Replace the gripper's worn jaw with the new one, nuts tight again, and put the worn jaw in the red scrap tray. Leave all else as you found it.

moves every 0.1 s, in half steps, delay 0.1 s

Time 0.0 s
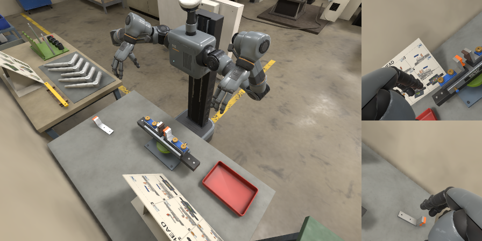C552 R433629433500600499431500428096t517487622i529606624m506607625r482607621e401626516 L543621371499600500570500572096t517513622i529394623m506393625r482393621e600648415

hold
R500496500 L500496500
R500484500e500484500 L500484500e500484500
R500468500e500468500 L500468502e500468500
R500454502e500456500 L500454502e500456500
R500446502e502452498 L500446502e500448498
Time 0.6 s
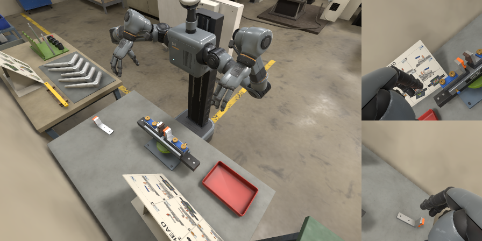C552 R433624433500600499431500428096t517487622i529606624m506607625r482607621e401622516 L543616371499600500570500572096t517513622i529394623m506393625r482393621e600644415

R500452500e502456498 L500454500e500454498
R500464500e500466498 L500464500e500466500
R500464500e500464500 L500462498e500462500
R500464500e500462500 L500462500e500462500
R500464500e500462500 L500464502e500466500
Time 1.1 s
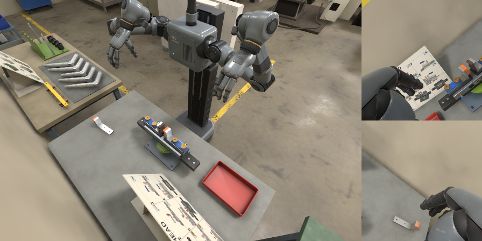C552 R433612433500600499431499428096t517487622i529606624m506607625r482607621e402611515 L543604371499600500570500572096t517513622i529394623m506393625r482393621e599632415

R500462502e500462500 L500462502e500464500
R500462500e500464500 L500464500e500464500
R500466500e500466500 L500466500e500466500
R500470500e500468500 L500470500e500470502
R500480500e498472504 L500478500e500476504
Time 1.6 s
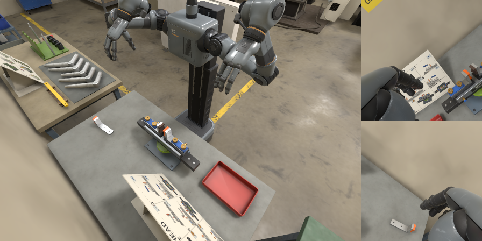C552 R433603433500600499431500428096t517487622i529606624m506607625r482607621e402601515 L543595371499600500570500572096t517513622i529394623m506393625r482393621e599623415

R500492500
hold
hold
R500498500
hold
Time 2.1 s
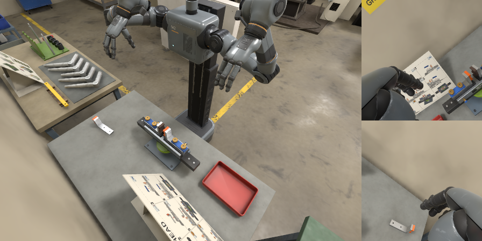C552 R433601433500600499431500428096t517487622i529606623m506607625r482607621e401598516 L543593371499600500570500572096t517513622i529394623m506393625r482393621e600620415

B501500502
B505500512
B512500529
L500500496 B518501547
R501502490 L502504492 B523501559
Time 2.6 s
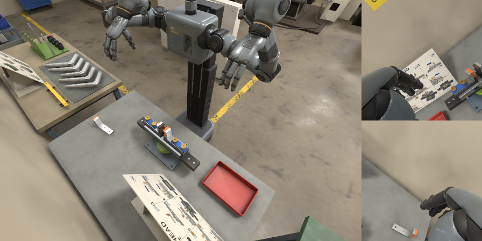C552 R436601427500600499435499424096t517487622i529606624m506607625r482607621e400598510 L548592371499600500566501575096t517513622i529394623m506393625r482393621e602620416

L504504494 B527502566
B529502570
L502498502 B529502570
B527502564
L500498502 B523501555
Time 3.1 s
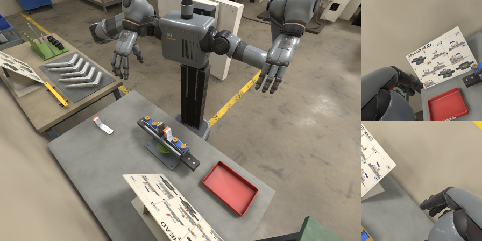C552 R453601395500600500456500410096t517487622i529606623m506607625r482607621e398597469 L577593369499600500545500589096t517513622i529394623m506393625r482393621e616620427

B518501543
B512501528
R498498506 L496498504
R494498506
hold
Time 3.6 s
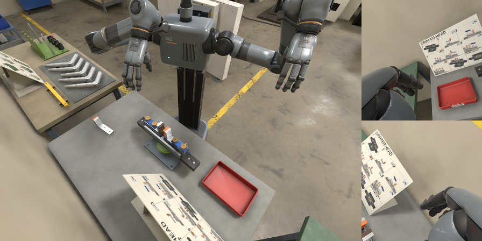C552 R463601383500600500466500406096t517487622i529606623m506607625r482607621e401597446 L589593371499600500535500594096t517513622i529394623m506393625r482393621e622620435

hold
L500500498
hold
hold
hold
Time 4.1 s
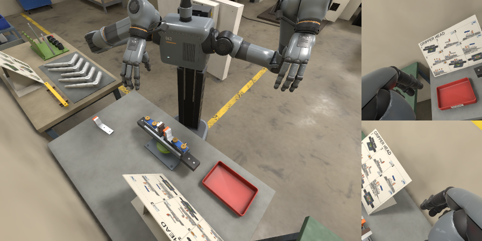C552 R463601383500600499466500406096t517487622i529606623m506607625r482607621e400598447 L588593370499600500535500594096t517513622i529394623m506393625r482393621e622620434

hold
hold
hold
Lr500502500
Lr502520501
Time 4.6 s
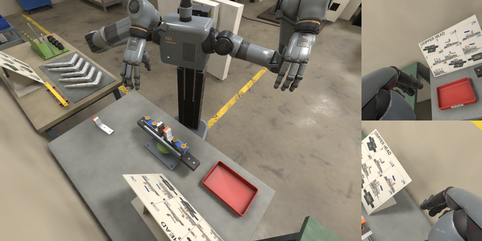C552 R463601383500600499466500406096t517487622i529606623m506607625r482607621e400598446 L588593371499600500535500594096t517513622i529394623m506393625r482394621e622620434

Lr504551488
Lr505561459
Lr503542450
hold
hold
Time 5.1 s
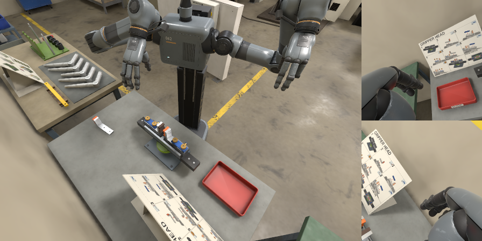C552 R463601383500600499466499406096t517487622i529606623m506607625r482607621e400598446 L588593371499600500535500594096t517513622i529394623m506393625r487460577e622620434

Lr500500494
Lr500499496
Rr500499500 Lr500499497
Rr502480501
Rr504449488
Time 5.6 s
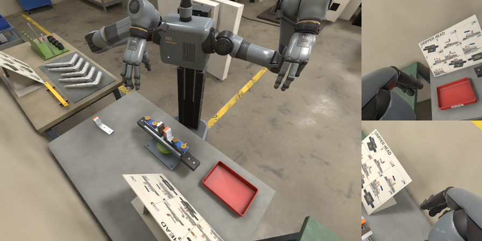C552 R463601383500600499466500406096t517487622i529606623m506607625r482605621e400598446 L588593371499600500535500594096t517513622i529394623m506393625r487460567e622620434

Rr505438458
Rr503459449
Rr500486462
hold
Rr500500495
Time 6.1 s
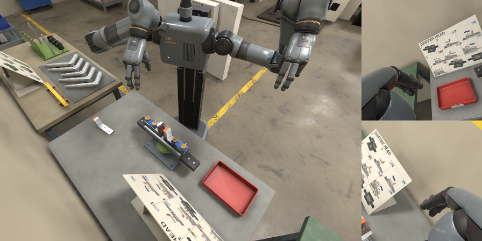C552 R463601383500600499466500406096t517487622i529606623m506607625r487540569e400598446 L588593371499600500535500594096t517513622i529394623m506393625r487460567e622620434

R500504500t500503501i500498501m500497500 Lt500497501i500502501m500503500
R498526500502504500500t500508502i499492501m500492500e489492513 Lt500492502i499508501m500508500
R494552500504510498500t500512502i499489501m500488500e479482525 Lt500488502i499511501m500512500
R490576501504516498500t500510501i499488500m500488500e476478531 Lt500490501i499512500m500512500
R488596503506518498500t500511500i499489500m500488500e477492527 Lt500489500i499511500m500512500
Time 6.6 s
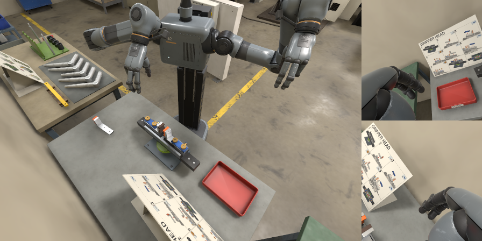C552 R462609383501600501461501408083t517497624i528596625m506597625r487540567e398596449 L589593371499600500535500594083t517503624i528404625m506403625r487460567e622620434

R486606503508520496500t500509500i499488500m500488500e485520515 Lt500491500i499512500m500512500
R486608501508520496500t500510500i499488500m500488500e492538504 Lt500490500i499512500m500512500
R488608501506520498500t500510500i499489500m500488500e496544500 Lt500490500i500505500m500505500
R488608501506520498500t500509500i499490500m500489500e496548500 Lt500492500i500504500m500505500
R488608503506520496500t500509500i500495500m500495500e498546504 Lt500500499m500502500r500500499
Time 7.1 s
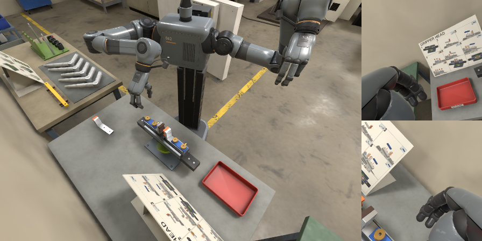C552 R459637384504600507445508417049t517512624i526577625m506578625r487540567e395601452 L588593371499600500535500594052t517488624i527420625m506419625r487460567e622620434

R488602503506520496500t500499500i500499500m500499500 Lt500495499i499506499m500506499r500500498
R488586503504516496500t500503499i500496499m500496499r500501498 Lt500498500i500501500m500501500r500499500
R492566500502512498500t500501500i500498500m500498500r500500499 Lt500494500i500503500m500503500r500500499
R496538500502508498500t500505500 Lt499500500i500498500m500499500r500500501
Rt500504500i500499500m500499500 Lt500501500m500499500
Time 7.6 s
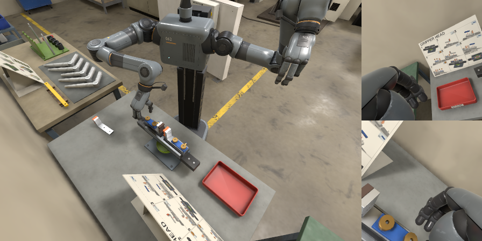C552 R457660384509599510434514426038t517518624i526572625m506572624r487540566e394612453 L588593371499600500535500594043t517483624i526424625m506423624r487460566e622620434

R500500502500500500500t500511498i500495499m500495499r500500498 Lt500502500i500498500
Rt500502500i500501500m500500501r500500501
R498502500i500502500m500502500r500500501
R498512498
R498524498m500501500
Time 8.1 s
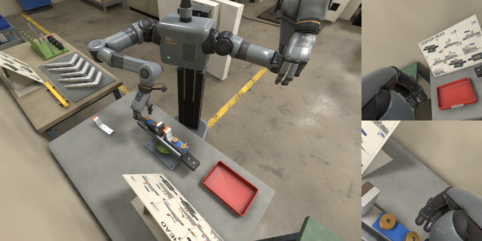C552 R456661384509599510434514426033t517522624i526572624m506572624r487540567e394613453 L588593371499600500535500594046t517484624i526422625m506422624r487460567e622620434

R500530498
R496528496
R478518499
R460506498
R459498488
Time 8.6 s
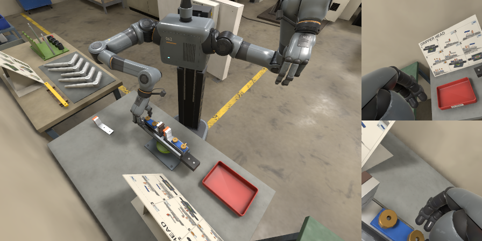C552 R454667384509599511434514426038t517518624i526572624m506572625r487540567e394616454 L589593371499600500535500594046t517484624i526422625m506422624r487460567e622620434

R469498478t500506499e494488506
R486498467t501508499
R508498460t502508499
R528498466t504507499
R541498480
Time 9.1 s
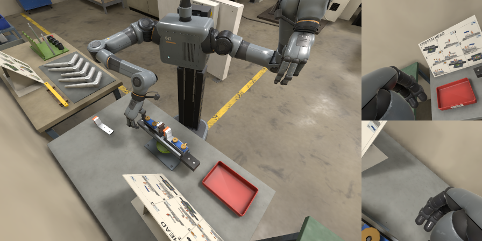C552 R449667378509599511434514426032t512524623i526572624m506572625r487540567e393614455 L588593371499600500535500594046t517484624i526422625m506422624r487460567e622620434

R542500502t506499501
R533500520t504495501
R512498533t501493501
R490498539t499492501
R472498532t496492501
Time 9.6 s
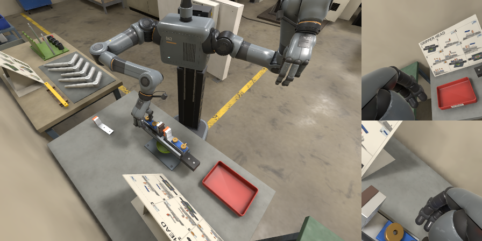C552 R457666381510599510434514426031t525525623i526572624m506572625r487540567e395616452 L589593371499600500535500594046t517484624i526422625m506422624r487460567e623620435

R457500522t496493501 L494498502
R454500502t495501500
R463500482t495506500
R484500465t495510499e507490488 L496500496
R510498459t497512499
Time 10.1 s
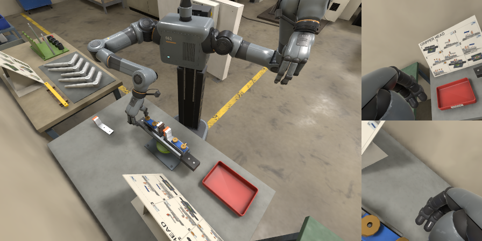C552 R448667381510599511434514426041t514514624i526572624m506572625r487540567e392615456 L587593371499600500535500594046t517484624i526422625m506422624r487460567e622620434

R530498466t500511499 L506504496
R543498480t504507500 L508502500
R542500500t507502501
R533500518t504496501
R516500535t504492502
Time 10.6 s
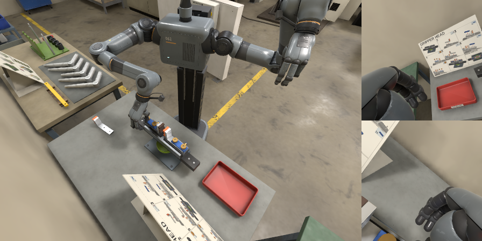C552 R455666376509599511434514426023t516533622i526572624m506572625r487540567e397615451 L588593370499600500535500594046t517484624i526422625m506422624r487460567e622620434

R494500542t501487502
R474502537t497483503
R462502530t494481503 L494496506
R455502514t486483502
R454502496t483492500 L488494507
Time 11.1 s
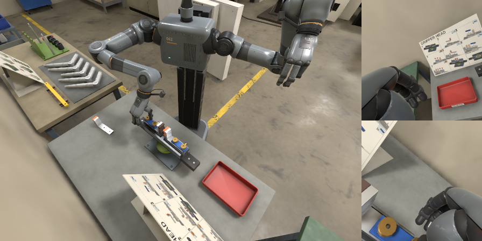C552 R454666382510599511434514426042t528514625i526572624m506572625r487540567e394615454 L590594370499600500535500594046t517484624i526422625m506422624r487460567e623620435

R473500473t487505499
R500500460t495509499
R528500464t499509499e522494469 L506504494
R545498480t503509499 L512504499
R546498502t506506500
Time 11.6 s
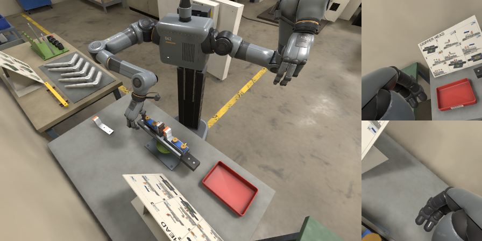C552 R450666377509599511434514427036t504520622i526572624m506572625r487540567e394614454 L587593370499600500535500594046t517484624i526422625m506422624r487460567e622620434

R543500518t509500502 L506500504
R524502533500500500500t507491503
R504504542t505484504
R484506541t503477505
R472506534t500471506 L498496506
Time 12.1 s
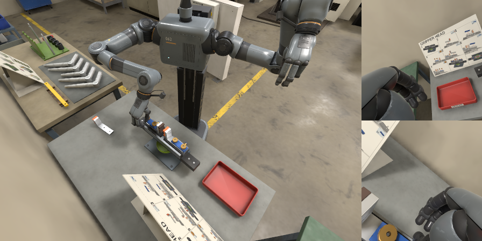C552 R455665379509599510434513426013t522542618i526572624m506572625r487540567e395615452 L589594370499600500535500594046t517484624i526422625m506422624r487460567e622620434

R469506520t495467506
R476508503t494464505 L496496508
R497508486t493465503 L498498504
R519504473t494472500 L504500500
R539502472 L510502497
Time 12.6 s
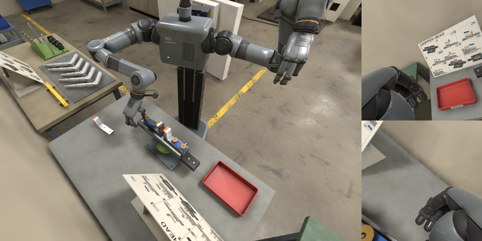C552 R447666379509599511434514427042t514514624i526572624m506572625r487540567e392614456 L587593371500600500535500594046t517484624i526422625m506422624r487460567e622620434

R549500481t503488499
R552498501t508492500
R551496517t514493502e511496485 L510502501
R542498528t518492503 L514504501
R526498531t521492503
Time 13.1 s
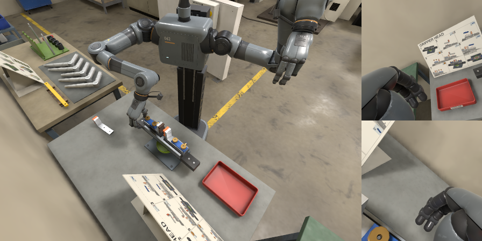C552 R453666379509599511435514425045t500511622i526572624m506572625r487540567e396615452 L586592371500600500535500594046t517484624i526422625m506422624r487460567e622620434

R491498523t517504501
R463500514t504512500 L496500496
R454502500t498512500 L484496499
R463500486t497510500 L486496499
R484498471500502500500t497514499 L496500496
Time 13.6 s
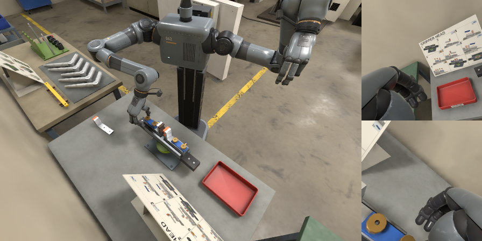C552 R450666383509599511435514426045t518511624i526572624m506572625r487540567e392614456 L588593371499600500535500594046t517484624i526422625m506422624r487460567e623620435

R510498461t500513499 L504504494
R530500466t501509499 L506504496
R541500480t504505499 L506502500
R540500502t503500500 L506500504
R531500520t502497501
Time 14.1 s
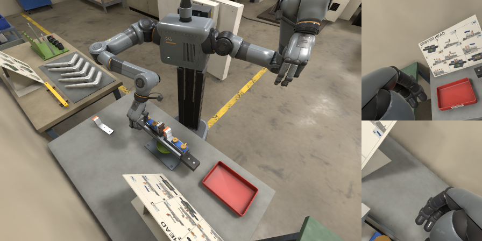C552 R454666376509599511434514427026t517529622i526572624m506572625r487540567e396615452 L588593370499600500535500594046t517484624i526422625m506422624r487460567e622620434

R512500533t501494501
R492502538t499490502 L498498504
R474502535t495488502e474490531
R459502528t491487502 L494496504
R451502511t487491500
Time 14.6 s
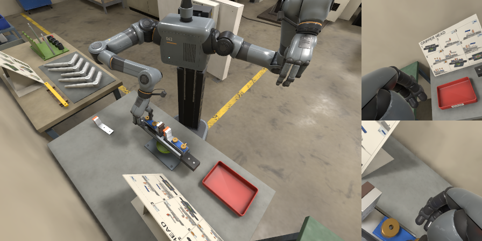C552 R455665382510599510434514426036t527520624i526572624m506572625r487540567e395615453 L590594370499600500535500594046t517484624i526422625m506422624r487460567e623620435

R455500488t488502499
R478500467t494507499
R508502460t498507499
R532502468t503505500 L508504496
R543500484t505504500 L508502502
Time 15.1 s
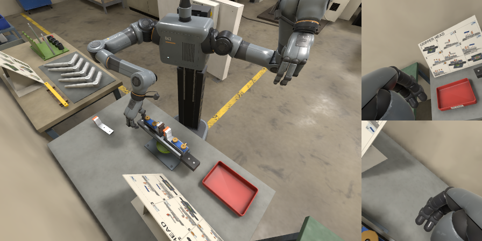C552 R449666377509599511433514427035t509520623i526572624m506572625r487540567e394614455 L587593370499600500535500594046t517484624i526422625m506422624r487460567e622620434

R544500506t505499501
R537502526t505494502 L504500504
R522502543t504490503
R505504554t502486503 L500498504
R494502540t499488501
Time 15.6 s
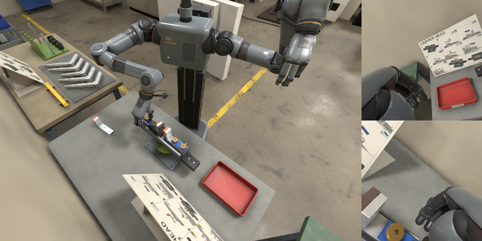C552 R458666382509599511434514426033t520523624i526572624m506572625r487540567e396616452 L589593371499600500535500594046t517484624i526422625m506422624r487460567e622620434

Rt498494500
R496500502t497501500 L496500498
Rt498503500
hold
R500500500t499502499
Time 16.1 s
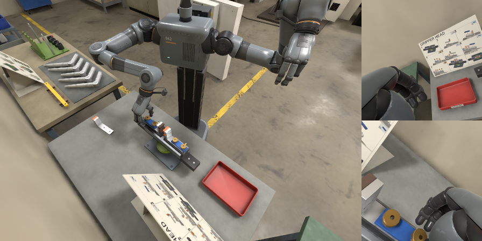C552 R457666384509599511434514427036t517520624i526572624m506572625r487540567e395616453 L588593371499600500535500594046t517484624i526422625m506422624r487460567e622620434

R492500498
R474500497e489488513
R460500496
R459498488
R469498478t501506500
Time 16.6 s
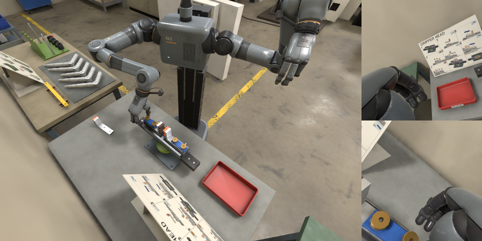C552 R452666384509599511434514426039t516517624i526572624m506572625r487540567e393614456 L589593371499600500535500594046t517484624i526422625m506422624r487460567e622620434

R490500466
R510500461t503507500 L500500498
R528500468
R541500480t507503500
R542502502
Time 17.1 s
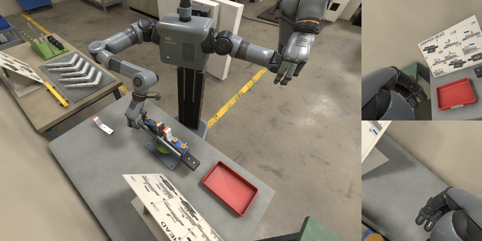C552 R451665376509599511434514426028t515528623i526572624m506572625r487540567e395615453 L588593371499600500535500594046t517484624i526422625m506422624r487460567e622620434

R531502520t504495501
R510500534t501494501
R488498539t499494501
R472500532t497494501
R457502520t493495500e474490533
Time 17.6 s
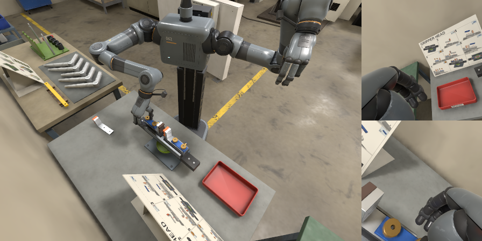C552 R456665382510599510434514426035t525521624i526572624m506572625r487540567e395616452 L589593371499600500535500594046t517484624i526422625m506422624r487460567e623620434

R456500500t492502499e481486523 L494498500
R465500480t495507499
R488500465t498506499
R512500461t500505499
R532500470 L508502500
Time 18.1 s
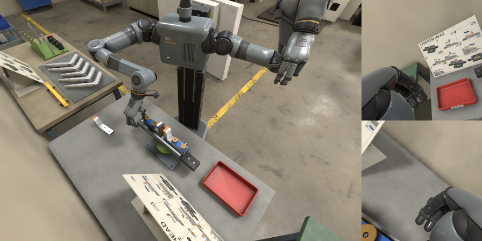C552 R448666379510599511434514427034t514522623i526572624m506572625r487540567e392614456 L587593371499600500535500594046t517484624i526422625m506422624r487460567e622620434

R541500486t502499501
R538500508t502496501
R531500526t501494501
R514502543t500494501
R501502548t499495501
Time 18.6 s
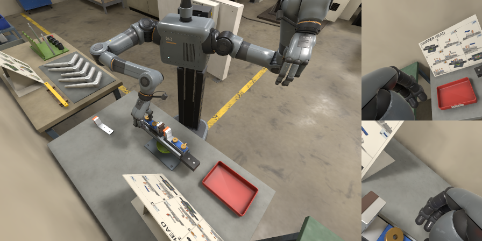C552 R458666379509599511434514426033t518523623i526572624m506572625r487540567e397615450 L589593371499600500535500594046t517484624i526422625m506422624r487460567e622620434

R494500532t498497501
Rt499500500 L496500500
R498500500t499502500
hold
R504498500498500502500t500504500i500498501m500498500 L502500500
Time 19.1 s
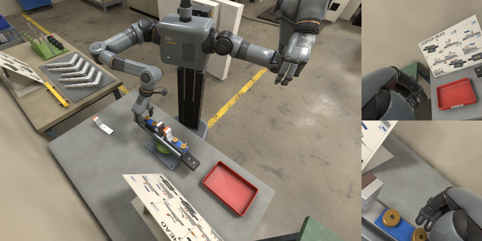C552 R457666384509599511434514427035t517520624i526572624m506572625r487540567e395616453 L588593371499600500535500594046t517484624i526422625m506422624r487460567e622620434

R506494504489500511500t500505499i500499500m500498499
R506492508479500519500t501510498i500496500m500495499r500501498e506492492
R504494506485500515500t500500499i500499500m500499500r500501500
Rt500498500r500500501
Rt500496501
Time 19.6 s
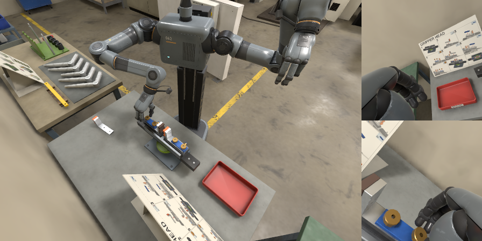C552 R458664385500600500433500426026t517526623i526569625m506569624r487541566e396615452 L588593371499600500535500594046t517484624i526422625m506422624r487460567e622620434

Rt500500501i500497500m500498500
Rt500504500i499494500m500495500
Rt500506500
Rt500505500i499494500m500495500
Rt500499500i500499500m500495500
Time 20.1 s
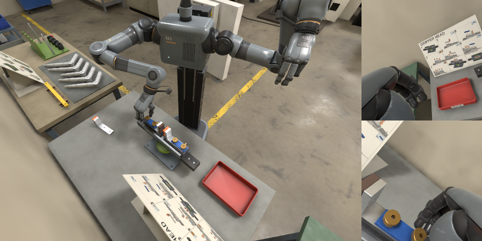C552 R457665385500600500433500426021t517527624i525565625m506565624r487540567e396615452 L588593371499600500535500594046t517484624i526422625m506422624r487460567e622620434

Rm500495500
Rt500506499i500496499m500499500r500500499
Rt501514497i499492498m500498498r500500497 L500500502
R500500502500496500500t501517496i499492498m500497498
R500496502498484500500t502515496m500495498r500500497
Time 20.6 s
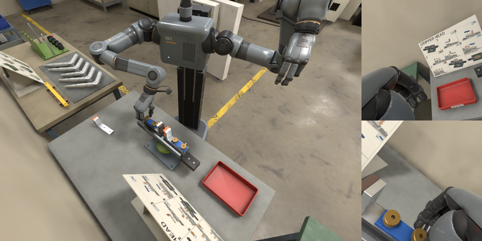C552 R457665385500600500433500426018t516528624i525563625m506563624r487540565e396615452 L588593371499600500535500594046t517484624i526422625m506422624r487460567e622620434

R500490500498474500500i499491497r500500497
R500474500500480500500m500494497r500500497
R492462502500490500500t502514496r500500497
R466468504500492500500t502515496r500500497
R434488508500488500500i499491497
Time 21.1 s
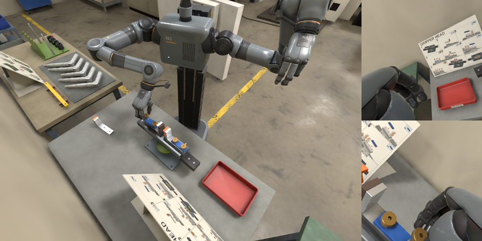C552 R456659385500600500445499416017t517529624i525563625m506562624r487540561e393612455 L588593371499600500535500594046t517484624i526422625m506422624r487460567e622620434

R412516511500484498500i499490497m500494498r500501497e454486583
R407540513500484498500t502518495e459490588
R407556513500484500500t502519494i499489497m500493498e468494582
R413562513500484500500m500493497r500501499
R416564511500486500500m500492497
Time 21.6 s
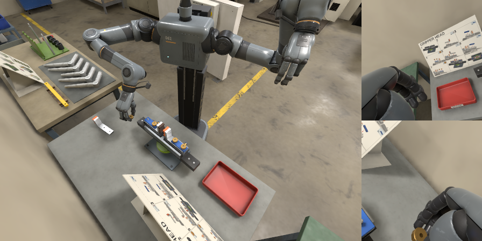C552 R433667387500600500458500409017t517529623i525563625m506563624r487541557e382609475 L588593371499600500535500594046t517484624i526422625m506422624r487460567e622620434

R418568510500486500500i499488496r500501499
R422574510500486500500
R428578510500488500500
R446588509498492500500
R466594506498494500500
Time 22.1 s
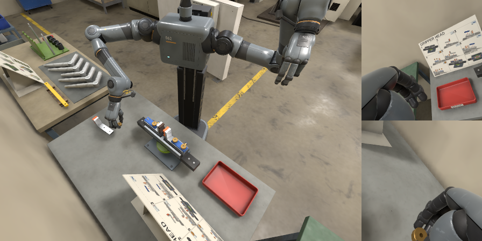C552 R413687390500600501469501405017t517529623i525563625m506562624r486542556e379611490 L588593371499600500535500594046t517484624i526422625m506422624r487460567e622620434

R486586503e504536494
R496570500
R502550500
R500534502
R500516500500500500500
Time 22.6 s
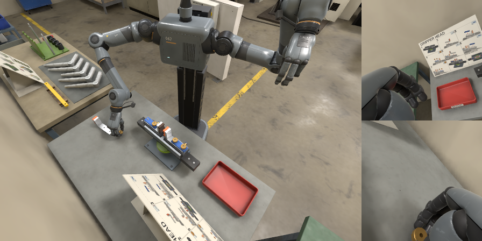C552 R410706390500600500471500404017t517529623i525563625m506562624r486542556e380620489 L588593371499600500535500594046t517484624i526422625m506422624r487460567e622620434

hold
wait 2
Rt502514496i499492498m500494498
Rt501505499i500497499m500498499
R500500500t500499500i500501500m500501500
R500496500t500499500i500502500m500502500
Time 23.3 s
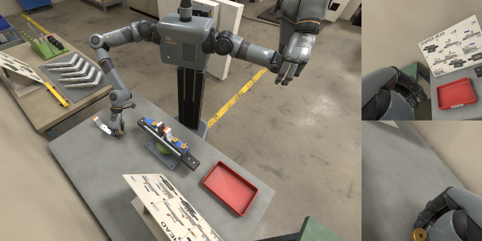C552 R410707390500600500471500404018t517528624i525563625m506562624r486542556e381621489 L588593371499600500535500594046t517484624i526422625m506422624r487460567e622620434

R500480500t500499500i500502500m500502500
R502458498t500499500i500502500m500502500
R506430498500502500500t500495500i501506500m500506500r500499502
R514412497t500494500i501507500m500507500r500499505
R528402493502506500500t500496500r500498506
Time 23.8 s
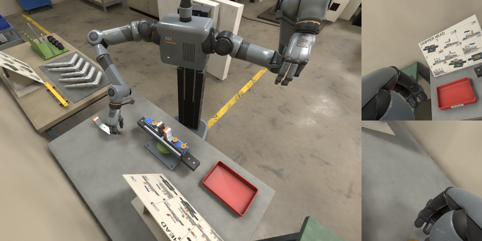C552 R412693390500600500470500405030t516523624i526570625m506569624r487542558e379614490 L588593371499600500535500594046t517484624i526422625m506422624r487460567e622620434

R541400488504510500500r500498506e501462478
R557406483506512498500r500499505e504470462
R571416478506514498500r500500504e509480447 Le500502500
R581426478506518498500e514492431
R587432475506520498500e522496421
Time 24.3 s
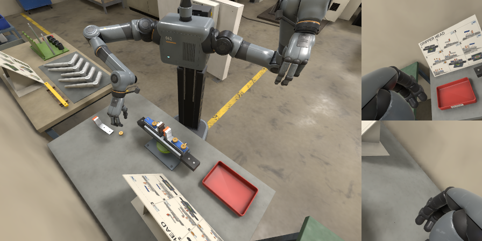C552 R425672386502600503460504408034t516521624i526572625m506572624r487540566e380608484 L588593371499600500535500594046t517484624i526422625m506422624r487460567e622620434

R593442473506520498500e531498408
R597448473506520498500
R599454473508522496500
R601458471506522496500
R601472473506522496500
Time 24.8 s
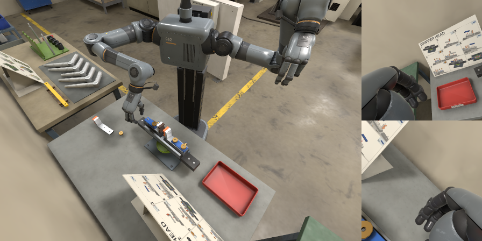C552 R450657380506599508443510418034t516521624i526572625m506572624r487540566e390608460 L588593371499600500535500594046t517484624i526422625m506422624r487460567e622620434

R595490475506520496500
R561526483504514498500e551512449
R524556493e521522483
R500562502e500522502
R496548504
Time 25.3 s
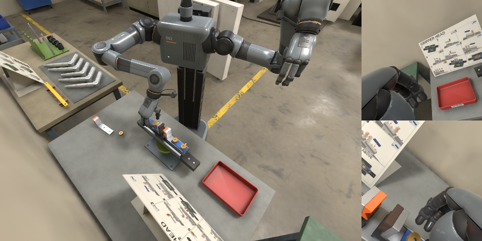C552 R467664376509599511434514427034t516521624i526572625m506572624r487540566e404612443 L589593371499600500535500594046t517484624i526422625m506422624r487460567e622620434

R496524502 L496498500
R500508500 L502498500
L504500500
hold
hold
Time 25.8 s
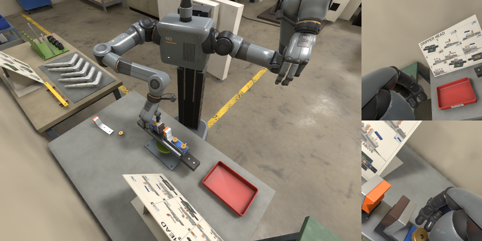C552 R467667376509599511434514426034t516521624i526572625m506572624r487540566e404613443 L589593371499600500535500594046t517484624i526422625m506422624r487460567e622620434

hold
hold
R498498500
hold
R500500500
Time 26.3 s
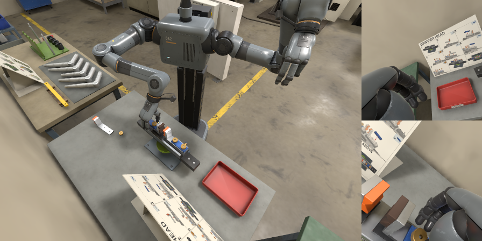C552 R466667376509599511434514426034t516521624i526572625m506572624r487540566e403613444 L589593371499600500535500594046t517484624i526422625m506422624r487460567e622620434

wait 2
R498498498
R494498496
R476498497
R460498498
R457498488
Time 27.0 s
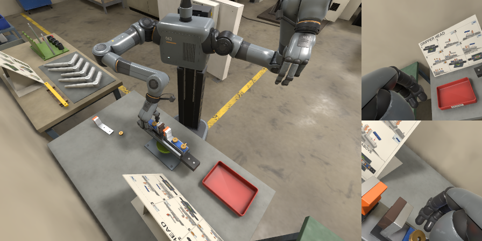C552 R465667375509599511434514426036t516519624i526572625m506572624r487540566e402613444 L589593371499600500535500594046t517484624i526422625m506422624r487460567e622620434

R467500476t501506499
R486500467t502507499 L496500498
R508500464t503507499
R530500470t503505500 L504502498
R541500484
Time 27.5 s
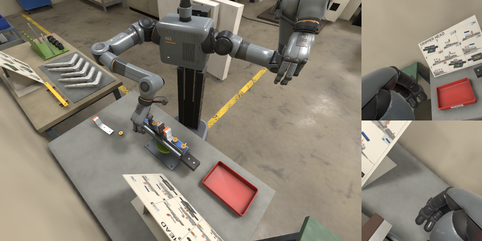C552 R458666369509599511434514426032t515523623i526572625m506572624r487540566e402613445 L588593371499600500535500594046t517484624i526422625m506422624r487460567e622620434

R538500504t502498501
R527500521t501495501
R510500534t500493501e490498509
R492500540t498491501e477494519
R474500535t495490501
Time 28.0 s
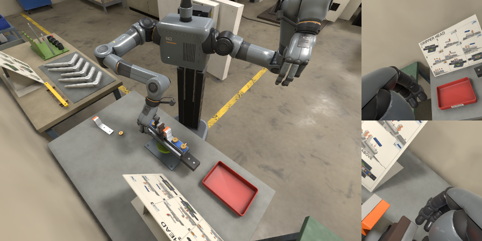C552 R466666370509599510434514426027t522529623i526572625m506572624r487540566e405613442 L589593371499600500535500594046t517484624i526422625m506422624r487460567e622620434

R457502526t492491501 L496498504
R452500505t492498500 L492496502
R461502482t491505499
R484502467t494508499 L494500496
R510502461t497508499
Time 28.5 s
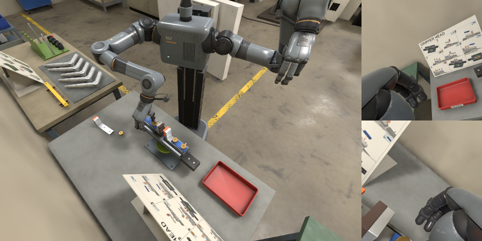C552 R458666373509599510434514426042t515514624i526572625m506572624r487540566e400613447 L588593371499600500535501594046t517484624i526422625m506422624r487460567e622620434

R532498470t502504500 L508502500
R541498486t506502500
R538500506t508498501
R531502522t506494501 L502500502
R514502535t503491502e490498509
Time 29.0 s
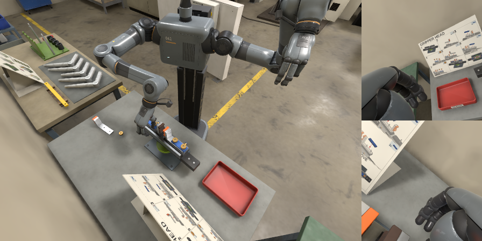C552 R464666367509599511434514426027t517529622i526572625m506572624r487540566e406613442 L588593371499600500535500594046t517484624i526422625m506422624r487460567e622620434

R494502542t499488502e477494519
R474502537t496488502
R459502524t494491501
R454500502t493499500 L490494503
R463500482t493505499 L490498497
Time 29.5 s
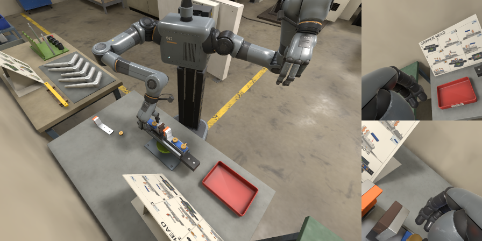C552 R463666374509599510434514426043t522512625i526572625m506572624r487540566e401613445 L590593371499600500535500594046t517484624i526422625m506422624r487460567e622620435

R484500467t495509499
R508500462t498510499 L504504496
R530500470t501508499 L506502500
R541500484t505506500 L506500502
R542500504t508501501
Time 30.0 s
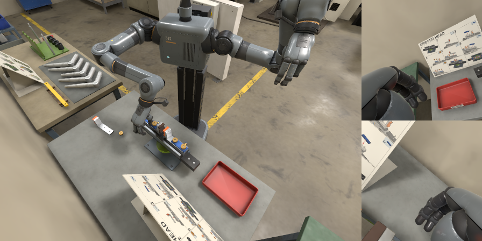C552 R460666367509599511434514426030t510526622i526572625m506572624r487540566e405613442 L588593371499600500535500594046t517484624i526422625m506422624r487460567e622620434

R533502522t506496501
R514502535t504492502
R494502542t501488502e477496519
R474502537t496486502
R459502528t493484502 L494496506
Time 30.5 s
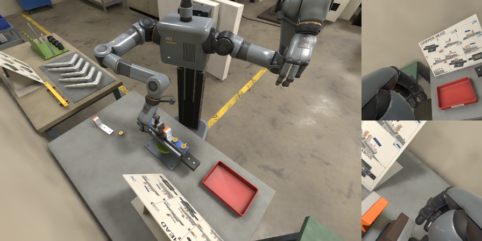C552 R466665372510599510434514426026t527529622i526572625m506572624r487540566e403612443 L589594370499600500535500594046t517484624i526422625m506422624r487460567e622620434

R453502513t489488501
R455502490t490500500 L488496505
R476502469t491508499
R502502460t494511499
R528500466t498513499 L506504494
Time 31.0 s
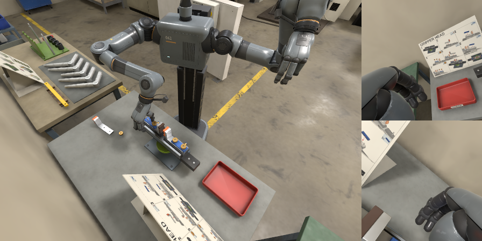C552 R458666372509599511434514426046t514509624i526572625m506572624r487540566e401612446 L587593372499600500535501594046t517484624i526422625m506422624r487460567e622620434

R543500482t504511500 L510502499
R542500502t508508501
R537502520t508500502 L506500502
R520504535t507493502e492500506
R502506542t506486503e479494517
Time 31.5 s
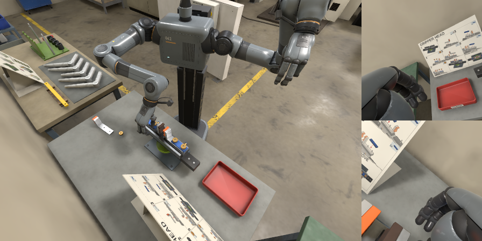C552 R465665369509599510434514426018t515538620i526572625m506572624r487540566e405613442 L588593370499600500535500594046t517484624i526422625m506422624r487460567e622620434

R482506539t503479504e473498523
R470506532t499473505 L496496506
R469506518t493468506
R476506503t492466505
R495508486t490468503 L500498504
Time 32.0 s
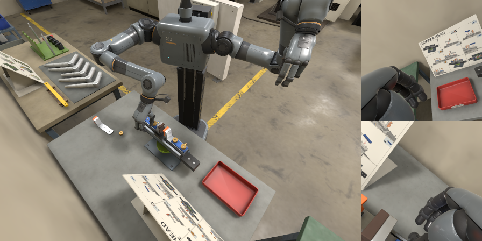C552 R459665372509599510433513427021t524535621i526572625m506572624r487540566e401612446 L588593370499600500535500594046t517484624i526422625m506422624r487460567e622620434

R517506473t493474500
R537502474t497483499 L508502500
R547500485t503489499
R550498503t509491500 L506502500
R551498519t512491501 L510502501
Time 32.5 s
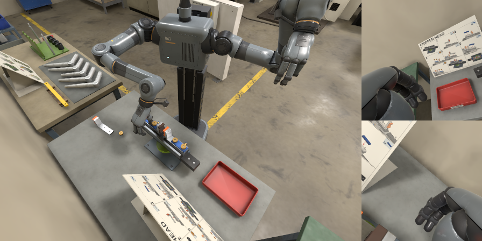C552 R459666367509599511434514426041t502515622i526572625m506572624r487540566e404613443 L587593371500600500535500594046t517484624i526422625m506422624r487460567e622620434

R542498530t516489503
R528500537t518484503
R510502534t519479504e481496517
R495502524t519479503 L512502503
R480500499t518491501
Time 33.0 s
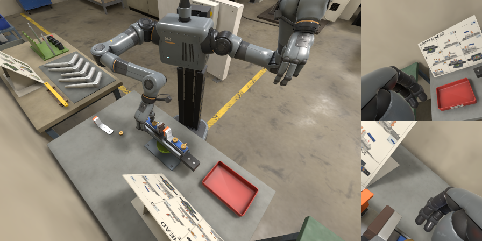C552 R462665374509599511435514426041t511515623i526572625m506572624r487540566e402613445 L588593371499600500535500594046t517484624i526422625m506422624r487460567e622620434

R471502482t501507500 L498502494
R480502471t497513500 L488500493
R496502464t496521499
R512500467t496528499 L494500496
R525502473498504500500t500534498
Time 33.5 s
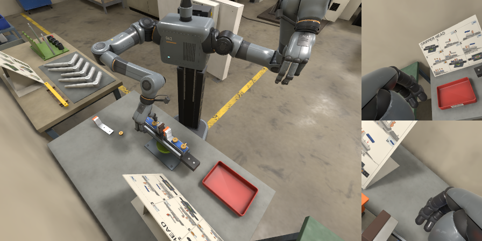C552 R460665371509599511435515425058t517497623i526572625m506572624r487540566e402612444 L589593372499600500535501594046t517484624i526422625m506422624r487460567e623620435

R530508490t505536497
R527512511t507531496 L499504490
R514514531t510530496 L500502496
R502514540498500502500t511525496e483500515 L502500498
R497516526
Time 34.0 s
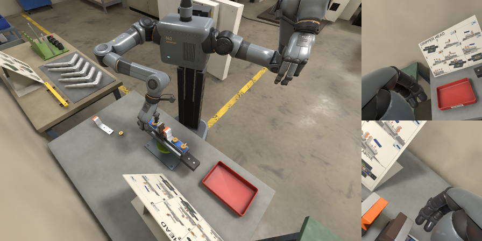C552 R467663372510599510434515426031t513525622i526572625m506572624r487540566e405613442 L588593371499600500535500594046t517484624i526422625m506422624r487460567e622620434

Rt504510498
Rt502504499
Rt501501500 L498502494
R494514498t501499501
R494504494t500497502
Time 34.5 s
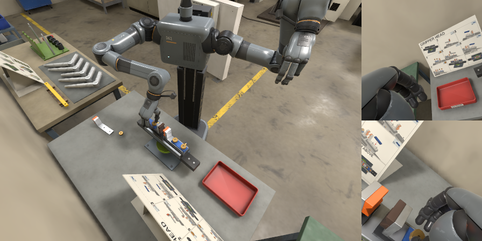C552 R467663376510599510434514426021t520534621i526572625m506572624r487540566e403612443 L589593371499600500535500594046t517484624i526422625m506422624r487460567e622620434

R494492492t499495502
R496484498t499494502
R500480506t499493501
R502486508t498493500
hold
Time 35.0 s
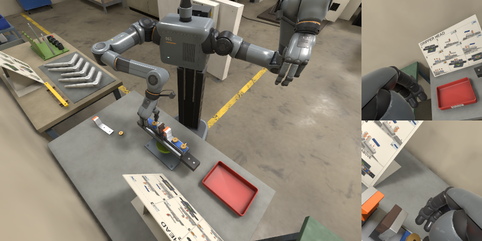C552 R466661375509599510434514426028t519527624i526572625m506572624r487540566e403611443 L588593370499600500535500594046t517484624i526422625m506422624r487460567e622620434

Rt498497500
hold
hold
hold
R502500502
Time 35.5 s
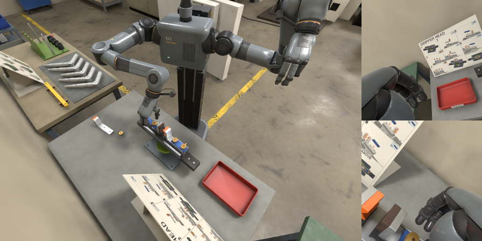C552 R466660375509599510434514426034t517522623i526572625m506572624r487540566e403611443 L588593371499600500535500594046t517484624i526422625m506422624r487460567e622620434

hold
hold
hold
R498510500
R498522498
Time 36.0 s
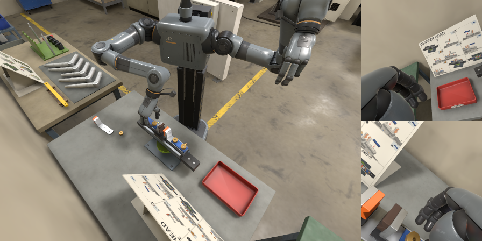C552 R466661376509599510434514426034t517522624i526572625m506572624r487540566e403611443 L589593371499600500535500594046t517484624i526422625m506422624r487460567e622620434

R498528498
R494524498
R478514499
R460506498
R457500488
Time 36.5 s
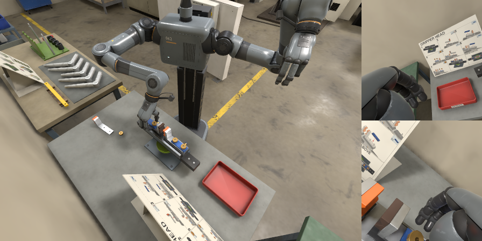C552 R464666375509599510434514426038t517518624i526572625m506572624r487540566e402613444 L589593371499600500535500594046t517484624i526422625m506422624r487460567e622620434

R467500478t500506499 L494498500
R486500467t502507499
R508500462t503507499 L500502496
R528498468e529494472
R543498482t505502501e531496472 L506502500
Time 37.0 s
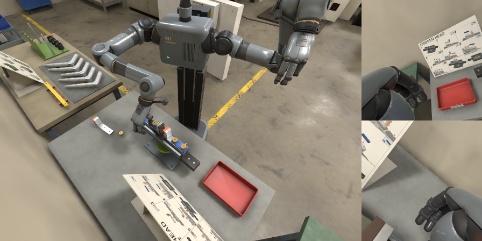C552 R459666369509599510434514426031t514524622i526572625m506572624r487540566e402613445 L588593371499600500535500594046t517484624i526422625m506422624r487460567e622620434

R540500502t504498501e519498483
R529500522t502495501
R510500536t501494501
R490500539t498492501
R472500532t496492501
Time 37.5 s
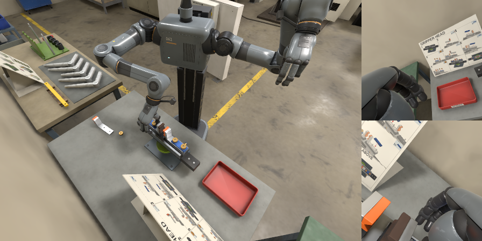C552 R466666371509599510434513426029t523526623i526572625m506572624r487540566e405613442 L589593371499600500535500594046t517484624i526422625m506422624r487460567e622620434

R457500522t493494501 L496498502
R454500502t493501500 L492498500
R463500482t493506499
R486500467t496509499
R510500461t499508499
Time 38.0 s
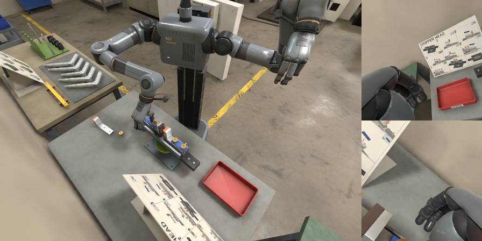C552 R458666373509599510434514426039t514516624i526572625m506572624r487540566e400613447 L588593371499600500535500594046t517484624i526422625m506422624r487460567e622620434

R532500470t501506500 L508502500
R541500484t504503500
R540500504t505498501
R529502522t505494501
R512502535t503491502e490498509
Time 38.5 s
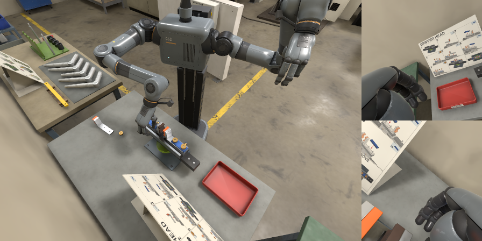C552 R465665368509599510434514426025t517531622i526572625m506572624r487540566e406613442 L588593370499600500535500594046t517484624i526422625m506422624r487460567e622620434

R494502542t500488502e477492519
R474502537t496487502e471496526
R457502526t493489501
R454500504t492497500 L492496502
R463502482t494503499
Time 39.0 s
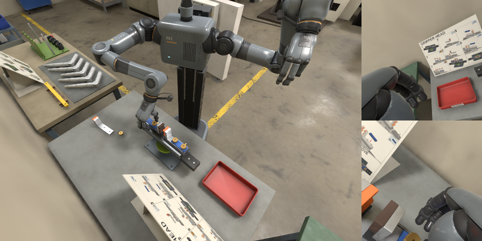C552 R462665375509599510434513426042t518513625i526572625m506572624r487540566e401612445 L589593371499600500535500594046t517484624i526422625m506422624r487460567e622620434

R488502467t496505499
R512500463t498506499
R533498472t501505500 L508502500
R541498486t505502500
R540500506t505497501
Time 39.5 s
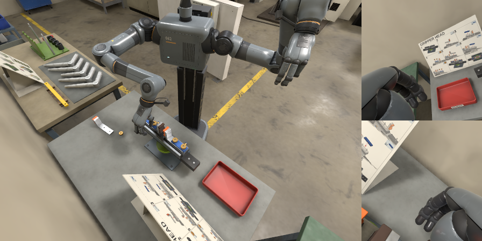C552 R461665367509599510434514426029t513526623i526572625m506572624r487540566e403613444 L588593370499600500535500594046t517484624i526422625m506422624r487460567e622620434

R535502526t503494501
R518502543t501492501e494498504
R501500550t499494501 L498498504
R494498534t499496500
R495500512t499500500
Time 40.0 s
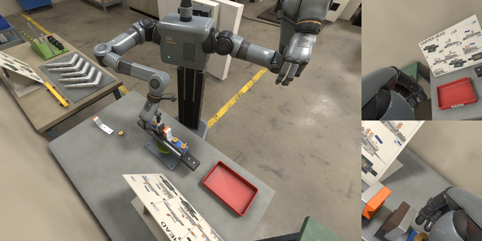C552 R467665375509599510434513426036t518520624i526572625m506572624r487540566e404613443 L589593371499600500535500594046t517484624i526422625m506422624r487460567e622620434

Rt499502500
hold
hold
L498500502
R500498504494500506500t500502500i500498500m500499500
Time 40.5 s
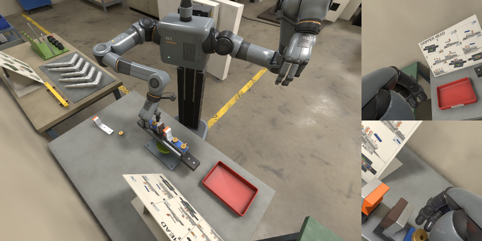C552 R467665375509599510434514426034t517521624i526572625m506572624r487540566e403613444 L589593371499600500535500594046t517484624i526422625m506422624r487460567e622620434

R504494506483500515500t500508498i500495499m500497499r500500499
R508492506481500517500t500505500i499494500m500495500r500500501 L502500500
Rt500504500i500495500r500500501
R502498502t500497501i500496500m500496501
Ri499494500m500496500
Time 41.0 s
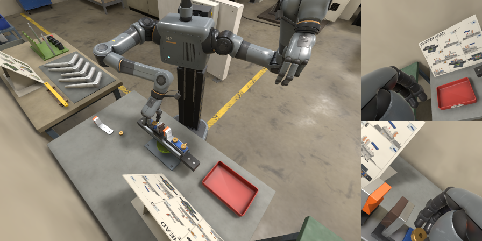C552 R467664376500600500433500426023t517527623i525566625m506567624r487540567e405612442 L589593371499600500535500594046t517484624i526422625m506422624r487460567e622620434

Rm500495500
Ri500500499m500495500
Ri500501499m500495500
Rt500503500i500498500m500499500
Rt500510498i499494499m500497498r500500499
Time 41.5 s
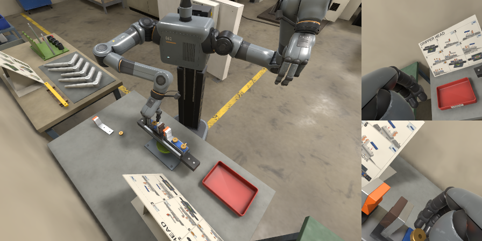C552 R467664376500600500433500426023t517523624i525564624m506561625r487540567e405612442 L588593371499600500535500594046t517484624i526422625m506422624r487460567e622620434

Rt501516496i499490498m500494497r500500497
Rt502518495i499489497m500492496
Rt502517495r500500497
R502498500500492500500t502517495i499488496m500492496r500500497
R500496500500476500500m500492497r500500497
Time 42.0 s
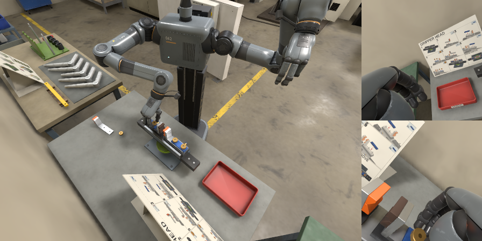C552 R467664376500600500434500425017t517528623i525563625m506561624r487540563e405612442 L588593371499600500535500594046t517484624i526422625m506422624r487460567e622620434

R500484502500474500500r500500497
R500466502500486500500
R484454505500494500500r500500497e483474515
R458454510500492500500e462468538
R431470516500486500500e445476559
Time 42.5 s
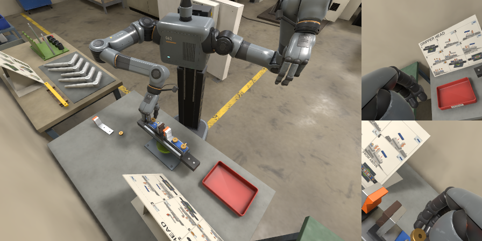C552 R465657377500600500446500416017t517528623i525562625m506560624r487540559e401609446 L589593371499600500535500594046t517484624i526422625m506422624r487460567e622620434

R409496521500482500500r500501499e436488582
R399516525500482500500e437492594 L494496500
R399530525500482500500e449492597
R407540523500484500500r500501499
R413548521500484500500
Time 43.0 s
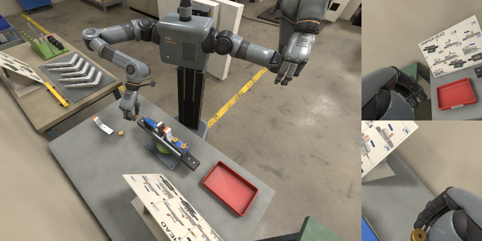C552 R440659382500600500460500408017t517528623i525562625m506560624r487541557e386605467 L588593371499600500535500594046t517484624i526422625m506422624r487460567e622620434

R423560518500486500500 L504500500
R435576516500488500500
R453590513500490500500
R470598508
R486602503500498500500e504546496
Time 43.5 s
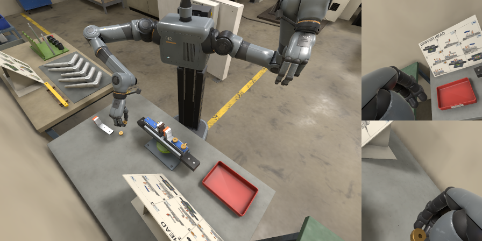C552 R424679386500600500471500404017t517528623i525562625m506560624r487542557e380608483 L588593371499600500535500594046t517484624i526422625m506422624r487460567e622620434

R496602500e507548488
R500592502e509548487
R500576502e508542494
R500556502e508534494
R500542502e506524496
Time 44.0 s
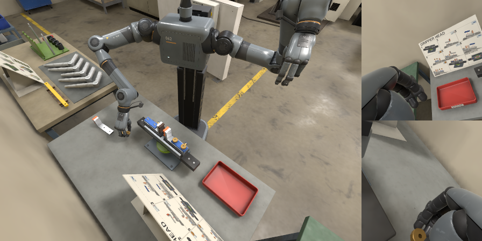C552 R423702386500600500471500404017t517528623i525562625m506560624r487542557e382621481 L588593371499600500535500594046t517484624i526422625m506422624r487460567e622620434

R500524500
R500510500
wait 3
R500502500t501509498i500494499m500496499
Rt500501500i500500501m500499500
R500500502t500499500i500501500m500501500
R500498502t500499500i500502500m500502500
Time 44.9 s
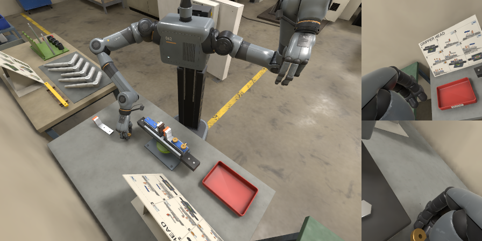C552 R423707386500600500471500404018t516527623i525562625m506561625r487542557e383624481 L589593371499600500535500594046t517484624i526422625m506422624r487460567e622620434

R500484500t500498499i500502499m500502499
R500462500t500501500i500499500m500499500
R502436500t500496500i500504500m500505500 L500500502
R504418500t500491500i501511499m500512500r500499505
R508406498500502500500t500493500i501510499m500512500
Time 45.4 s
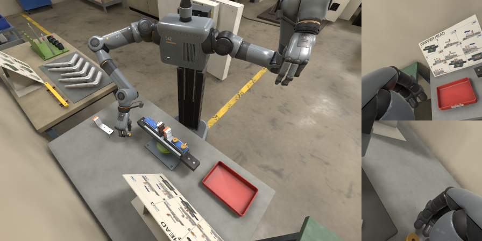C552 R423699386500600500471500404023t516525623i525565625m506563624r487542557e382620482 L588593371499600500535500594046t517484624i526422625m506422624r487460567e622620434

R514400495500506500500t500497500r500499505e496448496
R524398495502508500500r500499505
R532400494502510500500r500499505
R546408494500514500500
R560418491500518500500
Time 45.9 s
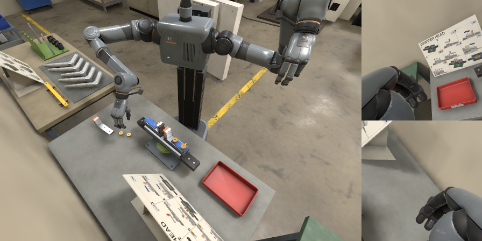C552 R427673386500600500466500406040t516518623i526575624m506575624r487540565e381608481 L588593371499600500535500594046t517484624i526422625m506422624r487460567e622620434

R575434486500522500500e524490427 Le500498500
R589450483502526500500e537496406
R597466483502530500500e550502393
R599478483500530500500
R587504487500526502500
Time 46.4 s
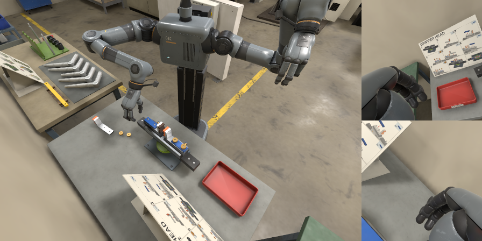C552 R448657382501600500446500416040t516518623i526575624m506575624r487540567e389606461 L588593371499600500535500594046t517484624i526422625m506422624r487460567e622620434

R568528490500522502500
R536542494500512500500
R510544497
R498544502
R498538502 L496498500
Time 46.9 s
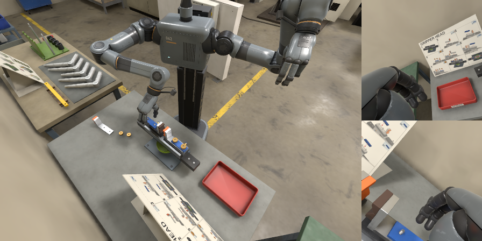C552 R462664380500600500433500425040t516518623i526575624m506575624r487540567e400613447 L589593371499600500535500594046t517484624i526422625m506422624r487460567e622620434

R500524502 L500500500
hold
hold
hold
R498498500t500503500i500498500m500497500 L498498502
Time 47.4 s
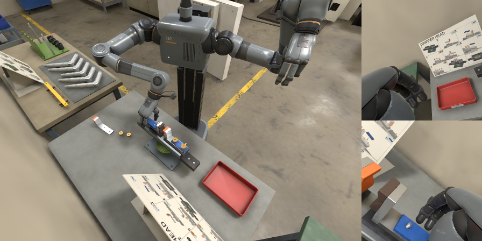C552 R463669380500600500434500425040t516518623i526575624m506575624r487540567e400615447 L589593371499600500535500594046t517484624i526422625m506422624r487460567e622620434

Rt501503500i500500501m500499500
Rt501508499i500497500m500497499r500501498
Rt500503500i500496500m500496500r500501500
Rt500503501i500495500r500500501
R500500500t500502501i500496500m500496501 L500500500
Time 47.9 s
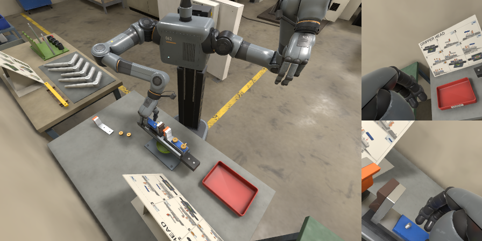C552 R462668380500600500434500425030t517524623i526571624m506571624r487541566e400615447 L588593371499600500535500594046t517484624i526422625m506422624r487460567e622620434

Rt500504500i500495500m500496500
Rt500502500i500495500m500495500
Rt500500499i500498500m500499500
Rt500507498i500498499m500498499r500500499
Rt501513497i500496499m500495498r500500497
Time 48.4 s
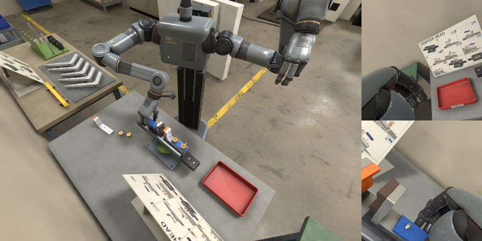C552 R462668380500600500434500425026t517524624i525567625m506567625r487540567e400615447 L588593371499600500535500594046t517484624i526422625m506422624r487460567e622620434

Rt501517496i500494498m500493497
Ri499493498r500500497
R500498500i499492498m500492497r500500497
R500484500t502515496r500500497e500486498
R500468500r500500497e498478498
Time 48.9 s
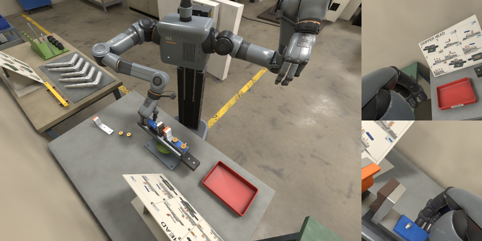C552 R462668380500600500434500425023t517527623i525567624m506567624r487540562e400615447 L588593371499600500535500594046t517484624i526422625m506422624r487460567e622620434

R500460500
R494458502r500501497
R468462506500492500500
R441468511500484500500 L496502500
R415484517500478500500r500501498 L474510501500502500500e505496510
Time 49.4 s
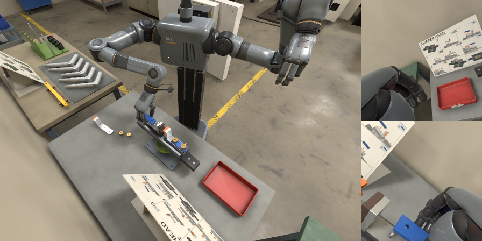C552 R458659381500600500437500423023t517527623i525567624m506566624r487541558e397610449 L589593371499600500535500594046t517484624i526422625m506422624r487460567e622620434

R401498519500474500500 L450522503500504500500e505500512
R395512522500472500500 L428534500500506500500e500506504
R397518520500472500500 L412544497500508500500e498506498
R405532517500474500500 L408550497500510500500e500502500
R411544515500476500500 L408550497500510500500e498498494
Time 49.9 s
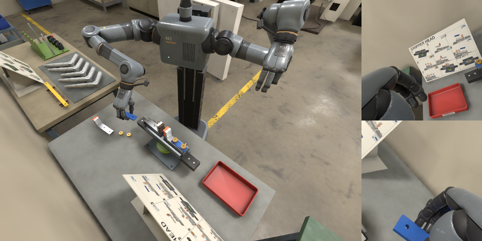C552 R432660385500600500457500410023t517527623i525567624m506566624r487542556e383605475 L571601370500600500540500592046t517484624i526422625m506422624r487460567e623620435

R425564514500480500500 L406550499500510500500e498488492
R443580511500484500500 L404548499498508502500
R464594508 L404550497498508502500
R484600503500496500500 L406548497500510502500
R496602500e503546488 L406548497500510502500
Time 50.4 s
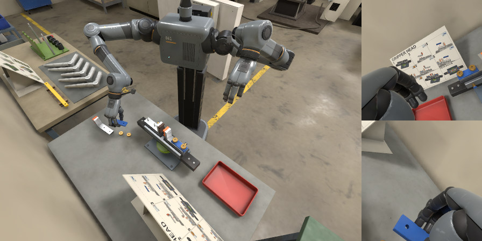C552 R417681388500600500471500404023t517527623i525567624m506566624r487542556e379607489 L546614370500600500548500588046t517484624i526422625m506422624r487460567e622616433

R500596500 L408546495498508502500
R502568502 L418540496498508502500
R502542502 L432534500498506502500e483426487
R500528502 L444530499498504502500e478472469
R502526502 L436534495498506504500e466542434
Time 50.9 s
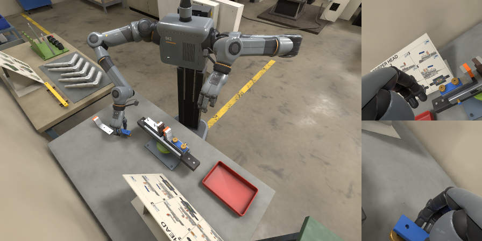C552 R416700388500600500471500404023t517527623i525567624m506566624r487542556e381618486 L524626370501600500554499584046t517484624i526422625m506422624r487460567e619596429

R500526500 L415542493500508504500e449584407
R500518498 L403548491500508502500e431582406
L400548495500510500500e423568418
L402548499498510500500e424556434
L404548499498508500500
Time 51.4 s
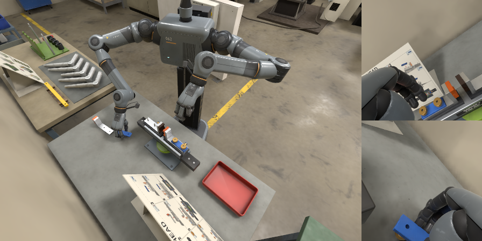C552 R417704388500600500471500404023t517527623i525566624m506566624r487542556e381621485 L500637369500600501561499579046t517484624i526422625m506422624r487460567e605612408

L408548497498508502500
R502500498 L410548495500508502500
L422542494500508502500
L438532495498506502500
L466518496
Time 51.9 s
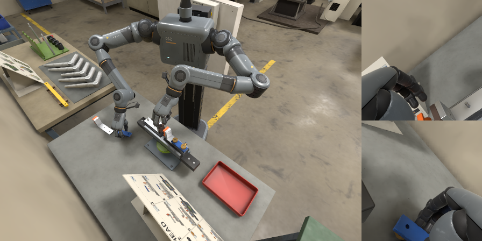C552 R417704388500600500471500404023t517527623i525566624m506566624r487542556e381621485 L477649368501600501567499574046t517484624i526422625m506422624r487460567e583623395

L490506497
hold
L502500500500500500500
hold
hold
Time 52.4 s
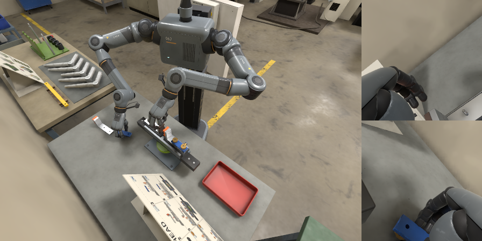C552 R417704388500600500471500404023t517527623i525566624m506566624r487542556e381621485 L474651368500600500567500574046t517484624i526422625m506422624r487460567e580625394

Rt502513497i499493498m500494498r500501500 L500512502
R500498500t501505499i500497499m500497499 L500526504500502500500
Rt500499500i500501500m500501500r500499500 L500530504
R500496500i500501500r500499500 L500528502t500497500i500502500m500502500
Rt500499500i500502500m500502500 L500518500t500495500i500505500m500505500
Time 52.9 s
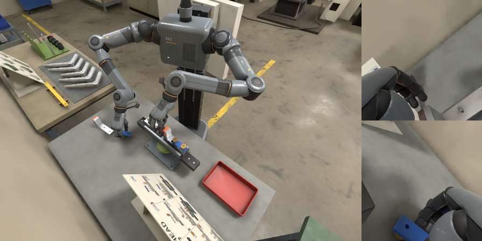C552 R417704388500600500471500404026t517525624i525568624m506567624r487542556e381621485 L474656369500600500568500573046t517484624i526422625m506422624r487460567e580627395

R500494500t500498500i500502500m500502500 L500508500t500495500
R500480500t500496500i500504500m500505500r500500501 Lt500496500i500505500m500505500
R500462500500498500500t500498500i500502500m500502500r500499503 Lt500496500i500504500m500505500
R494452498500490500500t500493500i501507500m500507500r500499505 Lt500496500i500504500m500505500
R486452499500480500500t500493500i501507500m500507500r500499505 Lt500496500i500504500m500505500
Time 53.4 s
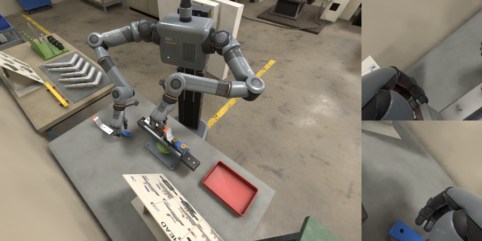C552 R416697388500600500474500403035t517521624i526573625m506573624r487541559e380617487 L474658369500600500568500573031t517477624i526430625m506430625r487460567e580628395

R480458497500472500500r500499506 Lt500499500i500504500m500499500
R474466497500466500500r500500505 Li500500501m500501500
R474472495500462500500 Lt501486497i500505499m500507498r500500499
R474474495500462498500 Lt502473491i499512496m500513495r500500497
R474476495500462498500r500500501e502458500 Lt504464486i499518494m500517493
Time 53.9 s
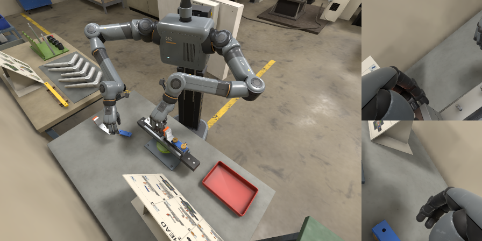C552 R411689387500600500502500400046t517515624i526578625m506578625r487540566e379608490 L474658369500600500568500573027t517476623i525432625m506432625r487460566e580628395

R474480497500462500500e504456492 L500496500t504466487r500500497
R474480495500464500500e503464490 L500482500t504466487i499518494m500518493r500500497
R474480495502464500500 L500468500r500500497
R474482497500462500500 L500460500r500500497
R476484497500462500500 L502458500
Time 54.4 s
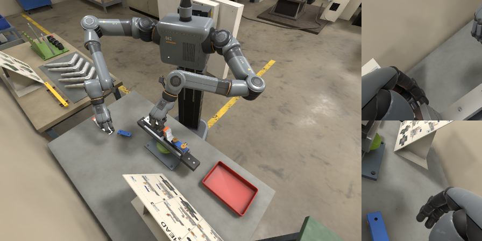C552 R403683386500600500535500406047t517515624i526578625m506578625r487540567e380598489 L473654369500600500568500573026t516474623i525432624m506432624r487460561e580627395

R476484497500462500500 L502454500r500499497
R478486499502462500500 L504452496
R478488501502462500500 L519446487500496500500
R478490503500460500500 L539438472500490500500t505466486r500499499
R478490505500460500500 L562448457502486500500
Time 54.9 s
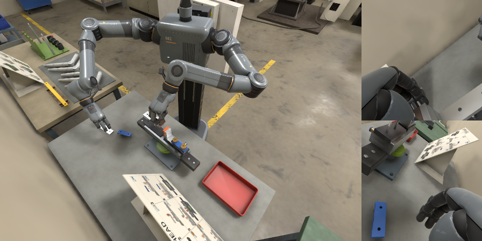C552 R397680385500600500565500424047t517515624i526578625m506578625r487540567e380600486 L476641367500600499566500575026t516474623i525432624m506432624r487459558e580622394

R480492505500462500500 L577466446502484500500e549472517
R478494505500464500500 L585484439500482500500e557478525
R478496507500462500500 L585496437500480500500e554486527
R478498509502462500500 L583504437500480500500e548490527
R479498511502462502500 L583508437500482500500
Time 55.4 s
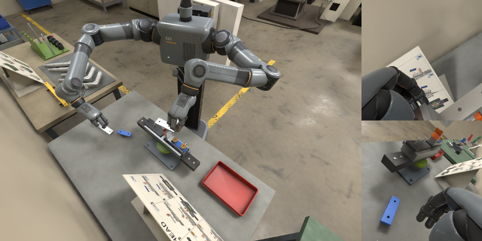C552 R391678387501600499588499452047t517515624i526578625m506578624r487540567e381604480 L497635351500600500553500585026t517474623i525432624m506432624r487458557e592616399

R481498511500462502500 L583510439500482500500
R481500513500464500500 L583514439500480500500
R481502513500464500500e510506469 L585518439498480500500
R481502513500462500500 L585520439498482498500
R483504513500462500500 L583520439500482498500
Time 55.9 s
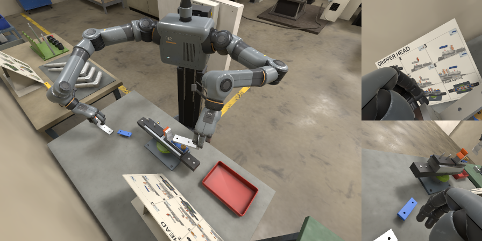C552 R385678390500600499599500485047t517515624i526578625m506578624r487540567e383607473 L519639334500600500538500593026t517474623i525432624m506432624r487458557e602614406

R483504515502464502500 L581522440500482500500
R481506517502464502500 L581526440500482500500
R483506519500462500500 L581526442498482500500
R483508519500462500500 L581530442498482500500e506498506
R483508521500462500500 L579534444498482500500
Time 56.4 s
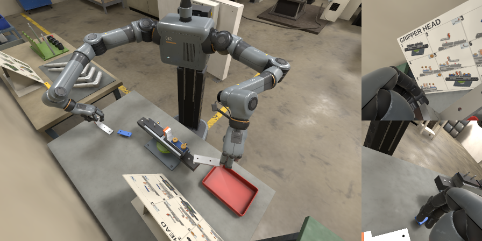C552 R380680394501600499598500520047t517515624i526578625m506578624r487540567e386610466 L541646318500600500522500598026t517474623i525432624m506432624r487458557e606614409

R483510521500462502500 L577540444500482500500
R485510521502462502500 L575546446500482500500
R485510521502464500500 L571554448498484500500
R483510523500464500500e504498492 L566564452498486500500
R483512525500462502500 L554574461500488500500
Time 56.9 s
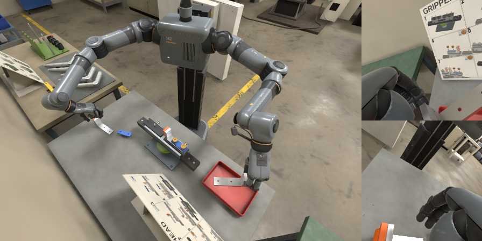C552 R375683400501600500583500556047t517515624i526578625m506578624r487540567e389612462 L563661302500600501505499600026t517474623i525432624m506432624r487458557e604619408

R483510523500462502500 L540580470498490500500
R485512523500462500500 L523576483498494498500
R485512521500464500500 L510562493
R487510519502470500500 L500534500
R489506517502478500500 L498510502
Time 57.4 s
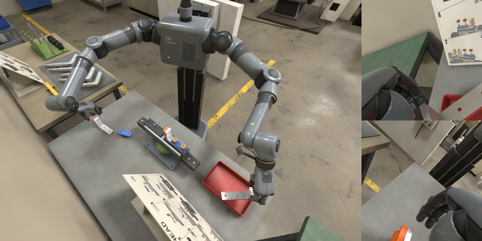C552 R372686405500600500562500578047t517515624i526578625m506578624r487540567e388613462 L569678297501600500500500600026t517474623i525432624m506432624r487458557e601625407

R494502508500488500500
hold
hold
hold
L500498500500500502500
R500504502 L498498502
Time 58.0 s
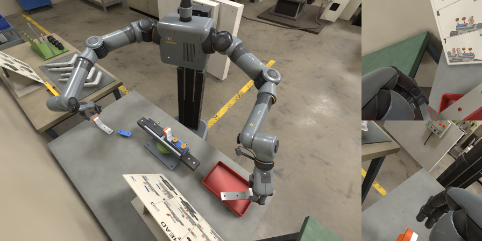C552 R370686407500600500556500583047t517515624i526578625m506578624r487540567e388613463 L569679297501600500500500600026t517474623i525432624m506432624r487458557e601626407

R500520506 L498498504500508500500
R501536510 L496500506500518500500
R500546508 L494502506500528500500
R500550504 L492502508500534500500
R500548500e513518485 L492502508500538502500
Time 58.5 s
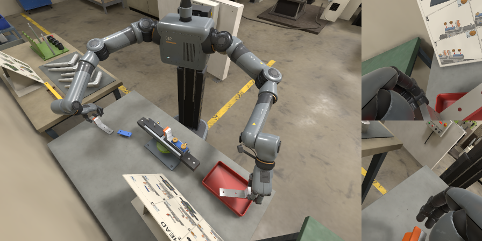C552 R371694408501600500556500583047t517515624i526578625m506578624r487540567e389616463 L568679298500600500516500599026t517474623i525432624m506432624r487458557e602626408

R500544500t500503500i500497500m500497500 L492502508500538502500
R500526500t500505500i500495500m500495500 L492502508500538500500
R500510502t500505500m500495500 L490502509500538500500
Rt500504500i500495500m500495500 L491502511500538500500
Rt500504500i500495500m500495500 L493504510500536500500
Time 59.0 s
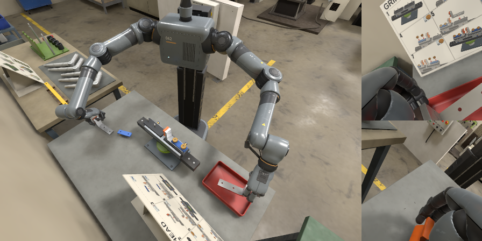C552 R371702408500600500556500583037t517520624i526574625m506573624r487540567e391620460 L566680300500600499549500587025t517474623i525432624m506432624r487458557e602625408

R500500500t500504500i500495500m500495500 L494522508502532502500
Rt500504500i500495500m500495500 L494542506502526502500
Rt500499500i500495500m500495500 L498548504500514500500
Rt500506499i500497499m500497499 L500544502
Rt502521495i499492498m500492497r500500497 L500534500
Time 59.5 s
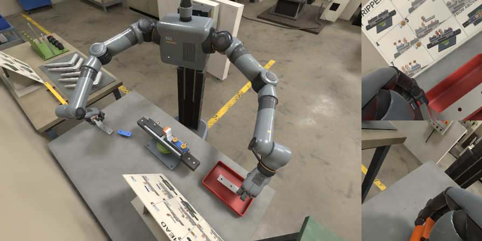C552 R371702408500600500556500583029t517521624i525567625m506567625r487540567e391620460 L565689302500600500567500574026t517474623i525432624m506432624r487458557e598628406

Rt504534488i499487496m500487494 L500526502t504474491i499514496m500514495r500499499e496504498
Rt504536486i499484495m500485493r500500497 L500514500t501491498i500505499m500505499r500500499
R500496502t504536486i499482494m500483493r500500497 L500502500t500501500i500499500m500499500r500501500
R500478502500502500500t504535487r500500497 Li500499500m500499500r500501501
R504456500500504500500r500500497 L500492502t500501500i500498500m500498500
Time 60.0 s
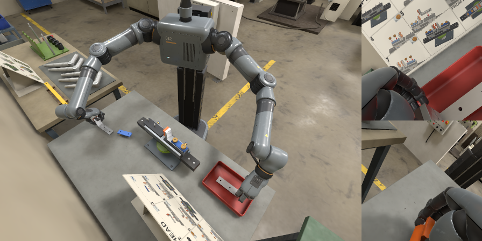C552 R371701408500600500556500583026t517525623i525567624m506567624r487540562e391620460 L564694302500600500567500574029t517476623i526431625m506431625r487458557e597630405

R516442493500514500500m500482492r500500497 L500478502t500501500i500498500m500498500
R531438488500526500500 L498462502t500506500i501495500m500495500r500500501
R539446486500536500500r500501498 L480448503t500510500i501491500m500491500r500501505
R541456484500538500500 L458442506t500508500i501493500m500493500r500501505
R541466484500538498500e491474517 L434440510t500504500r500501506
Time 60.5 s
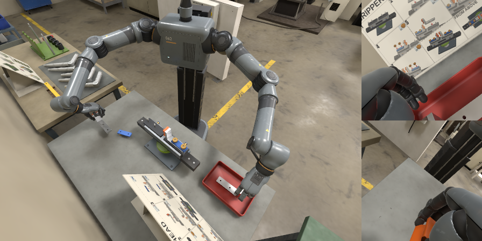C552 R378687405499600500572500569026t516525623i525567624m506567625r487541558e387614465 L562685302500600500567501574045t517484624i526423625m506423625r487459560e598627406

R541470484500538498500r500501498e491474515 L418440510r500500505
R541472484500538498500e489480523 L412442511
R543474484500538498500 L412444511502502500500r500500502
R543474484498538500500 L410444511
R543478484498538500500 L408446511e473484479
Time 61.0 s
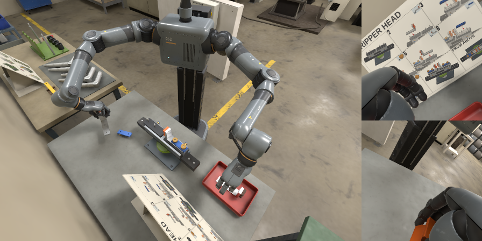C552 R389680401500600500592500540026t516525623i525567624m506567625r486542556e385608469 L540669305500600500567500574049t517486624i526421625m506421625r487460566e597623403

R541480484500538498500 L409448513
R541478484500538498500 L408448511
R541480484498538498500 L408452511
R541480484498536500500 L410452511
R541480486500536500500 L424458510
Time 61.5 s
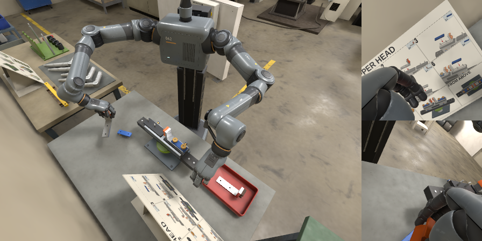C552 R400674397500600500600500505026t516525623i525567624m506567625r486542556e382604476 L515656308500600500567499574049t517486624i526421625m506421625r487460567e588620397

R543478484500538498500 L444468507
R543478484498538498500 L470484504
R543478484498538500500 L490494503
R543478484498538500500
R543478484500536500500e499478516
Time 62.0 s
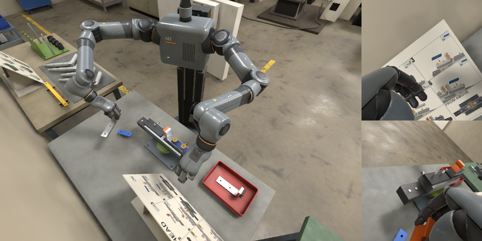C552 R412669392500600500596500471026t516525623i525567624m506567625r486542556e381601481 L505650309500600500567499574049t517486624i526421625m506421625r487460567e580619393

R541480484500536500500e501476510
R543480484498538500500e501476512
R543480486498538500500
R543478486498538498500
R541478484500538500500
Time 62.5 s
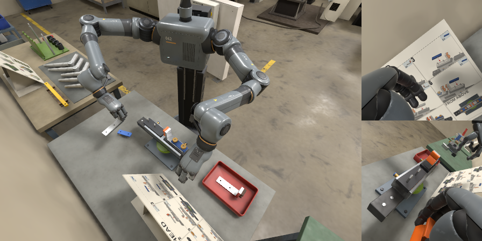C552 R423664388500600500580500440026t516525623i525567624m506567625r486542556e381595484 L505650309500600500567500574049t517486624i526421625m506421625r487460567e581619393

R541480484500538500500
R543480484500538500500
R543480484498538500500
R543478484498538500500
R543478484498538500500
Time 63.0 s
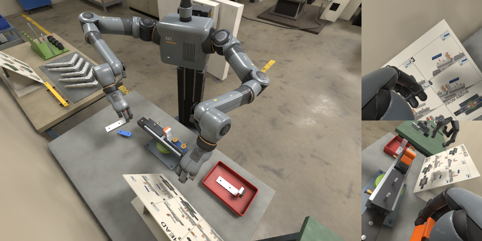C552 R434659383500600500554500416026t516525623i525567624m506567625r486542556e382592483 L505650309500600500567500574049t517486624i526421625m506421625r487460567e581619393

R543480484500538500500
R543480484500538500500
R543480484500538500500
R543480484498538500500e514498459
R543480484498538500500
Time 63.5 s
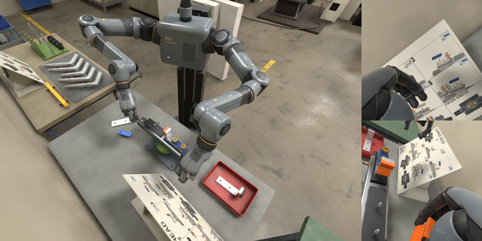C552 R446654379500600501522501402026t516525623i525567624m506567625r486542556e384592475 L505650309500600500567500574049t517486624i526421625m506421625r487460567e581619393

R543478484500538500500
R543480484500538500500
R543480484500538500500
R543482484500538500500
R543482484500536500500
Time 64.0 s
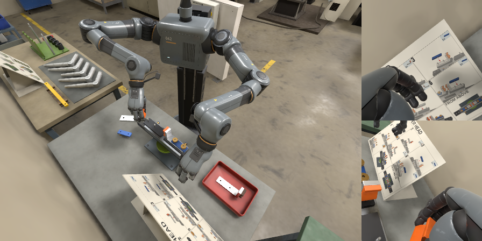C552 R457649375500600500486500401026t516525623i525567624m506567625r486542556e390592462 L505650309500600500567500574049t517486624i526421625m506421625r487460567e581619393

R543484486500536500500e547488441
R543486486500538502500e549486443
R543490484500538502500e555490443
R543496484500538500500
R543504484500536500500
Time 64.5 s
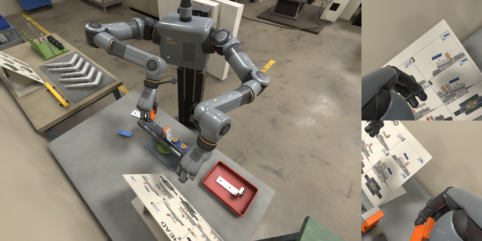C552 R469645370500600500453500412026t516525623i525567624m506567625r486542556e402590446 L505650309500600500567500574049t517486624i526421625m506421625r487460567e581619393

R541514486500534502500
R530532490500526502500
R518544495500516500500
R506532498500508500500
R500510500t506535486r500501500
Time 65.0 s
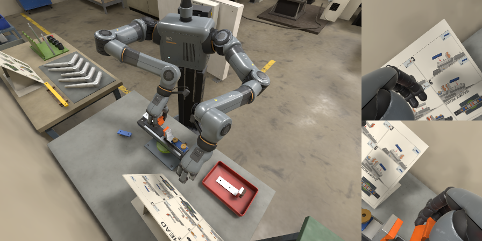C552 R477653367500600500433500425026t516525623i525567624m506567625r486542556e415593436 L505650309500600500567500574049t517486624i526421625m506421625r487460567e581619393

hold
hold
hold
hold
R498504502500498500500
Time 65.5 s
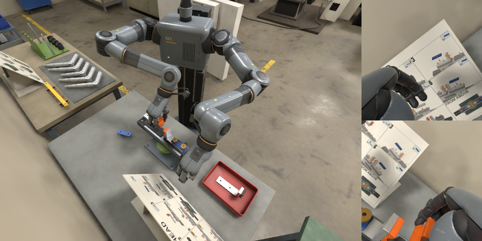C552 R477653367500600500433500426025t518525623i525567624m506567625r486543556e416594435 L505650309500600500567500574049t517486624i526421625m506421625r487460567e581619393

R498508502500496500500
R498510502500494500500
R498512502
R498514502500498500500
R500514502
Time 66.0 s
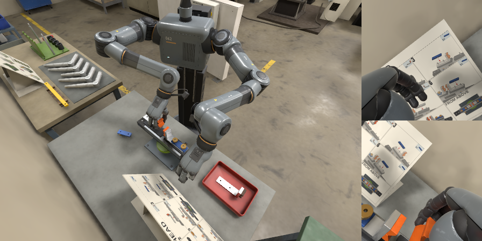C552 R476656368500600500435500424025t518525623i525567624m506567625r486543556e414595436 L505650309500600500567500574049t517486624i526421625m506421625r487460567e581619393

R500514502e504500498
R500512502
R500506500
Rt504535486
hold
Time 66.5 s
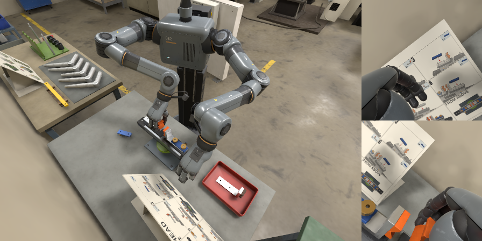C552 R476659368500600500436500423025t518525623i525567624m506567625r486543556e414596435 L505650309500600500567500574049t517486624i526421625m506421625r487460567e581619393

hold
R500506502t503530490i499485496m500485494
R500514502t502526492i499487497m500487495
R502518500t502523493i499488497m500488495
R500518500t502521494i499489497m500489495
R500518500t502519495m500489496
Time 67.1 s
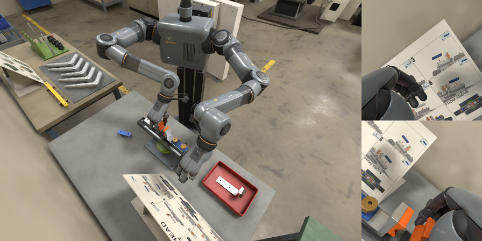C552 R476662368500600500436500423026t517525623i525568625m506567625r486543556e415598435 L505650309500600500567500574049t517486624i526421625m506421625r487460567e581619393

R500518500t501514497i499492498m500492497
Rt500505499i500498499m500497499
Rt500501500i500501500m500501500
Rt500500499i500502500m500502500
R500498500t500499499i500502500m500502500
R500482500t500498500i500503500m500503500
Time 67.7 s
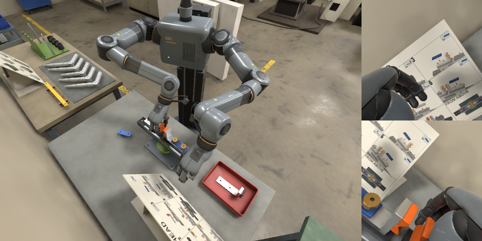C552 R476665368500600500436500423030t517522624i526569625m506569625r486543556e415599435 L505650309500600500567500574049t517486624i526421625m506421625r487460567e581619393

R500462500t500495500i500505500m500505500r500499502
R500450502t500491500i501509500m500509500r500499505
R498448502t500498500i500503500m500503500r500499505e496470506
R484452505500496500500t500499500i500501500m500502500r500499505
R467460512500492500500t500502500r500499505
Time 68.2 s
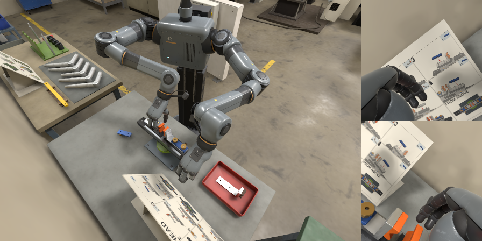C552 R476656368500600500436500423045t517516623i526577625m506576625r487542560e414595436 L505650309500600500567500574049t517486624i526421625m506421625r487460567e581619393

R437482523500488500500r500499504
R412502531500484500500r500499503
R400516535500482500500e422496578
R402522535500482500500
R404526535502482500500
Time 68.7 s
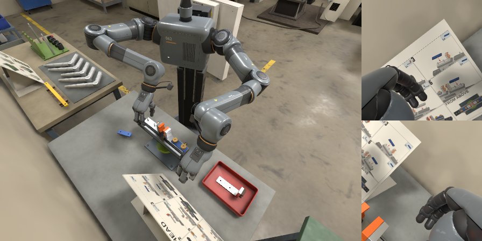C552 R456653375500600499447500415042t517517623i526576625m506576625r487540566e394592454 L505650309500600500568500574049t517486624i526421625m506421625r487460567e581619393

R406530533502482500500
R408536533500482500500
R410546533500482500500
R416558531500484500500e476508571
R425566526500486500500
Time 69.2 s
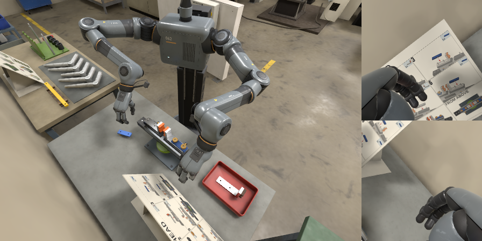C552 R433661382500600500461500408042t517517623i526576625m506576625r487540566e384595474 L505650309500600500568500574049t517486624i526421625m506421625r487460567e581619393

R437578521500488500500
R449588519500492500500
R463596514500494500500
R474596509500496500500
R488584505
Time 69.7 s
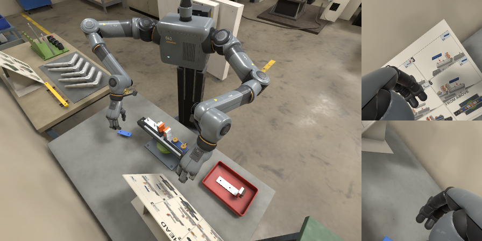C552 R417686388500600500471500404042t517517623i526576625m506576625r487540566e380604484 L505650309500600500567500574049t517486624i526421625m506421625r487460567e581619393

R498564500e503530484
R500536500
hold
hold
hold
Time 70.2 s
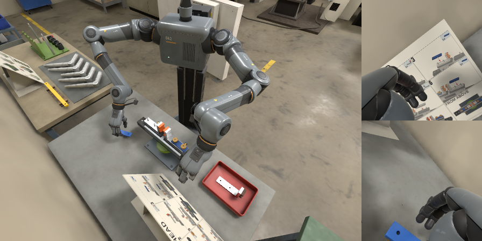C552 R416697388500600500471500404042t517517623i526576625m506576625r487540566e381608482 L505650309500600500567500574049t517486624i526421625m506421625r487460567e581619393

hold
hold
R502514500
R502528502500502500500
R500536502500504500500
R498532500
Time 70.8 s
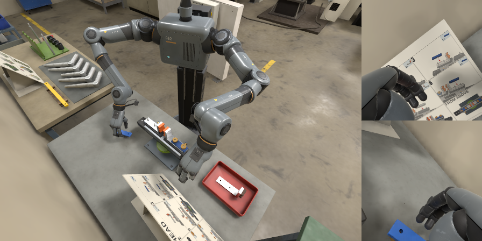C552 R417700388500600500470500405042t517517623i526576625m506576625r487540566e381610481 L505650309500600500567500574049t517486624i526421625m506421625r487460567e581619393

R500520502
R500506500
hold
Rt500502500i500497500m500497500
Rt500504500i500495500m500495500
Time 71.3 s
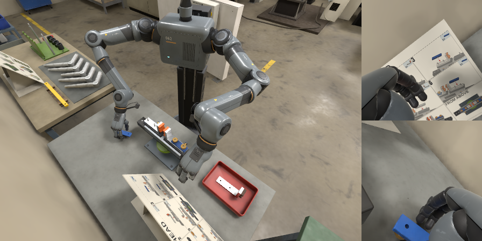C552 R416704388500600500469500405042t517517623i526576625m506576625r487540566e381613480 L505650309500600500567500574049t517486624i526421625m506421625r487460567e581619393

Rt500504500i500495500m500495500
Rt500504500i500495500m500495500
Rt500503500i500495500m500495500
Rt500503500i500495500m500495500
Rt500503500i500495500m500495500
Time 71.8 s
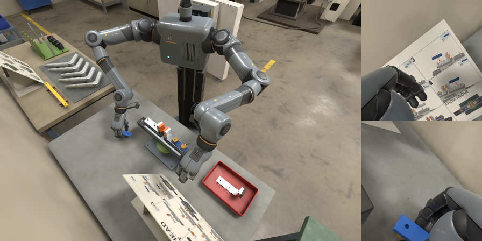C552 R416704388500600500469500405029t517523623i525568625m506568625r487540566e381613480 L505650309500600500567500574049t517486624i526421625m506421625r487460567e581619393

Rt500504500i499495500m500495500
Rt500502500i500499500m500499500
Rt500508498i500497498m500497498r500500499
Rt501514497i500494498m500494497r500500497
Rt501515496i499492498m500493497
R500496500t501515496i499491498m500492497r500500497
R500478500r500500497
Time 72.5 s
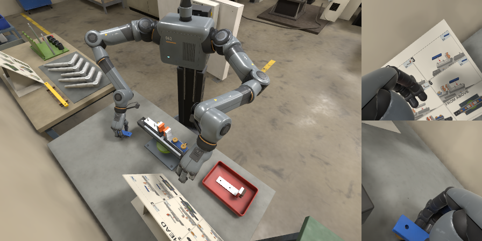C552 R416704388500600500469500405023t517525623i525565625m506565624r487540564e381613480 L505650309500600500567500574049t517486624i526421625m506421625r487460567e581619393

R500456500r500500497
R504430500r500500497
R512412497500502500500e497450510 Le500502500
R522402495500506500500r500501497e500450504
R532402494500508500500e502458500
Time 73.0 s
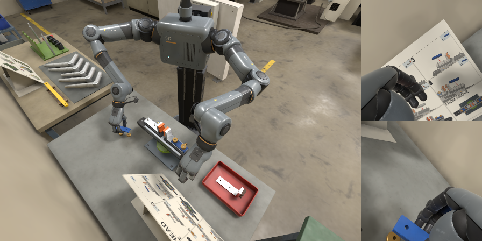C552 R417691388500600500468500405023t517525623i525565625m506565624r487540560e380606483 L505650309500600500567500574049t517486624i526421625m506421625r487460567e581619393

R544406492500510500500e505464488
R555412489502514500500r500501499e508468472
R567420488502518500500e515476451
R577430486502520500500e523478437
R587440483500522500500
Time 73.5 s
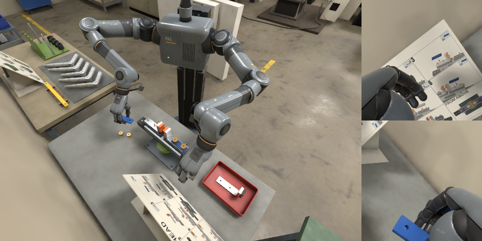C552 R429667386500600500458500409023t517525623i525565625m506565624r487542557e382597478 L505650309500600500567500574049t517486624i526421625m506421625r487460567e581619393

R593450483500524502500
R595458481500524502500
R595468483500524500500
R581478486500520500500e558492423
R564484491500516500500
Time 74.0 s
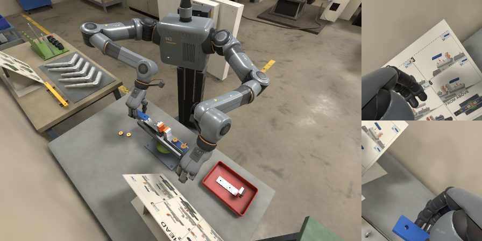C552 R454655382500600500439500421023t517525623i525565625m506565624r487542557e394594455 L505650309500600500567500574049t517486624i526421625m506421625r487460567e581619393

R534492494
R510498499
hold
R498498502
hold
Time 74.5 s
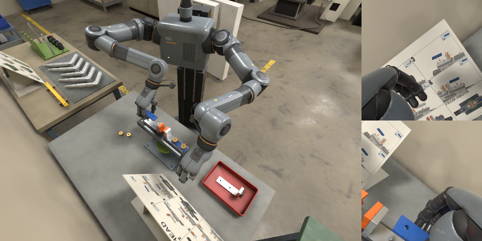C552 R462653380500600500433500425023t517525623i525565625m506565624r487542557e400593447 L505650309500600500567500574049t517486624i526421625m506421625r487460567e581619393

hold
R502498500t502515497r500501500
hold
R500498500
hold
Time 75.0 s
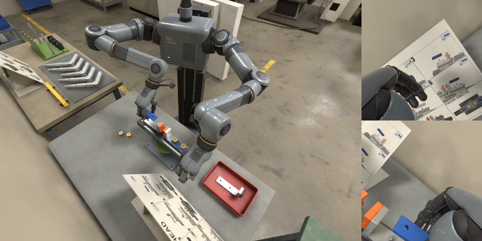C552 R462653380500600500434500425023t517525623i525565625m506565624r486543557e400593447 L505650309500600500567500574049t517486624i526421625m506421625r487460567e581619393

hold
R500516500500502500500
R500532500
R500542500
R500540500500502500500
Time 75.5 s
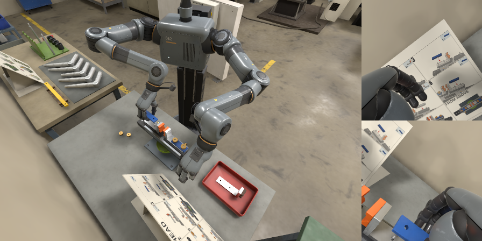C552 R462657380500600500433500426023t517525624i525565625m506565624r486543557e401595447 L505650309500600500567500574049t517486624i526421625m506421625r487460567e581619393

R500534500
R500524502
R500518502
R500514502
R500508500
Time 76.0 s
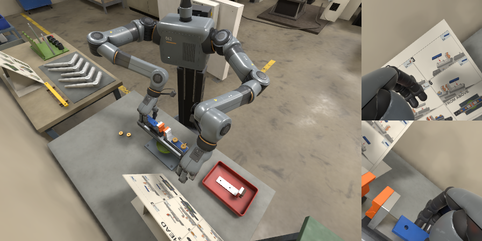C552 R462665380500600500432500426023t517525624i525565625m506565624r486543557e401600445 L505650309500600500567500574049t517486624i526421625m506421625r487460567e581619393

R500504500
hold
hold
R500504502t503517496m500493498
R500512500t503518495i499491497m500492498
R500514500i499490497e502500498
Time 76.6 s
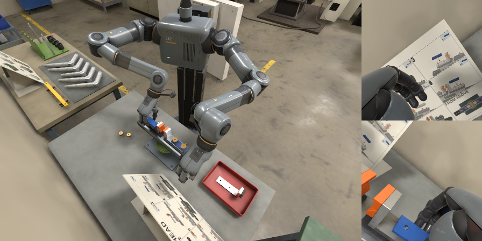C552 R462666380500600500432500426023t517525624i525565625m506565624r486543557e401601445 L505650309500600500567500574049t517486624i526421625m506421625r487460567e581619393

R500512500t502514497i499493498m500494498
Rt500505499i500498499m500498499
Rt500499500i500501500m500501500
Rt500499500i500502500m500502500
R502498500t500499500i500502500m500502500
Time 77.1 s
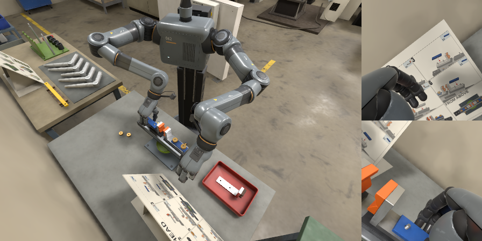C552 R462669380500600500432500426025t517524624i525566625m506566625r486543557e401601445 L505650310500600500567500574049t517486624i526421625m506421625r487460567e581619393

R502480502t500498500i500502500m500503500
R498460502i500502500
R486446503500496500500t500496500i501506500m500505500r500499503
R468446506500490500500t500498500r500498506
R437468511500480500500i500503500r500498507e449472565
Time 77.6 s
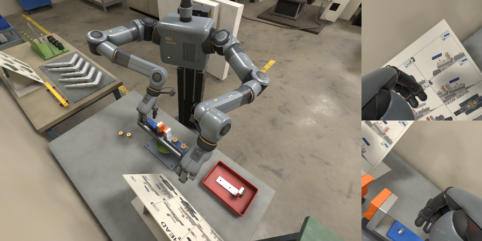C552 R461662380500600500433500426032t517521624i526570625m506570625r486543558e400598447 L505650309500600500567500574049t517486624i526421625m506421625r487460567e581619393

R407496515500470500500r500499505
R395520518500468500500r500499504
R397538518500468500500
R409554515500470500500
R425570512500474500500
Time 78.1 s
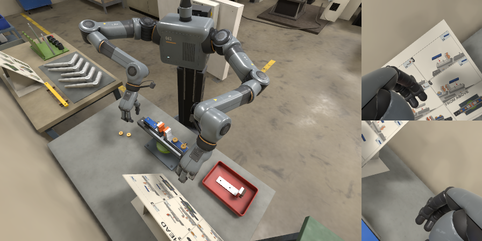C552 R439662384500600500454500411036t517520624i526573625m506573625r487540566e385596469 L505650310500600500568500574049t517486624i526421625m506421625r487460567e581619393

R441586511500480500500e484522543
R452596509500486500500
R468602506500492500500
R480604503500494500500 L500500500
R492588502
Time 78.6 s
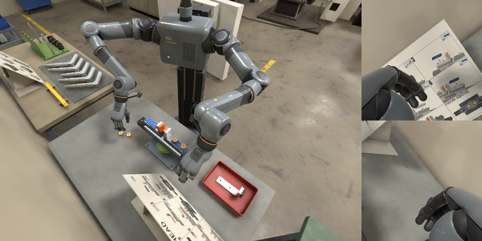C552 R424685386500600501470501405036t517520624i526573625m506573625r487540566e381603479 L505650309500600500567500574049t517486624i526421625m506421625r487460567e581619393

R498566502e503532490
R502536500
hold
R500500500
hold
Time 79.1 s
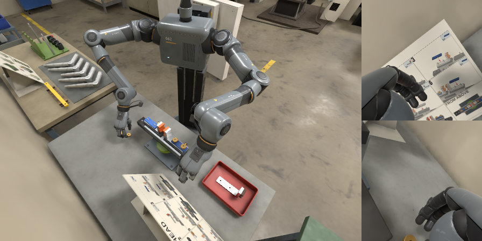C552 R423699386500600500471500404036t517520624i526573625m506573625r487540566e382611477 L505650309500600500567500574049t517486624i526421625m506421625r487460567e581619393

hold
hold
hold
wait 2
R500514502
R500528504
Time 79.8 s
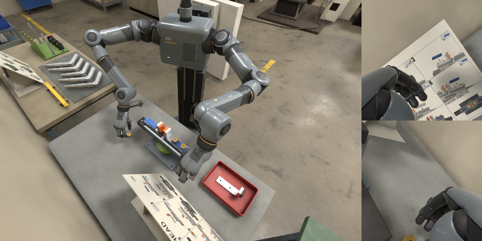C552 R422699386500600500471500404036t517520624i526573625m506573625r487540566e382611477 L505650309500600500567500574049t517486624i526421625m506421625r487460567e581619393

R500536504
R500534502
R500522502
hold
hold
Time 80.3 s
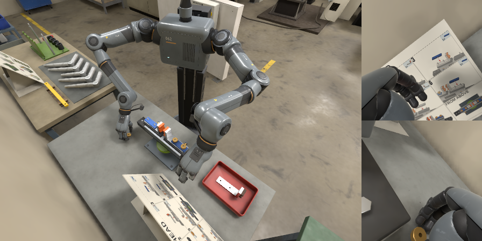C552 R422707387500600500471500404036t517520624i526573625m506573625r487540566e383616476 L505650309500600500567500574049t517486624i526421625m506421625r487460567e581619393

Rt500504500i500497500m500497500
Rt500506500i500495500m500494500
hold
Rt500505500i500495500m500494500
Rt500505500i500495500m500494500
Ri500495500m500494500
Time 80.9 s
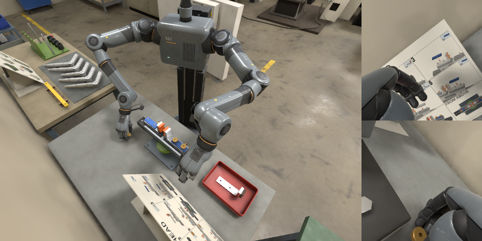C552 R423707387500600500471500404023t517527624i525567625m506565625r487540566e383616476 L505650309500600500567500574049t517486624i526421625m506421625r487460567e581619393

Ri500499500m500494500
Rt500504499i500498499m500498499
Rt501511497i500495499m500496498r500501498
Rt502518494i499492497m500493496r500500497
R500496500t502519494i499491497m500492496r500500497
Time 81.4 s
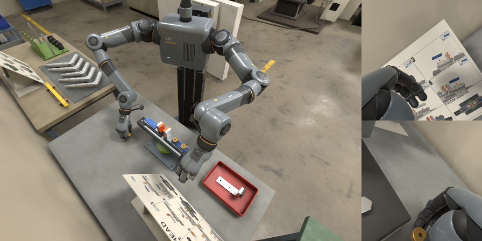C552 R422707387500600500471500404018t517529624i525565625m506562625r487541565e383616476 L505650309500600500567500574049t517486624i526421625m506421625r487460567e581619393

R500476500i499490497m500491496r500500497
R502452498r500500497
R504424498r500500497e494456508
R510404497r500500497e493444512
R516394497e497444512
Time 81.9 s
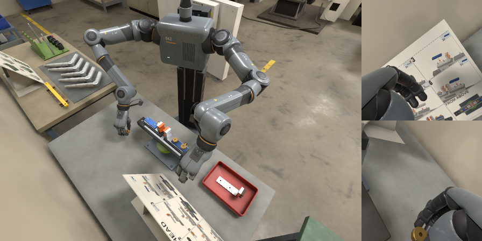C552 R423692386500600500471500404017t517530623i525564624m506562624r487540560e381607479 L505650309500600500567500574049t517486624i526421625m506421625r487460567e581619393

R524394495r500501498e500446506
R534396490e504450496
R545402488500502500500e507458486
R561414485r500501499e514466467
R577426480
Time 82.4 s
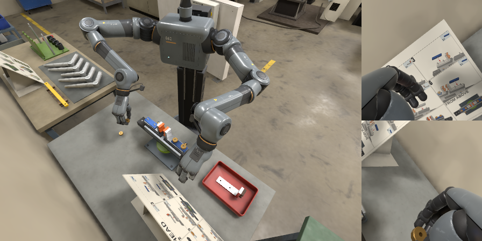C552 R432668385500600500470500405017t517530623i525564624m506562624r487541558e382597478 L505650309500600500567500574049t517486624i526421625m506421625r487460567e581619393

R589442477500502500500
R597458475
R601468475502502500500
R599474475e550490419
R583490480500502500500e548494431
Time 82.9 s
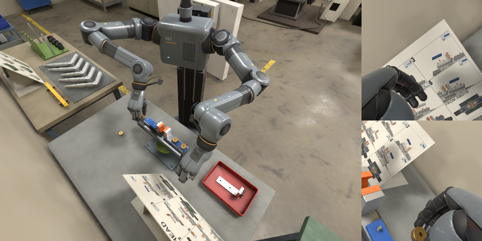C552 R459655378500600501469501405017t517530623i525564624m506562624r487542557e393593456 L505650309500600500567500574049t517486624i526421625m506421625r487460567e581619393

R559502487e535504452
R530506494e517506477
hold
R498500500
hold
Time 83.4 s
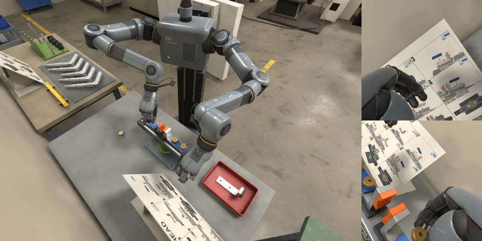C552 R467655376500600500468500405017t517530623i525564624m506562624r487542557e398593450 L505650309500600500567500574049t517486624i526421625m506421625r487460567e581619393

R500502500
R500518502t500518494r500501499
R500534502
R498540502
R498536502
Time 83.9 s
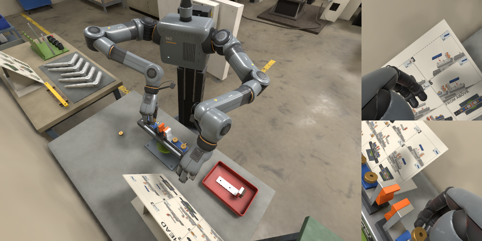C552 R467660376500600500468500405017t516530623i525564624m506562625r486543556e398595450 L505650309500600500567500574049t517486624i526421625m506421625r487460567e581619393

R500528502
R502518502500508500500t503518495
R502516502500546500500e528510468
R504516500502586500500e557514443
R504508498502608500500e571520436
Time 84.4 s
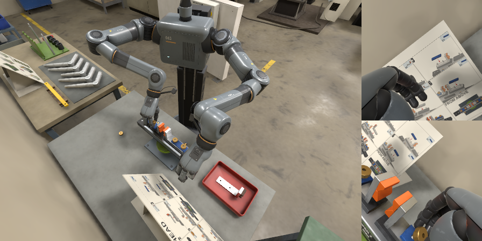C552 R467665377500600500448500415016t516530623i525563624m506562625r486543556e400599447 L505650310500600500568500574049t517486624i526421625m506421625r487460567e581619393

R504500498500604502500e571514444
R502500498500566502500e550498465
hold
R500500498500504500500
hold
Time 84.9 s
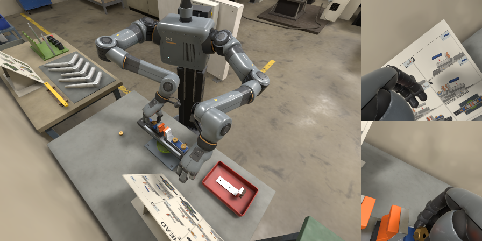C552 R467666377500600500409500459015t516530623i525561624m506562624r486543556e414601436 L505650310500600500567500574049t517486624i526421625m506421625r487460567e581619393

Rt503514496i500496499m500493497
Rt501505499i500499500m500498499
R500498498t500499500i500501500m500501500
Rt500499500i500501500m500501500
R500498498500494500500t500498500i500502500m500502500
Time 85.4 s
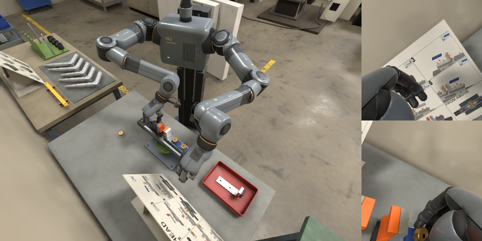C552 R467665377500600500409500459019t516528624i525563624m506563624r486543556e414601435 L505650309500600500567500574049t517486624i526421625m506421625r487460567e581619393

R500498496500454500500t500498500i500502500m500502500
R498500494502420498500t500495500i501506500m500507500r500499502
R490506495509438487500t501494500i501507500m500508500r500499505
R485508491517474479500t501496500m500506500r500499505e471500524 L496498502
R491506474515494485500r500499505e494498504
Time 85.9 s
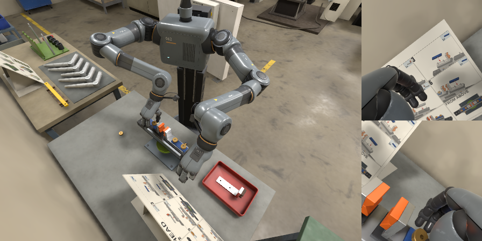C552 R466666375507599508434510426034t516521624i526570624m506572624r487542560e405599442 L505650310500600500567500574049t517486624i526421625m506421625r487460567e581619393

R498504460506500494500r500499505e510500491
R492500458t501505499i500501500r500499504 L504504498
R478500465t502510499r500499503
R463500482t501512499
R454500502t498512499 L492498500500502500500
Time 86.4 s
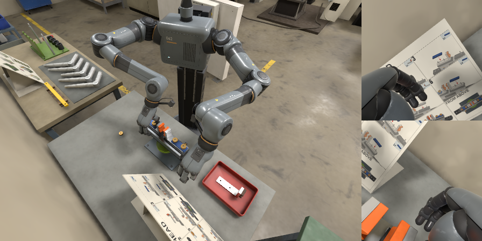C552 R465667367510599511434514426039t519517624i526572624m506572624r487540566e406600441 L506650309500600500567500574049t517486624i526421625m506421625r487460567e581619393

R461500524t496508499
R480500537
R504500536t498499500
R523500527t500496500
R535500510t500495500 L506502498
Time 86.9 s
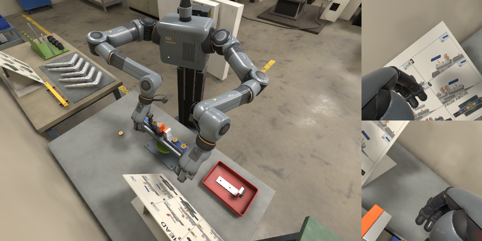C552 R459667374510599510434514426028t515527623i526572624m506572624r487540566e401600446 L504650310500600500568500573049t517486624i526421625m506421625r487460567e580619393

R538500496t502493501e523496479
R535500478t504493502
R526498465t508495502
R508498458t510503501
R484498461t509509500 L504504496500498500500
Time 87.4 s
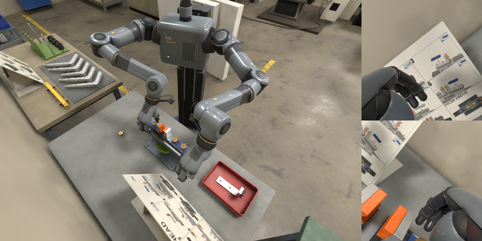C552 R466667371510599510434514426044t515511624i526572624m506572624r487540566e405600442 L505649310500600500568500573049t517486624i526421625m506421625r487460567e580619393

R463500480t505511499 L496502496
R456500504t501509499
R465500526t498506499 L490496505500502500500
R480500537
R502502538t494498500
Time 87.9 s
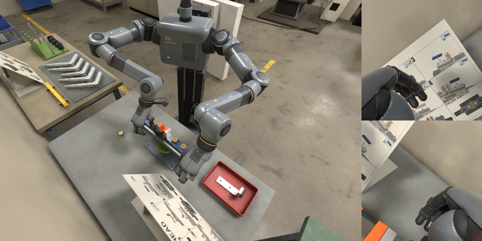C552 R458667370510599510434514427027t523528623i526572624m506572624r487540566e403600444 L505650309500600500568500573049t517486624i526421625m506421625r487460567e581619393

R522502531t494494501
R537502516t495492501e513498487 L504500500
R544502498t498490501e525498477 L508500500
R537500478t501491501e531502472
R528500466t506493501e527502477
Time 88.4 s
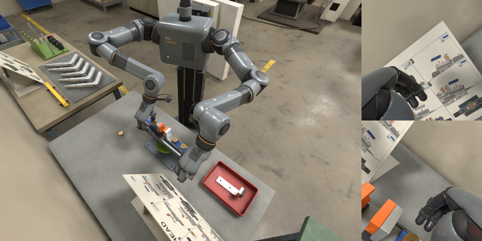C552 R463667374510599511434514426034t509521623i526572624m506572624r487540566e403599444 L504650310500600500568500573049t517486624i526421625m506421625r487460567e580619393

R506498460t509500501
R484500463t509507501 L502504496
R465500480t506511500
R456500500t502513499 L494500500
R459500522t498512499 L490498503
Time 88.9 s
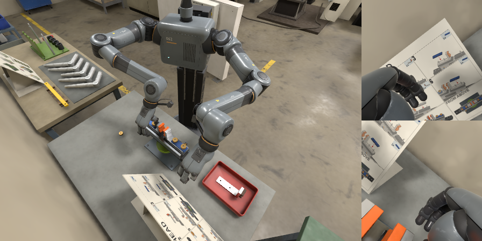C552 R463667367510599510434514426040t524516624i526572624m506572624r487540566e406600441 L506650309500600500568500574049t517486624i526421625m506421625r487460567e581619394

R472502538t496508499
R496502540t494502500 L494496504
R520502533t493496501
R537502516t493493501 L506500502
R546502498t495491501e525498477 L510502499
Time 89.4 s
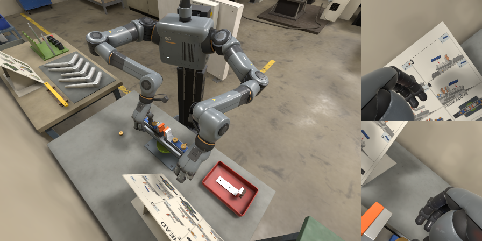C552 R459667375510599510433514427024t517531622i526572624m506572624r487540566e401600446 L503650310500600500568500573049t517486624i526421625m506421625r487460567e580619393

R539502480t499489502
R528502466t504491502 L506500498
R508500460t508498501
R486500463t510506500 L504504496500498500500
R465500478t508512500 L496504496
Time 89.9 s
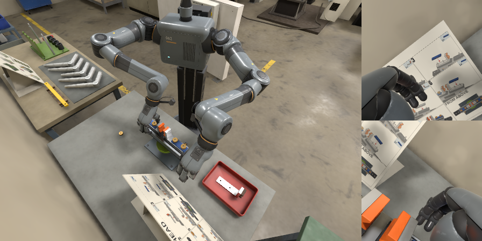C552 R466667369510599511434514426047t514508624i526572624m506572624r487540566e406600441 L506650310500600500568500573049t517486624i526421625m506421625r487460567e581619393

R454500498t504515499
R457500520t499515499 L488498503500502500500
R468500538t494511499 L490496505
R492502546t491504499
R518502541t493497500e494492506
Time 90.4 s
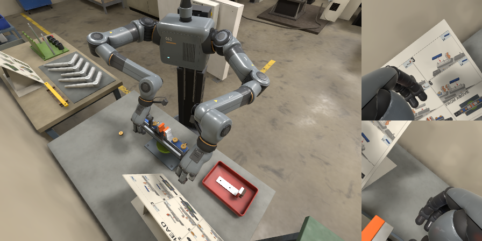C552 R458667372510599510434514427026t521529623i526572624m506572624r487540566e401600445 L504650309500600500568500573049t517486624i526421625m506421625r487460567e581619393

R541500522t495495501 L506500500
R552502503t497493501 L510502497
R538502496t499493501
R518500495t503494501 L504502498
Rt503497501
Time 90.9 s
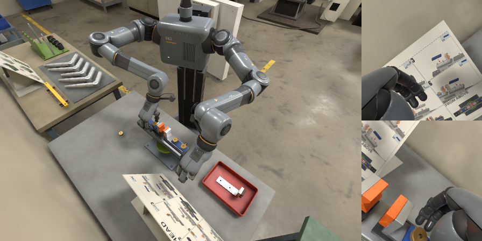C552 R466667376510599510434514426033t514523623i526572624m506572624r487540566e404600443 L505650309500600500568500573049t517486624i526421625m506421625r487460567e581619393

L496498502
R498500502t501500500
R498500500
hold
R496500500
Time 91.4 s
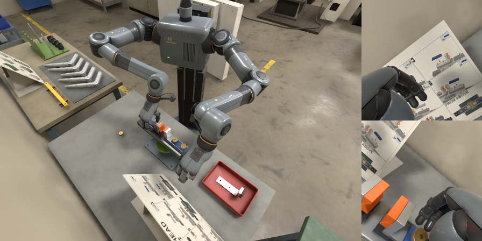C552 R466667376510599510434514426034t516521624i526572624m506572624r487540566e404600443 L505650309500600500568500573049t517486624i526421625m506421625r487460567e581619393

hold
hold
R500500500
hold
R504498502494500506500t500501500 L500500500
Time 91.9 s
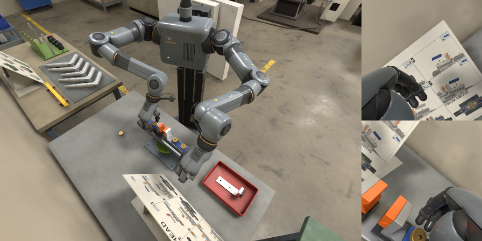C552 R466667376510599510434514426035t516521624i526572624m506572624r487540566e404600443 L505650309500600500568500573049t517486624i526421625m506421625r487460567e581619393

R508494504483500517500t501508499i500497500m500497499r500500499
R492492504481500517500t502517496i499493499m500492498r500500497
R460494504t503527492i499488497m500487496
R458498496t503529490i499488497m500489496r500500497
R489498481t503526492m500493498r500500497e506494496
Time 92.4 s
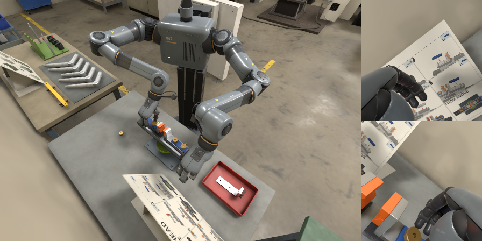C552 R462666377500600500433500425016t515529622i525562622m506562621r487540564e403599444 L506650310499600500568500573049t517486624i526421625m506421625r487460567e581619393

R524502465500500500500t501486504i501509503m500509504r500500504
R538502458
R549502479t499475507r500500504
R561504523t501476505 L506498502
R539502550t499479503
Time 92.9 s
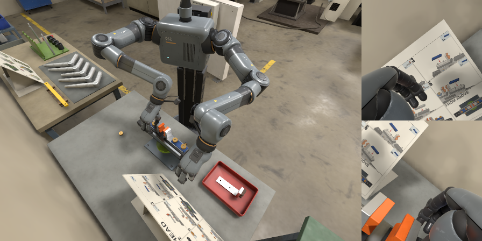C552 R469666370500600501433500426023t517529623i526569625m506569624r487540567e409599439 L505650309500600500568500573049t517486624i526421625m506421625r487460567e580619393

R493498548t500497500e481494515
R462502542t500505499e462490530
R454504545m500492498e458492536
R453502525m500493498e466494532 L496500504
R451500485i499494499m500496499 L498496504
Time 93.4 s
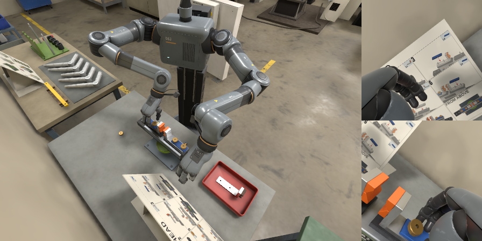C552 R465666381500600499434500425032t517523624i526573625m506570625r487540567e404598443 L505650309500600501568500573049t517486624i526421625m506421625r487460567e581619393

R472498457m500499500
R510502459i500499500m500501501 L502502498
R536502464i500501500 L504504496
R540500460t504502500i500501500m500501500
R549500473t509504501 L504500498
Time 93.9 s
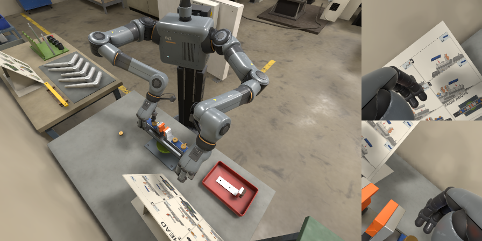C552 R463666373500600501433501425033t506519623i526569625m506568625r487540567e404599443 L504650310500600500568500573049t517486624i526421625m506421625r487460567e580619393

R560498503t513512501e531500476 L508504494
R542502528t511514499e512496491
R496502542t503504499e485494513 L498502498
R462500546t499499500e462494530 L492494506
R451500551m500495499e458496536 L490492509
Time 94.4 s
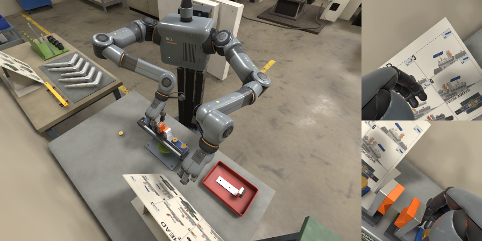C552 R470666376500600500434500425028t519527623i526569625m506574626r487540567e409599439 L506651308499600501568500574049t517486624i526421625m506421625r487460567e581619394

R451498527m500494499e462496534 L494496506
R451502485t499499500i499494499e479498521
R474502455i500498500m500499500e498498502
R512502457m500501500 L504504496
R536500464 L504500498
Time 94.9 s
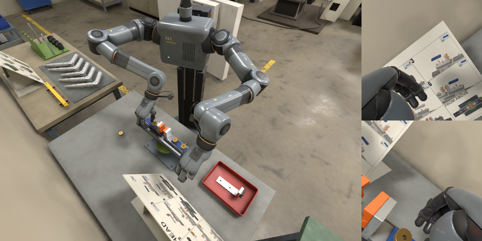C552 R460666376500600500433500425028t516524624i526569625m506568624r487540567e401598445 L504650310500600500568500573049t517486624i526421625m506421625r487460567e580619393

R540500460
R549500473t509503501
R562500503t513511500 L508506494e504490500
R541502526t512514499 Le504490500
R496500542t504504500 L500502496
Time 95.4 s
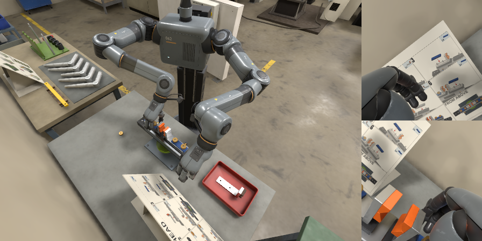C552 R472666373500600500434500425028t516524624i526569625m506569625r487540567e410599438 L506650309500600500568500573049t517486624i526421625m506421625r487460567e581619393

R463498548t500499500
R451500551t497498500m500495499 L488492509498500498500
R467500526500478500500m500494498e458488538
R497502484502434500500i499494499m500498500e466486536
R514502461500426500500t500504500i500498499m500496500e475492527
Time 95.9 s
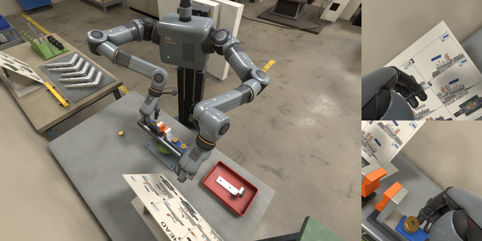C552 R464666381500600500443500418029t517525623i526572625m506568624r487540567e402598445 L504650310500600500568500573049t517486624i526421625m506421625r487460567e581618393

R513500473500458500500 L506504498
R506500492m500495500
Rt500499500m500496500 L502498500
Ri500501500m500496500
Rm500495500
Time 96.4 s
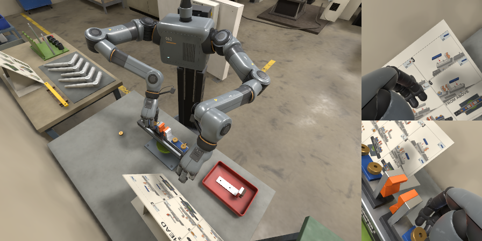C552 R467666376500600500468500405024t516525624i526570624m506562624r487540567e399597448 L505650309500600500568500573049t517486624i526421625m506421625r487460567e581618393

Rm500495500
Rt501506499i500498500m500498499
Rt502516496i500494499m500496497r500500497
Rt502518496i499493499m500495497
R500498500500524500500m500493497r500500497
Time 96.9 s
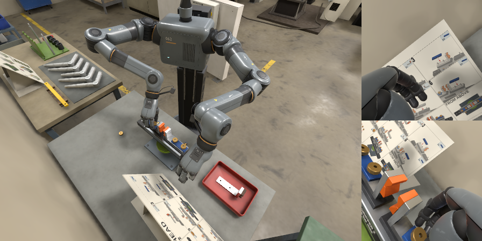C552 R467666376500600500468500405020t517528623i525567624m506561624r487540565e399597448 L505650309500600500568500573049t517486624i526421625m506421625r487460567e581618393

R500500496500568500500t501518495i500495499m500489496r500500497
R500500496500600500500t502521493i499493498m500487494r500500497e567516438
R502500496500612500500t504525491i499492498m500485493r500500497 L502502498
R502500498500588502500t508529489i499493498m500482491r500500497
R502502500502544502500t512533487m500478489
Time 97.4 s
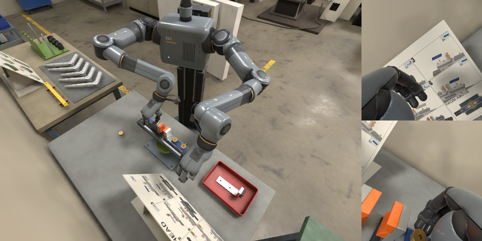C552 R466666376500600499414500449019t509528623i525561623m506565626r487540560e410600438 L505650309500600500568500573049t517486624i526421625m506421625r487460567e581618393

Rt515535486i500495498m500474487r500501498
R500502504502506498500m500474487r500501498
Rt516535485m500476488
Rt516536485i499493498m500482492r500501499
Rt504518494i499494498m500494497
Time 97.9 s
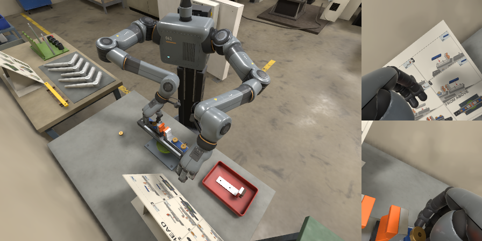C552 R467666377499600500409499458014t517530623i525565623m506557623r487541557e414602436 L505650310500600500568500573049t517486624i526421625m506421625r487460567e581618393

Rt493499500i500497500m500502501r500500501
Rt493498499i500498499m500503500
R500498494t496498499i500499499m500503500
R500488496i500501500m500503500e502480500
R502470500t500499500i500502500m500503500e502458502
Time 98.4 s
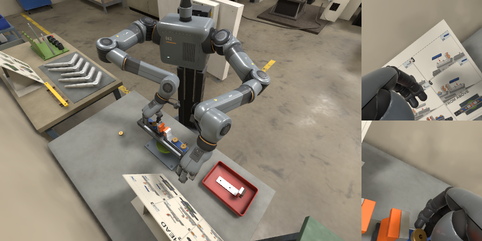C552 R466666376500600500409500459020t510526623i525563623m506561624r487541558e414602435 L505650309500600500568500573049t517486624i526421625m506421625r487460567e581618393

R488456505500494500500t502494500i501508501m500510500r500499502e489450513
R464454510500484500500t504494501i501509501m500510501r500499505e462458532
R439466515500476500500t505496501r500499506e439470551
R421486520500468498500t504499501i500502501r500500505e426484568
R415502523500464500500m500501500r500500503e420492580 L496498500
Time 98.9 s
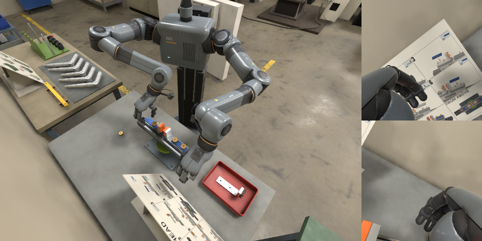C552 R455656378500600500417500444036t515520623i526573624m506572625r487540564e402591446 L505650309500600500568500573049t517486624i526421625m506421625r487460567e581618393

R415512523500464500500r500500502e427498586
R419516522500466500500t501501500e437500588
R419520522500464500500i500501500r500500501e447500591
R419528522500464500500t501500500 L502500502
R417536522500464500500
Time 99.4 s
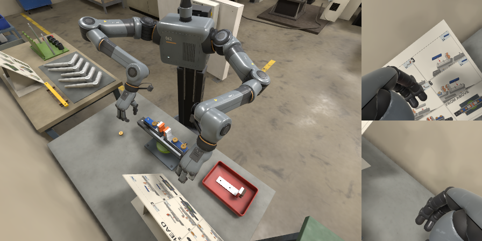C552 R435660384500600500437500422036t516520624i526573625m506573624r487540566e388591464 L505650309500600500568500573049t517486624i526421625m506421625r487460567e581618393

R417546522500466500500
R421558520500468500500 L500500500
R429572518500470500500
R441584515500476500500
R457592512500482500500e495530512
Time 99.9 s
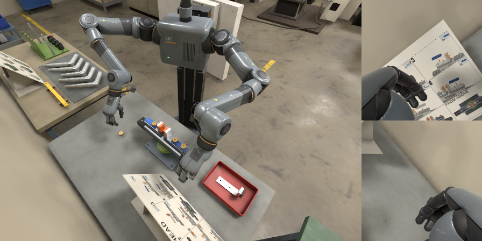C552 R415676389500600500464500407036t517520624i526573625m506573624r487540567e381595485 L505650309500600500568500573049t517486624i526421625m506421625r487460567e581618393

R470598508500488500500e496534496
R484590505498494500500e499540486
R494576502
R500550502
R500520500
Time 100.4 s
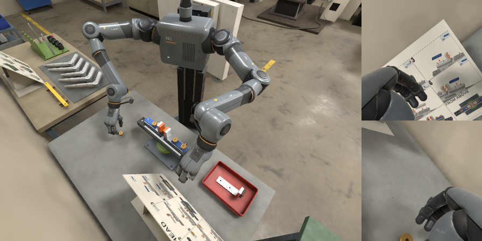C552 R410699390500600500471500404036t517520624i526573625m506573624r487540567e380606484 L505650309500600500568500573049t517486624i526421625m506421625r487460567e581618393

R500502500500500500500
hold
hold
R502514498
R504526496
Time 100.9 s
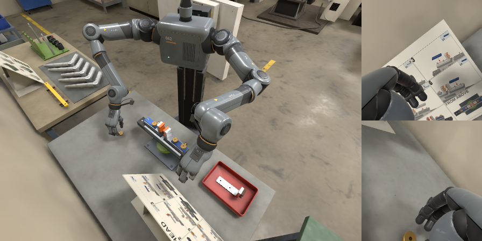C552 R410700390500600500471500404036t517520624i526573625m506573624r487540567e380606484 L505650309500600500568500573049t517486624i526421625m506421625r487460567e581618393

R504534498
R502530500
R502520502
hold
R500500500
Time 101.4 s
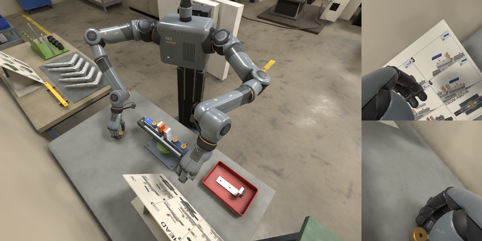C552 R410707390500600500471500404036t517520624i526573625m506573624r487540567e381611482 L505650309500600500568500573049t517486624i526421625m506421625r487460567e581618393

Rt500503500i500497500m500498500
Rt500506500i500495500m500495500
hold
Rt500505500i500495500m500495500
Rt500504500i500495500m500495500
Rt500504500i500495500m500495500
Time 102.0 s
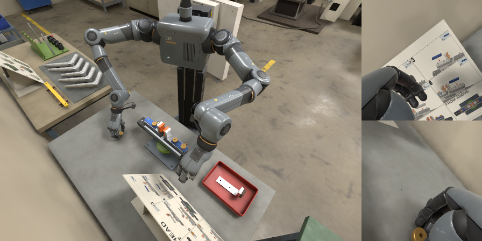C552 R410707389500600500471500404025t517526624i525568625m506567624r487540567e381611482 L505650309500600500568500573049t517486624i526421625m506421625r487460567e581618393

Rt500505500i500495500m500495500
Rt500501500i500499500m500499500
Rt501508498i500496499m500497499r500500499
Rt501515495i499493497m500494497r500500497
R500496500t502519494i499491497m500492496
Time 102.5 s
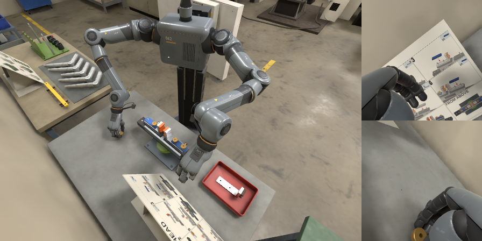C552 R410707389500600500471500404019t517529624i525564625m506564625r487540566e381611482 L505650309500600500568500573049t517486624i526421625m506421625r487460567e581618393

R500480500r500500497
R502456500t502518494i499490497m500491496r500500497
R510432499m500491497r500500497
R520414497r500500497e499448510
R534410496
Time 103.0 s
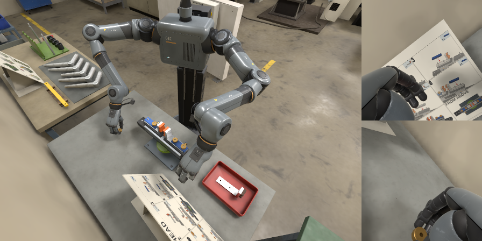C552 R412696389500600500471500404017t517530623i525564624m506563624r487540561e380606484 L505650309500600500568500573049t517486624i526421625m506421625r487460567e581618393

R548412493500502500500r500501497
R560418493
R566422492
R574430492r500501499
R580436492500502500500e514474459
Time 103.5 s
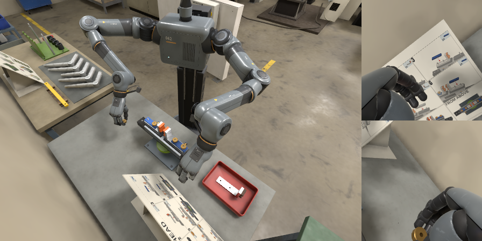C552 R428672388500600500470500405017t517530623i525564624m506563625r487541557e382596481 L505650309500600500568500573049t517486624i526421625m506421625r487460567e581618393

R584440489
R584442489502502500500
R586444489
R584450491500502500500
R570466494
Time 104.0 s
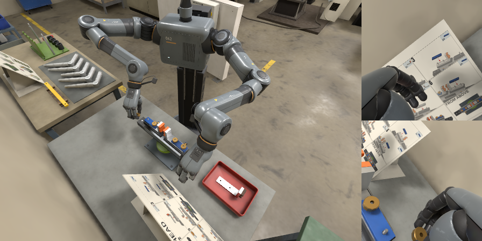C552 R448658386500600500469500405017t517530623i525564624m506563625r487542557e386591470 L505650309500600500568500573049t517486624i526421625m506421625r487460567e581618393

R552484495e522490461
R528496496e515492477
hold
hold
R498498500500500498500
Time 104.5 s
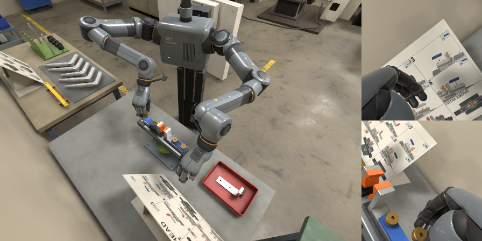C552 R457655385499600500468500405017t517530623i525564624m506563625r487542557e391589461 L505650309500600500568500573049t517486624i526421625m506421625r487460567e581618393

hold
R500502500
R500518502
R500534502
R500538502
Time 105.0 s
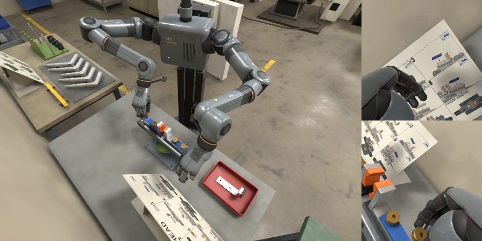C552 R457659385500600500468500405017t517530623i525564624m506563625r487542557e391591461 L505650309500600500568500573049t517486624i526421625m506421625r487460567e581618393

R502534502
R502528502
R502520502500508500500
R500510500500546500500e526506461
R500504500500588500500e550506431
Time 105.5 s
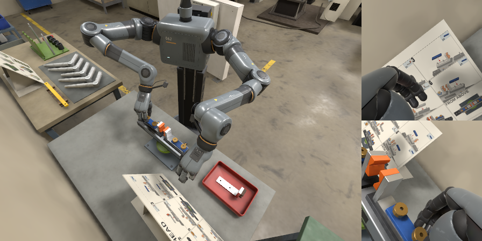C552 R458665385500600500462500407017t517530623i525564624m506563624r487542557e391595459 L505650309500600500568500573049t517486624i526421625m506421625r487460567e581618393

R500504498502608502500
R500504500502604502500
R500502502500566502500 L498500498
R500502502500526500500
L498498502
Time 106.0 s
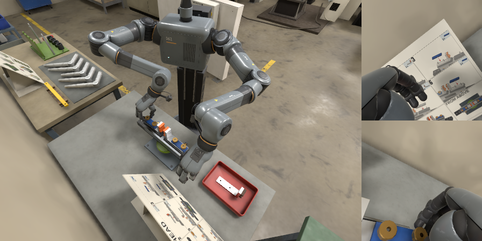C552 R458665385500600499409500459017t517530623i525564624m506563624r487542557e404598443 L505650309500600500568500573049t517486624i526421625m506421625r487460567e581618393

R500502502502500500500
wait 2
Rt501513496i499493498m500493497r500501499
Rt500504499i500498499m500498499r500501500
Rt500499500i500501500m500501500r500499500
R500500502500492500500t500499500i500501500m500501500r500499501
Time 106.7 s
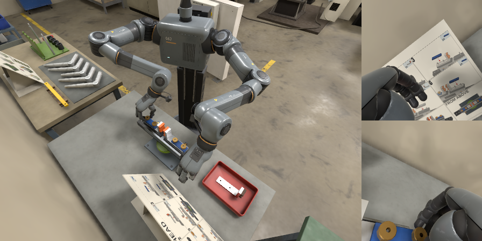C552 R458665385500600500409500459018t517529623i525564624m506563624r486543556e404599443 L505650309500600500568500573049t517486624i526421625m506421625r487460567e581618393

R500500500500454500500t500499500i500502500m500502500e475482525
R498502498502420498500t500498500i500502500m500502500
R490504495509438487500t500494500i500505500m500507500r500500501
R485508489517474479500t500493500i500505500m500507500r500499505
R491506472513496483500t500494500m500505500r500498506
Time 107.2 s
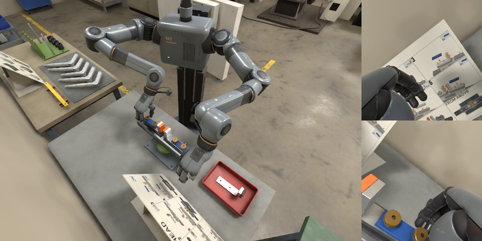C552 R457666385505600506433507426029t517524623i526569624m506569624r487542558e396596451 L505650310500600500568500573049t517486624i526421625m506421625r487460567e581618393

R498502460506500494500t500496500r500499506
R492500458r500500504
R478498465t502505500r500500503
R465498484t501510499
R456500502t499512499e485488521 L494500500
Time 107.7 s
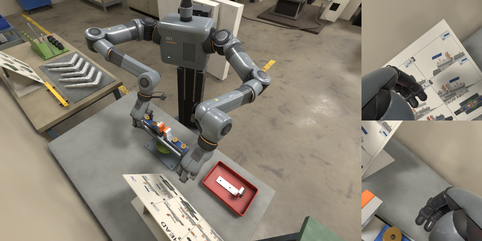C552 R455666377510599511434514426044t519511624i526572624m506572624r487540566e398597450 L506650309500600500568500573049t517486624i526421625m506421625r487460567e581618393

R459502522t495512499e478490529 L492498502
R472502540t493507499e480494529
R496502544t491501500 L494496504
R518502535t493496501
R535500514t495494501 L506498500
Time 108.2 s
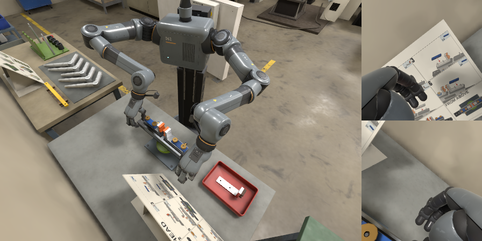C552 R448667382510599510434514427027t518529622i526572624m506572624r487540566e393596455 L504650309500600500568500573049t517486624i526421625m506421625r487460567e581618393

R542500494t500495501 L508502498
R533500476t503495501
R520498465t508498501 L502502498
R500498462t509504500
R480498465t508509499 L502502498
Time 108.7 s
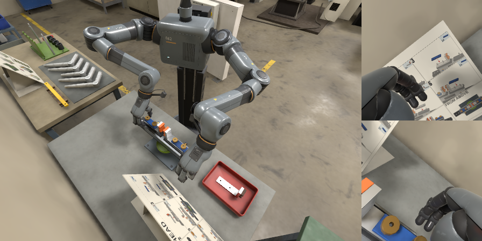C552 R456667381509599511434514426042t512513624i526572624m506572624r487540566e397597450 L505650310500600500568500573049t517486624i526421625m506421625r487460567e581618393

R463500480t504512499 L498502498
R456500500t501512499
R463500524t497509499 L492498502
R476500537 L492496504
R498502540t494498500e487490519
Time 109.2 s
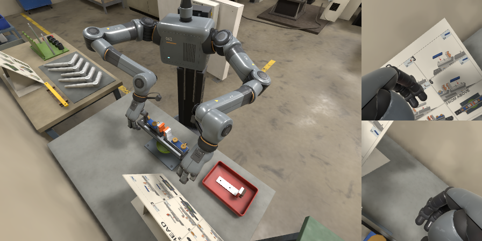C552 R450666377510599510434514426027t523528623i526572624m506572624r487540566e395597453 L505650309500600500568500573049t517486624i526421625m506421625r487460567e581618393

R518502533t494494501
R535500514t496492501 L506500500
R542502496t498490501 L508502500
R535500478t501491501
R524498465t506495501
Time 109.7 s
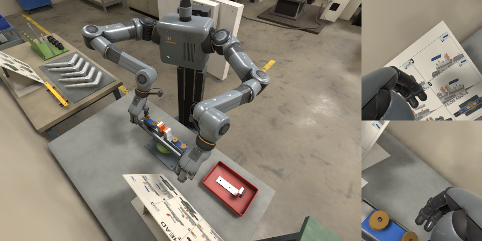C552 R453667384509599510434514426032t510523622i526572624m506572624r487540566e394596454 L504650310500600500568500573049t517486624i526421625m506421625r487460567e581618393

R504498460t508502501 L504502496
R482498463t508507500
R463500482t505511500 L496502498
R456500502t502512499
R461500522t498511499 L490498503
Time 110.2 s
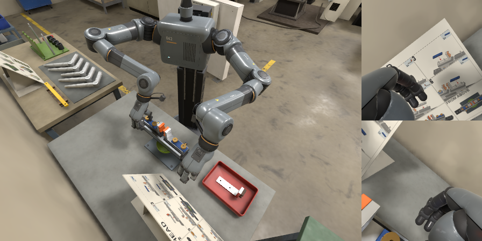C552 R453667376510599510434514426038t524517624i526572624m506572624r487540566e396597451 L506650309500600500568500574049t517486624i526421625m506421625r487460567e581618394

R472502538t493508499 L492496504
R494502542t494501500e489492519
R516502535t493495501
R535500516t495492501 L506498500
R544500496t496490502 L510500497
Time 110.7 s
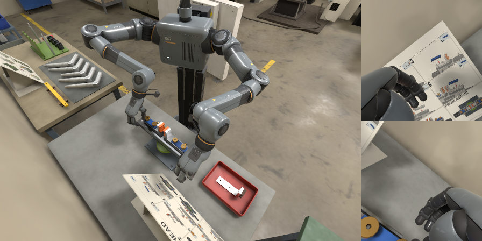C552 R449667383510599510434514427024t518531622i526572624m506572624r487540566e393596456 L504650310500600500568500573049t517486624i526421625m506421625r487460567e580618393

R537500478t500490502
R526500465t505493501 L506502498
R504498460t508500501
R482498463t508507500
R463498482t506511500 L494502498
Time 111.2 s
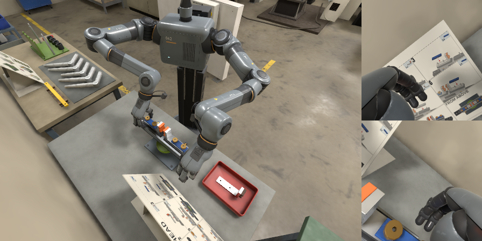C552 R456667379509599511434514426045t513511624i526572624m506572624r487540566e398597450 L506650310500600500568500573049t517486624i526421625m506421625r487460567e581618393

R456500502t503513499
R459500522t498512499e478490529 L490498505
R470502538t493509498
R492502546t491501499 L494496504
R516502543t493496500
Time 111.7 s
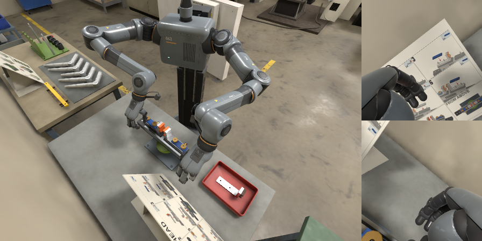C552 R449666379510599510434514426026t522530622i526572624m506572624r487540566e394596454 L505650309500600500568500574049t517486624i526421625m506421625r487460567e581618393

R539500522t496493501 L504500500
R550500503t499494501 L510502497
R538502496t501495501
Rt502497501
hold
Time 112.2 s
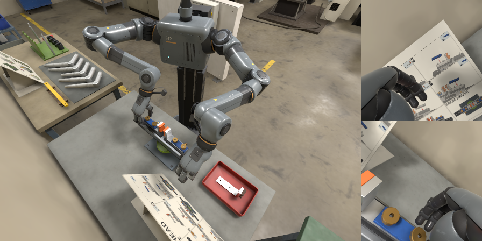C552 R457667385509599510434514426033t516522623i526572624m506572624r487540566e395597452 L505650309500600500568500573049t517486624i526421625m506421625r487460567e581618393

R496498502t501500500
hold
hold
R504500498
hold
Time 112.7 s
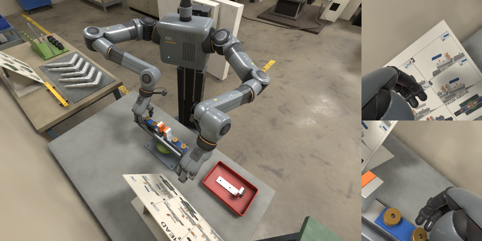C552 R457667385509599510434514426034t517521623i526572624m506572624r487540566e396597452 L505650309500600500568500573049t517486624i526421625m506421625r487460567e581618393

hold
R500498502
hold
hold
R504496502489500511500t500502500m500499500
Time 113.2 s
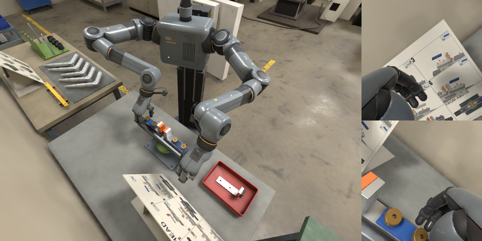C552 R457667384509599510434514426034t517521623i526572624m506572624r487540566e396597452 L505650309500600500568500573049t517486624i526421625m506421625r487460567e581618393

R502494506479500519500t501510499i500496500m500495499r500500499e511494489
R478494507485500515500t500502500i500499500m500499500r500500501
R454496500494500506500t501512497i500494499m500494498r500500499
R473498489t501522494i499490498m500491497r500500497
R511500477t502526493i499490498m500491497 L494500500
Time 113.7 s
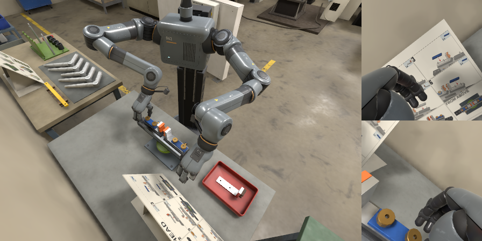C552 R453666385500600500434500425031t517522624i526569624m506569624r487540566e395596453 L506650309500600500568500573049t517486624i526421625m506421625r487460567e581618393

R532500460t503497501i500504501m500504502r500500502
R541496452t506491502e532500462 L504506494
R559498481t511488504e530498466 L510506491
R577498520t519489504e527500473 L514504493
R510500495500500502500t524488505i500499500m500499500 L512502497 B500500500
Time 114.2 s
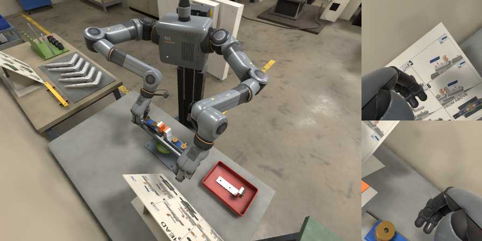C552 R454665381499600501433499426018t499534619i525568624m506568624r487540567e399596448 L502650310501600500568500573049t517486624i526421625m506421625r487460567e580618393

Rt524490504m500498500
Rt502502500
R488504501t495506499 L486500499
R486500503500502498500t493505499 L484498503
R492498504t494502499i500503500m500503500
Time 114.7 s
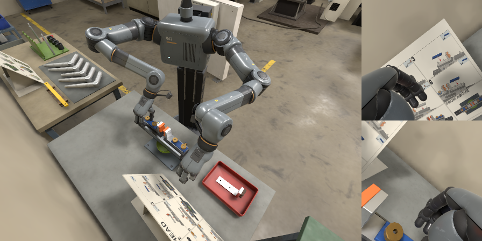C552 R456666379498600501433499426028t522522624i525567624m506567624r487540567e399596448 L505650309500600500568500573049t517486624i526421625m506421625r487460567e581618393

R496492506
R497484510t491503499
R499484518500498498500t490503499
R502490528500498496500t492504499i500499500m500499500 L496496504
R501506526500498498500t497505499r500500499
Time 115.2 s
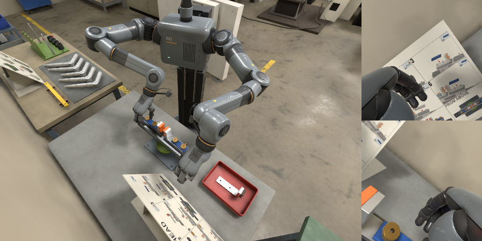C552 R457663381499600500432499426031t519522624i526570624m506570624r487540567e399595449 L504650309500600500568500573049t517486624i526421625m506421625r487460567e580618393

R505518516500494498500t502508498i500497499m500497499r500500497 L504500500
R506516504500462500500t502499500i500500501m500500501r500501500 L506502498
R504510500500424500500i500500501m500499501r500500501e461490554 L506502498
R500500500498434500500i500497500m500496500 L502500500
R498496502498470498500i499494500m500494500
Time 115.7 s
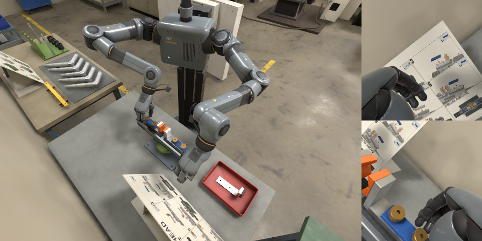C552 R458666385499600500461500408027t517525623i525569625m506568625r487540566e392595458 L504650309500600500568500573049t517486624i526421625m506421625r487460567e580618393

R500498502i499494500m500494500
Ri500495500m500495500
Rt500502500i500497499m500498499
Rt501512498i500494498m500494497r500500498 L498500500
R498500504t502525492i499488495m500489494r500500497
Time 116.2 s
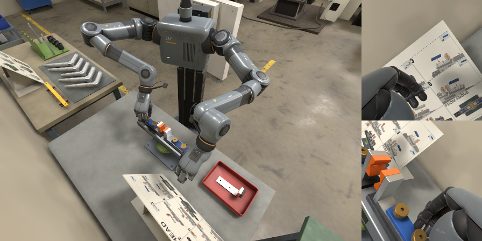C552 R458665385500600500467500405021t517524623i525563625m506562625r487540567e391595459 L504650309500600500568500573049t517486624i526421625m506421625r487460567e580618393

R498500504500502500500t504534487i499483494m500484492r500500497
R500500502500536500500t504532487i499483493m500484492r500500497 L500498502
R500500500502580500500t504532487i498481493m500482492r500500497e545510438
R500500498502606502500t503528490i499483494m500484493r500500497 L500500500
R502500500500608502500t504531487i498481493m500483492r500500497e566516426
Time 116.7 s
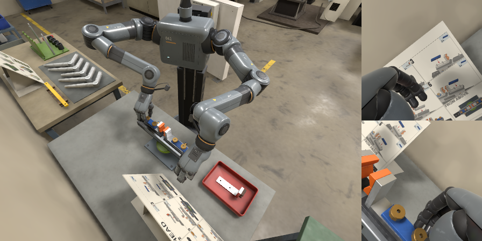C552 R458666385501600500443501418016t517529623i525562624m506561624r487540562e395596453 L504650309500600500568500573049t517486624i526421625m506421625r487460567e580618393

R502498502500574502500t504533486r500500497
R502498502500532502500
Rt504532487r500501498
R502498502500500500500
Rt503528489i499484494m500485493
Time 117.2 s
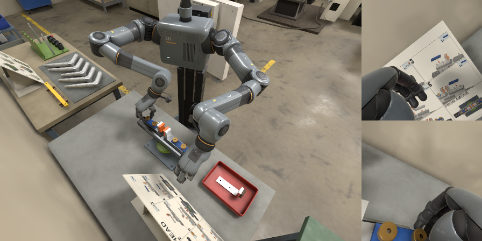C552 R457666385500600500409500460016t517529623i525562625m506561624r487541558e405599443 L504650309500600500568500573049t517486624i526421625m506421625r487460567e580618393

Rt501512497i499493498m500494498
Rt500499500i500501500m500501500r500499501
Rt500499500i500501500
R500498500500496500500i500499500
R500498500500462500500i500499500
R498500500500422500500t500498500i500502500m500502500
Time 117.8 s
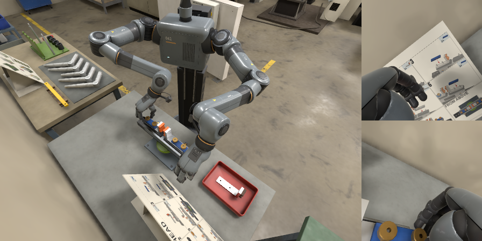C552 R457665385500600500409500458021t517527623i525564625m506563625r487540558e404598443 L504650309500600500568500573049t517486624i526421625m506421625r487460567e580618393

R476500503500432500500t500495500i501506499m500506499r500500503
R448500503500470498500m500507499r500500505e455484557
R468500492500494498500i500503500m500504500r500500506e483492523
R511500479t500501500r500500505e511502485
R536502468e528504464
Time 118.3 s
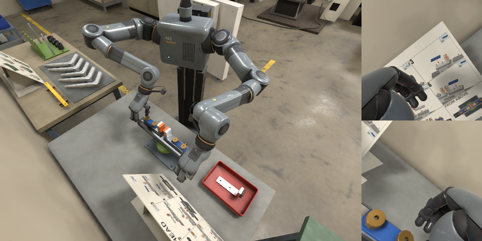C552 R451665385500600500433500425032t516521623i526569624m506570624r487540563e394595454 L504650310500600500568500573049t517486624i526421625m506421625r487460567e580618393

R542498458t504503500m500499500r500500502
R545498480t507509500
R549500517t506512500 L502502496
R522502545t502505500 L498500500
R483500547t499502500
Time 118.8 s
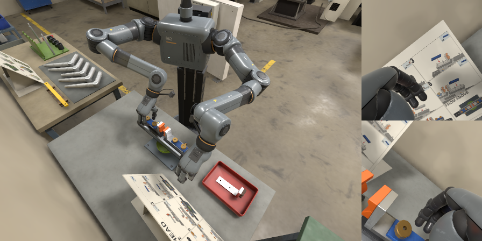C552 R462665381500600500433500426029t518523624i526569625m506569624r487540567e401597446 L504650309500600500568500573049t517486624i526421625m506421625r487460567e580618393

R458500546
R458502546502498500500t499500500m500492498
R477504515502466500500m500492498e468490544 L496498504
R503502476500426500500t500501500i500495499m500497500e472486542 L498498504
R514498467500432500500t500504500m500496500 L502498502
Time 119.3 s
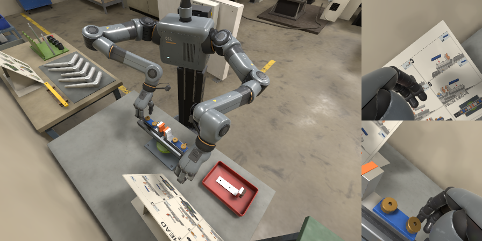C552 R456666388500600500447500415029t517525624i526574625m506567624r487540567e392595458 L503650309500600500568500573049t517486624i526421625m506421625r487460567e580618393

R509498481500468500500m500496500
Rt500504500m500495500
R500500498t500499500m500501500 L502500500
R500500500t501511497i500494499m500497498r500500499
Rt503524492i499487497m500490496r500500497
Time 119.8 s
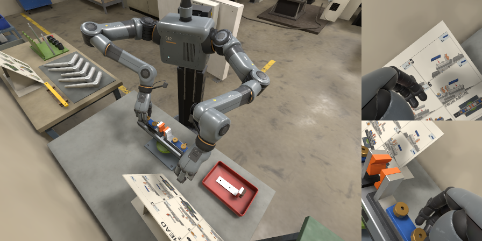C552 R458665385500600500468500405024t517527624i526571625m506564625r487540567e391595459 L504650309500600500568500573049t517486624i526421625m506421625r487460567e580618393

Rt504534485i499483495m500484493
R500500498500502500500r500500497 L500502498
R500500496500536500500t505532486i499486496m500484493r500500497
R500500494500582500500r500500497
R500500494500606502500r500500497e564512420
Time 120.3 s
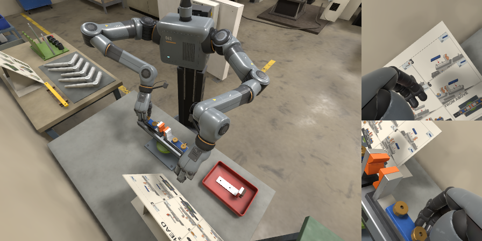C552 R458666386501600500458500409016t515531623i525565624m506562624r487540562e392595457 L504650310500600500568500573049t517486624i526421625m506421625r487460567e580618393

R500500494500608502500t508532486r500500497
R500498496500576502500
R498498498500534502500t511533486i499488496r500501498
R498500500i499489496m500482492
hold
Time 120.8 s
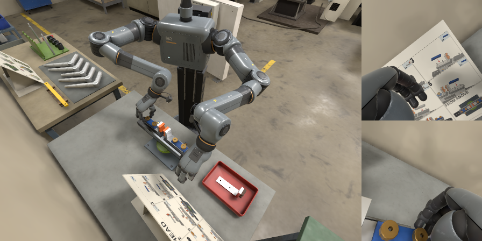C552 R458666385500600500409500458016t512531622i525563624m506564624r487540558e404599443 L504650309500600500568500573049t517486624i526421625m506421625r487460567e580618393

Rt510528489i499491497m500485494r500501499
R498498500t504512497i500496499m500493498
Rt499500500i500501500m500501500r500499500
R498498500t500499500r500499501
R498496500t500499500i500502500m500502500
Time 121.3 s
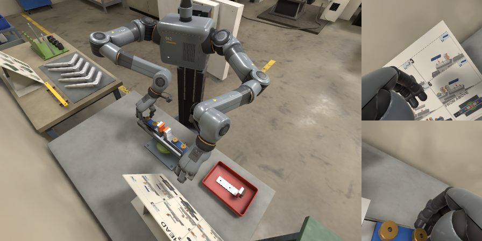C552 R458665385500600500409500459018t512530623i525564624m506564625r487542557e404599443 L504650309500600500568500573049t517486624i526421625m506421625r487460567e580618393

R500484500t501499500i500502500m500502500
R498468500t501500499e496470506
R478454501500492500500t502492500i501508501m500507500r500500503e483456523
R452448501500482500500t503487500i501514501m500512500r500499505
R428452502500474498500t503488501r500499506
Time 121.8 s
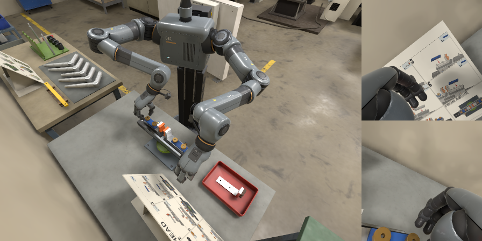C552 R456659385500600500410499457026t513526623i525568624m506568625r487541559e403594445 L504650309500600500568500573049t517486624i526421625m506421625r487460567e580618393

R410458503500470498500t503493501i501506500m500506500r500500505
R402466501500466500500i500501500
R406470499500466500500m500501500r500500502e451482595
R420476500500470500500
R438482501500476502500r500500501
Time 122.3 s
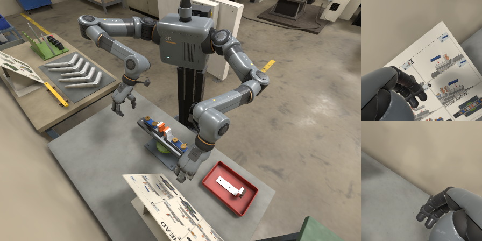C552 R433649384500600500425500434048t516514624i526579625m506579625r487540566e388588467 L504650309500600500568500573049t517486624i526421625m506421625r487460567e580618393

R464490500500486502500
R486496499
hold
hold
hold
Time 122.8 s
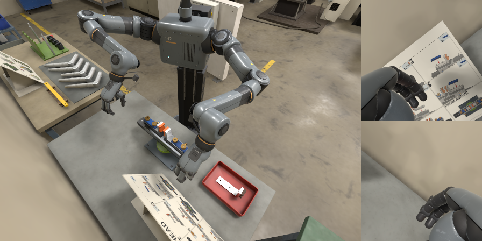C552 R424646384500600500433500425049t516514624i526579625m506579625r487540567e385587476 L504650309500600500568500573049t517486624i526421625m506421625r487460567e580618393

R500500502
hold
R500502502
hold
hold
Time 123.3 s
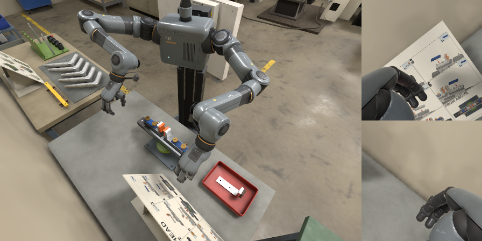C552 R424647385500600500433500426049t516514624i526579625m506579625r487540567e385587476 L504650309500600500568500573049t517486624i526421625m506421625r487460567e580618393

hold
hold
hold
hold
hold
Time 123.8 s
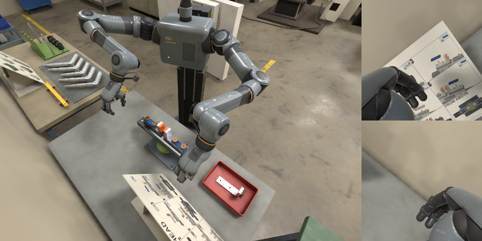C552 R424647385500600500433500426049t516514624i526579625m506579625r487540567e385587476 L504650309500600500568500573049t517486624i526421625m506421625r487460567e580618393

hold
hold
hold
hold
hold
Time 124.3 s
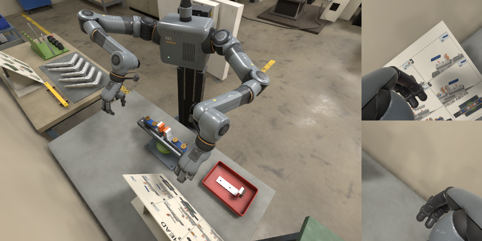C552 R424647385500600500433500426049t516514624i526579625m506579625r487540567e385587476 L504650309500600500568500573049t517486624i526421625m506421625r487460567e580618393

done
